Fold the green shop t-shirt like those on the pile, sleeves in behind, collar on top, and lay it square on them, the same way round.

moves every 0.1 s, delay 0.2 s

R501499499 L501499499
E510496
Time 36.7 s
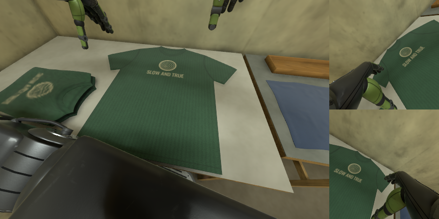C556 R529522327501600499536500593096t515488623i521606624m504606625r487607622l472604602e582495264 L445541347500600500465500406096t515512623i521394624m504394625r487393622l472396602e381520279 E521556

E535484
E569469
E600456
E617448
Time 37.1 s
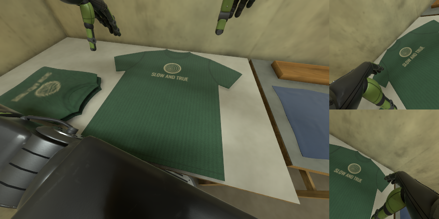C555 R536522324501600499543500590096t515488623i521606624m504606625r487607622l472604602e584495257 L454541351500600500458500409096t515512623i521394624m504394625r487393622l472396602e385521288 E526554

E616449
E596458
E562473
hold
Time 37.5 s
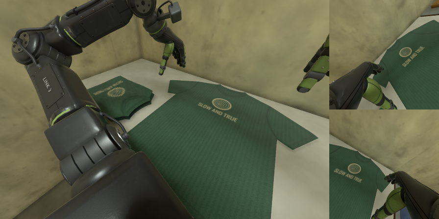C542 R575527294500600499580500560096t515488623i521606624m504606625r487607622l472604602e587500212 L515546356500600500421500439096t515512623i521394624m504394625r487393622l472396602e425525331 E553542

hold
hold
hold
hold
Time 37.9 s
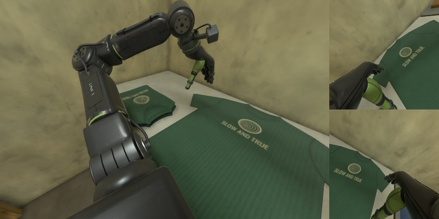C539 R585528281500600499588500547096t515488623i521606624m504606625r487607622l472604602e584501198 L535547351500600500412500452096t515512623i521394624m504394625r487393622l472396602e442527341 E562538

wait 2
R500495499e500496501 L500495499e500496500
R500488499e500488501 L500487499e500489500
R500480499e499481501 L501478499e500481500
R501474499e498478501 L501474499e501477499
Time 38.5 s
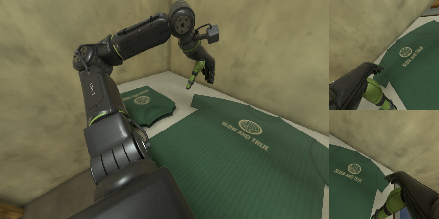C539 R585528281500600499588500547096t515488623i521606624m504606625r487607622l472604602e584502198 L535547351500600500412500453096t515512623i521394624m504394625r487393622l472396602e442527341 E562538

R501474499e498478501 L500475499e500478499
R500477499e499479501 L500477499e500480500
R499479499e500480501 L500478499e500481501
R500483499e501481500 L500482499e499483502
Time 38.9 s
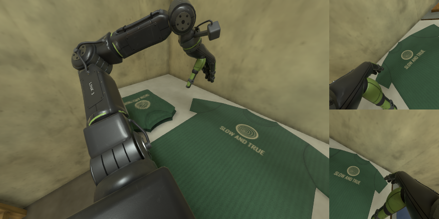C539 R585527281500600499588500547096t515488623i521606624m504606625r487607622l472604602e583502198 L535546351500600500412500453096t515512623i521394624m504394625r487393622l472396602e442526341 E562538

R500491498e502486499 L500490499e499490502
R501497498 Le499498502
hold
hold
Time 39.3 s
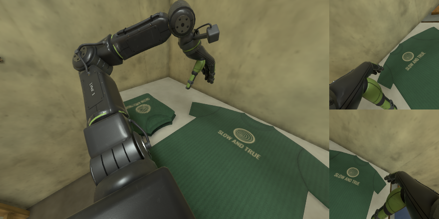C539 R585529281500600499588500547096t515488623i521606624m504606625r487607622l472604602e583502198 L535548351500600500412500453096t515512623i521394624m504394625r487393622l472396602e442527341 E562538

hold
hold
B500500503
B500501510
B500501519
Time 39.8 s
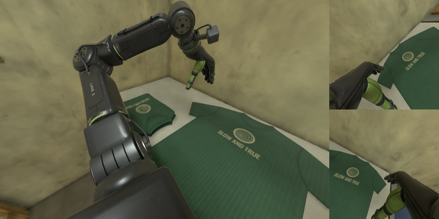C539 R585529281500600499589500547096t515488623i521606624m504606625r487607622l472604602e584501198 L535548351500600500412500453096t515512623i521394624m504394625r487393622l472396602e442527341 E562538

B499501529
R499499499 B499502537
B499503546
B499503553
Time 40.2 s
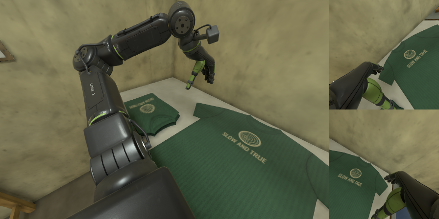C539 R585529281500600499588501547096t515488623i521606624m504606625r487607622l472604602e583501198 L535548351500600500412500453096t515512623i521394624m504394625r487393622l472396602e442527341 E562538

B499503560
B499504566
B499504571
B499504575
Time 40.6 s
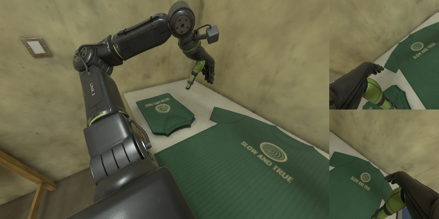C539 R585529281500600499588501547096t515488623i521606624m504606625r487607622l472604602e583501198 L535548351500600500412500453096t515512623i521394624m504394625r487393622l472396602e442527341 E562538

B498504579
B498505581
B498505582
B499504582
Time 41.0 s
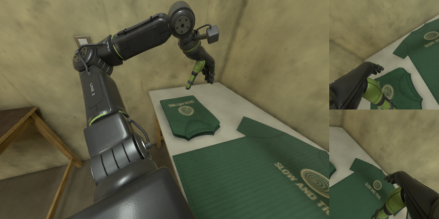C539 R585529281500600499589501547096t515488623i521606624m504606625r487607622l472604602e583501198 L535548351500600500412500453096t515512623i521394624m504394625r487393622l472396602e442527341 E562538

B499504581
B499504579
B498504576
B498504572
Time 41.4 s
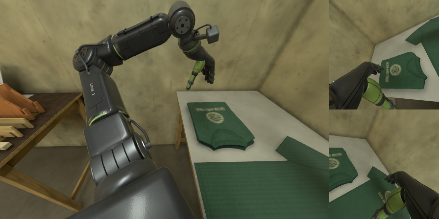C539 R585529281500600499588501547096t515488623i521606624m504606625r487607622l472604602e584501198 L535548351500600500412500453096t515512623i521394624m504394625r487393622l472396602e442527341 E562538

B499504566
B499504561
B499503554
B499502546
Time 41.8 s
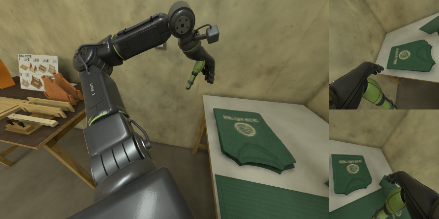C539 R585529281500600499589500547096t515488623i521606624m504606625r487607622l472604602e584501198 L535548351500600500412501453096t515512623i521394624m504394625r487393622l472396602e442527341 E562538

B500502538
B500502530
B500501521
B499501512
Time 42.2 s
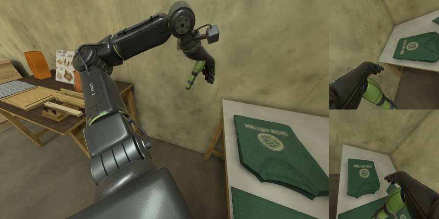C539 R585529281500600499589500547096t515488623i521606624m504606625r487607622l472604602e584501198 L535548351500600500412501453096t515512623i521394624m504394625r487393622l472396602e442527341 E562538

hold
hold
hold
hold
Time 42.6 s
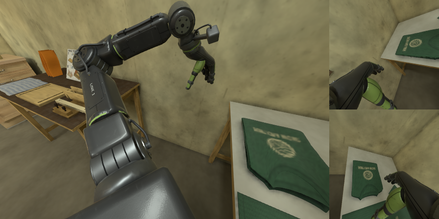C539 R585529281500600499589500547096t515488623i521606624m504606625r487607622l472604602e584501198 L535548351500600500412500453096t515512623i521394624m504394625r487393622l472396602e442527341 E562538

hold
hold
E499500
E488502
E466505
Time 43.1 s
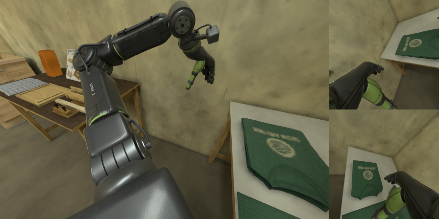C539 R585529281500600499589500547096t515488623i521606624m504606625r487607622l472604602e584501198 L535548351500600500412500453096t515512623i521394624m504394625r487393622l472396602e442527341 E562538

E436510
E405515
E378519
E357522
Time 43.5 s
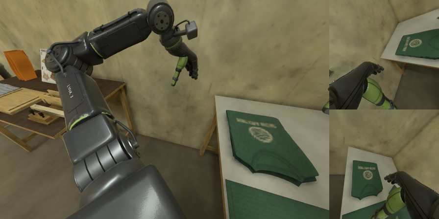C540 R575528294500600499580500561096t515488623i521606624m504606625r487607622l472604602e587501212 L514547355500600500421500439096t515512623i521394624m504394625r487393622l472396602e424526330 E552539

E343524
E339525
E342525
E354523
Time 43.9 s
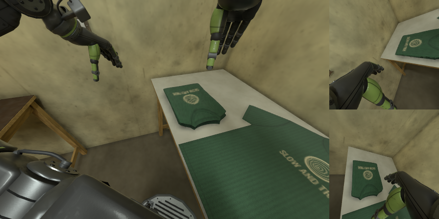C545 R522526327501600499530500595096t515488623i521606624m504606625r487607622l472604602e580499267 L437545341500600500471500404096t515512623i521394624m504394625r487393622l472396602e378524269 E517545

E374520
E401515
E433510
hold
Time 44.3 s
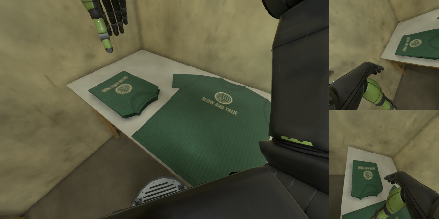C551 R461524323501600500469500595096t515488623i521606624m504606625r487607622l472604602e542497307 L383543285500600500532500405096t515512623i521394624m504394625r487393622l472396602e377522192 E482550

hold
hold
hold
hold
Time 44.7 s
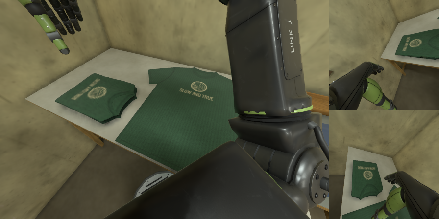C552 R445523315501600500453500588096t515488623i521606624m504606625r487607622l472604602e528496314 L375542265500600500548500412096t515512623i521394624m504394625r487393622l472396602e385521172 E472552

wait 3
R500500500499500501500
R498502499496499502500
R496504499494498504500
R494506498491497506500
R492508497488496508500
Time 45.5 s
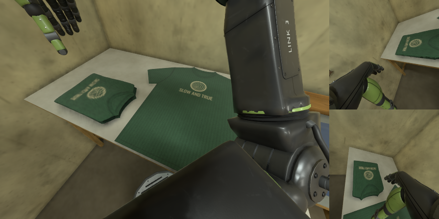C552 R444524315500600498452502588096t515488623i521606624m504606625r487607622l472604602e528497315 L375542264500600500548500412096t515512623i521394624m504394625r487393622l472396602e385521172 E472552

R490508497485496510500e506514514
R489508496483496512500
R489506495480496514500
R488504495477497515500e508526519
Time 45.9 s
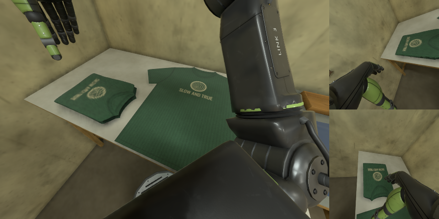C552 R440527313489597480447511584096t515488623i521606624m504606625r487607622l472604602e529502320 L375542264500600500548500412096t515512623i521394624m504394625r487393622l472396602e385521172 E472552

R488500498475498517500e510527519
R489496501473499519500e513532520
R492491504470501521500e515536520
R495488510467503522500e517539518
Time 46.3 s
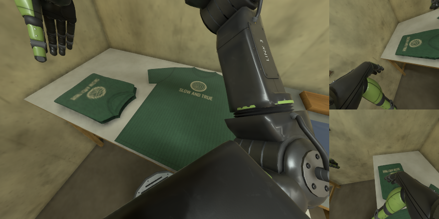C552 R433529310471581450439525575096t515488623i521606624m504606625r487607622l472604602e533513328 L375542264500600500548500412096t515512623i521394624m504394625r487393622l472396602e385521172 E472552

R498484519466506523500e520541516
R503481529464508524500e521545514
R509480540463511524500e525544510
R516483553462514524500e526547507
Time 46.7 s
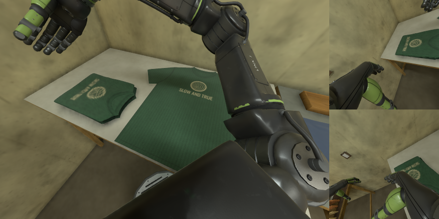C552 R429522313448537423432538563096t515488623i521606624m504606625r487607622l472604602e541529336 L375542264500600500548500412096t515512623i521394624m504394625r487393622l472396602e385522171 E472552

R524486564461517525500e529547503
R534492576459519525500e533545498
R545501586457521524500e534541494
R556509595453524524500e534536491
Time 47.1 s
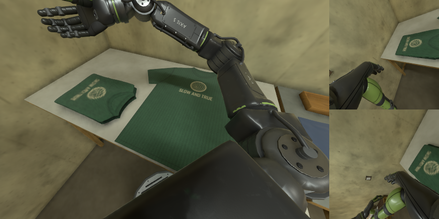C552 R434513335431471433429545554096t515488623i521606624m504606625r487607622l472604602e552549339 L375543264500600500548501412096t515512623i521394624m504394625r487393622l472396602e385522171 E472552

R568520601449525525500e534532488
R580534603446526526500
R590548600444527528500
R593559588445526529500e528516485
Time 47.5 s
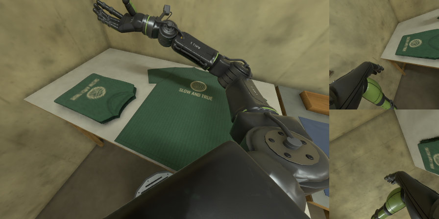C552 R456514378439421497428554544096t515488623i521606624m504606625r487607622l472604602e566564335 L375542264500600500548500412096t515512623i521394624m504394625r487393622l472396602e385522171 E472552

R591568571448525529500e524512486
R585572554452525527500e520507488
R577571537455524526500
R566568523459522525500
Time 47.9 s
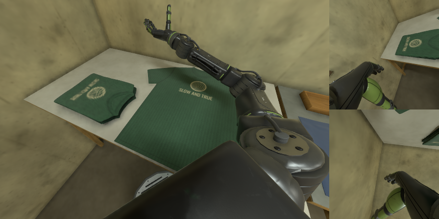C552 R497540419485436576420552529096t515488623i521606624m504606625r487607622l472604602e579571329 L375542264500600500548500412096t515512623i521394624m504394625r487393622l472396602e385522171 E472552

R555562511462521524500
R542554502465519522500e506494498
R530543496469516520500e503491501
R519534493472513519500e500490503
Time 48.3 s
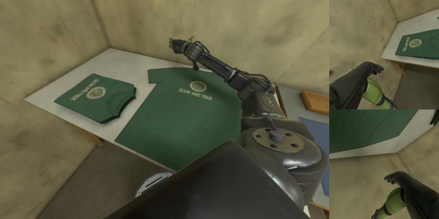C552 R528572432529495596412538529096t515488623i521606624m504606625r487607622l472604602e585572325 L375542264500600500548500412096t515512623i521394624m504394625r487393622l472396602e385522171 E472552

R510525492475511518500e497491504
R502517491478509517500e496489505
R496511490480507516500e495487506
R494504490482506515500e495488505
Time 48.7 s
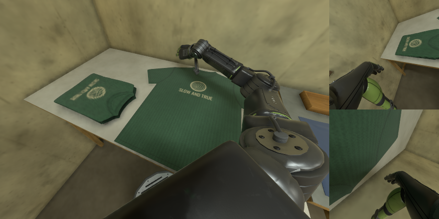C552 R538590429542544579409526533096t515488623i521606624m504606625r487607622l472604602e585568326 L375542264500600500548500412096t515512623i521394624m504394625r487393622l472396602e385522171 E472552

R492499490484505514500e495488505
R490496491486504513500e495487505
R490494492487503512500e495488504
R491492492489502511500e496491503
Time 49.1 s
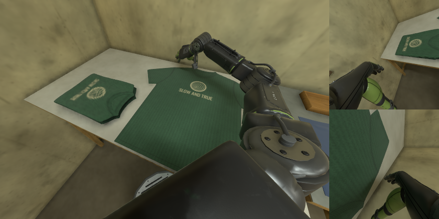C552 R535594424536572559408515536096t515488623i521606624m504606625r487607622l472604602e583563328 L375542264500600500548500412096t515512623i521394624m504394625r487393622l472396602e385522171 E472552

R492491492490502510500e497492502
R493491493492502509500e498492502
R494491495493502508500e498493501
R495492495494501506500e498494501
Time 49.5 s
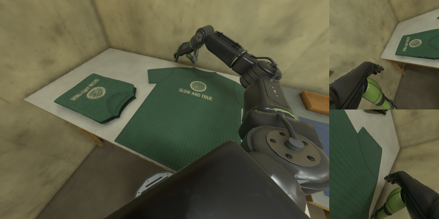C552 R531592421524586544408506538096t515488623i521606624m504606625r487607622l472604602e582558330 L375542264500600500548500412096t515512623i521394624m504394625r487393622l472396602e385522171 E472552

R496493496496501505500e499495501
R498495497497501503500e499495501
R499496498498500502500
hold
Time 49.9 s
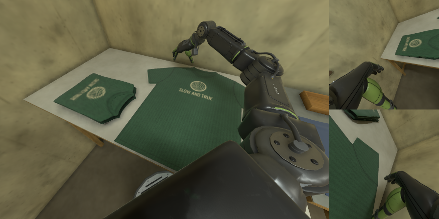C552 R528589418516592536408501540096t515488623i521606624m504606625r487607622l472604602e581555330 L375542264500600500548500412096t515512623i521394624m504394625r487393622l472396602e385521171 E472552

hold
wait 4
R501498498
hold
hold
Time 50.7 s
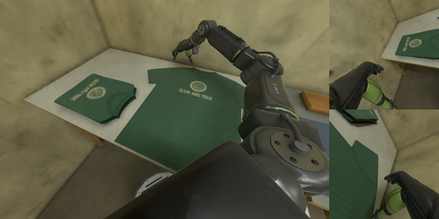C552 R528589418515593534408500540096t515488623i521606624m504606625r487607622l472604602e581555331 L375542264500600500548500412096t515512623i521394624m504394625r487393622l472396602e385522171 E472552

hold
hold
L500500499500499499500
L499503498501498497500
L498506497502497495500
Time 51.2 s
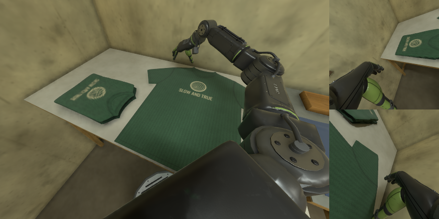C552 R528589418515593534408500540096t515488623i521606624m504606625r487607622l472604602e581555330 L375542264500600500548500412096t515512623i521394624m504394625r487393622l472396602e385522171 E472552

L498509496503495493500
L498512496503493490500e495518497
L498515497503492488500e495521497
L500518499503492486500e493526499
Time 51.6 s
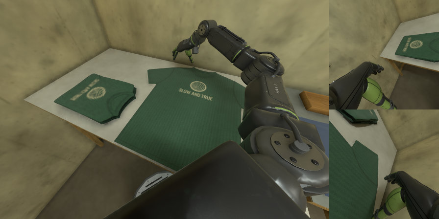C552 R528589418515593534408500540096t515488623i521606624m504606625r487607622l472604602e581555330 L374546263508600504553499415096t515512623i521394624m504394625r487393622l472396602e383527170 E472552

L502520502503492484500e491531502
L505522505503492483500e490534506
L510525510503492481500e489535510
L516525515502493480500e490537515
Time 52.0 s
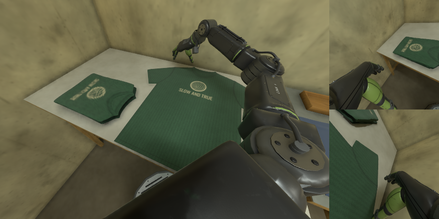C552 R528588418515593534408500540096t515488623i521606624m504606625r487607622l472604602e581555330 L375554264530595511562490422096t515512623i521394624m504394625r487393622l472396602e380537170 E472552

L521525520500494479500e489538522
L528523524499496479500
L535520529498498481500
L543517532496500482500e491531545
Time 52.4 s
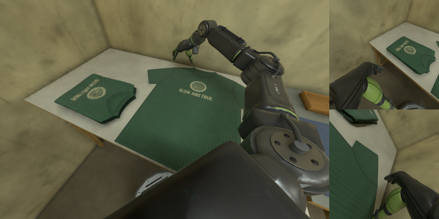C552 R528589418515593534408500540096t515488623i521606624m504606625r487607622l472604602e581555330 L384565272556581517564471428096t515512623i521394624m504394625r487393622l472396602e376555177 E472552

L550512534494501484500e493525551
L556508534492503486500e496520557
L562504532491505489500e500513562
L566503528490505493500e503504563
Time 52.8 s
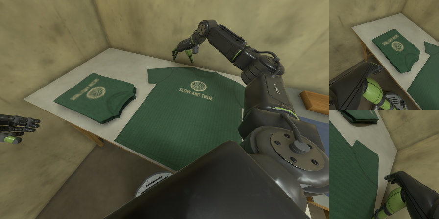C552 R528588418515593534408500540096t515488623i521606624m504606625r487607622l472604602e581555330 L404571286575565512553451431096t515512623i521394624m504394625r487393622l472396602e372568196 E472552

R500499499 L568501523490505498500e507496564
L569499517490506502500e511488564
L568500511490506506500e516480564
L564502506491504510500e521474561
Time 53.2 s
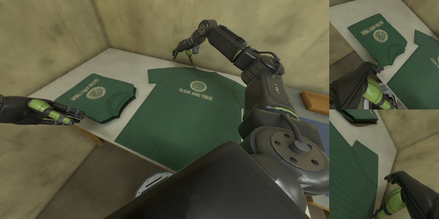C552 R528589417515593534408500540096t515488623i521606624m504606625r487607622l472604602e581555330 L432572297580559496544437436096t515512623i521394624m504394625r487393622l472396602e373570223 E472552

L558505500492503514500e525468556
L551507496494502517500e529465551
Re499501500 L543509494496500519500e532464544
L536511492498499520500e535463539
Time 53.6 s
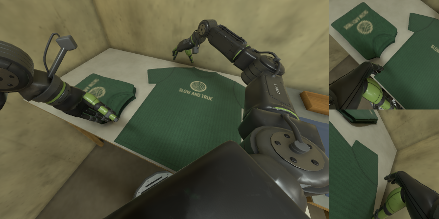C553 R528589417515593534408500540096t515488623i521606624m504606625r487607622l472604602e581555330 L459575299568571482551436442096t515512623i521394624m504394625r487393622l472396602e381559249 E472552

L528512491501498520500e535462531
L520513492503498521500e536464526
L513513493504497520500e537467521
L509511494505497519500e534468516
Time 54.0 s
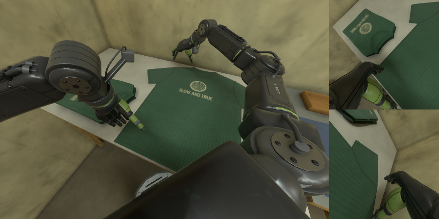C553 R528588417515593534408500540096t515488623i521606624m504606625r487607622l472604602e581554330 L473581297545588482569453444096t515512623i521394624m504394625r487393622l472396602e396543266 E472552

L504510495506497518500e533471512
L501508497506497516500e530477509
L498506498506497514500e527481507
L497504499506498512500e523484505
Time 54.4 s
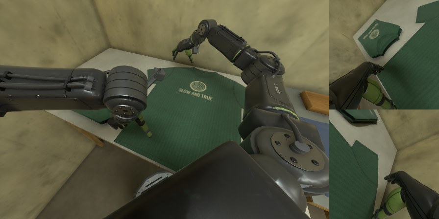C553 R527589417515593534408500540096t515488623i521606624m504606625r487607622l472604602e581554330 L475586295519598490581479445096t515512623i521394624m504394625r487393622l472396602e410529273 E472552

L497502499505498509500e519487503
L498502498504498506500
L498500499502499504500
L498500499501500502500
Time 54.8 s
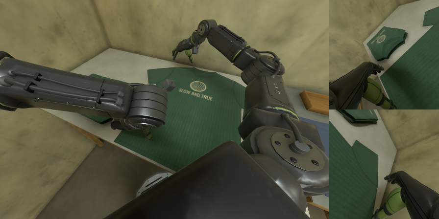C553 R527589417515593534408500540096t515488623i521606624m504606625r487607622l472604602e580555330 L473588296503600498585497448096t515512623i521394624m504394625r487393622l472396602e420522275 E472552

hold
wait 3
L500498498
L500498497
hold
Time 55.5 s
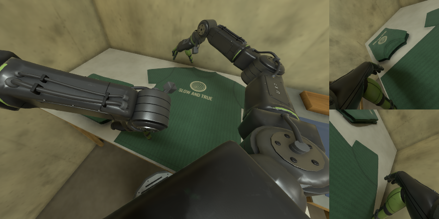C553 R527589417515593534408500540096t515488623i521606624m504606625r487607622l472604602e581555330 L473589296500600500585500448096t515512623i521394624m504394625r487393622l472396602e422521276 E472552

hold
R500499499t500501500i500499500m500499500r500499500l500499500 Lt500499500i500501500m500501500r500501500l500501500
R500501500 L500502498
R501505501i500498501r500498500l500499501 L500506498i500502501r500503500l500501501
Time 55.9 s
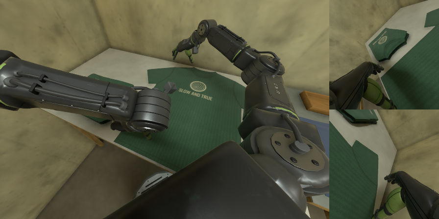C553 R527589417515593534408500540096t515488623i521606624m504606625r487607622l472604602e581555330 L473589295500600500585500448096t515512623i521394624m504394625r487393622l472396602e422521276 E472552

R502508502t500501501m500498500r500498500 L500509498t500499501m500502500r500502500
R502510503t500503501i500497501m500496500r500497500l500498502 L500510497t500497501i500503501m500504500r500503500l500502502
R502511504 L500512497r500502500
R502512505t500505501i500496500m500496500r500496500l500498501 L499513497t500495501i500504500m500504500r500504500l500502501
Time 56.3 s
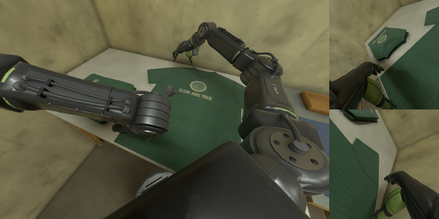C553 R528592419515593534408500540096t515489623i521604625m504605625r488604622l472603603e580556330 L473592295500600500585500448096t515511623i521396625m504396625r488396622l472397603e423522276 E472552

R502513505t500508502i500496501m500498500l500499501 L499514497t500492502i500505501l500501501e502513505
R503514505t500504500i500497500m500496500r500496500l500498501 L500515496t500496500i500503500m500504500r500504500l500502501e501521507
R503513505i500498500 L500515497e501522507
R502512504i500497499m500496500r500496500l500498501 L500513497i500502499m500504500r500503500l500502501e500522506
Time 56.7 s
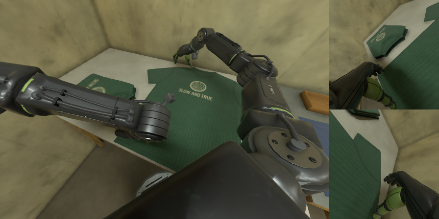C553 R529598421515593534408500540089t515496625i521599626m504600625r488600622l472599605e578558331 L473598294500600500585500448088t515504625i521402626m504400625r488400622l472401605e423526278 E472552

R502512504m500497500l500498501 L500512497e500521505
R502510503t500501499i500498500m500497500r500497500l500498501 L500511497t500499499i500502500m500503500r500503500l500502501e501519504
R502508502t500505501i500497501 L500509497t500496501i500503501m500502500e501516503
R501506502t500512501i500493501m500496500 L500507497t500488501i500507501m500504500e501513502
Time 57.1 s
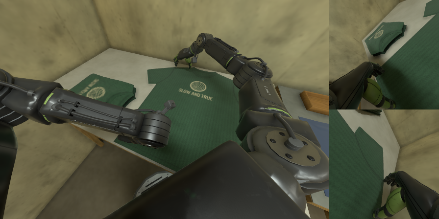C553 R531604424515593534408500540084t515497624i521595625m504596625r488596622l472597606e576560331 L473604293500600500585500448084t515503624i521405625m504404625r488403622l472403606e423536281 E472552

Rt500503500i500498500m500499500 L500504498t500497500i500502500m500501500e501507501
R500499499t500505500i500498500m500498500 Lt500494500i500503500m500501500e501504501
Rt499494499i500504499m500501500 Lt499506499i500496499m500498500
hold
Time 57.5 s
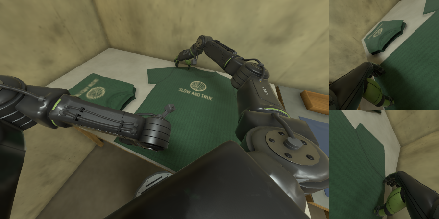C553 R531606425515593534408500540073t515504625i521591626m504593625r488595622l472596607e575561332 L473607293500600500585500448073t516496625i521409626m504407625r488405622l472404607e423540281 E472552

R499499499500501500500
Rt500498500m500501500 Li500499500
hold
R500500499 L499501499
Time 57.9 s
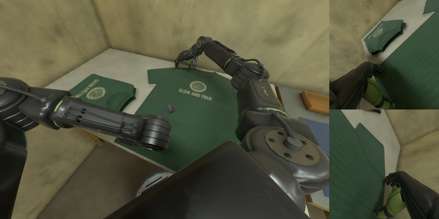C553 R531607425515593534409500540079t515500624i521594625m504594625r488595622l472596607e575562332 L473607293500600500585500448080t515501624i521406625m504406625r488405622l472404607e422542282 E472552

R501501499 L499502499
R500502499 L500502499
R500502500 L500502499
R500502500 L500502498
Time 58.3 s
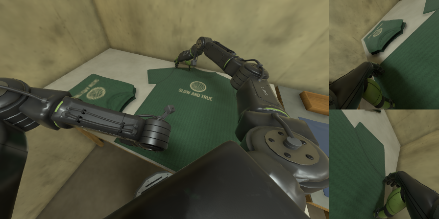C553 R531608425515593534409500541080t515499625i521594625m504594625r488595622l472596607e575562332 L473608293500600500585500448080t515501624i521406625m504406625r488405622l472404607e422542282 E472552

R500501500 L499502498
R500501499 L499502499
R500502499 L500502499
R501502500 L500501499
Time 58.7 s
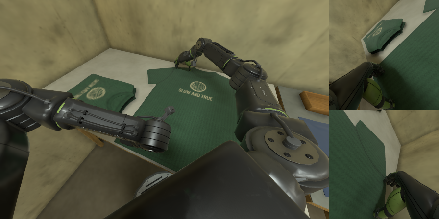C553 R531609426515593534409500540080t515499625i521594625m504594625r488595622l472596607e574562332 L473609293500600500585500448080t515501624i521406625m504406625r488405622l472404607e423543282 E472552

R500501500 L500501499
hold
hold
hold
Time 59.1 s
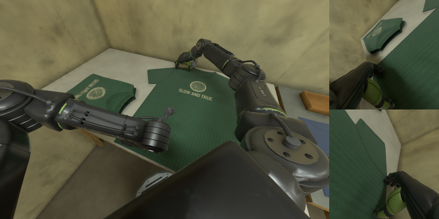C553 R532610426515593534409500541080t515499625i521594625m504594625r488595622l472596607e573563332 L473610293500600500585500448080t515501624i521406625m504405625r488405622l472404607e423543282 E472552

R500499499
R500500499 L499501499
R500501499 L499502499
R500502500 L500502498
R500502500 L500502498
R500503500
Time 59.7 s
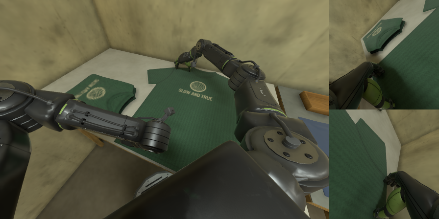C552 R532611426515593534409500540080t515499625i521594625m504594625r488595622l472596607e573563332 L473611293500600500585500448080t515501624i521406625m504406625r488405622l472404607e423544282 E472552

Ri501501501 Lt500499500
L499502499
Lm499501501
R501503499
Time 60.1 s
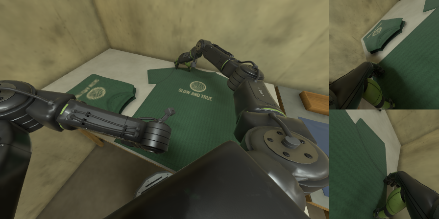C552 R532611427514593535409499540080t515499625i520594625m504594625r488595622l472596607e572564333 L473611293500600500585501448080t515501624i521406625m504405625r488405622l472404607e423544282 E472552

Ri501502500r500497500l500497501
Rt500505501i500499500m500498500r500495500l500495502 Lt501500500
Rt500510501i500497500m500497500
Rt500511501i500496500m500497500
Rm500498500r500499500 L500503499t500499500
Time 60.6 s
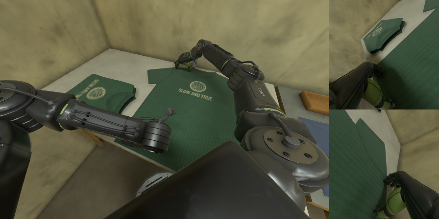C552 R532611427514593535409499540080t515500625i521594626m504594625r488592622l472593608e573564333 L473611293499600501585501448080t515501624i521406625m504406625r488405622l472404607e423544283 E472552

Rt501504500r500498500l500499500
Rt501500499m500499500r500497500l500498500
Rt501498499i501498500
Rm500499500r500498500l500499500
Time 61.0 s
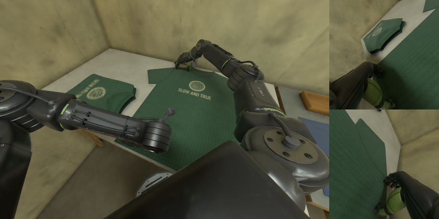C552 R532611427514593535409499540070t514507625i520593626m504591625r488589622l472591609e573564333 L473611293499600501585501448080t515501624i521406625m504406625r488405622l472404607e423544283 E472552

R501503499500499500500i501497500m500498500r500497500l500498500 L499502498500500500500
hold
R502503499500499500500m500498500l500498500 L500502499500500500500t500499501m500500501
Rt501500500m500499500 Lt500494501i500502500m500501500r500506500l500505502
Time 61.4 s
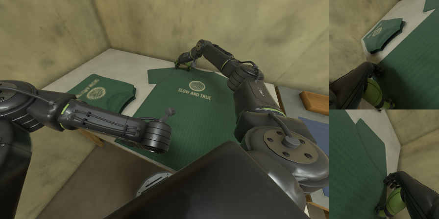C552 R532611427513593535408498540071t514505624i520592625m504590625r488586622l472588609e573564333 L473611293499600501585502448080t515501624i521406625m504406625r488405622l472404607e424544283 E472552

R501503499500500500500t501499500i500499500m500501500r500503500l501501500 Lt500487501i500506501m500503500
Rt501497500m500503500r500506500l500506499 Lt501479500i500510501m500506500
Rt501497500i500501500m500504500r500507500l501505500 L499502498t501473499i500513501m500507500
Rt502497500 L498502498500500501500t501480499i500509500m500506500r500503500l500503501
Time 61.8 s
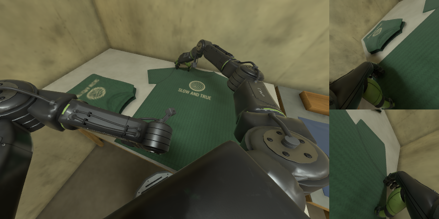C552 R532611427513593535408498539070t514505624i521591625m504588625r488585622l472587609e573564333 L474611293499600501585502448077t515499625i521408625m504406625r488410622l472408608e424544283 E472552

Rt502497500m500501500 Lt501489498i500507499m500507499r500508500l500508501
Rt502504500i501497500m500499500r500494500l500496501 Lt500499499i500503499m500504500r500506500l500506500
Rt502509501i500495501m500497500 L499502499t500508500i500498499m501500500r500501500l500500499
Rt502515500i500492501m500496500 Lt499516501i500492500m500495501r500494500l500493499
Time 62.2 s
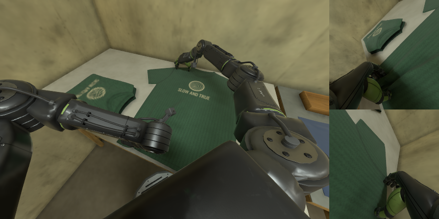C552 R532611427513593535408498539074t513503624i520592625m504592625r488592622l473592608e573564333 L473611293499600501585502448045t516477624i521419626m504415625r488414622l472413610e424544283 E472552

Rt502515500i500492501m500496500l499499500 Lt499518501i500491500m500494500r500493500l501496500
Rt502509500r500498500l499498500 Lt499517500i500493500m500495500
Ri501494500m500496500r500495500l500496500 Lt500513500m500497500l500498500
R502504498t501501500r500494500l500495500 Lt500510499i500499500m500498500l500498499
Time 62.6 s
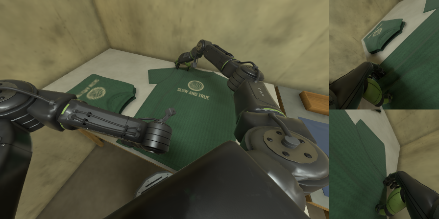C552 R532611427513593536408497539060t514513624i520588626m504588625r488586622l473588609e573564333 L473611293499600501585502448059t515487624i521413625m504413625r488412622l472410609e424544283 E472552

Rt501500500l500496500
Rt501499500i500497500r500499500l500499500 Lt500494500i500503500m500501500r500506500l500504500
Rt501496500i500499500m500501500r500503500l500502500 L500502499t501479500i500509500m500505500l499502500
Rt501493500i501501500m500502500r500506500l501504500 Lt502465497i499516499m500509499
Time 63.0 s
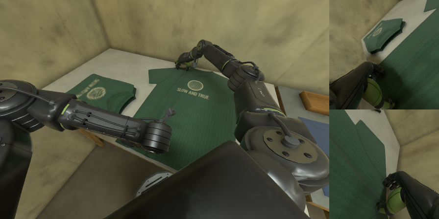C552 R532611427512593536408497539054t514515624i520585626m504584625r488580622l472582609e573564333 L473611293499600501585502448075t515500624i521410625m504410625r488410622l473412609e424544283 E472552

Rt501492500i501502500r500507500l501505500 Lt502463495i499518499m500511499r500503500l499500499
R501503499t502492500m500502500 Lt502477495i500514498m500511499r500508500l499505498
Rt502494500l500501500 Lt500494499i500509499m500510500r500512500l499509498
Rt503495500l499502500 Lt499504502m500508501r500513500l500511498
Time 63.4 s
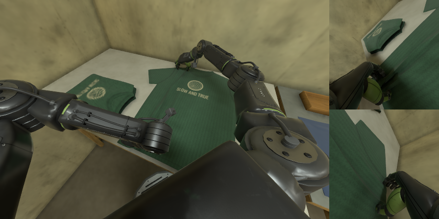C552 R532611427512593536408497539060t513511624i520586626m504586625r488585622l473586609e573564333 L473611293499600501585502448034t516471622i520424625m504418624r488416622l473417611e424544283 E472552

Ri501502500 Lt499507503i500502501r500510500l500507499
L500502498t499507503r500506500l500505500
Lt499506502m500502501r500504500l500504500
Rt501506501i500498500m500499500r500494500l500494500 Lt499506501i500499500m500500501r500501500l500501500
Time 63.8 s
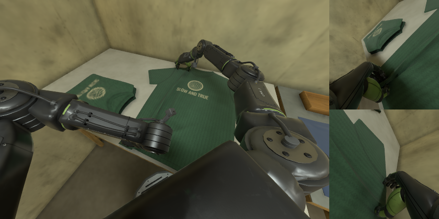C552 R532611427512593536408497539066t514505624i521586626m504587625r488587622l472590609e573564332 L473611293498600501585502448020t516466622i521432624m504429624r488431622l473429609e424544283 E472552

R500504498t501517500i500493500m500496500 Lt499513502i500493501m500494501r500493501l500494501
Rt502527497i500487499m500493499 Lt499520502i500486501m500488500r500487500l500487500
Rt503528496i500485499m500492499r500497500l500498500 Lt500520501i500485500m500486500r500488500l500484500
Rt502517497i500487499m500491499r500493500l500494500 L499503498t500519501i500487500m499489500r500488499
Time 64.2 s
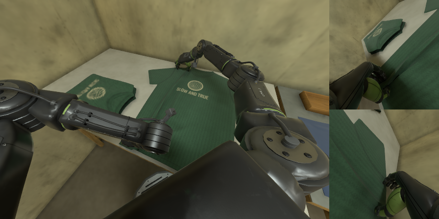C552 R532611427512593536408497539062t514509625i521586625m504586625r488583622l472584610e573564333 L473611293498600501585502448025t515470623i521431625m504429625r488432622l472430610e424544283 E472552

Rt501504500m500492500r500490500l500490500 L499502498t501517500i501491500m499493500l500494499
Rt500497501i500494500m500494500r500490500l500490500 L500502498t501515500i501494500m499495500
Rt500495501m500496500r500492500l500492500 Lt501512500i500498500m500497500
Rt500495501i501497500m500499500r500497500l500497500 Lt500496500i500502500m501500500r500504500l500503500
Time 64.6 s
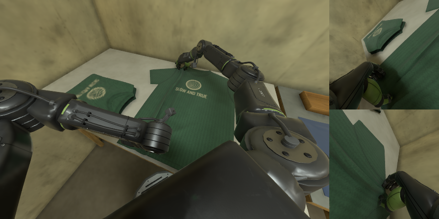C552 R531611427512593536408497539026t516534622i520573625m504575624r488576622l472577609e573564332 L473611293499600501585502448057t515487624i521415625m504415625r488416622l472414609e424544283 E472552

R503504499t499490502i501503501m500504501r500504500l500505500 Lt501481499i499508500m501505500
Rt499485502i501508501m500509501r500512500l501510500 Lt502466494i499516499m500509499
Rt500484501i501509500m500509500r500512500l501510500 Lt503458489i499520498m500511499
Rt500486500i500510500m500506500l500507500 Lt502473493i500516498m500511499r500505500l500505500
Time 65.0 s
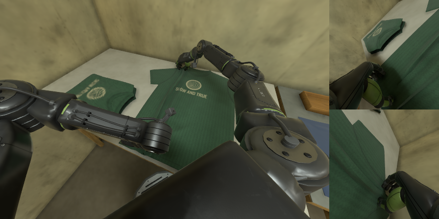C552 R532611427512593536408496539030t515528623i520572625m504573625r488570622l472572609e573564333 L474611293499600501585501448059t515489624i521415625m504414625r488418621l472416609e424544283 E472552

Rt501489500i500509500l500505500 Lt500494499i500508499m500508500r500509500l500509500
R500504498t502492500i501507500 Lt499508505m500506500r500511500l500511500
L500502499t498510505r500510500l500510500
R501503498i501504500 Lt499509504i500499501m500502501
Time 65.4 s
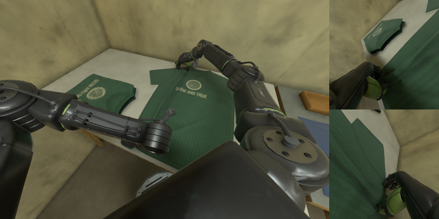C552 R532611427512593536408497539055t513512624i520581625m504582625r488582622l472583610e573564333 L473611293498600501585502448007t517452617i521434624m504428624r488424621l472422609e424544283 E472552

L500502498t499507503i500498501
Rt502501501i501501501r500497500l500496500 Lt499507502m500500501r500502500l500502500
Rt502508500i500496500m500499500r500495500l500494500 Lr500502500
R500504499t502513500i500493500m500497500 Lt500506502i501498501l500502500
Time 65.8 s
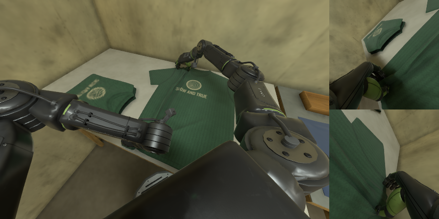C552 R532611427512593536408497539060t514508624i521585625m504582625r488582622l473585609e573564333 L473611293498600501585502448014t516462622i520434624m504431624r488433621l472431609e424544283 E472552

Rt502519498i500490499m500496499
R501504498t503525496i500485499m500492499r500498500l500498500 L499502498t500507502i500497501m500499501r500499500l500499500
Rt502518497i500487499m500493499r500496500l500496500 Lt500512502i500493501m500495501r500493500l500493501
Rt501506499i500491500m500494500r500494500l500494500 Lt499519502i500489501m500491501r500488500l501488500
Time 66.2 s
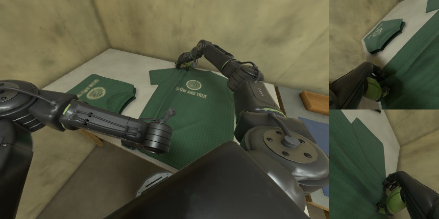C552 R532611427512593536408497539046t514519624i521580625m504579625r488577622l473579609e573564333 L473611293498600501585502448017t516464622i521433625m504431625r488435621l472433609e424544283 E472552

Rt500498501m500495500r500492500l500492500 Lt500519501i500489500m500490500r500488500l501488500
Rt500495502r500493500 Lt500518501i500491500m500492500r500492500l500492499
Rt499495502i501498500l500495500 L500502498t500516501i500494500m500495500r500496500
Rt499495501r500497500l500497500 Lt501514501m500497500l500498500
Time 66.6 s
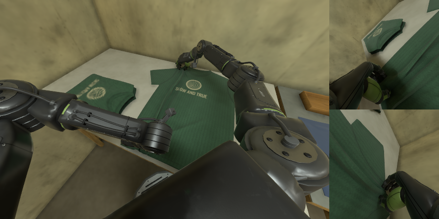C552 R531611427512593536408496539022t516534622i520571625m504571624r488571622l472573610e573564333 L473611293498600501585502448037t515476624i521424625m504424625r488424622l473422610e424544283 E472552

Rt500496501m500499501r500497500l500497500 Lt501511500
Rt500496501i501499500m500500501r500499500l500499500 Lt501496500i500502500m500501500r500504500l500504500
Rt500494501i501502501m500503501r500505500l500505500 Lt501482498i500508499m500504499
Rt500490501i500505500m500507500r500511500l500511500 L500502499t502468494i500515498m500508499
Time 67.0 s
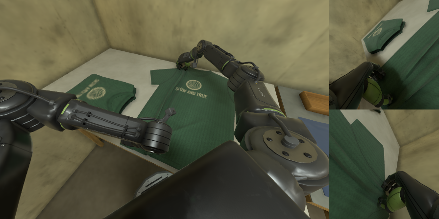C552 R532611427512593536408496539026t515529623i520571625m504569624r488565622l472567610e573564332 L473611293499600501585502448054t515488624i521418625m504419625r488420622l472418609e424544283 E472552

Rt500490501i500506500m500507500r500511500l500511500 Lt504461488i499518496m500509498
Rt501491500i500506500 Lt502477493i499513498m500508499r500504500l500504500
Rt501492500i501505501 Lt500496500i500505500m500506500r500507500l500507500
Rt502493500i501505501 L500501499t499509505i500500501m500503501r500508500l500508500
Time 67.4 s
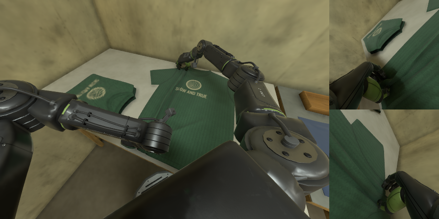C552 R532611427512593536408497539037t514522624i520573625m504575625r488574622l472576610e573564333 L473611293499600501585502448015t517459619i521432623m504426624r488424622l472422609e424544283 E472552

Rt502495501 Lt499510505i500499501m500502501r500507500l501506500
L499502499t499509504i500498501r500505500l501505500
Ri501504501 Lt499507503i500497501
R500504499t501505500i500498500m500499500r500494500l500494500 Lt499506502m500499501r500501500l500501500
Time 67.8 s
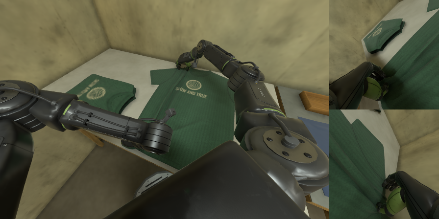C552 R532611427512593536408497539046t514515624i521576625m504576625r488577622l472579610e573564333 L473611293498600501585502448010t516459620i520436623m504431624r488433622l472431609e424544283 E472552

Rt502517497i500491499m500496499 L500502498t499511502i501494501m500497501r500496500l500496500
Rt503528493i500486497m500493498 Lt499516502i501491501m500494501r500491500l500491500
R501503498t503526493i500485497m500492498r500497500l500497500 Lt499517502i501491501r500491500l500491500
Rt501511498i500491499m500494500r500496500l500496500 Lt500516502i500492501m499495501
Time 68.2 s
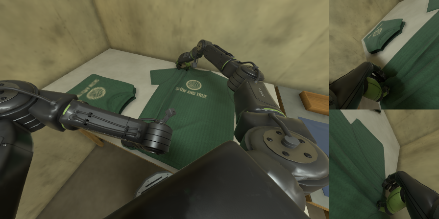C552 R532611427512593536408497539034t515525623i520573625m504574625r488572622l472574610e573564333 L473611293498600501585502448019t515466623i521433624m504431624r488433622l473431609e424544283 E472552

R502503498t499497502i500497501r500494500l500495500 L500502498t500514501i500494501m499496501
R501503499t499493503i500500501m500498501r500494500l500494500 Lt500513501
Rt499493503m500498501r500494500l500495500 Li500497501
Rt499495502i501501501m500499500r500498500 L500502499t500497500i500501500m500501500r500505500l500504500
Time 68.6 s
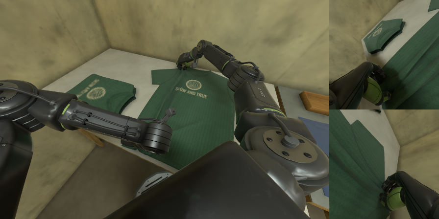C552 R532611427512593536408497539012t516539620i520563624m504567624r488567622l472569610e573564332 L473611293498600501585502448039t515479624i521425625m504425625r488425622l473424609e424544283 E472552

Rt500492502i501504501m500502500r500503500l500503500 Lt501482498i500508499m500504499
Rt500489502i501508502m500505501r500508500l500508500 Lt503470493i500514497m500508498l500504500
Rt500489502i500509502m500506501r500509500l501509500 L499502499t504466489i500516496m500509498
Rt500490502i500509502 Lt502481494m500508499r500503500l500504500
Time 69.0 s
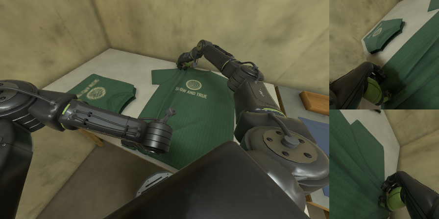C552 R532611427512593536408497539018t515532623i521563624m504567625r488565622l472567610e573564333 L474611293498600501585502448030t515473623i521429625m504427625r488430622l473427609e424544283 E472552

Rt501491501i500509501 Lt499500501i500503500m500504500r500505500l500506500
R501504498i501508501 L500501499t499507504i500500501m500502501r500506500l500506500
Rt502494501i501507501 Lt498509504r500505500l500505500
Rt502495501 L500502499t499508503i500498501
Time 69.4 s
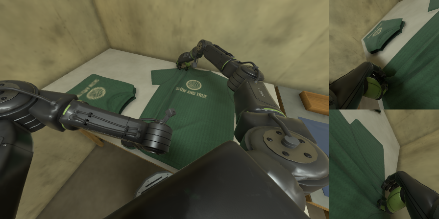C552 R532611427512593536408497539034t514523624i520571625m504572625r488573622l473574610e573564333 L473611293498600501585502448003t517454618i521438623m504434624r488434622l472432609e424544283 E472552

Lt499507502m500500501r500502500l500502500
Rt502505500i500498500m500498500r500494500l500494500 Lt499506502i500497501
Rt502518496i500491498m500495498 Lt499508502i500495501m500498501r500497500l500497500
Rt503528492i500485497m500493498 Lt499511502i500493502m500496501r500493500l500493500
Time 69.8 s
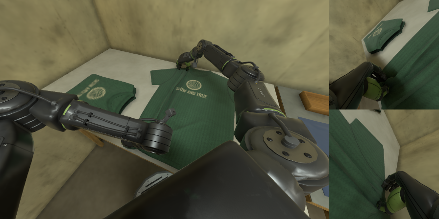C552 R532611427512593536408497539038t514520625i521573626m504572625r488573622l473574610e573564333 L473611293498600501585502448010t516462622i521439624m504435624r488438622l472436609e424544283 E472552

Rt503527492i500485497m500493498r500497500l500497499 Lt500512502i500493502r500493500l500492500
R501503498t502512496i500491498r500497500l500497500 L499502498t500512502i500493502m500496502
Rt500500501i500497500m500497500r500495500l500496500 L499502498t500511501i500493501m500496501
R501503499t500496502i500498500l500496500 Lt500509501m500497501
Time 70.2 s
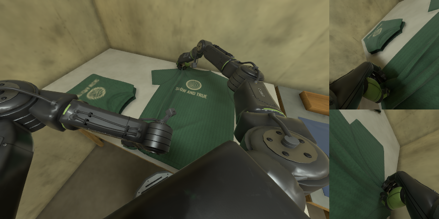C552 R532611427512593536408497539005t516543619i521562623m504565623r488566622l473567609e573564333 L473611293498600501585502448021t515470623i521435625m504432624r488431622l472429609e424544283 E472552

Rt500494503i500499501m500499501r500496500 L500502499t500508502i501495501
Rt500494502i500500501m500500501r500499500 Lt501497500i500501500m500501500r500506500l500506500
R502504499t500493502i500502501m500502501r500502500l500502500 Lt502483497i500509499m500504499
Rt499490502i500505501m500503501r500505500l500505500 L500502499t503472491i499515496m500508497
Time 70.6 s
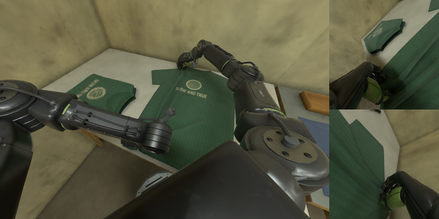C552 R532611427512593536408497539009t516539622i521561624m504563624r488561622l473563609e573564333 L473611293498600501585502448032t514477624i521430625m504430625r488431622l472428609e424544283 E472552

Rt499490502m500503501r500506500l500506500 L499501499t503473491i500514496m500508498l500502500
Rt500491502i501506501 Lt501488496i500507498r500503500l500503500
Rt501492502i501506502m500501500 L500501499t500500501i500502500m500502501l500504500
R501504498t501493502i501506502 Lt499504502i500501500r500503500
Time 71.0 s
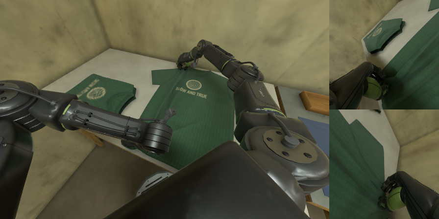C552 R532611427512593536408497539019t514531623i520563624m504566625r488566622l473568609e573564333 L473611293498600501585502448002t517455619i521441623m504437623r488437622l472434609e424544283 E472552

R501504498 L500502499t499505503i500501501r500503500l501503500
Rt502495501i501505501 Lt499506503i500500501r500503500
Lt499506502i500499501m500500501l500502500
Rt502505499i500499500m500499500r500493500l500493500 L500502499i500498501l500501500
R501504498t502512497i500495499m500497499 Lt499507502i500497501m500499501r500498500l500498500
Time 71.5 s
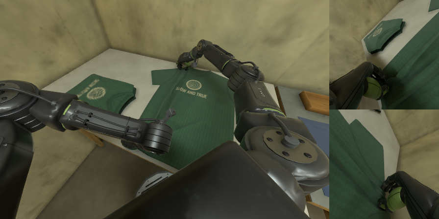C552 R532611427512593536408497539026t514526625i521566625m504566625r488568622l473569609e573564333 L473611293498600501585503448005t516460622i521441624m504438624r488441622l473439609e424544283 E472552

Rt503519495i500491498m500496499 Lt499508502i500495501m500498501r500495500l500494500
Rt502518494i500490497m500496498 Lt499508502m500497501r500494500l500494500
Rt501511497m500497499 Lt499509502i501494501m500497501
Rt500503500i500497500r500499500l500499500 L500501498t500509502i501495501m500497501
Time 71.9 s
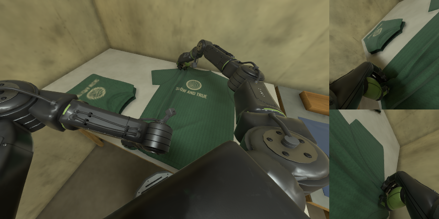C552 R532611427512593536408497539008t516539621i521561624m504563624r488561622l473563609e573564332 L473611293498600501585502448010t515464623i521440624m504438625r488438622l472436609e424544283 E472552

R501503499t501509497i500493499m500497500 Lt500501500i500499500m500500501r500506500l500506500
Rt502513495i499491498m500496499r500498500l500498500 Lt501494499i500503500m500502500
R501504499t501511496r500497500l500498500 Lt501488497i500506499m500504499
Rt501507498i500494499m500497500l500498500 L499502499t502485495i500508498m500504498
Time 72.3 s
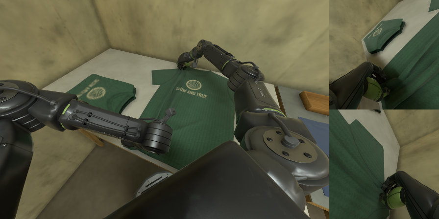C552 R532611427512593536408497539004t516541621i521560624m504561624r488560622l473562609e573564333 L473611293498600501585502448016t515467624i521437625m504436625r488439622l472437609e424544283 E472552

Rt502513495i500490497m500496499l500498500 Lt502480492i499511496m500506498l500501500
Rm500496499r500499500 Lt502483492m500505498r500501500
R501504498t501512495r500498500l500498500 L500502499t502485494l500501500
Rt501511496i500492497 Lt502487494m500504499r500501500
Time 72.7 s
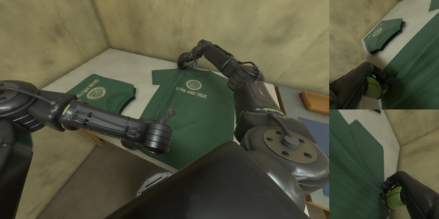C552 R532611427512593536408497539003t516541622i521559625m504560624r488557622l472559609e573564333 L473611293498600501585502448001t516457621i521442624m504440624r488442622l472440609e424544283 E472552

Rt501509497i500492498m500497499 Lt501488495i500508498r500501500l500501500
Rt501508497i500493498 Lt501490496i500507498l500501500
Rt502516493i499488496m500495498 Lt502482492i500512496m500506498r500501500
Rt503523489i499485494m500493497 Lt503479490i499513495m500507498r500501500l500501500
Rt504531483i499480491m501491496 Lt504471484i499518493m501509497
Rt505532482i500479491m501491496l500499500 L500502499t504470482i499520492m501510496r500501500l500501500
Rt505532481i500478491m501490496r500499500 Lt505469481i499521491r500502500l500501500
R501504499t505533480 Lt505468481m500510496l501502500
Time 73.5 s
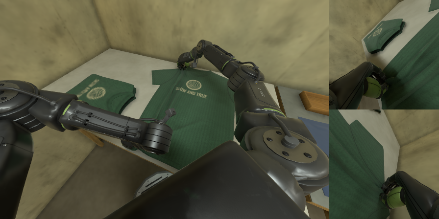C552 R532611427512593536408497539002t515542622i520559625m504558624r488555622l472557609e573564333 L473611293498600501585502448000t516456621i520441624m504442624r488444622l472442609e424544283 E472552

Rm500488495r500498500l500498500
Rt503535480m500487494r500498500 Li499522490m500511495r500501500
Rm500486494 L499502499r500501500l500501500
R501506497 Lt505468480
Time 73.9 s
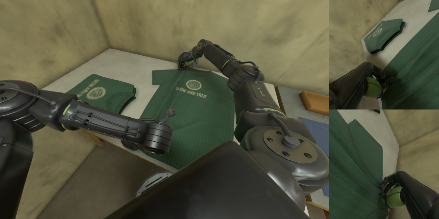C552 R532610428512593536408496539002t518542622i529556624m504560626r488554622l472556609e573564333 L473611293498600501585502448000t516455622i521441625m504442625r488445622l473444609e424544283 E472552

Rt503535479r500499500l500499500
Ri490480491 Li501523490
hold
Lr500501500
Rt504536479m501486493
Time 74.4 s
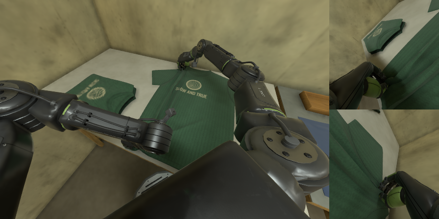C552 R532610427512593536408496540001t517542622i529556625m504560626r488552622l472554609e573564333 L473611293498600501585502447000t515455622i519441625m503442625r488446622l473445609e424544283 E472552

L500501500
R502502499r500499500 L500498500
R502496499i492479490l500499500e500494500 L500492499m501511495e500493500
R501488499e500486500 L499485499t505468480e500485500
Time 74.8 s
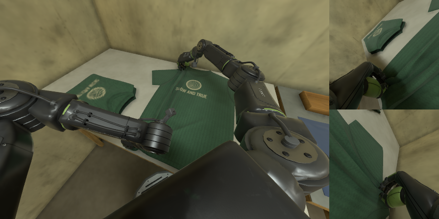C552 R532610427512593536408497539001t517542623i528557625m505559626r488552622l472554609e573564333 L473611293498600501585502448000t516455622i520441625m503443625r488447622l473445609e424544283 E472552

R500478499i493477490e500481500 L499477499e500480500
R499473498t504529484i496479491m500488494e500480500 L500475498l500501500e500479500
R499477498t503522490i498483493m500490496e499482500 L500479498e501481500
R500481498t503515494i500487495m499492497e499483500 L500483498e501484501
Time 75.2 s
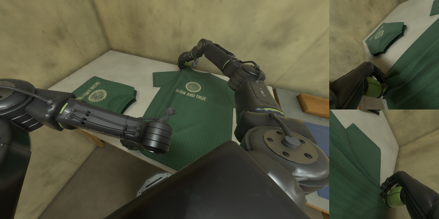C553 R532610427513593535408498539001t515543622i522559626m505559626r488551622l472553609e573564332 L473609293498600501585502448000t516455621i520441625m504443625r488447622l473445609e424544282 E472552

R500481499e499482500 L500482499e501483501
R500480499m500492497e499482500 L499481499e501482500
R500481499e499484500 L499482498e501482501
R500482498e499484500 L499483498e501484501
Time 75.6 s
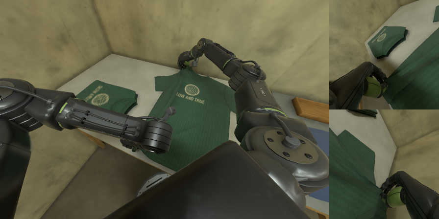C553 R532609427513593535408498539001t514542623i522558626m503558626r488551622l472553609e574564332 L473609293498600501585502448000t516455621i520441625m504443625r488447622l472446609e424544282 E472552

R499481498e498483500 L500482498e501483501
R499479499e498481500 L500480499e501481500
R499482498e498483500 L500482499e501483500
R500481498e499483500 L499482499e501483500
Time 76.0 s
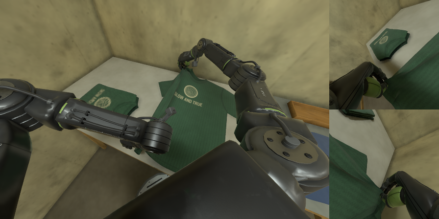C553 R532609427513593535408498539001t514542623i522558626m504558626r488551622l472553609e574564332 L473609293498600501585502448000t516455621i520441625m504443625r488447622l472446609e424544282 E472552

R500481498e499484500 L499483498e501483500
R500482498e498485500 L500483498e501484500
R500481498e498483500 L500482498e501483501
R499481499e497481501 L499482499e501482501
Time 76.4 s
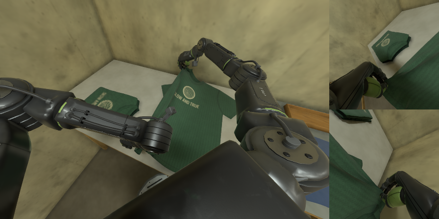C553 R532609426513593535408498539001t514542623i522558626m504558626r488551622l472553609e574564332 L473609293498600501585502448000t516455621i520441625m504443625r488447622l472446609e424543282 E472552

R499485499e497483500 L499486499e502484501
R499491498e498491500 L500492499
Re498498500 Le501497501
hold
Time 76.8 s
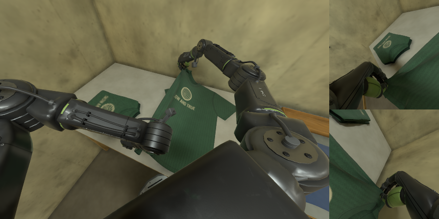C553 R532611427513593535408498539001t514542623i522558626m504558626r488551622l472553609e574564332 L473610293498600501585502448000t516455621i520441625m504443625r488447622l472446609e424544282 E472552

L499498498
hold
L499498498
hold
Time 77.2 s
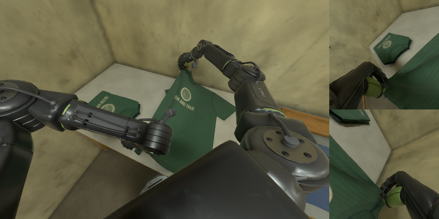C553 R532611426513593535408498539001t514542623i522558626m504558626r488551622l472553609e574564331 L473611292498600501585502448000t516454621i520441625m504443625r488447622l472446609e424544282 E472552

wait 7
R499495498 L500497499e499503500
R499492498501501501500 L500495498500501500500e498505500
R499490498501502501500 L499492498e497502499
R500489498 L498490498501502501500
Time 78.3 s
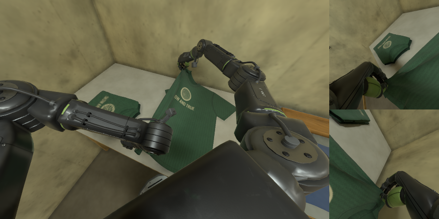C553 R532610426513593535408498539001t514542623i522558626m504558626r488551622l472553609e574564331 L473610293498600501585502447000t516454621i520441625m504443625r488447622l472446609e424544282 E472552

R500488497500501500500 L497489498501502501500
R499485497500502501500 L497487499501502500500
R498486497500502501500 L496487499500502500500
R498485497500502501500 L495486499500502501500
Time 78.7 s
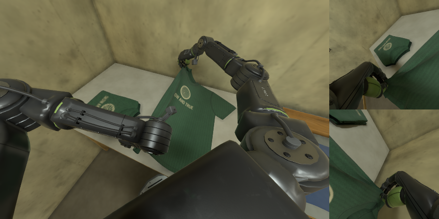C553 R532606426513593536409496542001t514542623i522558626m504558626r488551622l472553609e575562331 L473605292498600502584503445000t516454621i520441625m504443625r488447622l472446609e423543281 E472552

R499483497500502501500 L495484499501502501500
R499481497501502501500 L494483499501502501500
R499480496501502500500 L494482498501503501500e494481495
R498480496500503501500 L493481498501503501500e495470492
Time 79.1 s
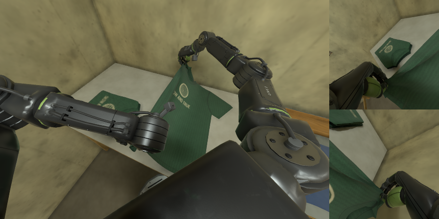C553 R531600426512593535410495544001t514542623i522558626m504558626r488551622l472553609e576560331 L471599293497600503582504443000t516454621i520440625m504443625r488447622l472446609e420539280 E472552

R497479496500503501500 L491480499501503501500e494466488
R498479495500502501500 L490479499i500524489e493466485
R498476495501502501500 L490477499500503501500t505469481e493467483
R498475495501503501500 L490476499501503501500e492468482
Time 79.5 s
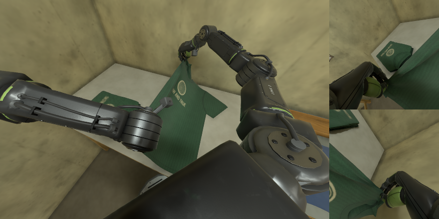C553 R531592425512593535412494548001t514542623i522558626m504558626r488551622l472553609e578557331 L468592293495600504579506439000t516454621i520440625m504444624r488447622l472446609e418528276 E472552

R497475494501503501500 L488476499501503501500e491470479
R497474494500503501500 L487475499501503501500r500501500e490469476
R496473494500503501500 L486475499501504501500e489472474
R496472494500503502500 L486474499501504501500e486480476
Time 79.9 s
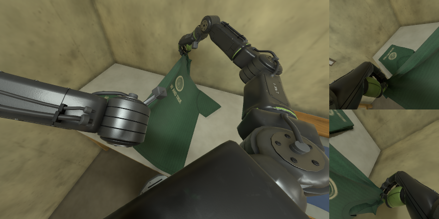C553 R530582423512593535414492551001t514542623i522558626m504558626r488551622l472553609e579554330 L463582293494600505576508436000t515453621i518440625m503444624r488447622l472446609e414514268 E472552

R496473493501503501500 L484474500501503501500e484485476
R496472493501503501500 L483473500501503501500e486482471
R496472492500503501500 L483472500501504501500e486484470
R495472491500504502500 L482472500501504501500
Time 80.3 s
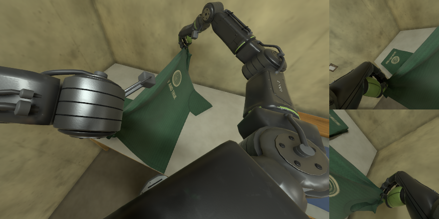C553 R528571421512593535417490555001t514542623i522558626m504558626r488551622l472553609e579550330 L457571294493600507573510432000t515453621i518440625m503444624r488448622l472446609e408505257 E472552

R495472491501504502500 L481473501501503501500
R495472492501503501500 L480473501501503501500
R494472491500503501500 L479473501501504501500
R494472491500504501500 L478473501501504501500
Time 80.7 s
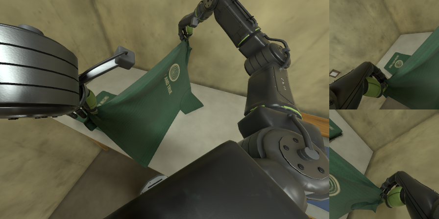C553 R527560418511593535420487559001t514542623i522558626m504558626r488551622l472553609e579546330 L449560295492599508569511428000t515453621i518440625m503444624r488448622l472446609e401500245 E472552

R494473490501504501500 L478474501501504501500
R494474489501503502500e498486500 L478475501502504501500
R494474489500503502500e497487499 L477475502502504501500
R494475489500504501500 L477475502501504502500i502525489
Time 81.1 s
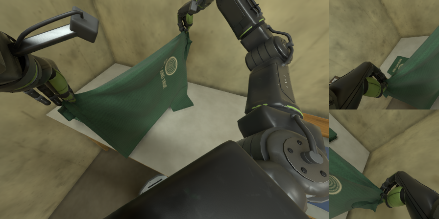C553 R524549415512593535424486563001t514542623i522558626m504558626r488551622l472553609e578542331 L440549296492599510564513424000t515453621i518440625m504444624r488448622l472446609e394502235 E472552

R493476488500504501500 L476477502501504502500
R493476488501503502500 L475477502502504501500m501510495
R492478488501503501500 L475478503502504501500e491506483
R492479487501503501500 L475479503501504501500
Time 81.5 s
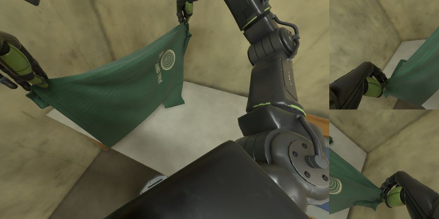C553 R522539411511593535428484567001t514542623i522558626m504558626r488551622l472553609e576537330 L429539298490599512559516421000t516453621i519440626m504444624r488448622l472446609e388504227 E472552

R492479487500504502500 L475481503501503501500
R492481487500504502500 L475482503501503501500
R491482487501503501500 L475483503501504501500
R492483487501503501500 L475484503502504501500
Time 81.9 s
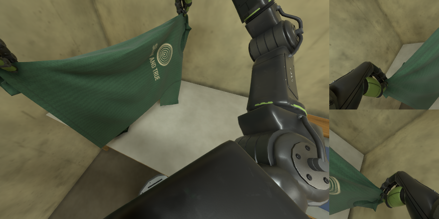C553 R519530406511593535432481571001t513542623i522558626m504558626r488551622l472553609e575533331 L418530300489598514554518418000t516453621i520440626m504444624r488448622l472446609e384507221 E472552

R492484486500503501500 L475485504502503501500
R491486486500503501500 L476486504501503501500
R491487486500503501500 L476487504501504501500t504469481
R492488487500503501500 L476488504502504501500
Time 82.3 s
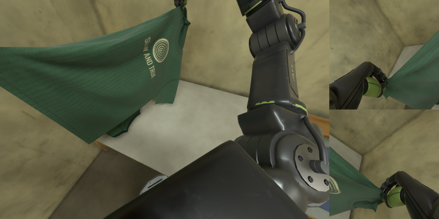C552 R515524401511593535435480573001t513542623i522558626m504558626r488551622l472553609e573530330 L408524302489598516550520415000t516453621i520440626m504444624r488448622l472446609e382510217 E472552

R492489487501503501500 L477489504502503501500
R492490487501503501500 L478490504501503501500
R492491487500503501500 L479492504501503501500
R492492487500503501500e496493499 L479493504501503501500
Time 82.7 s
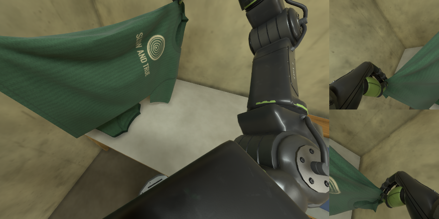C553 R511519396511593535439478576001t513542623i522558626m504558626r488551622l472553609e571528330 L397519304489598519545522413000t516453621i520440626m504444624r488448622l472446609e380513215 E472552

R492493487500502501500e498493498 L479493504501503501500
R492494487500502502500 L480494504501502501500
R492495488500502501500 L482495504501502501500
R493495489501502501500 L483495504501502501500
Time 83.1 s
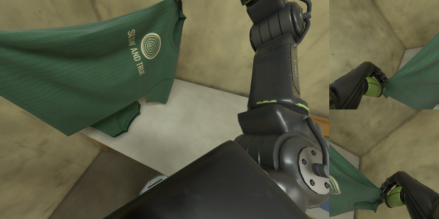C553 R508516391510593535442477578001t513542623i522558626m504558626r488551622l472553609e570525330 L388516307488597520540523411000t516453621i520440626m504444624r488448622l472446609e379515215 E472552

R493496489501502501500 L484496504501502501500
R494496489500502501500 L484497504501502501500
R494497489500502501500 L485497503501502501500
R494497490500502501500 L486497503501502500500
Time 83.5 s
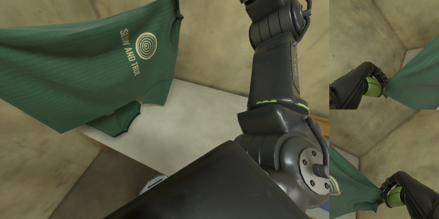C553 R504515386510593535445476580001t513542623i522558626m504558626r488551622l472553609e569524330 L380515309488597521537524410000t516453621i520440626m504444624r488448622l472446609e378516216 E472552

R494498491 L488497503501502500500
R495498491500501500500 L489498503501502501500
R496499492500502501500 L490499502
R497499493 L491499502501501501500
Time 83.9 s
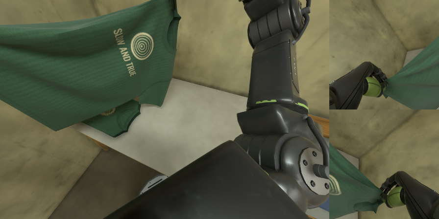C552 R501515383510593535447475581001t513542623i522558626m504558626r488551622l472553609e567523330 L374514311488597522535525410000t516453621i520440626m504444624r488448622l472446609e378518217 E472552

R498499495
hold
L501498499500500500500
hold
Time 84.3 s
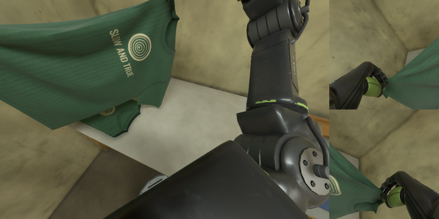C552 R500515381510593535448475582001t513542623i522558626m504558626r488551622l472553609e566522330 L371515312487596523533526409000t516453621i520440626m504444624r488448622l472446609e378519217 E472552

hold
hold
hold
hold
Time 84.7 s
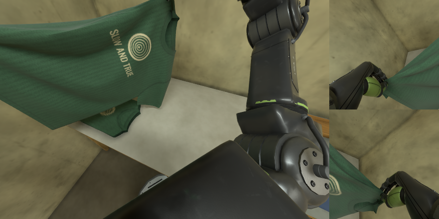C553 R500515381510593535448475582001t513542623i522558626m504558626r488551622l472553609e566522330 L371514312487597523533526409000t516453621i520440626m504444624r488448622l472446609e378518217 E472552

R502499498 L502498498
hold
hold
L501499499
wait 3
B500500499
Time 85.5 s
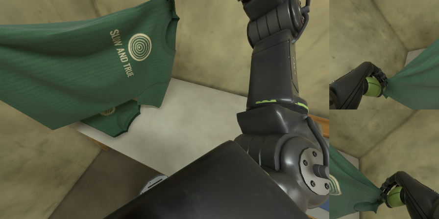C553 R500515380510593535448475582001t513542623i522558626m504558626r488551622l472553609e567522330 L371514312487597523533526409000t516453621i520440626m504444624r488448622l472446609e378518217 E472552

B499501493
B497502484
B496502473
R502498498 B495503463
B493504453
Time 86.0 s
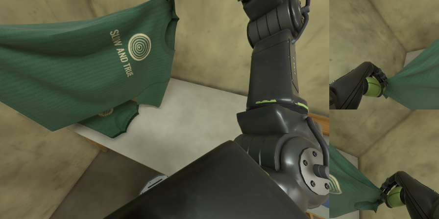C553 R500515380510593535448475582001t513542623i522558626m504558626r488551622l472553609e566522330 L371515312488597523533526409000t516453621i520440626m504444624r488448622l472446609e378518216 E472552

B492505445
B491506437
B490507431
B490507427
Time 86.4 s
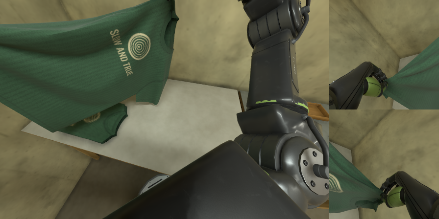C553 R500515380510593535449475582001t513542623i522558626m504558626r488551622l472553609e564522332 L371514312487597523533526409000t516453621i520440626m504444624r488448622l472446609e378518215 E472552

B489508423
B489508421
B489508419
B489508421
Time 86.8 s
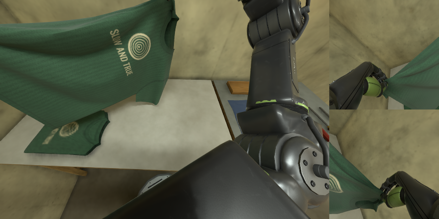C553 R500515380510593535448475582001t512542623i522557626m504558626r488551622l472553609e563522332 L371514312487597523533526409000t517453621i520440626m504444624r488448622l472446609e378518214 E472552

B489508422
B489507426
B490506431
B491506437
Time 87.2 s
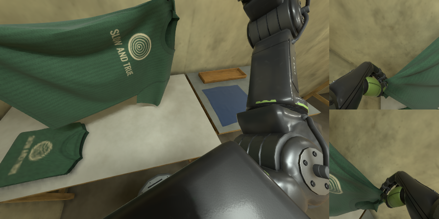C553 R500515381510593535448475582001t512542623i522557625m504558626r488551622l472553609e563522332 L371514312487597523533526409000t517452621i520439626m504445624r488448622l472446609e378518214 E472552

B492506444
B493505452
Lm501509496 B495503462
B496502471
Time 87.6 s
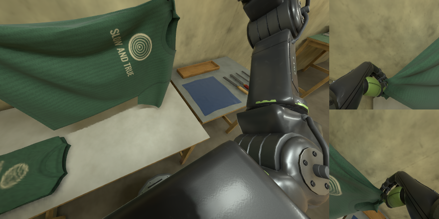C552 R500515381509593535448475582001t512542623i522557625m504558626r488551622l472553609e564522332 L371514312487597523533526409000t517452621i520439626m504445624r488448622l472446609e378518216 E472552

B497502482
Li500526489l500501500 B499501492
hold
hold
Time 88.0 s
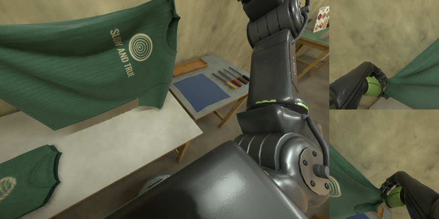C553 R500515381509593535448475582001t512542623i522557625m504558626r488551622l472553609e566522330 L371514312487597523533526409000t517452621i520439626m504445624r488448622l472446609e377518217 E472552

Lr500501500
Lm501509495
hold
hold
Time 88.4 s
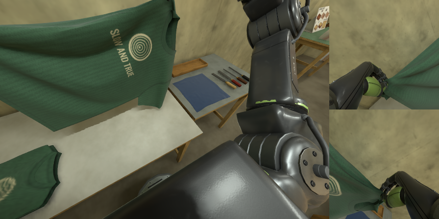C553 R500515381510593535448475582001t512542623i522557625m504558626r488551622l472553609e567522330 L371515312487597523533526409000t517452621i520440626m504446624r488448622l472447609e378518217 E472552

hold
hold
hold
E501500
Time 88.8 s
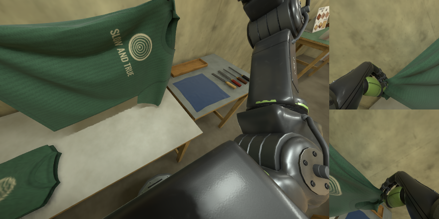C552 R500515380510593535448475582001t512542623i522557625m504558626r488551622l472553609e567522330 L371514312487596523533526409000t517452621i520440626m505446624r488449622l472447609e378518217 E472552

E515492
E541475
E572456
E592444
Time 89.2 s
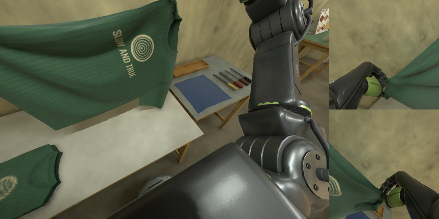C552 R505515380511593534451475583001t512542623i522557625m504558626r488551622l472553609e570523328 L374515316488597523530526408000t517452621i520440626m505446624r488449622l472447609e377519221 E474551

E592444
E571457
hold
hold
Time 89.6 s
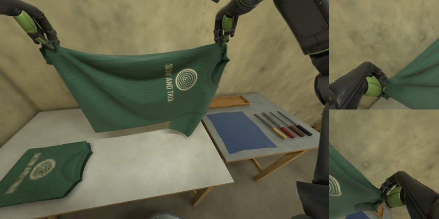C539 R558520366522593528484475595001t512542623i522557625m504558626r488551622l472553609e600528294 L413520352497597526496526404000t517452621i520440626m505446624r488449622l472447609e382524263 E494538

hold
hold
hold
hold
hold
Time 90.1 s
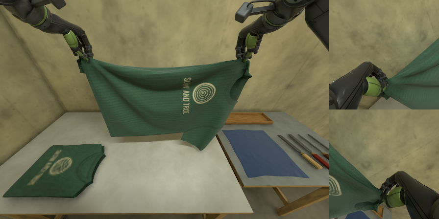C536 R572521359525593526494475597001t512542623i522557625m504558626r488551622l472553609e606529283 L426521360500597526486526404000t517452621i520440626m505446624r488449622l472447609e386525274 E500535

hold
hold
hold
R500499505501500500500 L500499505501500500500
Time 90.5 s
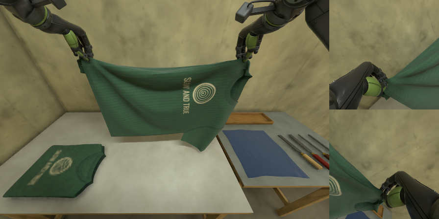C536 R572521359525593526494475597001t512542623i522557625m504558626r488551622l472553609e606529283 L426521360500597526486526404000t517452621i520440626m505446624r488449622l472447609e386525274 E500535

R501499512 L500499512
R501500516501500500500 L500499516501501500500i499526488
R501500516502500500500 L500500516502501500500
R501500516503499500500 L500500516503500500500
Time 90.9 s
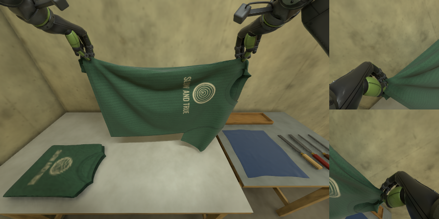C535 R572521362525593527494474596001t512542623i522557625m504558626r488551622l472553609e605529284 L426521363500596527486527405000t517452621i520440626m505446624r488449622l472447609e388525275 E500535

R501500516 L500499516
R501500516502500500500 L500499515502500500500
R501501516502500500500t506521491i498486495m500492496 L501499516502500500500
R501502516502499500500t505517494i498488496m500493497 L500500516502500500500
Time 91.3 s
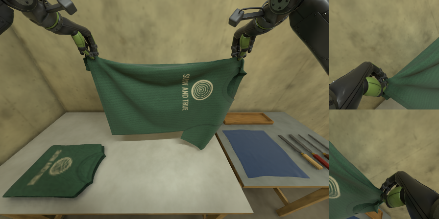C536 R572522369525592529493472596001t512542623i522557625m504558626r488551622l472553609e603530286 L425521370500596529486529405000t518452621i522440626m505446624r488449622l472447609e391525279 E500535

R501502515502499500500 L500501516503500500500
R501502514502500500500r500499500 L500501514
R501503513502500500500m501492496l500499500 L500500512502500500500
R501503511502500500500 L500501510
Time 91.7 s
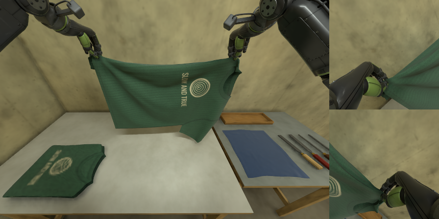C536 R572523377524592531492470595001t511542623i521557626m504558626r488551622l472553609e600531289 L425522378500595532485531406000t518452621i522440626m505446624r488449622l472447609e394525282 E500535

R501503509t506517493 L500502509
R501504507501500500500 L500502507501500500500
R501505504 L500502505e504498502
R501505501501500500500 L500503502501500500500e501499501
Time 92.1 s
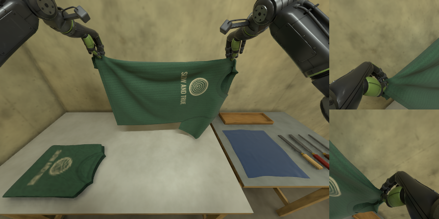C536 R573525383524591533492468594001t511542623i520557626m504558626r488550622l472552609e598532291 L425523384500594533485533407000t518452621i522440626m505446624r488449622l472447609e397526285 E500535

R501505498 L500502498
R500506494500500500500 L500504494
R500508491499500500500 L500506490499499500500
R500509487 L500508487
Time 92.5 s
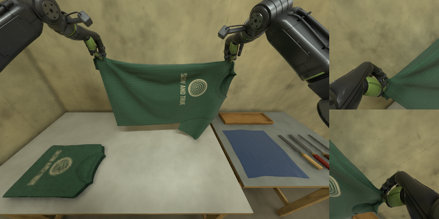C536 R573528384524591534492467594001t511542623i520557626m504558626r488550622l472552609e598533291 L425525385500594534485534407000t518452621i522440626m505446624r488449622l472447609e397526285 E500535

R500510484498501500500e510503493 L500509484498500500500
R501511481497501500500t506519492i500486495m500491496 L499511481497500500500
R501511479497501500500t507523490i499484494m500490496 L499511479497500500500
R500512478497501500500t507527486i499482492m500489495 L500512478497500500500
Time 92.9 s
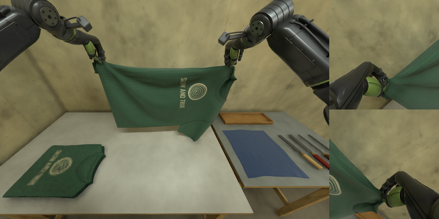C536 R573532380525591532492469595001t511542623i520557626m504558626r488550622l472552609e602536289 L425529381500595533486532406000t518452621i522440626m505446624r488449622l472447609e392528282 E500535

R500511478497501500500t508531483i498480491m501487494 L500511478497500500500
R500511479497500500500t509535480i499478489m501486493r500499500 L500511478497500500500
R500511479497500500500t509538477i496477488m501485492 L500510479496500500500
R500510480497501500500i494478489m501484492 L500509480
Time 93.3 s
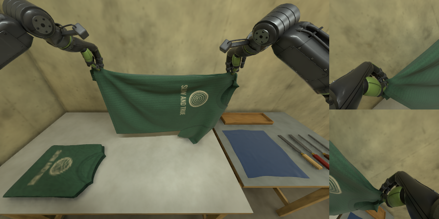C536 R573538371525593528494472596000t512542623i524555626m503558626r488550622l472552609e608538285 L425534372500596529486528405000t518452621i522440626m505446624r488449622l472447609e387531278 E500535

R500508482497501500500i498477488 L500507482497501500500
R500507483497501500500t509535480i498478490m502485493 L499507483497501500500
R501507484497501500500t509536479i497478489 L500506484497500500500
R500507484t509535480 L500506484
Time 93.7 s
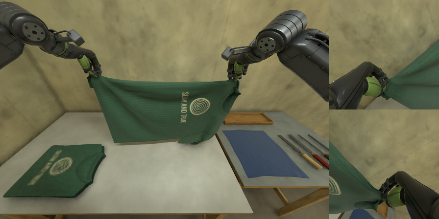C536 R573543363526594524494476597000t511542623i522555626m504559627r488549622l472552609e611540282 L425539364500597525486524404000t518452621i522440626m505446624r488449622l472447609e382534274 E500535

R500506485498500500500t507528486i498482492m500487494 L500505484498500500500e495500492
R501506485497500501500t506520491i498487494m500490495 L500505484497500500500
R500505485t505517493i497489496m500491496 L500504485
R500505486498501500500 L500504486498500500500
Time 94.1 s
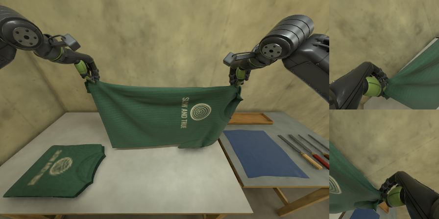C536 R573546356526594521495479598000t512542623i524555626m505559627r488549622l472552609e614542280 L425542357500598521486521403000t518452621i522440626m505446624r488449622l472447609e380535270 E500535

R500504486498501500500 L500504486498500500500
R500504487498501500500i498488495e503498495 L500503487498500500500
R500503488498501500500 L500503488498500500500
R501503488498500500500 L500503488498500500500
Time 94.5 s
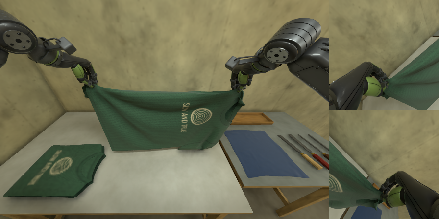C535 R573549351525595518496482598001t512542623i522556626m505558627r488549622l472552609e616543278 L425544352500598518486518403000t518452621i522440626m505446624r488449622l472447609e377536267 E500535

R501503489498500500500 L500502489498500500500
R500502490 L500501490
R500502492499500500500 L500501492499500500500
R500501494 L500501494
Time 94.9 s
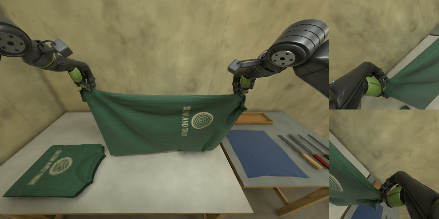C535 R573550346526595515497485599001t512542623i522556626m505558627r488549622l472552609e618542276 L425546347500599516486515402000t518452621i522440626m505446624r488449622l472447609e376537265 E500535

hold
hold
hold
hold
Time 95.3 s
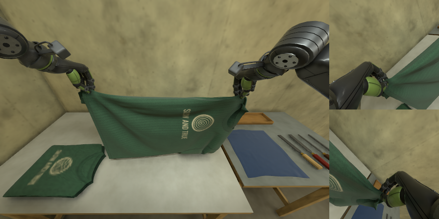C535 R573551344526596514497486599001t512542623i522556626m505558627r488549622l472552609e618543275 L425547345500599515486515402000t518452621i522440626m505446624r488449622l472447609e375538264 E500535

hold
hold
hold
hold
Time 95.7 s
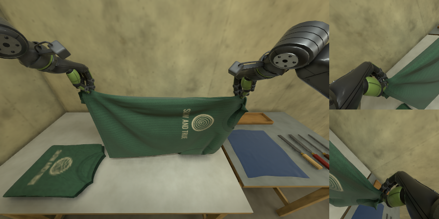C535 R573551344526596514497486599001t512542623i522556626m505558627r488549622l472552609e618543275 L425547345500599515486514402000t518452621i522440626m505446624r488449622l472447609e375538264 E500535

hold
hold
hold
hold
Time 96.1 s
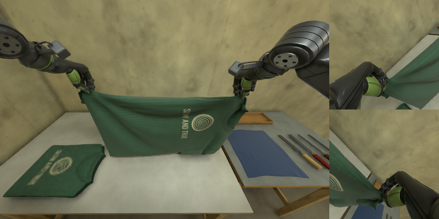C535 R573551344526596514497486599001t512542623i522556626m505558627r488549622l472552609e618543275 L425547345500599515486514402000t518452621i522440626m505446624r488449622l472447609e375538264 E500535

hold
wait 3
R501500493498501500500 L500499497498500500500
R501501487497501500500 L500500496496500500500
R500501484497501500500 L501500495496500500500
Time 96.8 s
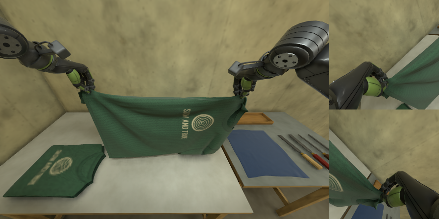C535 R573551344526596514497487599001t512542623i522556626m505558627r488549622l472552609e618543275 L425547345500599514486514402000t518452621i522440626m505446624r488449622l472447609e375537264 E500535

R500502483497501500500 L501501494496500500500
R500502481496501500500 L500502493496500500500
R500503480496501500500 L500503493496500501500
R500504480495501500500 L500503492496500501500
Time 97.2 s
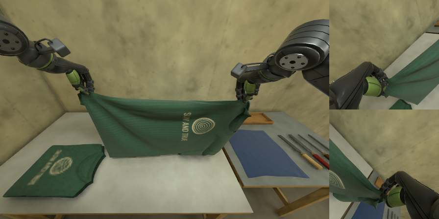C535 R573553337526596509498491600001t512541623i522556626m505558627r488549622l472552609e619543274 L425548343500600508486508401000t518452621i522440626m505446624r488449622l472447609e376537265 E500535

R499505479495501500500 L501503491496500500500
R499505479495502500500t506520492i498487495m500491496e503493492 L501504490495500500500
R500505479495502500500t505518493i498488495e504490489 L501505489495500500500
R500506479495501500500t506522490i498486494m500490495e504493490 L500506488495500500500
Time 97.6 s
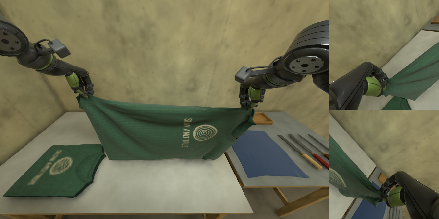C535 R572555328526597502500498600001t512541623i522556626m505558627r488549622l472552609e620543272 L425550339500600502486502401000t518452621i522440626m505446624r488449622l472447609e376537265 E500535

R500508479495501500500t507526488i498484493m500489495e504496491 L500507487495500500500
R500508480494502500500t506523490i499486494m500490495e503496493 L500507487494500500500
R500508481494502500500t506521491i499487495m500491496e502495493 L500508486494500500500
R500509483494501500500t507522490i499486494e503496492 L500509485494500500500
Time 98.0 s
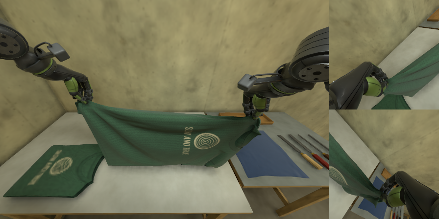C535 R572559320526596494502505600000t511541623i521556626m504558626r488549622l472552609e622540267 L426553335500600494486494401000t518452621i522440626m505446624r488449622l472447609e375538264 E500535

R500510483494501500500t506521491i498487495 L500510483494500500500
R500511483494501500500 L500511481494500500500
R500512484495502500500t506518493i499488496 L499513480494500501500
R500513485495502500500i499488495 L499514479494500501500
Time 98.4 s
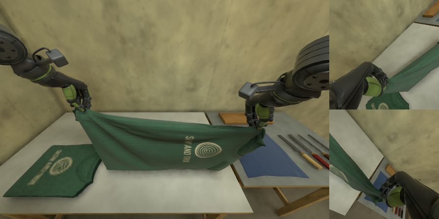C535 R572563312526595485504514599001t511541623i522556626m503558626r488549622l472552609e624539264 L426558328500599485486485402000t518452621i522440626m505446624r488449622l472447609e374539262 E500535

R501513485494501500500l501499500 L499514479494500500500
R501513486494501500500t506519492 L500513480495500500500e495503489
R501514487495502500500 L500513480495500500500
R500514488495502500500 L500513480495500500500
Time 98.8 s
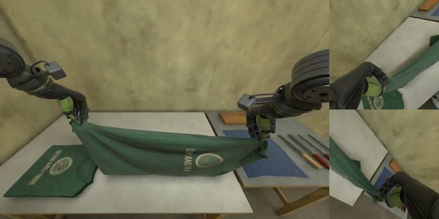C535 R572569306525594477506522597001t511541624i522555626m503558626r488549622l472552609e625541262 L425564319500597477486477404000t518452621i522440626m505446624r488449622l472447609e372542259 E500535

R500513488495501500500 L499514481495500500500
R501513489496501500500 L499513482495500500500
R501513490496501500500 L499513483495500500500
R500513490496501500500 L500512484496500500500
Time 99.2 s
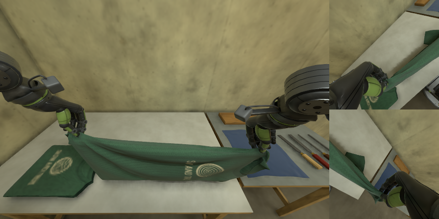C535 R572575300525592470509529595001t511541624i522555626m503558626r488549622l473551609e626543262 L425570311500595470486470406000t518452621i522440626m505446624r488449622l472447609e370544254 E500535

R500513491496501500500 L500512485496500500500
R501512492496501500500 L500512485496500500500
R501512492497501500500 L500512486496500500500
R500511493498501500500 L500511487497500500500
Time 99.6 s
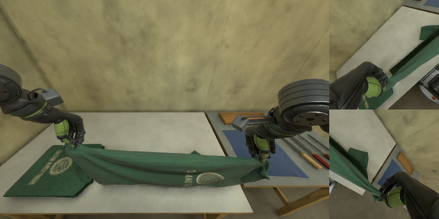C535 R572581297524590464510535593001t511541624i522555626m503558626r488549622l473551609e627545261 L425576304500593464486464408000t518452621i522440626m505446624r488449622l472447609e368547251 E500535

R500511494498500500500 L500510488498500500500
R500510494497500500500 L500509489498500500500
R501509494497501500500 L500508490497500500500
R501508495 L500508490
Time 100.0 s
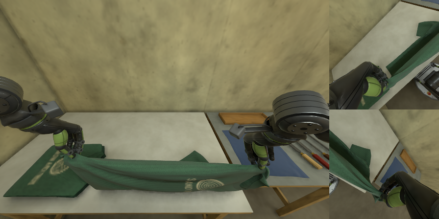C535 R572586294524589460511538592001t511541624i522555626m503558626r488549622l473551609e627547260 L425581299500592460486461409000t518452621i522440626m505446624r488449622l472447609e367550248 E500535

R500507496499500500500 L500507492498500500500
R500504497499500500500 L500503494
L500500497
hold
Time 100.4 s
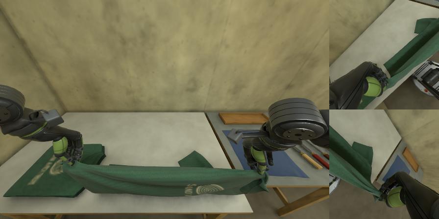C535 R572590292524587457512541590001t511541624i522555626m503558626r488549622l473551609e628548260 L425585296500590457485457411000t518452621i522440626m505446624r488449622l472447609e367551246 E500535

hold
hold
hold
L499499500
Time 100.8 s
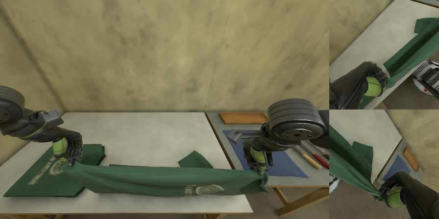C535 R572590292524587457512541590001t511541624i522555626m503558626r488549622l473551609e628548260 L425585295500590457486457411000t518452621i522440626m505446624r488449622l472447609e367551245 E500535

hold
hold
hold
hold
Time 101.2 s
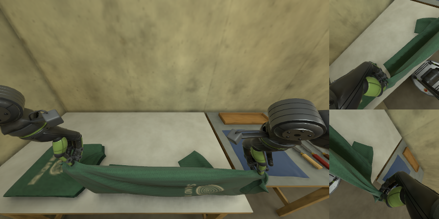C535 R572590292524587457512541590001t511541624i522555626m503558626r488549622l473551609e628548260 L425585296500590457486457411000t518452621i522440626m505446624r488449622l472447609e367551245 E500535

E500507
E500529
E500556
E500574
E500571
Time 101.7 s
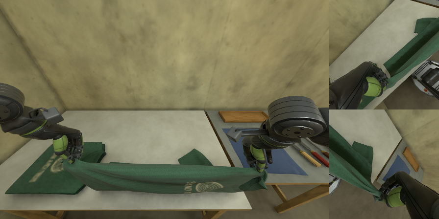C537 R572589293524587457512541590001t511541624i522555626m503558626r488549622l473551609e628548260 L425584296500590457486457411000t518452621i522440626m505446624r488449622l472447609e367551245 E500537

E500547
hold
hold
hold
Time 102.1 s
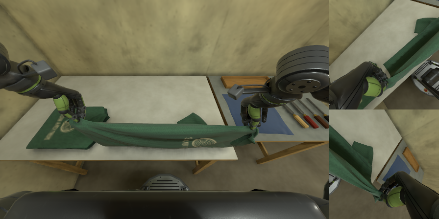C554 R572583296524587457511541590001t511541624i522555626m503558626r488549622l473551609e627541264 L425578299500590457486457411000t518452621i522440626m505446624r488449622l472447609e367544248 E500553

hold
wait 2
R500501502501500501500 L501501502502500501500
R500504506502500501500 L501504505503500501500
R500506508502500500500 L501506507502500500500
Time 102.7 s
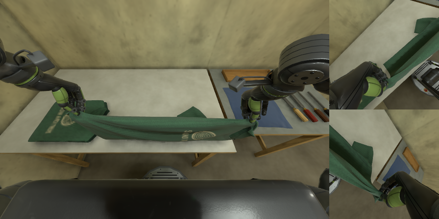C555 R572583296524587457511541590001t511541624i522555626m503558626r488549622l473551609e627541264 L425577299500590457486457411000t518452621i522440626m505446624r488449622l472447609e367544248 E500555

R500506508502499500500 L501506509502500500500
R500507509503499500500e500499500 L501506509503500500500
R500507510 L501507509503500500500
R500508510503500500500t506521491i498488495m501491496 L501508510503500500500
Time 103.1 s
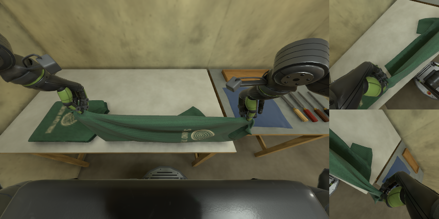C555 R572585300523588460510539592001t511541624i522555626m503558626r488549622l473551609e627542265 L425580302500592460486460409000t518452621i522440626m505446624r488449622l472447609e367544250 E500555

R500509511503499500500t506519493i498489496m501492497 L501508511
R500509512 L501509512502500500500
R500510512502499500500 L501510513502500500500
R500511512502500500500m501492496 L500511513502500500500
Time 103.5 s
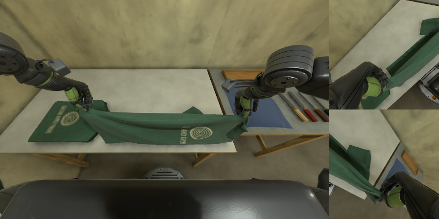C555 R572589305524590463510535593001t511541624i521555626m503558626r488549622l473551609e627542266 L425584308499593463486464408000t518452621i522440626m505446624r488449622l472447609e367544251 E500555

R501511513502500500500t506520492i500488495 L501511513502500500500
R501512513502500500500 L501511513502500500500
R500513514 L500513514502500500500
R500513514501499500500 L500514515e502498508
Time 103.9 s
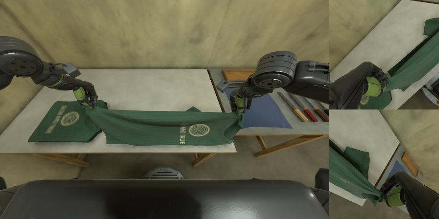C555 R572594311524591465509533594001t511541624i521555626m504557626r488549622l473551609e626544268 L425589314499594466486466407000t518452621i522440626m505446624r488449622l472447609e368544254 E500555

R500513514502499500500 L500514515
R500514514 L500513515502500500500
R500514514 L501514514
R501514514 L500514515
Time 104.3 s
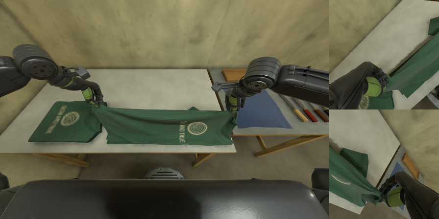C555 R572601318524591467508532594001t512541624i522555626m504558626r488549622l473551609e625546271 L425595321499594467486467407000t518452621i522440626m505446624r488449622l472447609e369544258 E500555

R501515514501500500500 L500515515501500500500
R500515514 L501516516
R500514514 L501515516
R500514515501500500500 L500515515
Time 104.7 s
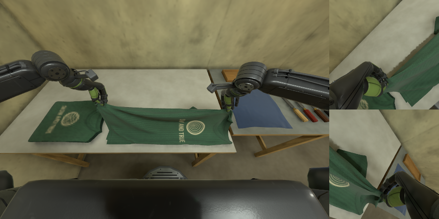C555 R572607324525591468509531595001t512541624i522555626m504558626r488549622l473551609e623548275 L425602327499595468486468406000t518452621i522440626m505446624r488449622l472447609e371546263 E500555

R500514515 L500515515
R500514514 L500515515
R501513513 L500514515
R501513513e494501509 L501513515e507501513
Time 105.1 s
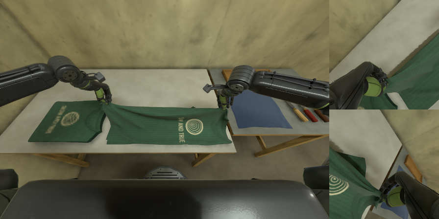C555 R572614331525592468508530595001t512541624i522555626m504558626r488549622l473551609e620551278 L425609335499595469486469406000t518452621i522440626m505446624r488449622l472447609e373547268 E500555

R500512513500500501500e493502510 L501514515500500500500e508502515
R500512513499500501500 L501513515e509501515
R500512512 L500513514499500499500e509504515
R500512512499500500500 L500512514
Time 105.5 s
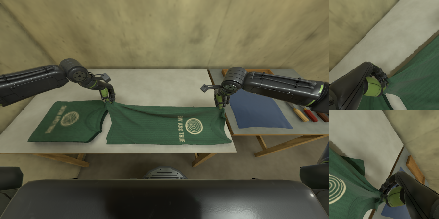C555 R572620337524592468508531595001t512541624i522555626m504558626r488549622l473551609e618552282 L425616342499595468486469406000t518452621i522440626m505446624r488449622l472447609e376548274 E500555

R500511511 L500512513499499500500
R500510511499501500500 L500511512
R501509510 L501510511499500500500
R500508509499500500500 L501509511499500500500
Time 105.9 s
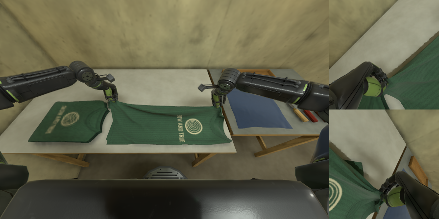C555 R572626343524591466508533594001t512541624i522555626m504558626r488549622l473551609e615554286 L425622348500594466486467407000t518452621i522440626m505446624r488449622l472447609e380550280 E500555

R500508509499500500500 L500509510499500500500
R500508508 L500509509499500500500
R500507507499500500500 L501508509499500500500
R500506507 L500507508
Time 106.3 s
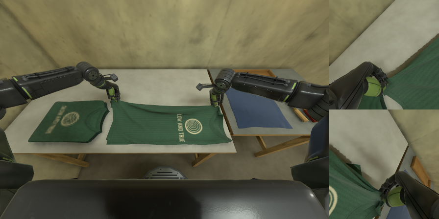C555 R572630347524590464509535593001t512541624i522555626m504558626r488549622l473551609e611556289 L425627353500594465486465407000t518452621i522440626m505446624r488449622l472447609e383552285 E500555

R500504506499501500500 L500505506499500500500
R501502503 L500502503
hold
L500499499
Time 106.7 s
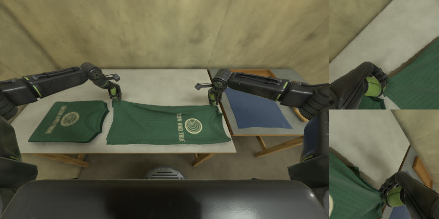C555 R572633350524590463510536593001t512541624i522555626m504558626r488549622l473551609e609558291 L425630357500593463486463408000t518452621i522440626m505446624r488449622l472447609e386554288 E500555

R500499498
hold
hold
hold
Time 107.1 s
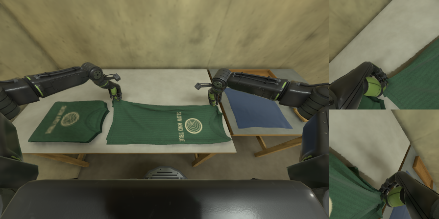C555 R572634351523590462510536593001t512541624i522555626m504558626r488549622l473551609e609558292 L425631357500593463486463408000t518452621i522440626m505446624r488449622l472447609e387555288 E500555

hold
hold
hold
hold
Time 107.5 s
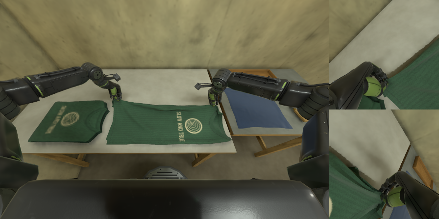C555 R572634351523590462510536593001t512541624i522555626m504558626r488549622l473551609e609558292 L425631357500593463486463408000t518452621i522440626m505446624r488449622l472447609e387555288 E500555

R500499501 L500499501
R500499504500499500500 L500500503500500501500
R500499506 L500500505
R500500506 L500500506499500500500
R500500506 L501500507
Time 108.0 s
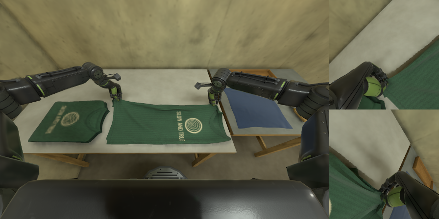C555 R572634352524590462509536593001t512541624i522555626m504558626r488549622l473551609e608558292 L425631358499593463486463408000t518452621i522440626m505446624r488449622l472447609e387555289 E500555

R500500507 L500500507
R500499509500500500500 L500500507
R501499509 L500500508
R501500509499500500500 L500500509499500500500
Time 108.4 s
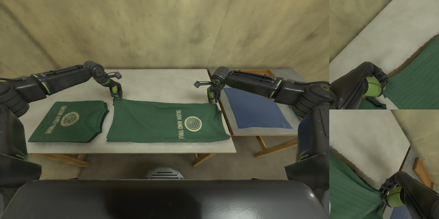C555 R572634355524589462509537593001t512541624i522555626m504558626r488549622l473551609e606559294 L425632362500592462486462409000t518452621i522440626m505446624r488449622l472447609e390556291 E500555

R500500509 L500500509
R500500510 L500500509
R500500510500501500500 L500500508
R500500508 L500500507e511499510
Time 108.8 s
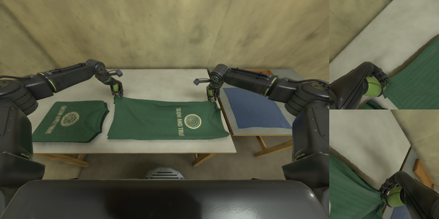C556 R572634360524589461509538592001t512541624i522555626m504558626r488549622l473551609e603560296 L425632366500592461486461409000t518452621i522440626m505446624r488449622l472447609e393557294 E500555

R501499507 L500500507499500500500e512500509
R501499507 L500500507
R501499507499500500500 L500501506
R500499505e490498508 L500499505
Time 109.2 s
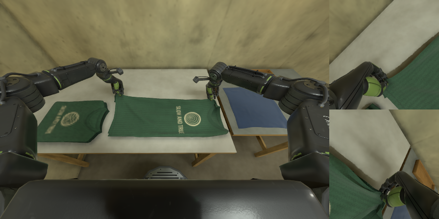C556 R572635364523589461510538592001t512541624i522555626m504558626r488549622l473551609e600560298 L425633369500592460486460409000t518452621i522440626m505446624r488449622l472447609e397557297 E500555

R500500504 L500499504
R500499502
L500499499
hold
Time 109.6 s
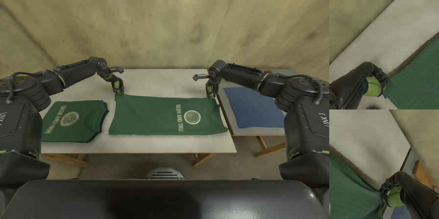C556 R572635366523588460510539591001t512541624i522555626m504558626r488549622l473551609e597559300 L425633372500591460486460409000t518452621i522440626m505446624r488449622l472447609e400558299 E500555

hold
hold
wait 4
R500494496 L500493496
R500489493501500499500 L500488493
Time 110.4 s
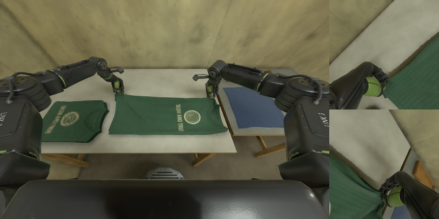C556 R572635367523588460510539592001t512541624i522555626m504558626r488549622l473551609e597559300 L425633372500592460486460409000t518452621i522440626m505446624r488449622l472447609e400558299 E500555

R500485492 L500485490501499500500
R500484491501500500500 L500485489502499500500
R500483490502499500500 L500484489502500500500
R501483489502499500500 L500483488502500500500
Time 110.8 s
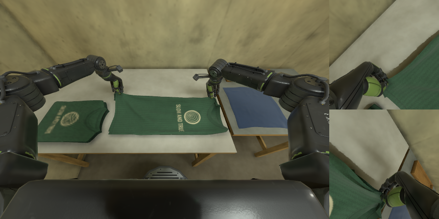C556 R572631364524589461511538592001t512541624i522555626m504558626r488549622l473551609e599558299 L425629370500592460486461409000t518452621i522440626m505446624r488449622l472447609e397556297 E500555

R500482488502500500500 L500481487502500500500
R500481487502500500500 L501481486502500500500
R500480486e506496496 L501480485e490488490
R500479486501499500500e509489493 L500479484501500500500
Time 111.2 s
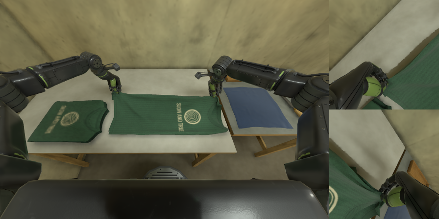C556 R572624361524590464510535593001t512541624i522555626m504558626r488549622l473551609e604554296 L425622365500593463487464408000t518452621i522440626m505446624r488449622l472447609e391552292 E500555

R501480485 L500479483
R501479483 L500479482
R500477483 L500478481
R500478482500500500500t506522491i498487495m500491496 L500478480
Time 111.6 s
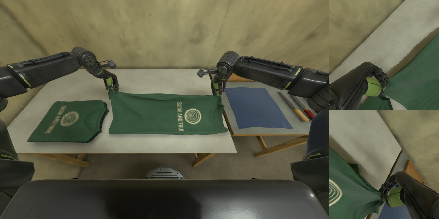C555 R572616355525591466509533594001t512541624i522555626m504558626r488549622l473551609e609550292 L425614359500594465487466407000t518452621i522440626m505446624r488449622l472447609e385547287 E500555

R500478482t506520492i498488495 L500478479
R500477481 L500478479
R500477480 L500478478e492490487
R500477479 L500478477
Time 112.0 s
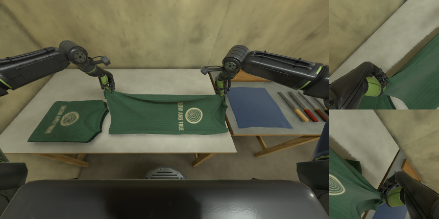C555 R572607348525591466509533594001t511541624i522555626m504558626r488549622l473551609e613547287 L425605351500594466487466407000t518452621i522440626m505446624r488449622l472447609e381544281 E500555

R500477479t506522491i498487495 L499479476500501501500
R500479478 L499480476
R500480478t506520492i499488495 L500480476
R501481478 L500481476
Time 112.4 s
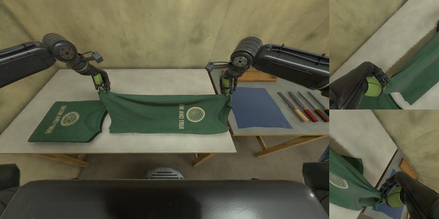C555 R572597339525591466509533594001t511541624i521555626m504558626r488549622l473551609e617543283 L425596342500594466486466407000t518452621i522440626m505446624r488449622l472447609e376541274 E500555

R500482478 L500483476
R500483478 L500484477
R500483478 L500485477499500500500
R501485477499500500500e504491490 L500486477
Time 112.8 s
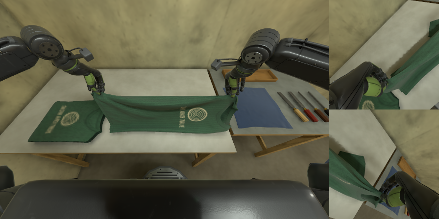C555 R572590330525591466509533594001t511541624i522555626m504558626r488549622l473551609e620541278 L425589332499594466486466407000t518452621i522440626m505446624r488449622l472447609e373540267 E500555

R500486478498500500500e504491491 L500487477498500500500
R500487478498501500500e504495492 L500487478
R500488479498501500500 L500489479498500500500
R501489480 L500490480497500500500
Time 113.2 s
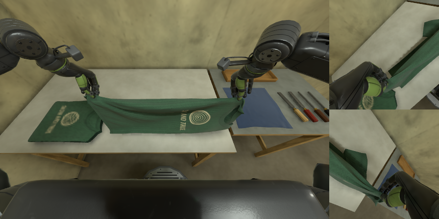C555 R572583321525590465509534594001t511541624i522555626m504558626r488549622l473551609e622538274 L425583322500594465486465407000t518452621i522440626m505446624r488449622l472447609e370540261 E500555

R500490481498501500500 L500490481
R500491481497500500500 L500491481498500500500
R500492482497500500500 L500493482498500500500
R500492483 L500493484498500500500
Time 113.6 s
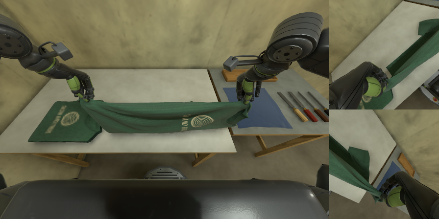C555 R572579313524590463510536593001t511541624i522555626m504558626r488549622l473551609e624537270 L425579314500593462486463408000t518452621i522440626m505446624r488449622l472447609e369541257 E500555

R501493485499501500500 L500494486
R501495487 L500495488498500501500
R500497492499500500500 L500496492
R500498497499500500500
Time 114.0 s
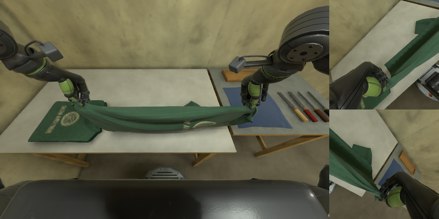C555 R572576306524589460511538592001t511541624i522555626m504557626r488549622l473551609e625537268 L425576307500592460486461409000t518452621i522440626m505446624r488449622l472447609e368541253 E500555

hold
hold
hold
hold
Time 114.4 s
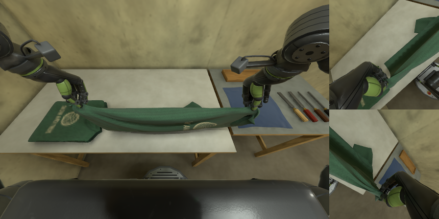C555 R572575304524588459511539591001t511541624i522555626m504557626r488549622l473551609e625537268 L425575305499591459487459410000t518452621i522440626m505446624r488449622l472447609e368541253 E500555

hold
hold
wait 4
R501499504 L500499502501500499500
R501500509501500501500 L500499506502501499500
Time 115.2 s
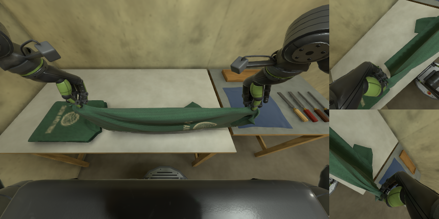C555 R572575304524588459511539591001t511541624i522555626m504557626r488549622l473551609e625537268 L425575305499591459487459410000t518452621i522440626m505446624r488449622l472447609e368541253 E500555

R501501512 L500500509502500499500
R501501513501499500500 L500501509
R500501514502499500500 L500502509501500500500
R500502514 L500502510502501500500
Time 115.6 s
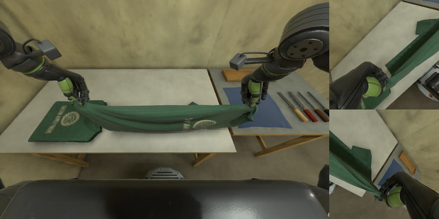C555 R572576308523589460510539592001t511541624i522555626m504557626r488549622l473551609e625537269 L425576309501592461486461409000t518452621i522440626m505446624r488449622l472447609e368541254 E500555

R500504514502500500500 L500502511502500500500
R500505514 L500503512502500500500e502496505
R500507514502499500500 L500506512502500500500
R500509515 L500507513
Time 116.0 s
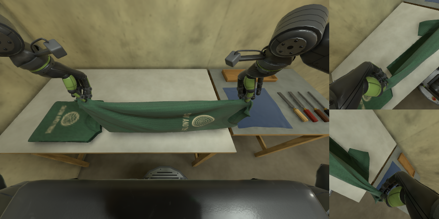C555 R572577315524590462510536593001t511541624i522555626m504558626r488549622l473551609e624537271 L425577314500593463486463408000t518452621i522440626m505446624r488449622l472447609e369541256 E500555

R500511515502500500500 L500510513501500500500
R500513515 L500511514502500500500
R499514515e497500506 L499512514
R499514515501499500500e496501507 L500512514
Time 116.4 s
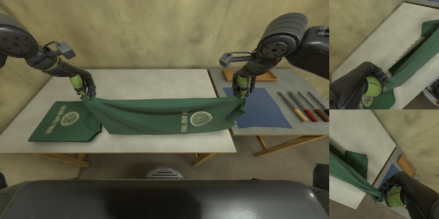C555 R572582322524590464509534593001t511541624i522555626m504558626r488549622l473551609e622539274 L425581320500593464485465408000t518452621i522440626m505446624r488449622l472447609e370540259 E500555

R500513516502499500500t506522491i498487495 L500512515501500500500
R500514516t506521492 L500512515502500500500
R500515516502500500500t506520492i499488495 L499513515
R499516516 L499513514
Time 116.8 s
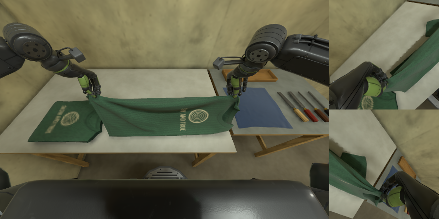C555 R572588329524591466509533594001t511541624i521555626m504558626r488549622l473551609e620540277 L425587327500594466485466407000t518452621i522440626m505446624r488449622l472447609e371541262 E500555

R499516516 L500513515501500500500
R500516517501500500500 L500514515502500500500
R500517517 L500515515
R499517517502500500500 L500515515
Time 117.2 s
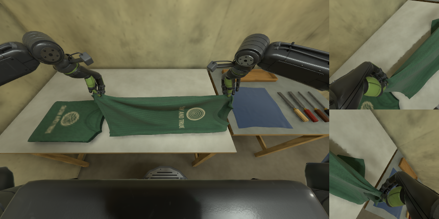C555 R571596337524591467509532594001t511541624i521555626m504558626r488549622l473551609e618542281 L424593334500594467485467407000t518452621i522440626m505446624r488449622l472447609e372542266 E500555

R499517516t506522491i499487495 L500515515501499500500e506501512
R500517516t506520492i499488495 L499515515e505500510
R499517516 L499515515501500500500
R499517516t506522491i498487495 L500516515
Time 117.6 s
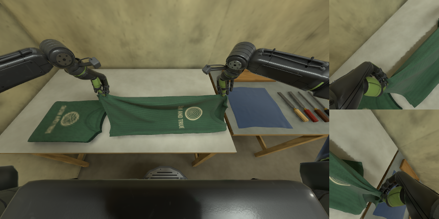C555 R571604344525591468509531595001t511541624i522555626m504558626r488549622l473551609e615546285 L424600341500595468486469406000t518452621i522440626m505446624r488449622l472447609e375543271 E500555

R499516516t506521492 L500515515501500500500
R500516516t506520492i498488495 L500515515
R500516515 L500514515
R499515515r500499500 L500514514
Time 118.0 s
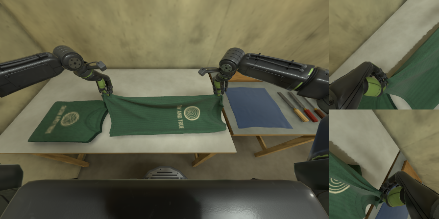C555 R570611352525591468509531595001t511541624i522555626m504558626r488549622l473551609e611549289 L424608348500595469486469406000t518452621i522440626m505446624r488449622l472447609e377545276 E500555

R499514515e490504509 L500514513500500500500
R500514514500500500500 L499514513
R500513514 L500514513499500500500
R499513513499500500500 L500513513
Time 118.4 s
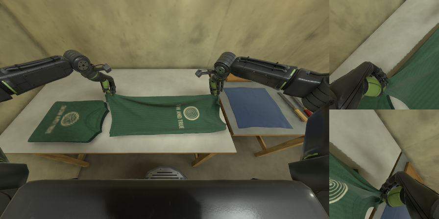C555 R570619359525591468508531595001t511541624i521556626m504558626r488548622l473551609e607552294 L423615354500595468486469406000t518452621i522440626m505446624r488449622l472447609e381547281 E500555

R499512512 L500513513499500500500
R500512512499500501500 L500512512
R500511511499501501500 L500512510499500500500
R500511510499501500500 L500511510499500500500
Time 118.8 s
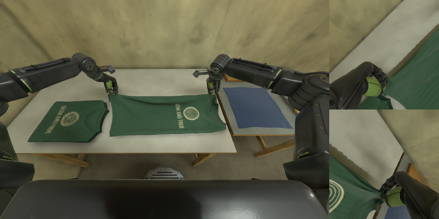C556 R569625365525591466508533594001t511541624i521556626m504558626r488548622l473551609e602555297 L423621360500594466485467407000t518452621i522440626m505446624r488449622l472447609e385550286 E500555

R499510510 L500511510499500500500e513504513
R499509510499500500500 L500510510499500500500
R500508509 L500508508
R500507508499500500500 L500508507499500500500
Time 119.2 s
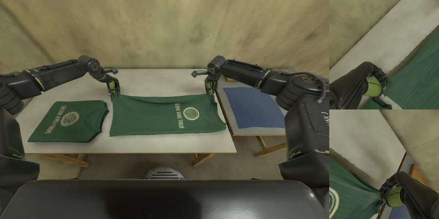C556 R569630370524590464509534593001t511541624i521555626m504558626r488548622l473551609e597558301 L423626365500593465485465407000t518452621i522440626m505446624r488449622l472447609e389552291 E500555

R500507506 L500508507
R500506505 L500507506
R500503503500501500500
hold
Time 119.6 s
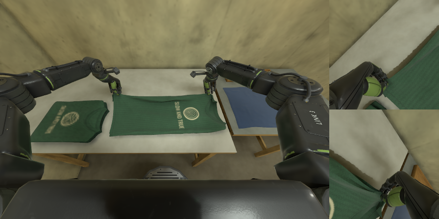C556 R569633373524590463509536593001t511541624i521555626m504558626r488548622l473551609e592560303 L423630369500593463485464408000t518452621i522440626m505446624r488449622l472447609e394555294 E500555

R500498499500500500500 L500498499
hold
R500499499
L500499499499500500500
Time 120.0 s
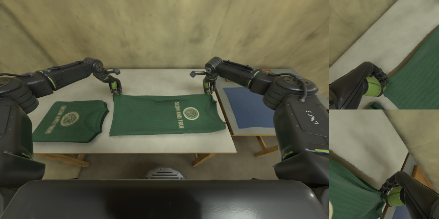C556 R569634374524590462510536593001t511541624i521555626m504558626r488548622l473551609e591561304 L422631369500593463485464408000t518452621i522440626m505446624r488449622l472447609e394556295 E500555

hold
hold
hold
R500500500 L500500500
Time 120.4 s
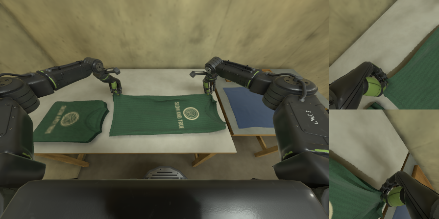C556 R569634374524590462510536593001t511541624i521555626m504558626r488548622l473551609e590561304 L422631369500593462485463408000t518452621i522440626m505446624r488449622l472447609e395556295 E500555

R500502502 L500503502499499501500
R500504503 L500505503
R500504504 L500506503
R500505504 L499507503
R500506504 L500508504
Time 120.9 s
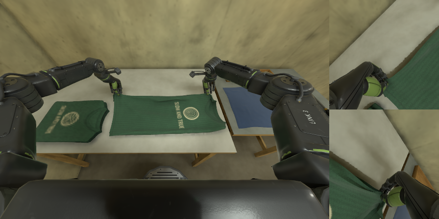C556 R569635376524590462510536593001t511541624i521555626m504558626r488548622l473551609e589562305 L422633370500592462486462409000t518452621i522440626m505446624r488449622l472447609e397557297 E500555

R500506504 L500508504
R501506504 L500508503
R500506504501500499500 L500509503501500500500
R501506503 L501509503
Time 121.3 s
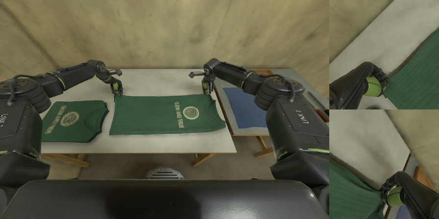C556 R569638378524589462510537593001t511541624i521555626m504558626r488548622l473551609e586564306 L422637372500592461486462409000t518452621i522440626m505446624r488449622l472447609e400560298 E500555

R501506503501500500500 L500508502501500500500
R500505502 L501507502
R500504502501499500500 L501505501501500500500
R500503501501499500500 L501504500
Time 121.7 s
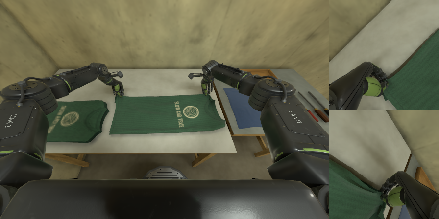C556 R569641380524590463510536593001t511541624i521555626m504558626r488548622l473551609e582566307 L422641374500593462486462408000t518452621i522440626m505446624r488449622l472447609e402563300 E500555

R500501500501500500500 L500502499501500501500
L500500499
hold
R501499498
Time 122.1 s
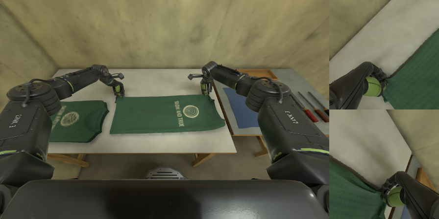C556 R569643381524590464509535593001t511541624i521555626m504558626r488548622l473551609e581567307 L422643375500593463486463408000t518452621i522440626m505446624r488449622l472447609e403564300 E500555

hold
hold
L501498498
hold
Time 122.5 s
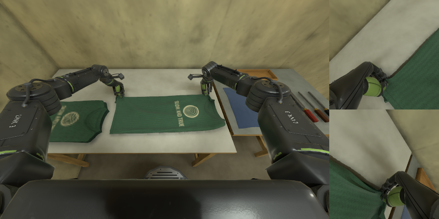C556 R569643381524590464509535593001t511541624i521555626m504558626r488548622l473551609e581567307 L422643375500593463486464408000t518452621i522440626m505446624r488449622l472447609e403564300 E500555

L501498498
hold
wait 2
Rt506517493i499490496m501493496r499502500l499501500 Lt502474484i498523490m500507497r500498500l500499500
Rt505505497i500498498m500499498r499508500l499507501 Lt499491495i498512495m499499499r499492500l499493501
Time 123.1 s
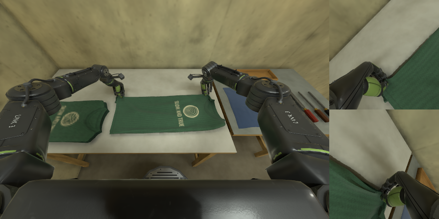C556 R569643381524590464509535593001t511541624i521555626m504558626r488548622l473551609e581567307 L422643375499593463486464408000t518452621i522440626m505446624r488449622l472447609e403564300 E500555

Rt504491500i500508500m500507499r500515500l499515501 Lt498513502i501498499m499490501r500486500l500490500
Rt504486501i500511500m500509499r500516500l500513500 Lt498521503i503494499r500490500l500487500
Rt503485501i500511500m500509500l499510499 Lt497523504i502493500m500487502r500491500
Rt501492501i500505500m500504500r500506500l501506499 Lt499514502m500494501l500494500
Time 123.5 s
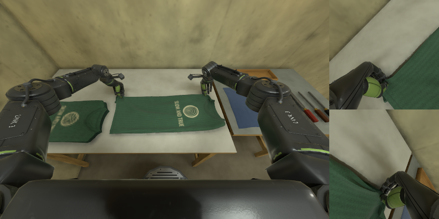C556 R569643381524590464509535593008t514537623i521560625m504561625r487559622l472561610e581567307 L422643375499593463486464408001t517457622i520440625m504441624r487439622l472439610e403564300 E500555

Rt500498500 Lt500504500i500498500
hold
Rt499490500i500511500m500511500r500511500l500511500 Lt500509500i500490500m500490500r500489500l500489500
Rt500488500i500512500m500512500r500512500l500511500 Lt500512500i500488500m500488500r500489500l501488500
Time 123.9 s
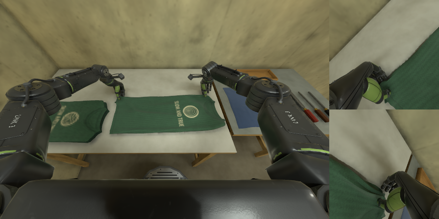C556 R569643381524590464509535593026t515526624i521567625m504567625r487567622l473569609e581567307 L422643375499593463486464408026t515474624i521433625m504433625r487433622l472431609e403564300 E500555

Rl500509500 Lr500490500l501489500
Rt500495500l500504500
Rl500502500
hold
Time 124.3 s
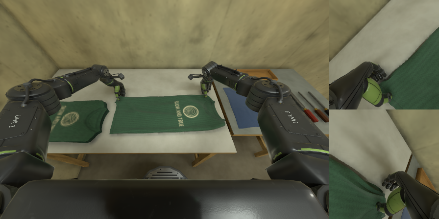C556 R569643381524590464509535593048t515516624i521579625m504579625r487579622l472580609e581567307 L422643375499593463486464408048t515485624i521422625m504421625r487421622l473419610e403564300 E500555

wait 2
R500496499 L500496499
R500492499 L500492500
R500490499 L500490501
R501490499 L501490500
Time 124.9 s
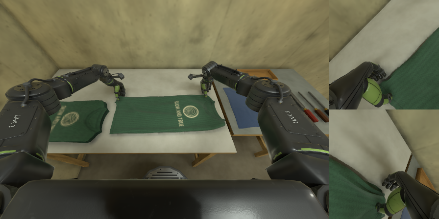C556 R569642381524590464509535593050t515514625i521579625m504579625r487579622l472581609e581567307 L422642375499593463486464408050t515486624i521421625m504421625r487421622l473418610e403564300 E500555

R501489499 L501489500
R500488500e498493501 L500488500
R500488500e497492502 L500488500
R500489499 L500489499
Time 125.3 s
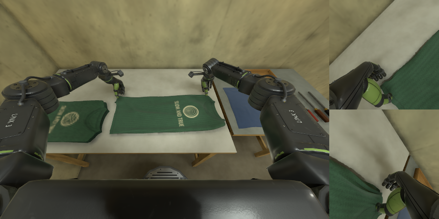C556 R569638382524590464509534593050t515514625i521579625m504579625r487579622l472581609e582565307 L422638376500593463486464408050t515486624i521421625m504421625r487421622l473418610e403562300 E500555

R501489499 L501489499
R501489499 L501489499
R500490499 L501489499
R500491498t500499500i500501500m500501500r500501500l500501500 L501491498t500501500i500499500m500499500r500498500l500499500
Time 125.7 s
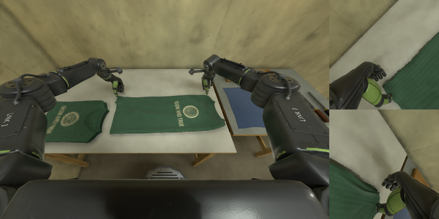C556 R569634382524590464509534593050t515514625i521579625m504579625r487579622l472581609e583562307 L422634376500593463486464408050t515486624i521421625m504421625r487421622l473418610e402560300 E500555

R499491498501499501500 L502491497501501499500
R498491498501498501500t500498500i500502500m500502500r500502500l500502500 L503491496t500502500i500498500m500498500e498493499
R496491497502497502500 L504491495502502500500
R495491497502496502500t500498500i500502500m500502500r500502500l500502500 L506491494503504500500t500502500i500498500m500498500r500498500l500499500
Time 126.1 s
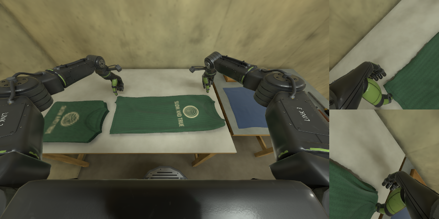C556 R568631382524591465508534594052t515513625i521580625m504580625r487580622l472582609e584560307 L422631376500593464485464408051t515486624i521420625m504420625r487419622l473417610e401558299 E500555

R494491497503495503500 L508491491504505499500
R491491497504493504500t500498500i500502500m500502500r500502500l500502500 L510490489505506498500t500502500i500498500m500498500r500498500l500498500
R489491496505492505500 L511491487505507498500
R488491495505491505500t500498500i500502500m500502500r500502500l500502500 L513491487506508498500t500502500i500498500m500498500r501498500l500498500
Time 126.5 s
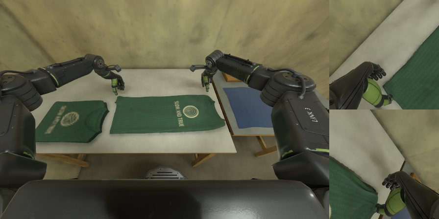C556 R566628382523593470501530595055t515512625i521582625m504582625r487582622l472585609e588559305 L425628373499595469480469407055t515488624i521418625m504418625r487417622l473416610e397555297 E500555

R487491495505490506500 L515491485507509498500
R485492496505489506500t500498500i500502500m500502500r500502500l500502500 L516491484507509498500t500502500i500498500m500498500r500498500l500498500
R484493495505488507500 L517492483507510498500
R483493495506487507500t500498500i500502500m500502500r500502500 L519493482507511498500t500503500i500498500m500498500r500498500l500498500
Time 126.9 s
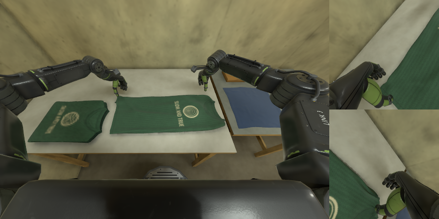C556 R560624381519596480485523596059t515510625i521584625m504584625r487584622l472587609e594558302 L431624368498598478467479408059t515490624i521416625m504416625r488415622l472413610e390553292 E500555

R483493495506487507500l501501500e508501495 L520493481507511498500
R482494495505486507500t500498500i500502500m500502500r500502500e505501497 L520494481507512497500i500498500m500498500r500498500l500499499
R482494495505486507500l500501500 L520494481506512497500
R481495495504486507500t500498500i500502500m500502500r500503500l500502500 L520495481505512498500t500502500i500498500m500498500r500498500l500497499
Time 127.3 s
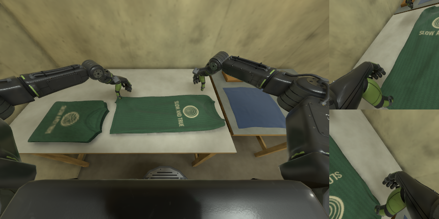C555 R552622380512599492464512593063t515508625i521586625m504586625r487586622l472589609e599558300 L439622362498599489452490413063t515493624i521414625m504414625r488414622l472412610e385553287 E500555

R481496495503487506500t500498500i500502500 L520496481505512498500i500498500
R482497496503487505500t500498500i500502500m500502500l500501499 L521497482504511498500t500503500i500498500m500498500r500498500l499495498e499499499
R482498496502487505500t500498500 L520497483503510499500
R483498496500488504500 L519497484502511500500
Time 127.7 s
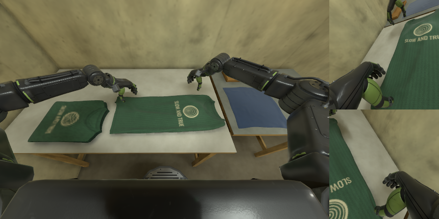C555 R543620378504600499445503584067t515506625i521588625m504588625r487589622l473589609e600560298 L448620354500600498437498423067t515494624i521412625m504412625r488412622l473411609e382554283 E500555

R483498497500489503500 L518499484501510500500
R483499497500489502500 L519500484501510499500
R483500497500489502500 L519499485501510499500
R483499497500489502500 L519499485500509500500
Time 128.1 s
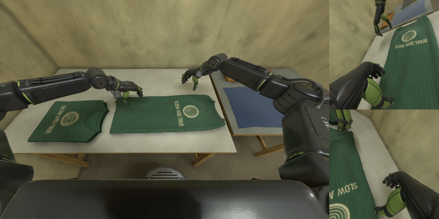C555 R536619377499600500431499573070t515504625i521589625m504589625r487589622l473588610e598562299 L456619348500600501426500433070t515496624i521411625m504411625r488411622l473412609e383553284 E500555

R483499496500489501500 L519499485500509500500
R483499496500489501500e486501508 L519499485501509500500
R483499497500489501500 L519499485501509500500
R483499497500489501500 L520500485500509500500
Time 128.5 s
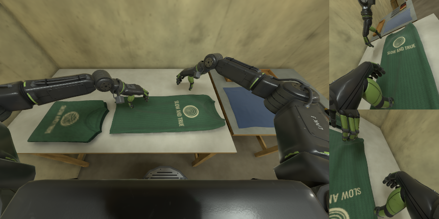C555 R528619376497600499420498560070t515504625i521589625m504589625r487589622l473588610e594565302 L464619342501600501417501444070t515496624i521411625m504411625r488411622l473412609e384554285 E500555

R483500497500489500500 L520500485500509500500
R484500497500489500500 L519499486500509499500
R484499497500489500500 L518500486500509499500e509499509
R484500497500490500500 L518500486500508500500
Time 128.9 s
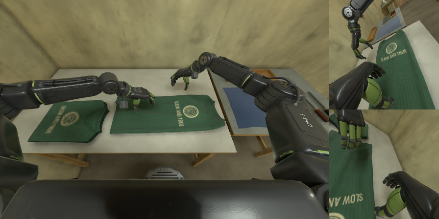C555 R521620376497600499411498546070t515504625i521589625m504589625r487589622l473588610e588566305 L473620336501600502410501456070t515496624i521411625m504411625r488411622l473412609e387554288 E500555

R485500497501490500500 L519500487501508500500
R485500497501490500500 L518500487501508500500
R485500497501490500500 L517501487500508500500
R486501497500491499500 L517501488499507500500
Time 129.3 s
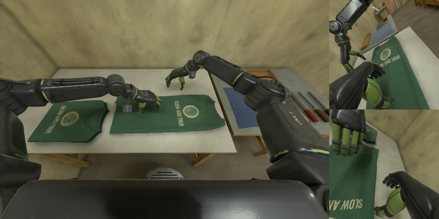C555 R514620375497600499405497531070t515504625i521589625m504589625r487589622l473588610e581567307 L481620331501600502405502468070t515496624i521411625m504411625r488411622l473412609e391554292 E500555

R487501497500492499500 L516501488500507500500
R486500497501491500500 L516501488500507500500
R487500497501491500500 L515501489500506500500
R488501497501492499500 L515501490500506500500
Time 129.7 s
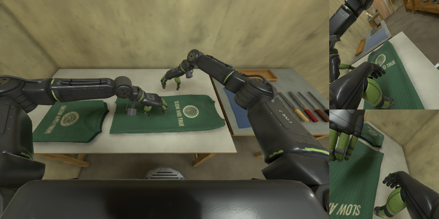C556 R508621374498600499402498518070t515504625i521589625m504589625r487589622l473588610e573568309 L488621326501600502402502478070t515496624i521411625m504411625r488411622l473412609e395555295 E500555

R489501498501493499500 L514501490500506501500
R489501498500493500500 L514501491499505501500
R490501497500494500500 L512501491499505500500
R491500497501494499500 L511501491500505500500
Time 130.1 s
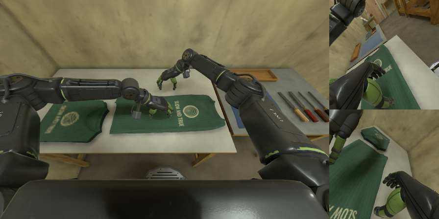C555 R502622374499600500400499506070t515504625i521589625m504589625r487589622l473588610e565568311 L494622322501600501401501487070t515496624i521411625m504411625r488411622l473412609e399556299 E500555

R492500497501494499500 L511501492500504500500
R492500497501495500500 L510501493500504500500
R496500498500497500500 L506500495
Le503496502
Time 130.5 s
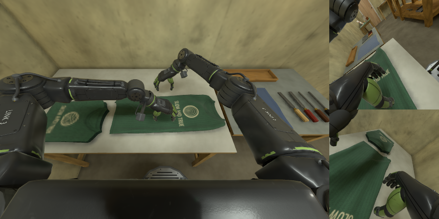C555 R498623373500600500400500497070t515504625i521589625m504589625r487589622l473588610e558568312 L499623319501600500400501494070t515496624i521411625m504411625r488411622l473412609e403557301 E500555

R500498498
hold
hold
hold
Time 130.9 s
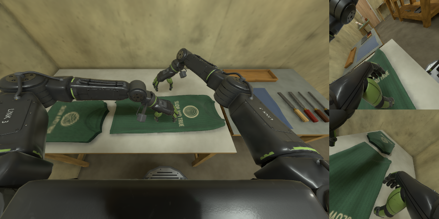C556 R497623373499600500400499495070t515504625i521589625m504589625r487589622l473588610e556567312 L500623319501600500400501495070t515496624i521411625m504411625r488411622l473412609e405557302 E500555

hold
R502499499 L500500500
hold
hold
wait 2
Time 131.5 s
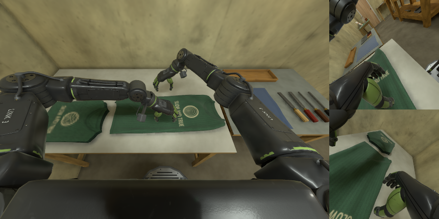C556 R498623373500600500400500495070t515504625i521589625m504589625r487589622l473588610e556567312 L500624319501600500400501495070t515496624i521411625m504411625r488411622l473412609e405557302 E500555

R502499497 L502499498 B500500501
R504499497500501500500 L503499498500501500500 B501500503
R506499497 L503499498 B501499505
R507499498500501500500 L504499498500501500500 B501499507
R508499497500502500500 L505499497500502500500 B501499508
R509498496501503500500 L506499496500502500500 B502499509
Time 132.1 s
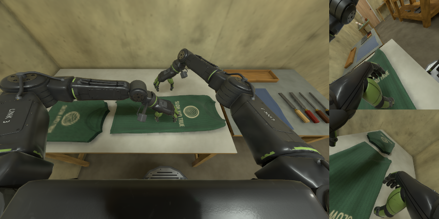C555 R499623373500600500400500496070t515504625i521589625m504589625r487589622l473588610e558568312 L501624319501600500400501496070t515496624i521411625m504411625r488411622l473412609e405557303 E500555

R510498496 L506499496500502500500 B502498511
R512499496500502500500e513498499 L507499497500503500500 B502498513
R513499495499503500500 L507499497500503501500 B502498514
R515499495500503500500 L508499495500503501500 B503498515
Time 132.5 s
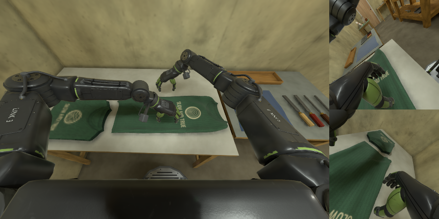C555 R503623372500600501400500499070t515504625i521589625m504589625r487589622l473588610e564569311 L503623318501600500400501499070t515496624i521411625m504411625r488411622l473412609e407557304 E500555

R515499495500503500500 L509499495500503500500 B503498517
R516499495500504500500 L509499495500503499500 B503498518
R517499494500504500500 L510499494500504500500 B503497519
R518499493500504500500 L510499494500504500500 B504497520
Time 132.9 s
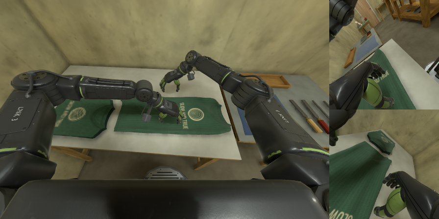C555 R508623371500600500400500504070t515504625i521589625m504589625r487589622l473588610e571568310 L506623317500600500400500504070t515496624i521411625m504411625r488411622l473412609e410558305 E500555

R519498492500504500500 L511499494500504500500 B504497520
R519498492500505500500 L511499493500504500500 B504497521
R519499492500505500500 L510499493500505500500 B504497522
R519499492500504500500 L510499493500505500500 B504497523
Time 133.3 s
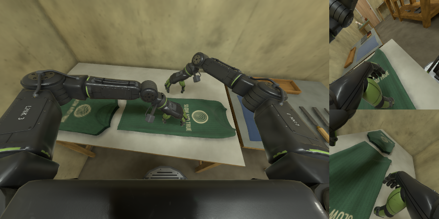C555 R516623369500600500400500510070t515504625i521589625m504589625r487589622l473588610e581569307 L510623315500600500400500510070t515496624i521411625m504411625r488411622l473412609e414559307 E500555

R519499491500504500500e520497490 L510499492501505500500 B504497524
R520499490500505500500 L511499491501505500500 B504497524
R520499490500505500500 L511499492500505499500 B504497524
R520499489500505500500 L511499492500505499500 B504497524
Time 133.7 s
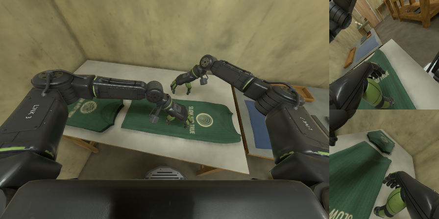C555 R524623365500600500401500517070t515504625i521589625m504589625r487589622l473588610e590569302 L515623312500600500401500517070t515496624i521411625m504411625r488411622l473412609e419559309 E500555

R520499489500505500500 L510499491500504500500 B505496525
R520499489500505500500 L510499490500505500500 B505496525
R519499488500505500500 L510499491500505500500 B504497525
R518499488500505500500 L510499491500505500500 B504497524
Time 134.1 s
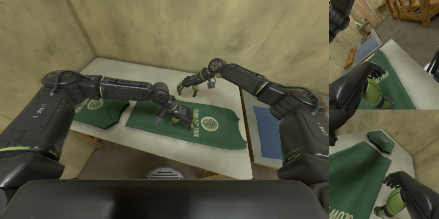C555 R533623361500600501403500524070t515504625i521589625m504589625r487589622l473588610e600568297 L520624309500600500403500524070t515496624i521411625m504411625r488411622l473412609e424561310 E500555

R517498487500504500500 L509498490500505500500 B504497524
R518499488499504500500 L509499490500504500500e511500502 B504497524
R517499488499505500500 L509499491500504500500e510500502 B504497523
R516498488500505500500 L508499492500505500500e511500502 B504497522
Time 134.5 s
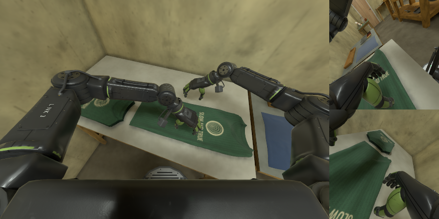C555 R542623357499600501405499531070t515504625i521589625m504589625r487589622l473588610e608568290 L524623305500600500405500531070t515496624i521411625m504411625r488411622l473412609e429562311 E500555

R516499488500504499500 L508499491500505500500 B504497521
R514499488500504499500 L507498491500504499500 B504497521
R513499488500504500500 L506499491500504499500 B504497520
R512499489500504500500e511493487 L506499492500503500500 B503497519
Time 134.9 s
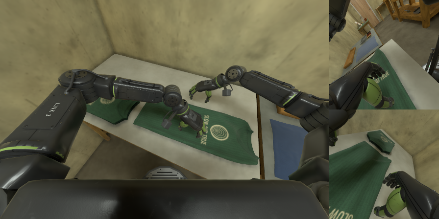C555 R549623352500600500407500538070t515504625i521589625m504589625r487589622l473588610e614567283 L529623302500600500407500538070t515496624i521411625m504411625r488411622l473412609e434561312 E500555

R512498489500503500500e509494489 L506499492500503500500 B503497518
R511498489500503500500 L505499492500503500500 B503498517
R510499490500503500500 L504499492500503500500 B503498515
R508499491500503500500 L504499493501503500500 B502498513
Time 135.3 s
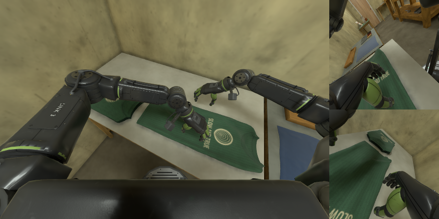C555 R555623347500600500410500543070t515504625i521589625m504589625r487589622l473588610e619564277 L532623299500600500410500543070t515496624i521411625m504411625r488411622l473412609e437562312 E500555

R507499492500502500500 L503499494501503500500 B502498512
R507499492500502500500 L503499494500502500500 B502499511
R505498494500502500500 L502499495500502499500 B502499510
R504498495 L501499496 B502499508
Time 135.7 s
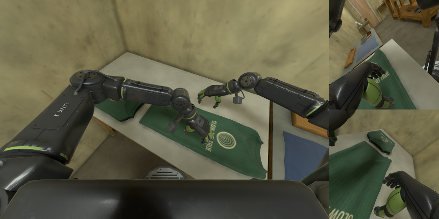C555 R559623344500600500411500547070t515504625i521589625m504589625r487589622l473588610e622564272 L534623296500600500412500547070t515496624i521411625m504411625r488411622l473412609e440562313 E500555

R503499495500501500500 L501499496500501500500 B501499507
R503499496 B501499505
R502499497500501500500 L500499497500501500500
R500499498 L500499498 B500500501
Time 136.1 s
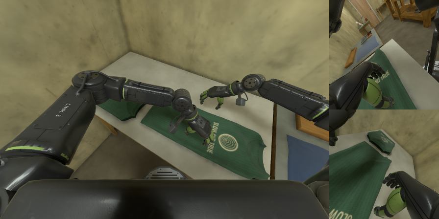C555 R562623342499600500413499548070t515504625i521589625m504589625r487589622l473588610e624563269 L535623295501600500413500548070t515496624i521411625m504411625r488411622l473412609e441563312 E500555

hold
hold
hold
hold
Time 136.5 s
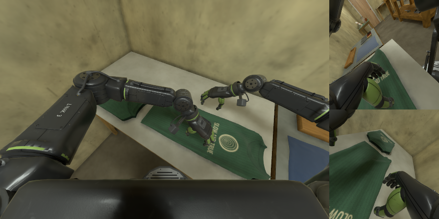C555 R562623341499600500413499549070t515504625i521589625m504589625r487589622l473588610e624563269 L535623294500600500413500549070t515496624i521411625m504411625r488411622l473412609e441563313 E500555

R499502499 L499502499
R498506499 L498506499
R497509499 L497509499
R496510500 L496511500
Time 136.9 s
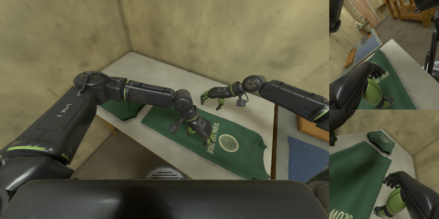C555 R562624341499600500413499549070t515504625i521589625m504589625r487589622l473588610e624563269 L535624294500600500413500549070t515496624i521411625m504411625r488411622l473412609e442563313 E500555

R496512500 L496512500
R496513500 L496513500500500499500
R496514499 L496515500
R496515499501500501500 L496515500
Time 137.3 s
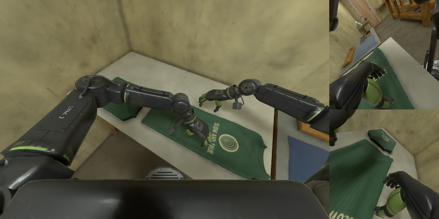C555 R561630342499600500413500549070t515504625i521589625m504589625r487589622l473588610e623565270 L534630294500600500413500549070t515496624i521411625m504411625r488411622l473412609e441566312 E500555

R497515499 L496515499
R497514500 L496514500
R496512500 L496513500499500499500
R496511500 L496511500
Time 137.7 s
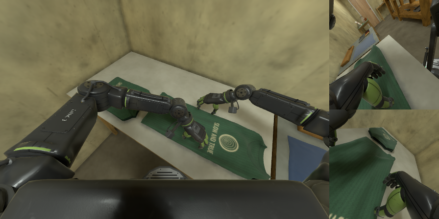C555 R560636342498600501413498549070t515504625i521589625m504589625r487589622l473588610e622568271 L533637295501600500413501549070t515496624i521411625m504411625r488411622l473412609e440571311 E500555

R497509499 L497509499
R497507499 L498507499e502501500
R498503499
L499500499
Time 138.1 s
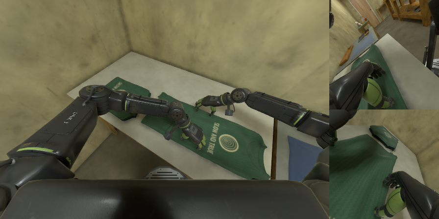C555 R559642342498600501413498549070t515504625i521589625m504589625r487589622l473588610e621570272 L532642295502600499413502549070t515496624i521411625m504411625r488411622l473412609e439575310 E500555

L499499499
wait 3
R498498499
R497498500 L498499499
hold
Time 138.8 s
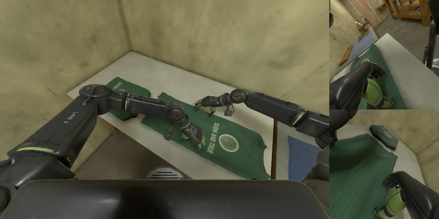C555 R559642342498600501413498549070t515504625i521589625m504589625r487589622l473588610e620571272 L532642295502600499413502549070t515496624i521411625m504411625r488411622l473412609e439574310 E500555

hold
hold
R499500499
R499501499 L499501499
R499502499 L499502499
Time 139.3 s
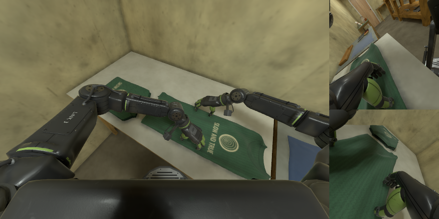C555 R558642342498600501413498549070t515504625i521589625m504589625r487589622l473588610e620571272 L531642295502600499413502549070t515496624i521411625m504411625r488411622l473412609e439574310 E500555

R499503499 L499503499
R499503499 L500503499
R499503499 L499503499
R499503499 L499503499
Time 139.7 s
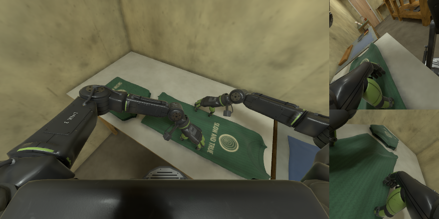C555 R558643342498600501413498549070t515504625i521589625m504589625r487589622l473588610e620572273 L531643295502600499413502549070t515496624i521411625m504411625r488411622l473412609e439575310 E500555

R499503499 L499503499
R499503499 L499503499
R499502499 L499503499
R499502499 L499503499
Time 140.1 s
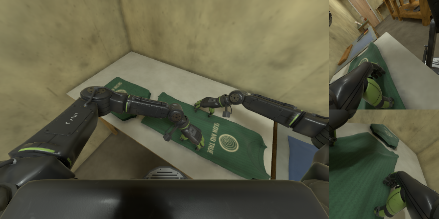C555 R558645342498600501413498549070t515504625i521589625m504589625r487589622l473588610e619572273 L531645295502600499413502549070t515496624i521411625m504411625r488411622l473412609e439576309 E500555

R499503499 L499502499
R499503499 L499502499
Ri500501500 L499503499i500499500
R500503499 Lt501499500m501499500
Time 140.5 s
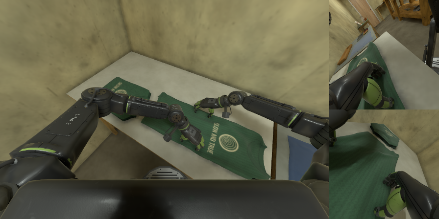C555 R558646343498600501413498549070t515504625i521589625m504589625r487589622l473588610e619573273 L531646295502600499413502549070t515496624i521411625m504411625r488411622l473412609e439577309 E500555

L499502500
Rt500501500
Lt501499501
Rm501501500
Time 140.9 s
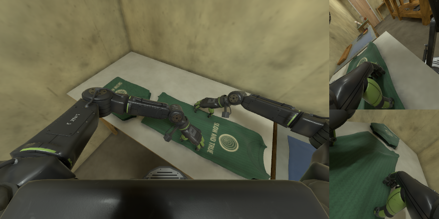C555 R558646343499600501413499549070t515504625i521589626m504589625r487589622l473588610e619573274 L532646296502600499413502549070t515496624i521411625m504411625r488411622l473412609e440577309 E500555

R499503498
Rt500502500i499501500
Lt500498500
hold
Rt500502500i500501500 Li500499501m499499501
hold
L499503499500500500500
R500503499500500500500m500500501 Lm500499500
Rm499500501 L499502499t500496500i500498499m500500499r500504500l500501500
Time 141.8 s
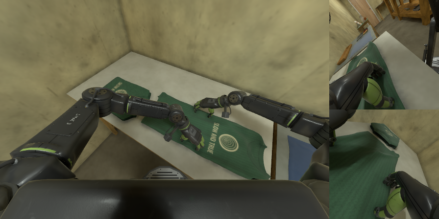C555 R558646343499600501413499549071t515504624i521589626m504589625r487589622l473588610e619573274 L532646296501600499413501549070t515496624i521411626m504411626r488411622l473412609e440577309 E500555

Rt500506500i500499500m500499500r500495500l499498500 L499502499500500500500t500487500i500503500m500503500
R499503498t500515500i500494500m500497499l499498500 Lt501474498i500510500m500507499
Rt501524499i500489500m500494499l499499499 Lt502466494i500516499m500511499r500503500l499499499
Rt501523498i500488499m500493499r500497500l499501498 Lt502475495i500514499m500511499r500505500l499501499
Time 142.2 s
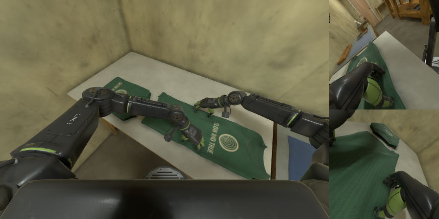C555 R558646343499600501413499549069t515505624i521589625m504589625r487587622l473585610e619573274 L532646296501600500413501549064t515491624i521412626m504412625r488414622l474416611e440577310 E500555

Rt501519497i500489499m500492499r500494500l499499498 Lt501490498m500506500r500505500l499501499
Rt501509498i500492499m500492500r500491500l500493498 Lt499508502i500501500m500500501r500502500l499498499
Rt500502500m500494500r500490500l500492499 Lt499522504i500494500m500494501r500498500l499495498
Rt500497501l500494500 Lt499525503i500492500m500493501r500497500l499494498
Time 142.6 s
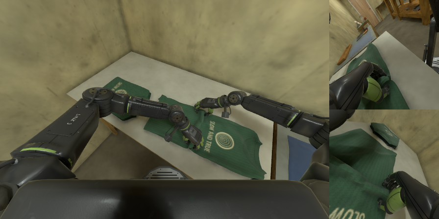C555 R558647343499600501413498549036t516528622i521577625m504580624r487581622l472582609e619573274 L532647295501600499413502549025t517464620i521425625m504423624r488419622l474421612e440577309 E500555

Rt500496502m500497501r500495500l500496500 Lt499522502i500492500m500493501l499494498
R501503498i500499501r500497500l500497500 Lt499517500i500494500m500495500
Rt500496502r500497500l500497500 Lt500512500i500496500m500496500
R501504498t499496501m500498500r500497500 Lt500508500i500497500
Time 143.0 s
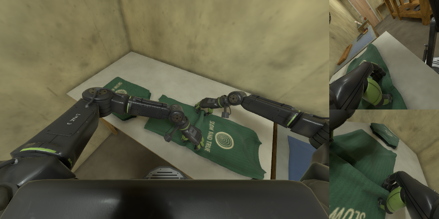C555 R558646343498600501413498549032t516528623i521574624m504575625r487572622l472574609e619573273 L532646295501600499413502549056t515488624i521417625m504417625r488416622l473418611e440577309 E500555

Rt499495501m500499500r500499500 L498502500t501496500i500502500m500501500r500505500l499501498
Rt499492501i500502500m500502500r500504500l500504501 L498503500t501478499i500511500m500505500
Rt499487501i500506500m500506500r500511500l500508500 Lt503462494i500519498m500510499
R501504498t499486501i500507500m500507500r500512500l501509500 Lt504457489i500522497m500512498r500502500l500501499
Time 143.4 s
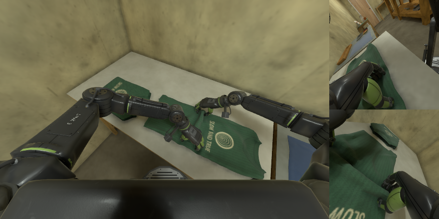C555 R558646343498600501413498549032t516527624i521574625m504574625r487569622l472572609e619573274 L532647295501600500413501549064t515494624i521415625m504415625r488419622l473419611e440577310 E500555

Rt500486501i500507500m500506500l500508499 Lt503472492i500517497m500512499r500507500l500507500
R500504497t500488500i500505500m500504500l500505500 Lt500493499i500510499m500509500r500511500l500511500
R500503497t500489500i500504500 Lt499507504i500505500r500511500l500511500
Rt500490500i500503500 L498502499t498509504i500503500m500503501r500509499l500509500
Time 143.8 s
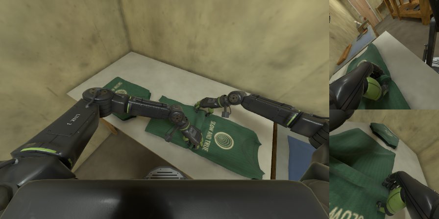C555 R558646343499600501413498549049t515517624i521580625m504581625r487581622l473582609e619573274 L532647295501600499413501549008t518455617i521434624m504429623r488425622l473423609e440577309 E500555

L498503500t498509504m500502501r500506499l500506500
R500504498 Lt499507503i500500501r500504500
Rt501505500i500498500m500499500r500495500l500495500 L497503500t499506502i500499501m500500501r500501500l500501500
Rt502523498i500490499m500495499 Lt499511502i500494501m500495501r500495501l500494501
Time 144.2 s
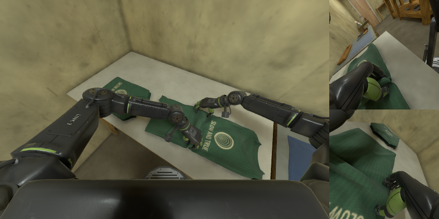C555 R558646343499600501413498549059t514508624i521583625m504583625r487582622l472584609e619573274 L532647295502600499413502549014t516463622i521436624m504434624r488436621l472435609e440577309 E500555

R500503498t503538492i500482497m500490498 Lt499517502i500488501m500490501r500489500l500487500
Rt504542488i499479496m500488498r500497500l500498500 Lt500519502i500486501m500488501r500486500l500487500
Rt502525492i499484497m500489498r500493500l500494500 L498503500t500518502i500488501m500489501l500490499
R500502498t500504500i500492500m500493500r500491500l500491500 Lt500516500i500491500m500492500
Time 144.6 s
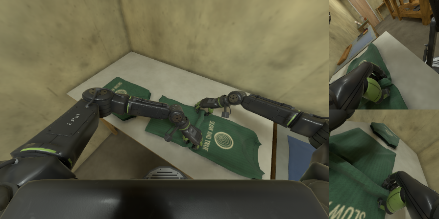C555 R558647343499600501413499549023t516535620i521570623m504575624r487577622l472579609e619573274 L532647295502600499413502549028t515472623i521430625m504428625r488429622l472426610e440577309 E500555

R500503498t499492505i500496501m500497501r500491500l500491500 L497503499t500513500i500494500
Rt499490505m500498502r500493500l500492500 Lt500511500i500496500m500497500
Rt499492503i500498500r500494500l500494500
Rt500494502 Lt501496500i500501500r500503500l500503500
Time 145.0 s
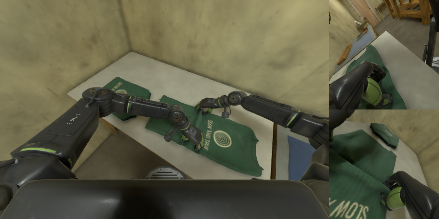C555 R558647343498600501413498549010t516541620i521565624m504567624r487567622l472569609e619574274 L532647295501600500413501549053t515487624i521419625m504419625r488421622l472419609e440577309 E500555

R501504497t500494502i500500501m500499500r500497500l500497500 Lt501486499i500506500m500502500
Rt500494502i500501501 Lt502476497i500511499m500505500
R501505497 L499502499t502471494i500514498m500507499
Lt501482496m500506499r500503500l500503500
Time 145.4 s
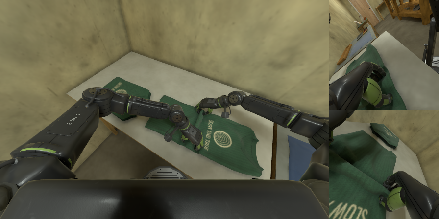C555 R558647343498600502413498549015t516535622i521564624m504566625r487562622l472564609e619574274 L532647295501600500413501549047t515483624i521421625m504420625r488424622l472422609e440577309 E500555

R501504497t499495502m500501501l500501500 Lt500496500i500505500m500505500r500506500l500506500
Rt499491502i500505501m500504501r500506500l500506500 L498502500t499505503r500506500l501507500
Rt499486502i500510501m500508501r500510500l500511500 Lt499507503i500501501m500502501r500505500l501505500
Rt500485501i500511501m500509500r500513500l500511500 L498503500r500504500l500504500
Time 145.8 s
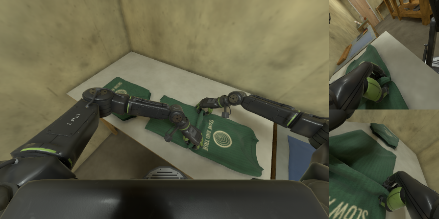C555 R558646343498600501413498549017t516534623i521564625m504566625r487562622l472564609e619574274 L532647295501600499413502549018t516463621i521431624m504428624r488428622l472426609e440577309 E500555

Rt500485501i501511500m500508500r500510500l501509500 Lt500505502m500501501r500504500l500503500
R500504498t500487501i501508500m500505500
Rt500489501i501506500m500503500 Lt500504501i500499500l500502500
Rt500490501i500504501 Lm500501500r500502500l500502500
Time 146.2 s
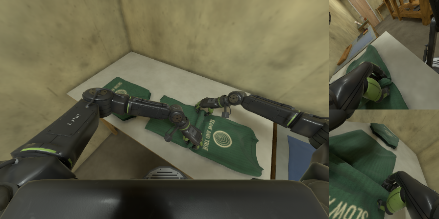C555 R558646343498600501413498549038t515522624i521574625m504576625r487576622l472577610e619573274 L532647295502600499413502549022t515467623i521432625m504429625r488433622l472431609e440577309 E500555

Rt500502500i499500500m500499500r500495499l500496500 Lt500504501r500501500l500501500
Rt501515498i499493499m500496499 L497503500t500507501i500498500m500500501r500497500l500497500
Rt502528494i500486498m500492499 Lt500510502i500496501m500498501r500493500l500493500
R500503498t504536489i500482497m500491498 Lt500511502i500495501m500497501r500492500l500492500
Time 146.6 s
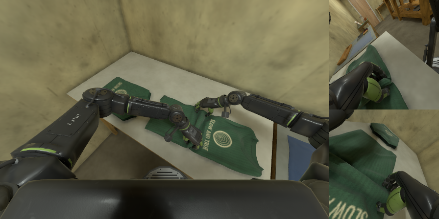C555 R558646343499600501413498549045t515518624i521577625m504577625r487574622l473576610e619573274 L532647295502600499413502549022t515468623i521432625m504430625r488435622l472433609e440577309 E500555

Rt502523492m500492498r500497500l500497500 Lt500510501m500497500
Rt500505499i500493499m500495500r500495500l500494500 Lt499510500i500496500
R500503497t499496503i500496500m500497501r500494500l500494500 L498503500t499510500
Rt499493503i500498500m500499501r500495500l500495500 Lt500509501i500497501m500498501
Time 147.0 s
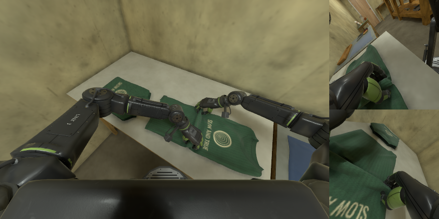C555 R558647343498600501413498549007t517545618i521566624m504568623r487570621l473572610e619574274 L532646295501600499413502549032t515475624i521428625m504427625r488426622l472425609e440577309 E500555

R500504497t500494502m500499500r500496500l500496500 Lt500507501i500497501
Rt500495502 Lt500500501i500499500m500499500r500505499l500505500
Rt500495502i500501501 Lt501492499i500503499m500502499
Rt500495502m500500501 Lt501489498i500505499
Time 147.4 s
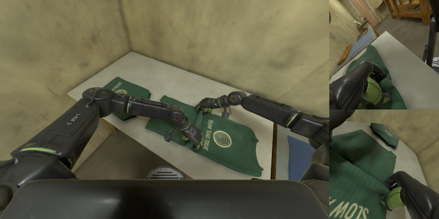C555 R558647343498600502413498549013t515538621i521565624m504567624r487564621l473566610e619574273 L532646295501600499413501549040t515481624i521427626m504426625r488426622l472425609e440577309 E500555

Rt500495502m500501501 L498502499t501482496i500508498m500504499
Rt500492502i500503501m500502501r500503501l500503500 Lt502475493i500513497m500507499r500501500l500501500
Rt500489502i500505501m500503500r500506501l500507500 L498502499i500512498m500507499r500502500l500502500
Rt500488501m500504500r500507500l500508500 L498502500t501490498i500507499r500504500l500504500
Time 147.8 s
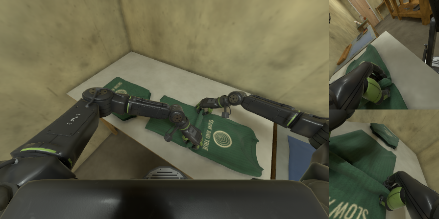C555 R558646343498600501413498549015t515536623i521565625m504567625r487563621l473565610e619574273 L532647295501600500413501549021t516467622i521433624m504430624r488431621l472429609e440577309 E500555

Rt500488501i500505500 L498502500t500501501i500504500m500503500r500505500l500505500
R500504498t500489501i500505500 L498503500t499504502i500502500m500502501r500505500l500505500
Rt500490502i500505501 Lt499506502i500501500r500504500
Ri500504501 L498503500t499506503i500500501r500503500
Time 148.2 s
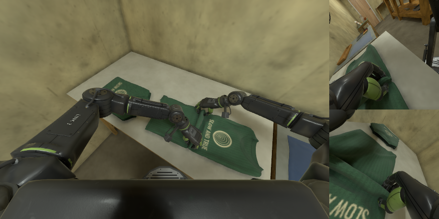C555 R558646343498600501413498549027t515527623i521568625m504570625r487570621l473573610e619573274 L532647295502600499413502549008t516459620i521437624m504435623r488435621l472434609e440577309 E500555

Rt500501500i500501500r500495500l500495500 Lt500505502m500500501
Rt501515497i500494499m500496499 Lt500506502i500498501m500498501r500498500l500498500
R501504497t502526492i500488497m500493498 Lt499509502i500495501m500497501r500495500l500495500
Rt503528490i500485496m500492497 Lt499510502m500496501r500494500l501494500
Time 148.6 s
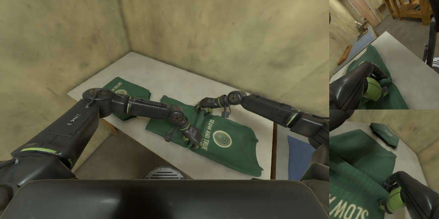C555 R558646343499600501413498549032t515524624i521571625m504571625r487568621l472571610e619573274 L532647295502600499413502549012t516464622i521438624m504436624r487438621l472436609e440578309 E500555

Rt502516494i500489497m500494499r500498500l500497500 Lt499510502i500494501
R500503498t501504499i500494499m500497500r500497500 L498503499t500510502i500495501
Rt501505499i499492499m500497500l500497500 L498503499t500501501i500499501m500499501r500506500l500506500
Rt501505499i499493499m500497500r500497500l500497499 Lt501494499i500503500m500501500
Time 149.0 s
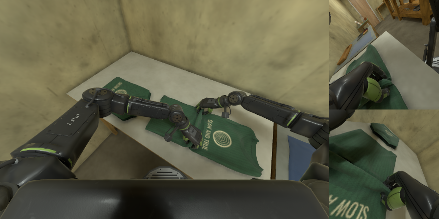C555 R558647343498600501413498549006t516543619i521564624m504564623r487565621l472567610e619574273 L532647295502600499413502549021t515470623i521434625m504433625r487432621l473430609e440577309 E500555

R500504497t501503500i499494499r500497500 L497503500t501487497i500507498m500503499
Rt501500501i500496499m500498500l500497500 Lt501486496i500507498m500504499
Rt501506498i500493498m500496499r500498500 Lt502483494i500510497m500505499
Rr500498500l500498500 Lt502481491i499512496m500506498r500501500l500501500
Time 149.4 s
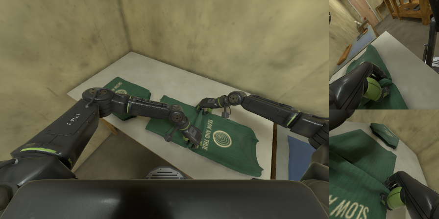C555 R558647343498600501413498549007t515541621i521562624m504563624r487561621l472563609e619574274 L532647295501600500413501549013t516464622i521437624m504435624r487438621l473436609e440577309 E500555

Rt502516494i499489497m500494499 Lt503474486i499517494m500508497
Rt504525487i499484494m500492497 L498502499t504472485i499518493m500508497r500502500l500502500
Ri499483494
Rt504523489m501492497r500499500l500499500 L499503499t504474486m500508498r500503500l500502500
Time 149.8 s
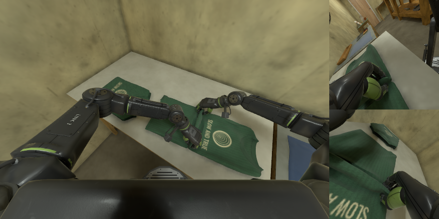C555 R558647343498600501413497549005t515542621i521562624m504561624r487559621l472561609e619574273 L532647295501600499413502549004t516457620i520439624m504438623r487439622l473437609e440577309 E500555

Rt503520490i500484495r500498500 Lt503476488i500517494
Rt503519492i500485496l500498500 Lt503479490i500516495m500507498r500503500l500502500
Rt504527485i499480493m500490496r500498500 Lt504472485i500520493m501509497
Rt504528485i499480492m500489496l500498500 Lt504471484r500503500
R501504497t505530482i499478491m500488495r500498500 L498503499t504469482i499521491m501510496l500501500
Rt505531482 Li498522491l500502500
Rl500499500
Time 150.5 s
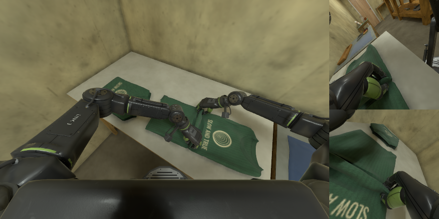C555 R558646343498600502413497549003t515543621i521561625m504561625r487557622l472558609e619574273 L532647296502600499413502549003t517457621i522439625m505439624r487441622l472441609e440577309 E500555

Ri499477491 Lt503468481r500503499
Rm501488495r501498500 L497503499m500511496
R500504497m501487495
Rt503533481l500499500 Lt503467481
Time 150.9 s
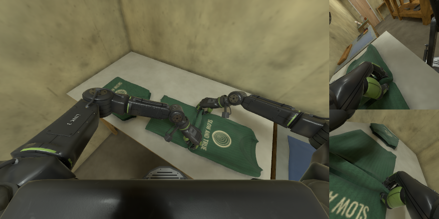C555 R558646343498600502413497549003t517543622i526560625m504561625r487557622l472557609e619574273 L532647296502600499413502549003t518458622i527441625m505439624r487442622l472442609e440577309 E500555

Rm500486494r500498499 Ll500501500
Lm499512495r501503499
Rr500498499l501499500 Li493521491
Lm500512495
hold
Li496523490r500503499
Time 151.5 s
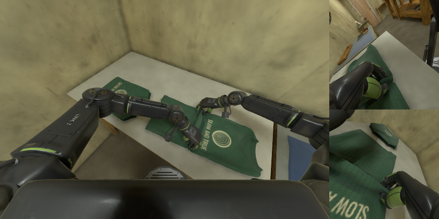C555 R558646343498600502413498550003t518542622i529559625m505561626r487555622l472556609e619574273 L532647295502600499413502549003t518458622i526440625m504440625r487443622l472443609e440577309 E500555

Rr500498500 Lt504467480
Rm500486494
hold
hold
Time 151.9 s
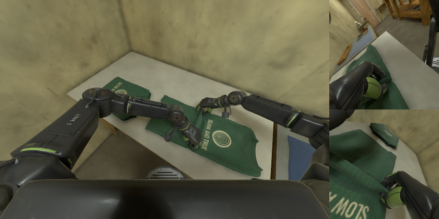C555 R558646343498600502413498550003t518542622i529558625m505561626r487555622l473556609e619574273 L532647295502600499413502550002t516457622i521440625m504440625r487443622l472443609e440577309 E500555

R500500497 L498499500
R500496497 L498495500
R499492498 L499492500
R499488499t503534480m500485493 L499488499
R498485499 L498485498i500524490
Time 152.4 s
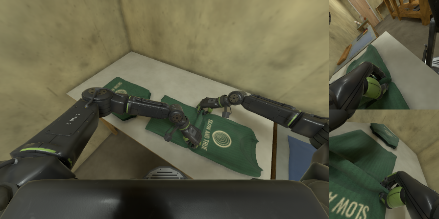C555 R558646343498600501413498549003t518542622i529558625m505561626r487555622l473556609e619573273 L531646295501600499413501550002t516457622i520439625m504440625r487444622l472443609e440577309 E500555

R498484499 L498484499
R499483499 L499483499
R499481499 L499482499l500501500
R498480499 L499481499
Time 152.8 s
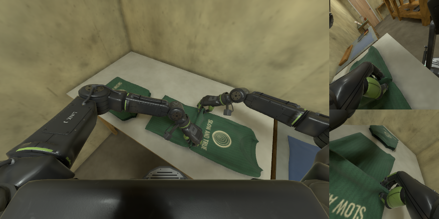C555 R558641343499600501413499549003t519542622i530558625m505561626r487554622l473556609e620571272 L531640295501600500413501549002t515457622i516440625m504441625r487444622l472443609e438574310 E500555

R498480500 L499480499
R498479500 L499480499e499486503
R499479499 L498480499
R499479499 L498479500
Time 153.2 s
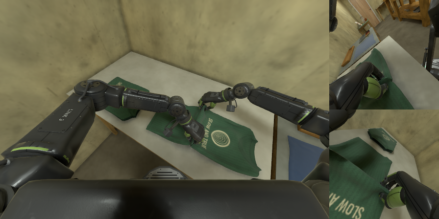C555 R557633343499600501413498549003t519542622i530558625m505561626r487554622l473556609e621568272 L531633295501600500413501549002t515457622i516440625m504441625r487444622l472444609e438570311 E500555

R498479500 L499479499500500501500
R498479499 L499479499
R498480499 L499480499
R498480499 L498481499
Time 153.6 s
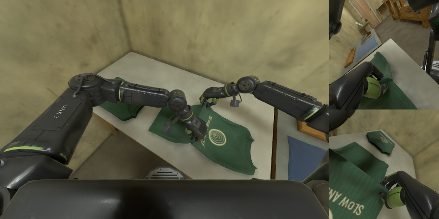C555 R557624343499600501413498549003t518542622i530558625m505561626r487554622l473556609e622566271 L531624295501600499413501549002t515457622i516440625m504441625r487444622l472444609e437564312 E500555

R498481500 L498482499
R499482500 L499483500
R499484499 L499484499
R499485499 L499485499e500491501
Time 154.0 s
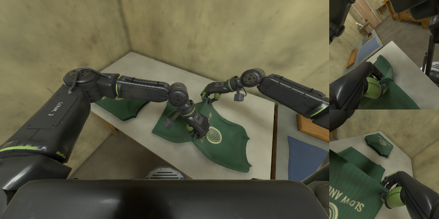C555 R557616343499600501413498549003t518542622i530558625m505561626r487554622l473556609e623563271 L531616295500600500413501549002t515457622i516440625m504441625r487444622l472444609e437560313 E500555

R498486499e500493502 L499486499e500490501
R498488499 L499489499
R498490499 L499491499
R499494499 L499494499
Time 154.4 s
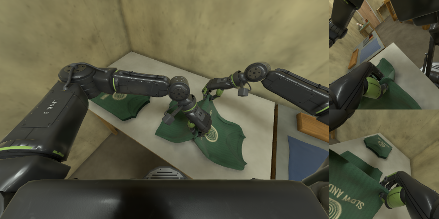C555 R557610343499600501413499549003t518542622i530558625m505561626r487554622l473556609e623561272 L531610295500600499413501549002t515457622i516440625m504441625r487444622l472444609e436556313 E500555

hold
hold
hold
hold
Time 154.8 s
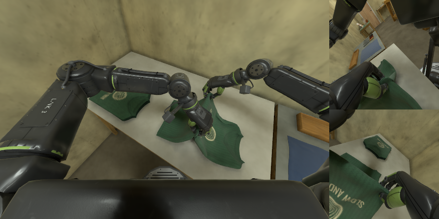C555 R557608343499600501413498549003t518542622i530558625m505561626r487554622l473556609e623560272 L531608296500600499413501549002t515457622i516440625m504441625r487444622l472444609e436555313 E500555

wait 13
R499495499 L499495499
R499491499 L498491499
R498488499 L498489498
R498487499 L498487498
R498485499 L498486499
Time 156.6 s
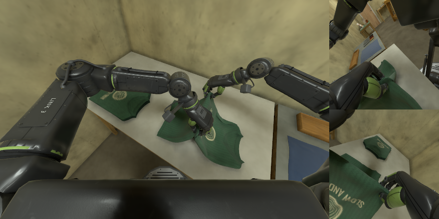C555 R557607343499600501413499549003t518542622i530558625m505561626r487554622l473556609e623560272 L531606296500600499413501549002t515457622i516440625m504441625r487444622l472444609e436554313 E500555

R498484498 L498485499
R498484498 L498484499
R498483499 L498484499
R497482499 L498483499
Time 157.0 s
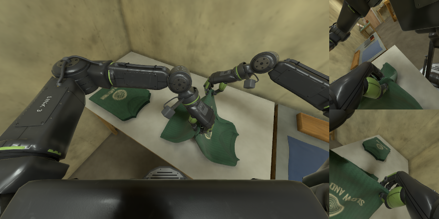C555 R556601343499600501413498549003t518542622i530558625m505561626r487554622l473556609e623558272 L531601295501600499413501549002t515457622i516440625m504441625r487444622l472444609e436552313 E500555

R497481498 L497482498e499487499
R497480498e500493503 L496481498e498487500
R497480497 L496480498
R496478499 L496479499
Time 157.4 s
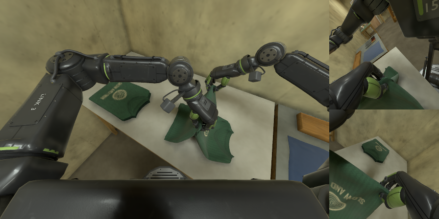C555 R556593343498600501413498549003t518542622i530558625m505561626r487554622l473556609e623556273 L530593295501600499413501549002t515457622i516440625m504441625r487444622l472444609e435546313 E500555

R496483498 L495483498
R496480498 L496480498
R496479498 L495479498
R495479498 L495479498
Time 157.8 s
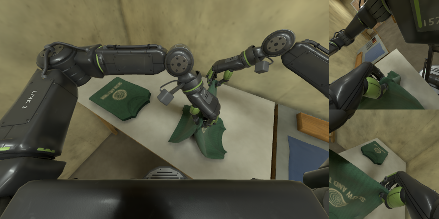C555 R555586343499600501413498549003t519542622i530558625m505561626r487554622l473556609e622553274 L529585295501600499413501549002t515457622i516440625m504441625r487444622l472444609e434543313 E500555

R495479497 L495480497
R495480497 L495481497
R495480497 L494481498e497489498
R493481497500500499500 L493481498e495487497
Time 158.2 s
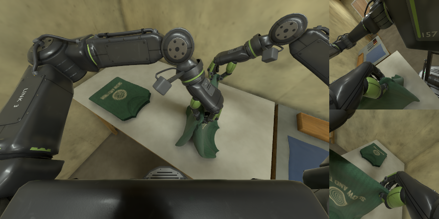C555 R553577342499600501413498549003t519542622i530558625m505561626r487554622l473556609e621551276 L527577294501600499413501549002t515457622i516440625m504441625r487444622l472444609e433539312 E500555

R492482497 L492482497e495489497
R492482496 L491483496501501500500e496493498
R492482496500501500500 L490483496
R492483495 L490484496
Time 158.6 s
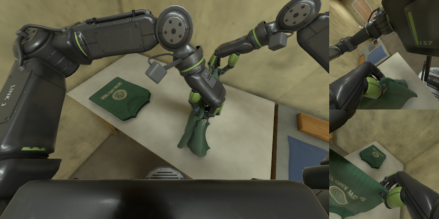C555 R551569341499600501413499549003t518542622i530558625m505561626r487554622l473556609e619548279 L525569294501600499413501549002t515457622i516440625m504441625r487444622l472444609e431534311 E500555

R492484495 L490485496
R491485495 L490485496500501500500
R490486495499501499500 L490486496
R491487495 L490487496
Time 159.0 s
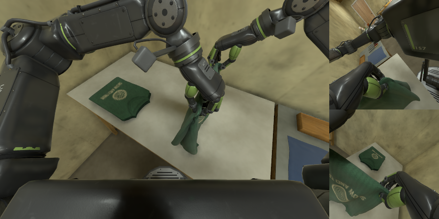C555 R548563340499600501414499550003t518542622i530558625m505561626r487554622l473556609e618545280 L521563293501600500413501550002t515457622i516440625m504441625r487444622l472444609e428532310 E500555

R491488496500501500500 L489488496500501501500
R491488496l500499500 L490489496
R492489496 L491489496
R493490496 L491490496
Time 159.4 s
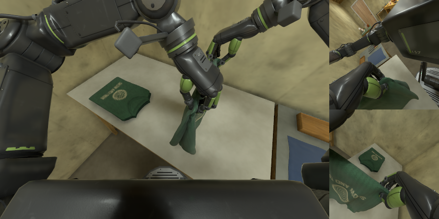C555 R545558338500600500414500551003t518542622i530558625m505561626r487554622l473556609e616542283 L517558291500600500414500551002t515457622i516440625m504441625r487444622l472444609e426530309 E500555

R493491496500501500500 L492492497
R493492496 L493493497500501500500
R494493497 L494493497
R496495498500500499500 L496495498
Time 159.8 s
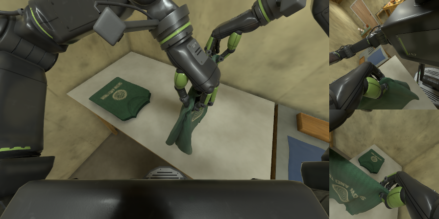C555 R542554337500600500415500552003t518542622i530558625m505561626r487554622l473555609e615541284 L514554290500600500414500551002t515457622i516440625m504441625r487444622l472444609e424529308 E500555

hold
hold
hold
hold
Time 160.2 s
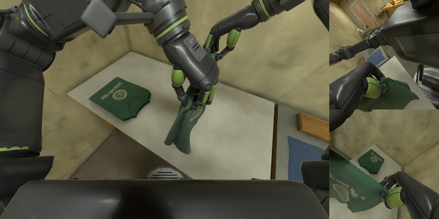C555 R541552337501600500415501552003t518542622i530558625m505561626r487554622l473555609e614539285 L512552290500600500415500552002t515457622i516440625m504441625r487444622l472444609e423528307 E500555

R499499498
hold
hold
hold
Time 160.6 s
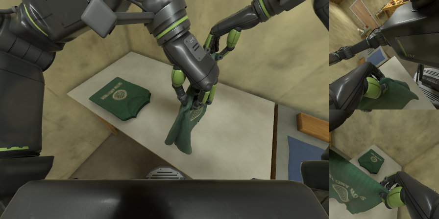C555 R541552337501600500415501552003t518542622i530558625m505561626r487554622l473555609e614539285 L512552290500600500415500552002t515457622i516440625m504441625r487444622l472444609e423528307 E500555

B501501500
B504507500
L498499499 B510517500
B517528500
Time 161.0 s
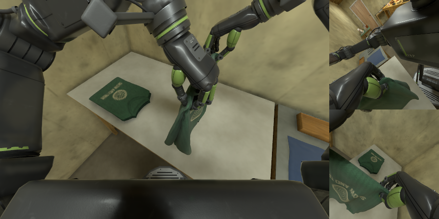C555 R541552337500600500415500552003t518542622i530558625m505561626r487554622l473555609e614540285 L512552290500600500415500552002t515457622i516440625m504441625r487444622l472444609e423528308 E500555

B523538500
L493500502500500499500 B528547500
Le503495499 B531552500
Re504499495 L500499499 B532553500
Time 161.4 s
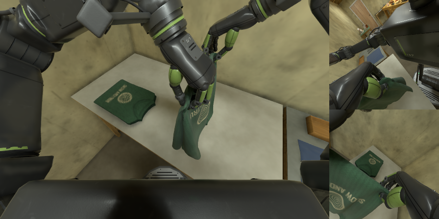C555 R539552337500600500415500552003t518542622i530558625m505561626r487554622l473555609e614539285 L511552290500600500415500552002t515457622i516440625m504441625r487444622l472444609e423529307 E500555

B531552500
B530550500
B527545500
B522537500
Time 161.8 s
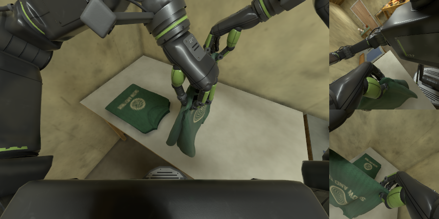C556 R541552337501600500415501552003t518542622i530558625m505561626r487554622l473555609e617539283 L513552290500600500415500552002t515457622i516440625m504441625r487444622l472444609e426527305 E500555

B516526500
B509515500
hold
hold
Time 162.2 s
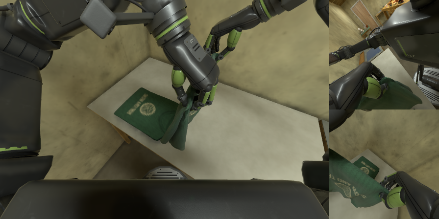C556 R541552336501600500415501552003t518542622i530558625m505561626r487554622l473555609e617539283 L513552289501600500415501552002t515457622i516440625m504441625r487444622l472444609e426527305 E500555

hold
hold
hold
hold
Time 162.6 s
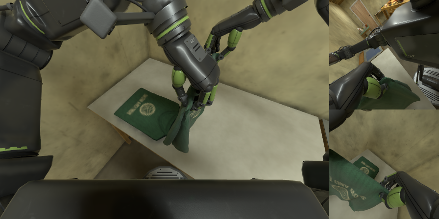C555 R541552336500600500415500552003t518542622i530558625m505561626r487554622l473555609e613539285 L512552290500600500415500552002t515457622i516440625m504441625r487444622l472444609e422527308 E500555

hold
hold
hold
R500498498
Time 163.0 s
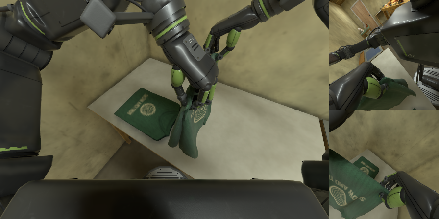C556 R541552337501600500415501552003t518542622i530558625m505561626r487554622l473555609e614539285 L512552290500600500415500552002t515457622i516440625m504441625r487444622l472444609e423527307 E500555

R499499499
hold
hold
hold
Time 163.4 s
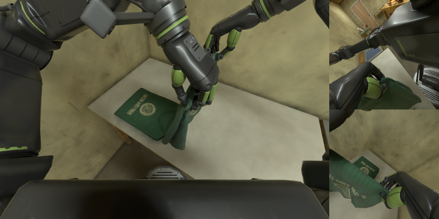C555 R541552337501600500415500552003t518542622i530558625m505561626r487554622l473555609e614539285 L512552290500600500415500552002t515457622i516440625m504441625r487444622l472444609e422527307 E500555

hold
hold
hold
R498502499 L498503499
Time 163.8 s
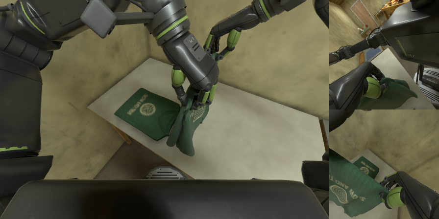C555 R541552337501600500415501552003t518542622i530558625m505561626r487554622l473555609e614539285 L512552290500600500415500552002t515457622i516440625m504441625r487444622l472444609e423527307 E500555

R498506500 L498506500
R498509500 L498509500
R498509500 L498510500
R497511500 L497512500
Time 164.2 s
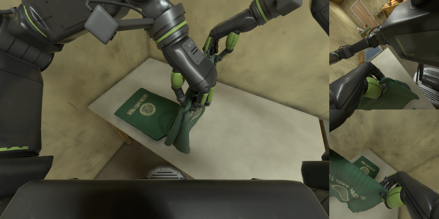C555 R541554337501600500415501552003t518542622i530558625m505561626r487554622l473555609e614539285 L512554290500600500415500552002t515457622i516440625m504441625r487444622l472444609e422528307 E500555

R497513500 L497513501
R496514500500500501500 L497514501
R496515501 L496515501
R496516501 L495516501
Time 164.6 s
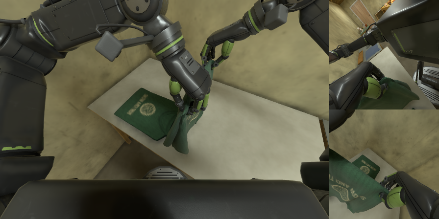C555 R540560337500600500415500552003t518542622i530558625m505561626r487554622l473555609e615542284 L512560291500600500415500552002t515457622i516440625m504441625r487444622l472444609e421532308 E500555

R495516501 L495517501e494509500
R494516501 L494517501e493508499
R494516502 L494516502
R494516502 L494516502
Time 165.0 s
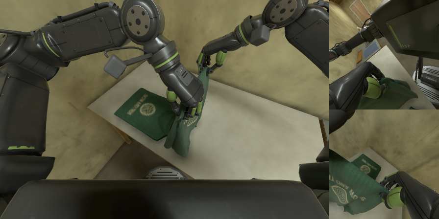C555 R538568338500600500415500552003t518542622i530558625m505561626r487554622l473555609e615545284 L510568292500600500415500552002t515457622i516440625m504441625r487444622l472444609e419536308 E500555

R493515502 L494515502
R493514503 L493514503
R493513503 L493513503
R494512502e497501503 L493511502
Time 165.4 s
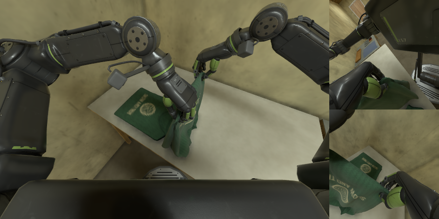C555 R536575340500600500415500552003t518542622i530558625m505561626r487554622l473555609e615548285 L508575293500600500415500552002t515457622i516440625m504441625r487444622l472444609e416540308 E500555

R494510501 L494510501
R495508501 L495509501
R495507501 L496507501
hold
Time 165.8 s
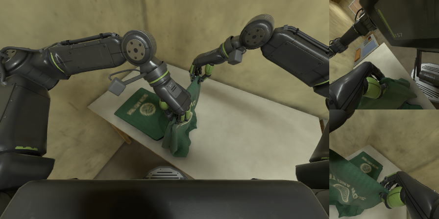C555 R534580341500600500415500552003t518542622i530558625m505561626r487554622l473555609e614549286 L505580295500600500415500552002t515457622i516440625m504441625r487444622l472444609e413544307 E500555

hold
L499499499
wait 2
R499499499
B503506500
B510517500
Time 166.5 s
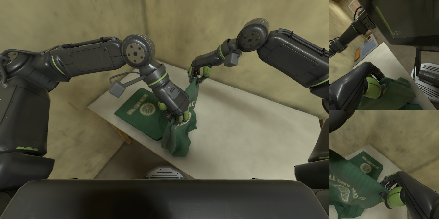C555 R533581342500600500415500552003t518542622i530558625m505561626r487554622l473555609e614550287 L505582295500600500415500552002t515457622i516440625m504441625r487444622l472444609e412545307 E500555

B518530500
B525540501
B529547501
B529548501
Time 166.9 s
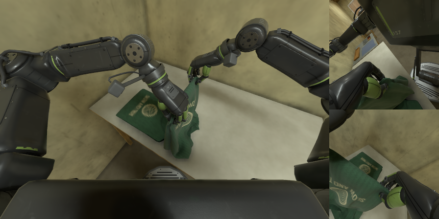C555 R532581342499600500415499552003t518542622i530558625m505561626r487554622l473555609e610550289 L503581296499600501415499553002t515457622i516440625m504441625r487444622l472444609e409546308 E500555

B526543501
B521535501
B514523500
B506510500
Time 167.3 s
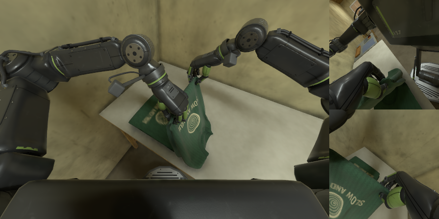C556 R534582341500600499415501552003t518542622i530558625m505561626r487554622l473555609e615550286 L505582295500600500415501552002t515457622i516440625m504441625r487444622l472444609e414545305 E500555

hold
hold
hold
hold
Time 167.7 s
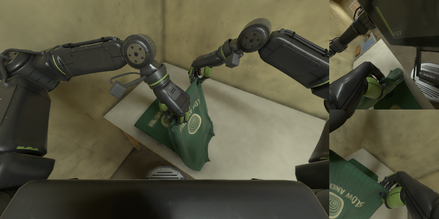C556 R534581341500600500415500552003t518542622i530558625m505561626r487554622l473555609e615550285 L506582294500600500415500553002t515457622i516440625m504441625r487444622l472444609e414545306 E500555

hold
hold
hold
hold
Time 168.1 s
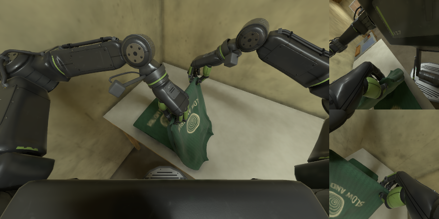C555 R533582342500600500415500552003t518542622i530558625m505561626r487554622l473555609e613550287 L505582295500600500415500552002t515457622i516440625m504441625r487444622l472444609e412545307 E500555

L500499498
R499499499
hold
hold
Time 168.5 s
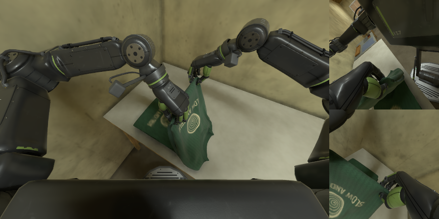C555 R533582342500600500415500552003t518542622i530558625m505561626r487554622l473555609e613550287 L505582295500600500415500552002t515457622i516440625m504441625r487444622l472444609e412545307 E500555

Le501510501
Re499503502 Le506526503
Le510536504
Le510535502
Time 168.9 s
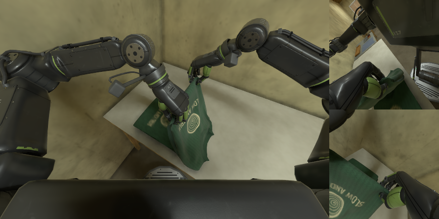C555 R533581342500600500415500552003t518542622i530558625m505561626r487554622l473555609e613550287 L505581295500600500415500552002t515457622i516440625m504441625r487444622l472444609e413546307 E500555

L499499500e513535501
Le516535500
Le519536499
Le518529498
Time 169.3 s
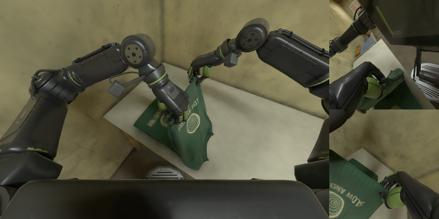C555 R533582342500600500415500552003t518542622i530558625m505561626r487554622l473555609e613550287 L505582295500600500415500552002t515457622i516440625m504441625r487444622l472444609e417562308 E500555

hold
hold
hold
hold
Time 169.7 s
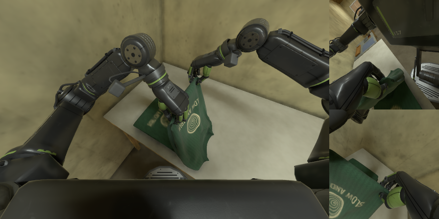C555 R533582342500600500415500552003t518542622i530558625m505561626r487554622l473555609e613550287 L505582295500600500415500552002t515457622i516440625m504441625r487444622l472444609e423573307 E500555

hold
R497501500 L497502500
R494505502 L494505502
R492507504500500499500 L492507503
R491508504 L490508504
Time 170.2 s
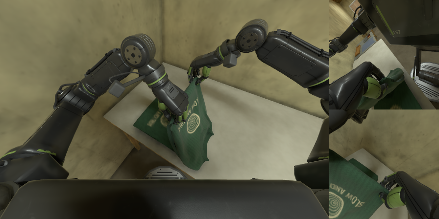C555 R532582342500600500415500552003t518542622i530558625m505561626r487554622l473555609e613551287 L504583296500600500415500552002t515457622i516440625m504441625r487444622l472444609e423573307 E500555

R489509505500500499500 L489509505
R489510505 L489510505
R488511506499500499500 L489511506
R488513506 L488513506
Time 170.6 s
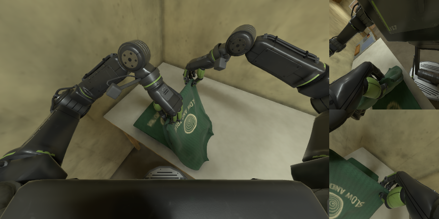C555 R529587345501600500415501552003t518542622i530558625m505561626r487554622l473555609e610552290 L500587298500600500415500553002t515457622i516440625m504441625r487444622l472444609e419576305 E500555

R487514507500500499500 L487514507
R486514507 L487514507
R486514507500500499500 L486514507
R486514507 L486514507
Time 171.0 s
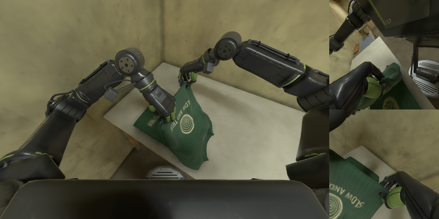C555 R524593348502600498415503552003t518542622i530558625m505561626r487554622l473555609e606554294 L495593301500600500415500553002t515457622i516440625m504441625r487444622l472444609e414579302 E500555

R486514507500500499500 L487514507
R487513507500500499500 L487514507
R487513507500500499500e487501509 L487513507501500499500
R488513506500500499500e486503509 L488513507
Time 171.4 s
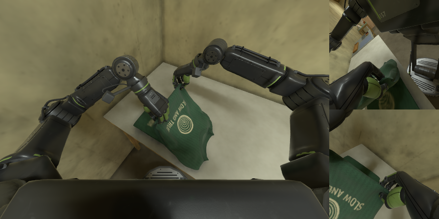C555 R518600351504600498415504552003t518542622i530558625m505561626r487554622l473555609e601557298 L490600305500600500415500553002t515457622i516440625m504441625r487444622l472444609e409583297 E500555

R488512506500500499500e488505507 L489512506
R489511505 L489511506
R491510505 L490510505
R492508504500500500500 L492508504
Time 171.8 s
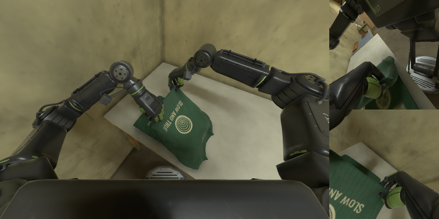C555 R513605354505600497415506552003t518542622i530558625m505561626r487554622l473555609e595558302 L485605308500600500415500553002t515457622i516440625m504441625r487444622l472444609e405585294 E500555

R493507503 L493507503
R494506503500500499500 L494506503
R497503501
hold
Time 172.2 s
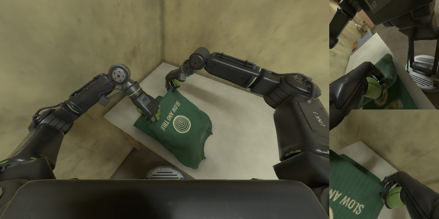C555 R510609357505600497415506552003t518542622i530558625m505561626r487554622l473555609e591560304 L481609310500600500415500553002t515457622i516440625m504441625r487444622l472444609e402586291 E500555

hold
hold
hold
hold
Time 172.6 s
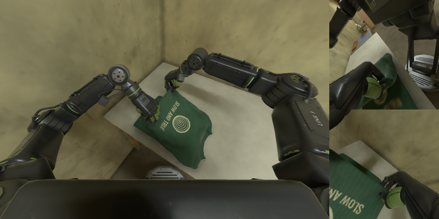C555 R509610357506600497415507552003t518542622i530558625m505561626r487554622l473555609e590561304 L481610310500600500415500553002t515457622i516440625m504441625r487444622l472444609e402586290 E500555

L501499499
R501499499
hold
hold
hold
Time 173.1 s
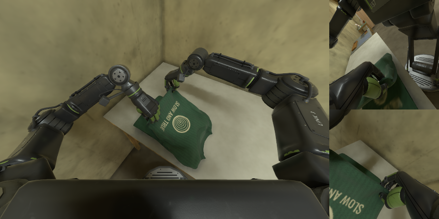C555 R510610357506600497415507552003t518542622i530558625m505561626r487554622l473555609e590561304 L481610310500600500415500553002t515457622i516440625m504441625r487444622l472444609e402586291 E500555

hold
R497501500499500500500 L498501500
R495504501 L496504502
R493506503 L493506503
R493507504500500499500 L492507504
R492507504 L492508505
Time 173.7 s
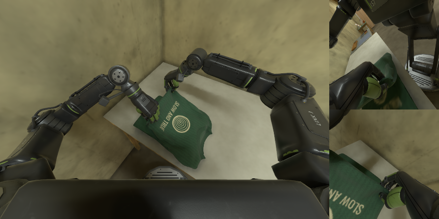C555 R508611357506600496415507552003t518542622i530558625m505561626r487554622l473555609e589561305 L480611311500600501415500553002t515457622i516440625m504441625r487444622l472444609e401587290 E500555

R491508505500500499500 L491509505
R490510506499500499500 L490510505
R489511506 L490510506
R488511505500500499500 L490510506
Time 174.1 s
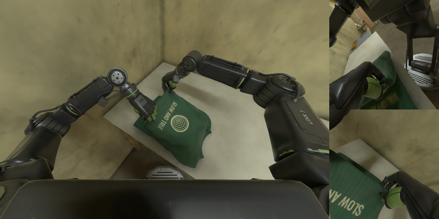C555 R505615360508600495415509552003t518542622i530558625m505561626r487554622l473555609e584563307 L476615313500600500415500553002t515457622i516440625m504441625r487444622l472444609e400587288 E500555

R489510506500500499500 L489511507
R489510506500500499500 L489511506
R489510506499500499500 L490511506
R490510505 L491510506
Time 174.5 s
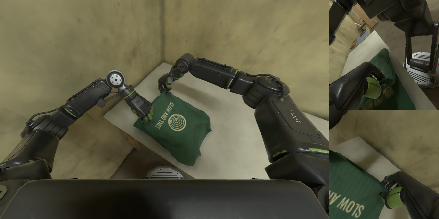C555 R500620363509599494415511552003t518542622i530558625m505561626r487554622l473555609e578565309 L472620316500600500415500553002t515457622i516440625m504441625r487444622l472444609e398588286 E500555

R491509505500500499500 L491509505
R492509505500500499500 L492508504
R492507504 L493507504
R494506503 L494506504
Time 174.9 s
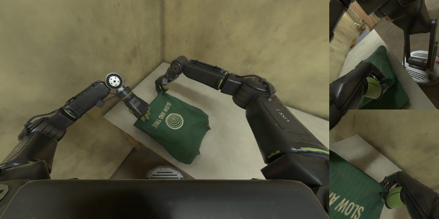C555 R496625365511599493416513552003t518542622i530558625m505561626r487554622l473555609e571567310 L467625319500600500415500553002t515457622i516440625m504441625r487444622l472444609e397589284 E500555

R496504502500500499500 L495504503
R498502500 L498502501
L500500499
hold
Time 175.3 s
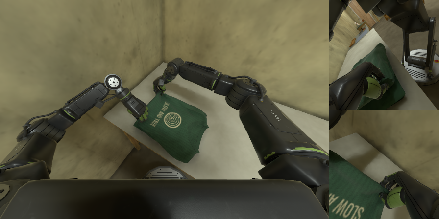C555 R493628367512599492416514552003t518542622i530558625m505561626r487554622l473555609e565569311 L464628321500600500415500553002t515457622i516440625m504441625r487444622l472444609e396589283 E500555

hold
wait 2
R500500500 L500500500499499500500
R499501501499500499500 L499501500
R497502501 L498502501499500499500
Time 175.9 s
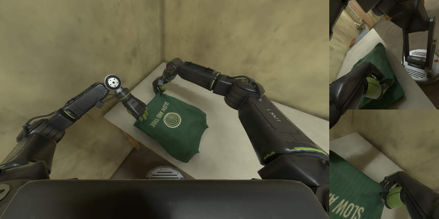C555 R493628367512599492416514552003t518542622i530558625m505561626r487554622l473555609e565569311 L464628321500600500415500553002t515457622i516440625m504441625r487444622l472444609e396589283 E500555

R496502500499500499500 L497502501499500498500
R497503501499500498500 L497503501499500498500
R496503501499500497500 L497504501499500498500
R496503502499500497500 L497504502499500498500
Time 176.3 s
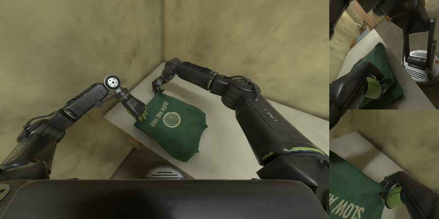C555 R492630368513599491416516552003t518542622i530558625m505561626r487554622l473555609e562569311 L463629322502600498415502552002t515457622i516440625m504441625r487444622l472444609e396590283 E500555

R496504502499500498500 L497504502499500498500
R497504502499500498500t503535480 L497504501499500498500
R496504501498500498500 L497504501499500499500
R497503501499500498500 L497503501499500499500
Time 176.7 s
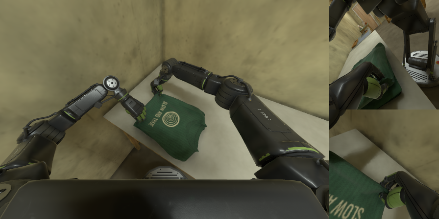C555 R490632369517598489417521552003t518542622i530558625m505561626r487554622l473555609e556569311 L462632323505600497415506552002t515457622i516440625m504441625r487444622l472444609e396591282 E500555

R497503501499500498500 L497503501499500498500
R498502500i490480491r500499499 L498502501
R498501500499500499500 L499502501
Ri492478491 L500500500499500500500
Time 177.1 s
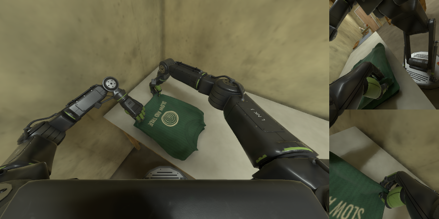C555 R488634371521597487418525551003t518542622i530558625m505561626r487554622l473555609e550569311 L460634324508600495415509552002t515457622i516440625m504441625r487444622l472444609e396591281 E500555

Ri496476490
R501500499t505534480i498476489m500486494
Ri496476489m500485494r500499500
Rt504535479
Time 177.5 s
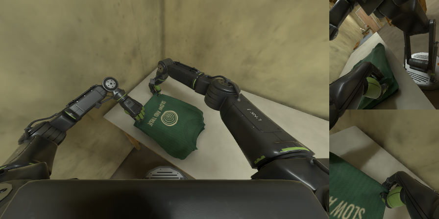C555 R488634371522597486418526551003t516542622i523560626m505560626r487553621l473555609e547569311 L460634324509599494415511552002t515457622i516440625m504441625r487444622l472444609e396592282 E500555

Rt504535479l500499500
hold
Rr500498500
Rt503531483i493479491m500487494r501500500l500501500 Lt505471484i504522491m500509496r500501500l500499500
Rt500514494i494489496m500494497r500505500l499506501 Lt502488495i504512496m500503499r500497500l500494500
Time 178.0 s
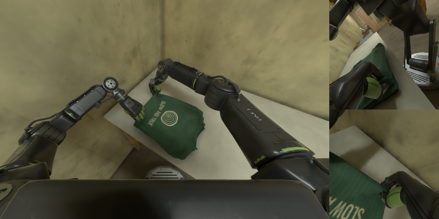C555 R487634371522597486418526551003t517542623i527559626m504560626r487553622l473554609e547569311 L460634324508599494415511552002t515457622i516440625m504441625r487444622l472444609e396592282 E500555

Rt499494501i496501499m500502499r501508500l500509500 Lt499507501i502500499m500497500r500493500l499491500
Rt500487502i500504500m500505499r500509500l500507500 Lt497513502i498496499m500495500r501492499l500492500
Rt500486502i500505500m500505499r500508500l500507500 Lt498514502i500495500m500495500l501494500
Rt499488501i500504500l500505500 Lt498511502l501497500
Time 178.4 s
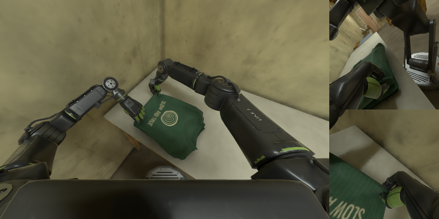C555 R487634371522597486418526551005t515541623i521560626m504560626r487557622l472559609e547569311 L460634324508599494415510552005t517459622i521440625m504440625r487441622l472439609e396591282 E500555

Rt499496500m500501500l500504500 Lt500504501i500499501m500499501r500499500
Rl500503500 Li500499500m500499500r500498500l500498500
Rt500495500i500507500m500507500r500508500l500509500 L501499499t501505500i500493500m500493500r500492500l500492500
Ll500492500
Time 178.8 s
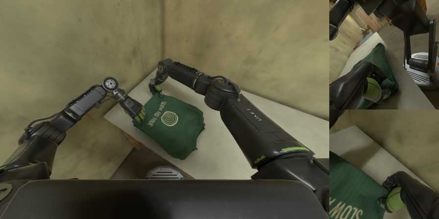C555 R488634371522597486418526551024t515527624i521565625m504565625r487565622l472566609e547569311 L460634324508599494415510552024t514474625i521435625m504435625r488435621l473434609e396591281 E500555

hold
hold
Lm500499500
hold
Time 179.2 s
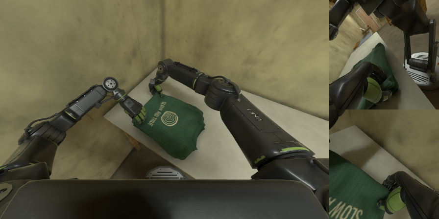C555 R488634371522597486418526551034t515522624i521572625m504572625r487573622l472575609e547569311 L460634324508599494415510552034t515478625i521428625m504429625r488427621l473426609e396591281 E500555

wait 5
R502499498
hold
hold
R501497499
R501493499 L501494499
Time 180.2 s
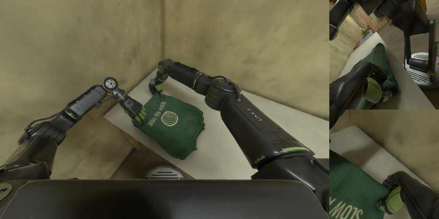C555 R488634371522597486418526551035t515522624i521572625m504572625r487573622l472575609e548569311 L460634324508599494415510552036t515479625i521428625m504428625r488427621l473425609e396591281 E500555

R501488499 L501489498
R502485499 L500485498
R502482499 L501483499
R501480498e502488502 L501481499
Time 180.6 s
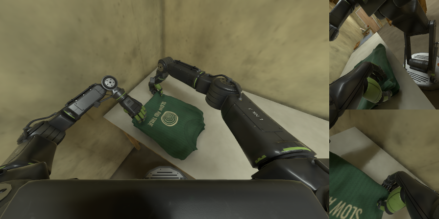C556 R488631371522597486418526551035t515522624i521572625m504572625r487573622l472575609e548568311 L460631324508599494415510552036t515479625i521428625m504428625r488427621l473425609e396591282 E500555

R501480498t500497500i500503500m500503500r500503500l500503500 L501481499t500503500i500497500m500497500r500497500l500497500
R502481498 L502482498
R503483497t500495500i500505500m500505500r500505500l500505500 L503483497t500505500i500495500m500495500r500496500l500495500
R504484497 L504484497r500497500
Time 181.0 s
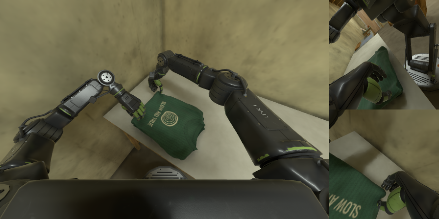C555 R488624371522597486418526551038t515520624i521574626m504574625r487575622l472577609e550564312 L460624324508599494415510552038t515480625i521426625m504426625r488426621l473424609e395589283 E500555

R505486496t500496500i500504500m500504500r500504500l500504500 L505486496t500504500i500496500m500496500r500496500l500496500
R505490496500499500500r500502500l500502500 L505490496
R505492497 L504492497
L503495498
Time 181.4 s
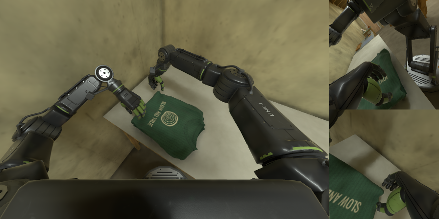C555 R489618370522597486418526551048t515516624i521578626m504578625r487579622l472581609e553561313 L461618323508599494415510552048t515484625i521422625m504421625r488421621l473419609e395587284 E500555

R502497498
hold
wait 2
B492500500
B479500500
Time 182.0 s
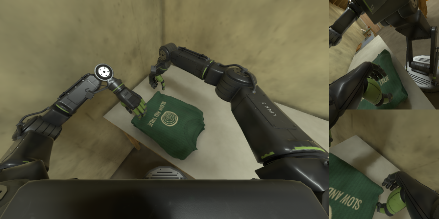C555 R490617370522597486417526550049t515515624i521579626m504579625r487580622l472582609e555560313 L462617322509599494415511552049t515485625i521421625m504420625r488420621l473418609e395586284 E500555

L501498496501500500500 B465500500
B454500500
B445500500
B440500500
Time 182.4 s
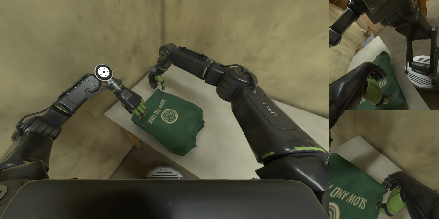C556 R490617368522597485417526550049t515515624i521579626m504579625r487580622l472582609e555560310 L462617321509599493415511552050t515485625i521421625m504420625r488420621l473418609e395586281 E500555

B440500500
L501500502 B443500499
B450500499
B460500500
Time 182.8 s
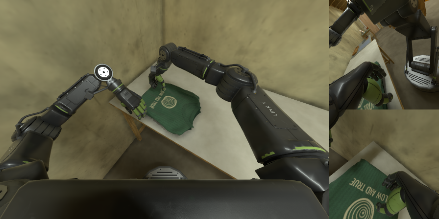C555 R490616370522597486417526550049t515515624i521579626m504579625r487580622l472582609e555560314 L462617322509599494415510552050t515485625i521421625m504420625r488420621l473418609e395586285 E500555

B473500500
B487500500
hold
hold
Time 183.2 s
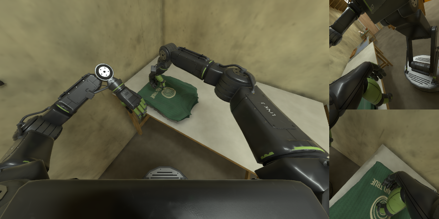C555 R490616371522597486417526550049t515515624i521579626m504579625r487580622l472582609e554561315 L462617324509599494415510552050t515485625i521421625m504420625r488420621l473418609e395587286 E500555

R501500501
hold
hold
hold
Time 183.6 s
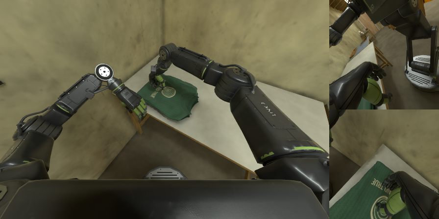C556 R490617370522597486418526550049t515515624i521579626m504579625r487580622l472582609e554560312 L462617323509599494415511552050t515485625i521421625m504420625r488420621l473418609e395586283 E500555

hold
hold
hold
R506498497t500498500i500501500m500501500r500501500l500501500 L504500497500497501500t500502500i500499500m500499500r500499500l500499500
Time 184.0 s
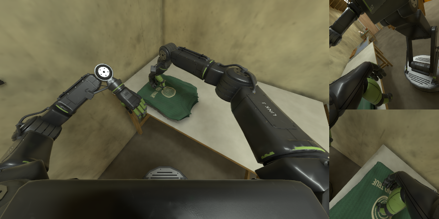C555 R490616370522597486417526550049t515515624i521579626m504579625r487580622l472582609e554560313 L462617323509599494415510552050t515485625i521421625m504420625r488420621l473418609e395586284 E500555

R511496493501500501500t500497500i500503500m500503500r500503500l500503500 L507500494501493501500t500503500i500497500m500498500r500497500l500497500
R514494491 L509500492501491501500m500498500
R515494491501501502500t501496500i500503500m500503500r500504500l500503500 L510501492500490502500t500503500i500497500m500497500r500497500l500497500
R516495491501501502500i500502500 L511502492500489502500i500498500
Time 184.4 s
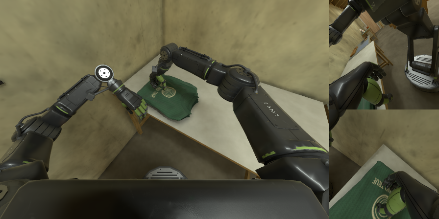C556 R492616368521597487417525550052t514514624i521580626m504580625r487581622l472583609e558560313 L463617322508600495413510548052t515487625i521420625m504420625r488419621l472417609e394587283 E500555

R518496490501501502500t500496500i500504500m500504500r500504500l501502500 L512503491501488502500t500504500i500496500m500496500r500496500
R520495489501501502500i500503500l501502500 L512503491501487502500i500497500r500497500l500499500
R522494488502502502500t500496500i500504500m500504500r500504500l500504499 L513503491501486502500t500505500i500496500m500496500r500496500l500496500
R524494487 L514504490501485502500m500497500l500496500
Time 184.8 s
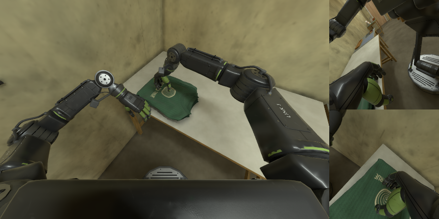C555 R498614365519597488417522552059t515510624i521584626m504584625r487585622l472586609e568561312 L467619319506600497406507533058t515490625i521416626m504416625r488416621l472414609e392588280 E500555

R525495486501501502500t500495500i500505500m500504500r500504500l500504499 L514504490501485502500t500505500i500495500m500495500r500495500l500496499
R527495486501502502500e530498489 L514505490500484502500l500497499
R528496486502502502500t500495500i500505500m500505500r500505500l500504499e531497487 L514506490500483502500t500505500i500495500m500495500r500495500l500496498
R528496485502502502500 L514507490500483502500
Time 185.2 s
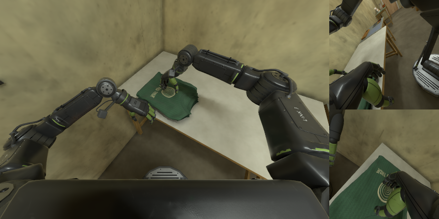C555 R508612360516598490418518554068t515506624i521588626m504588625r487589622l472591608e582561308 L473621315503600499401503512068t515495625i521412626m504412625r488411621l472410609e391590277 E500555

R529497484501502502500t500495500i500505500m500506500r500505500l500504498 L514507490501483501500t500505500i500495500m500495500r500495500l500495498
R531497484501502502500 L515506490501483501500
R531498483502503502500t500496500i500504500m500504500r500504500l500504498 L514507491500483501500t500504500i500496500m500496500r500496500l499494497
R531499483502503502500 L514508491500483500500
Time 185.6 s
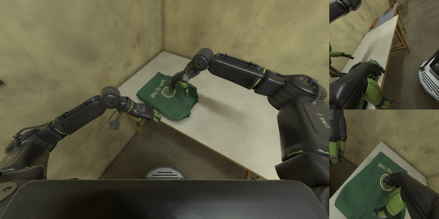C555 R520611354512599493419514557078t515500624i521594626m504593625r487594622l472594607e596560301 L478624312500600500401500486079t515500625i521406626m504406625r488406622l473408608e391593275 E500555

R532499484501502502500t500497500i500503500m501503500r500503500l499506498 L513508492500484500500t500503500i500497500m500497500r500497500l500497498
R532499484501502502500 L512508492500484500500
R532500483501503502500t500497500i500503500m500503500r500503500l499505498 L511509493500484500500t500503500i500497500m500497500r500497500l499494497
R531500483501504502500e524497471 L512509493500484500500
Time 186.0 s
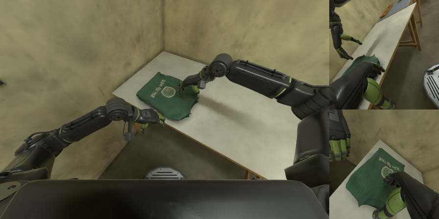C555 R533611348509599495421510560087t515496624i521598626m504598625r487598622l473596606e609561291 L484628308500600500408500462087t515504625i521402626m504402625r488402622l473405607e394598273 E500555

R531500484502503502500t500497500i500502500m500503500r500503500l500502499e523493470 L511509494500485501500t500502500i500498500m500497500r500497500l499494497
R530500484501503502500e520496470 L510509495501486501500
R529501485501503502500t500498499i500502499m500503500r501503500l500502499e517497471 L510510495501486500500t500502499i500498499m500497500r500497500
R528501486501503501500 L509509495500487500500l500497498
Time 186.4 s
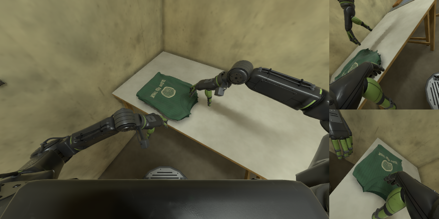C555 R547611341505600497424506564094t515492624i521602626m504601625r487601622l472600605e620560278 L489632306499600499419499441094t515507624i521398625m504399625r488399622l472402605e400606271 E500555

R526501486501504501500t500498499i500502499m500502500r500502500l500502499 L508509496500488500500t500503499i500498499m500498500r500498500l500496498
R524501486501503501500 L507509497500489500500
R523501487501503501500t500498500i500505498m500502500r500502500 L506509497500490500500t501502500i500495499m500498500r500498500l499496498
R521501489500503501500 L505508497500491500500i500495498
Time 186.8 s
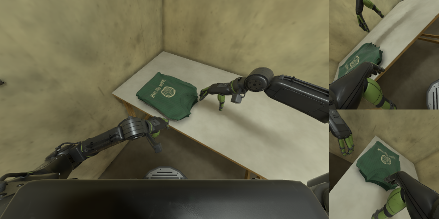C555 R559612335503600499427503568096t515491623i521600626m504604625r488604622l472602603e627558265 L493636304499600500432499426096t515509624i521400626m504396625r488396622l473400604e407612268 E500555

R519501490500502501500t501498500i500506498m500502500l500501499 L505506497501492500500t500501500i500495499m500498500
R517501491500502501500 L504506498501493500500t500501500
R514501492501502501500 L503505498500494499500
R507500495 L501503498
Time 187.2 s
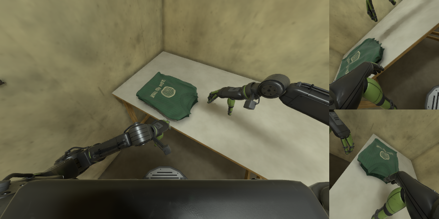C555 R569613331501600499430501571096t515488623i521601626m504606625r488606622l472603603e630556255 L496640304499600500443500418096t515512623i521395624m504395625r488394622l472396602e412617265 E500555

L500500499
hold
hold
hold
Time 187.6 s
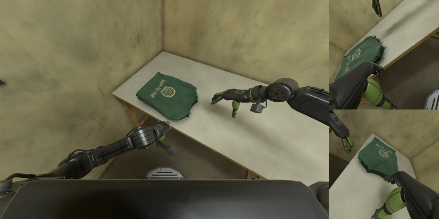C555 R572613329500600500431500572096t515487623i521603625m504606625r488606622l472601604e631555251 L497642303500600500448500415096t515512623i521396625m504394625r488394622l472396602e414618263 E500555

hold
L499499499
R498498499 L498500499
hold
hold
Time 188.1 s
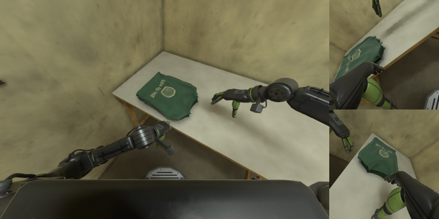C555 R572613329500600500431500572096t515487623i521603625m504606625r488606622l472601604e631555251 L497642303500600500448500415096t515512623i521396625m504394625r488394622l472396602e414618263 E500555

hold
L500499500
L501499502
L502499503
L502498503
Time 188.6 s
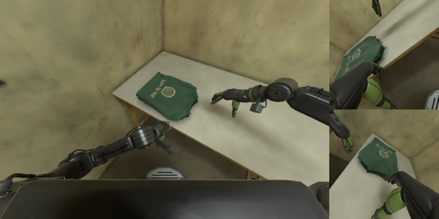C555 R572613329500600500431500572096t515487623i521603625m504606625r488606622l472601604e631555251 L497642304500600500448500415096t515512623i521396625m504394625r488394622l472396602e414618263 E500555

L502498504
L502499504
L502500504
L503499504
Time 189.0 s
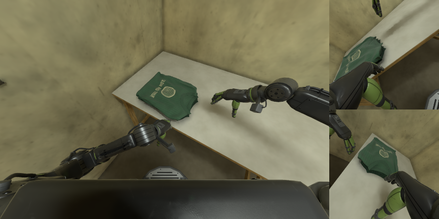C555 R572613329500600500431500572096t515487623i521603625m504606625r488606622l472601604e631555251 L498641306500600500448500415096t515512623i521396625m504394625r488394622l472396602e415618265 E500555

L503498504
L502499504
L502499504
L502499503
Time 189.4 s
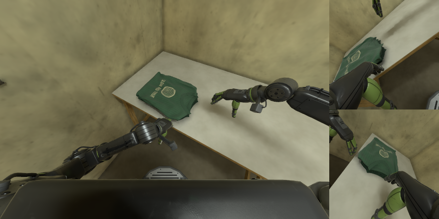C555 R572613329500600500431500572096t515487623i521603625m504606625r488606622l472601604e631555251 L500641308500600500448500415096t515512623i521396625m504394625r488394622l472396602e417618266 E500555

L502499503
L503499504
L503499504
L503499504
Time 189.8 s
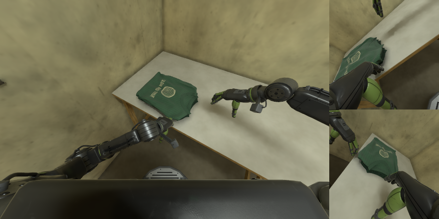C555 R572613329500600500431500572096t515487623i521603625m504606625r488606622l472601604e631555251 L501641310500600500448500415096t515512623i521396625m504394625r488394622l472396602e418618267 E500555

L502499504
L502499504
L502499504
L503498504
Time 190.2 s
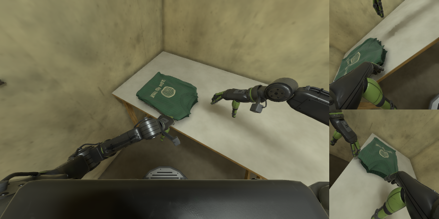C555 R572613329500600500431500572096t515487623i521603625m504606625r488606622l472601604e631555251 L503641312500600500448500415096t515512623i521396625m504394625r488394622l472396602e420618269 E500555

L503498504
L502499504
L502499504
L502499503
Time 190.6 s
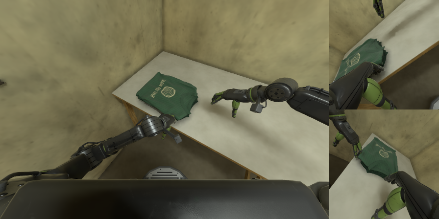C555 R572613329500600500431500572096t515487623i521603625m504606625r488606622l472601604e631555251 L504641314500600500448500415096t515512623i521396625m504394625r488394622l472396602e422618270 E500555

L502499504
L502499504
L502499503
L502499502
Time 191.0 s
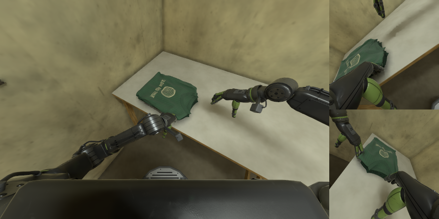C555 R572613329500600500431500572096t515487623i521603625m504606625r488606622l472601604e631555251 L505641316500600500448500415096t515512623i521396625m504394625r488394622l472396602e423618272 E500555

hold
Lm501500500
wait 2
L499499499500500501500
L500498500499499501500
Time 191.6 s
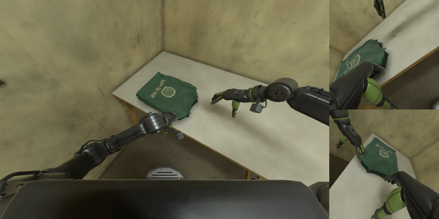C555 R572613329500600500431500572096t515487623i521603625m504606625r488606622l472601604e631555251 L506641317500600500448500415096t515512623i521396625m504394626r488394622l472396602e424618272 E500555

L501497501498498501500m500499499
L502496501497498502500
L502495501497498503500
L503494502497498503500m500499500
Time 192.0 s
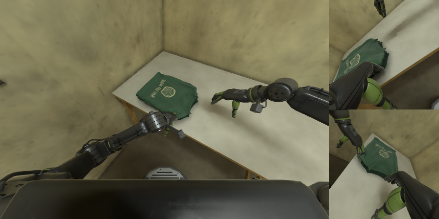C555 R572613329500600500431500572096t515487623i521603625m504606625r488606622l472601604e631555251 L506641317498600498449497414096t515512623i521396625m504394625r488394622l472396602e426617273 E500555

L503494502496498502500
L503495502496498502500
L502495502496498503500
L502495502497498503500
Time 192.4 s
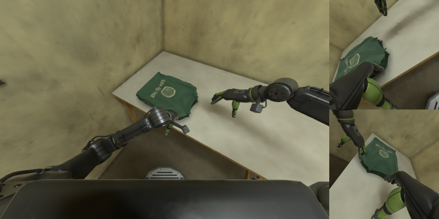C555 R572613329500600500431500572096t515487623i521603625m504606625r488606622l472601604e631555251 L508639318495600492452491413096t515512623i521396625m504394625r488394622l472396602e431617277 E500555

L502495502497498502500e508494510
L502496501497498502500e505493511
L501497501m500498500e503493509
Le502496505
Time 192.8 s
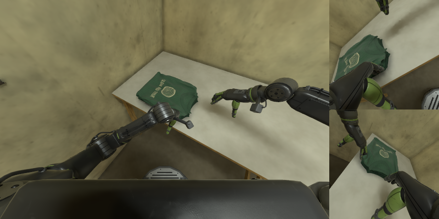C555 R572613329500600500431500572096t516487623i521603625m504606625r488606622l472601604e631555251 L509637319491599487456484412096t515512623i521396625m504395625r488394622l472396602e435615280 E500555

L499498500499500500500m500497500
hold
L499499499500500500500m499497500
R499499499
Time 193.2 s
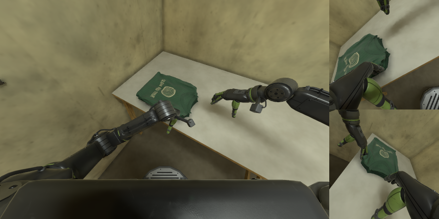C555 R572613329500600500431500572096t516487623i521603625m504606625r488606622l472601604e631555251 L509636319490598485457482412096t515512623i521396625m504394626r488394622l472396602e435613283 E500555

hold
L498499498
L497499495m500498499
L495499493501500499500
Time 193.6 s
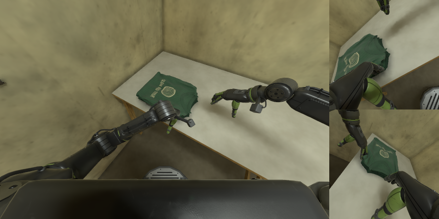C555 R572613329500600500431500572096t515487623i521603625m504606625r488606622l472601604e631555251 L509636319490598485456483412096t515512623i521396625m504393626r488394622l472396602e435613283 E500555

L494499492m500501499
L494499491m500502500
L494499489501501499500
L493499489501502499500
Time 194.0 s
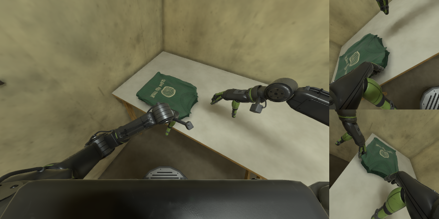C555 R572614329500600500431500572096t516487623i521603625m504606625r488606622l472601604e631555251 L507636316491599486456484411096t515512623i521396625m504393625r488394622l472396602e433614281 E500555

L492499488501502499500
L492498487502502498500
L492498487502502498500
L490496488502502499500
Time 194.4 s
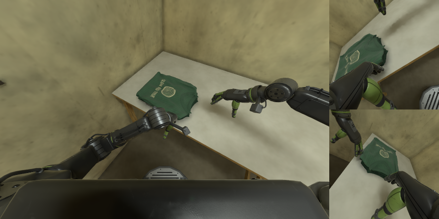C555 R572613329500600500431500572096t515487623i521603625m504606625r488606622l472601604e631555251 L505636312493599488454486412096t515512623i521396625m504394625r488394622l472396602e430615278 E500555

L489493488502503499500
L488489489503504498500
L486487490503504497500
L485485491503504498500
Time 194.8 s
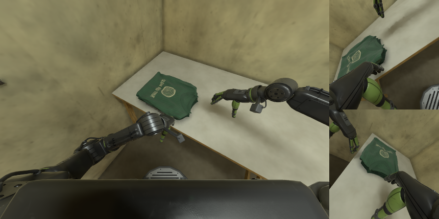C555 R572613329500600500431500572096t516487623i521603625m504606625r488606622l472601604e631555251 L501634307495600492450490414096t515512623i521396625m504394625r488394622l472396602e424616275 E500555

L485483492503504498500
L486483493503504498500
L487484494502504498500
L489486495502504498500
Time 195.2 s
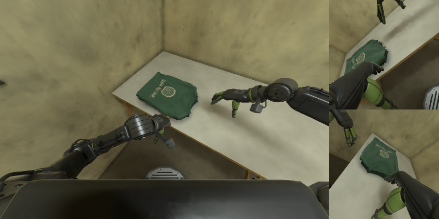C555 R572613329500600500431500572096t516487623i521603625m504606625r488606622l472601604e631555251 L495628304498600497445496417096t515512623i521396625m504394625r488394622l472396602e417614273 E500555

L491489496502503499500
L494493497
hold
hold
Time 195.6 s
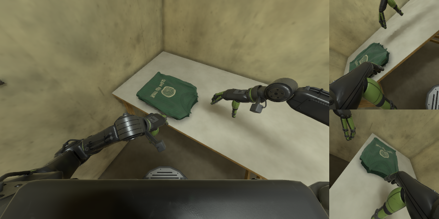C555 R572613329500600500431500572096t515487623i521603625m504606625r488606622l472601604e631555251 L491623302500600500441500419096t515512623i521396625m504394625r488394622l472396602e411612273 E500555

hold
hold
hold
hold
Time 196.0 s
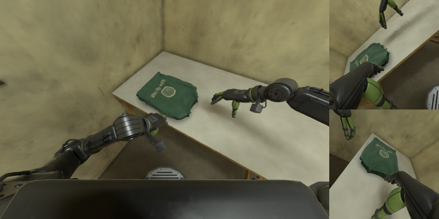C555 R572614329500600500431500572096t516487623i521603625m504606625r488606622l472601604e631555251 L491622302500600500441500419096t515512623i521396625m504394625r488394622l472396602e411612273 E500555

hold
hold
hold
hold
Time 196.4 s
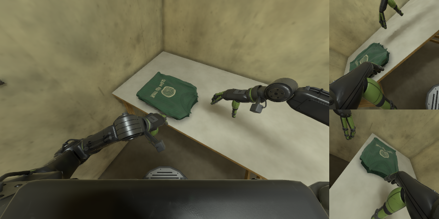C555 R572614329500600500431500572096t516487623i521603625m504606625r488606622l472601604e631555251 L491622302500600500441500419096t515512623i521396625m504394625r488394622l472396602e411612273 E500555

hold
hold
hold
hold
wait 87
done
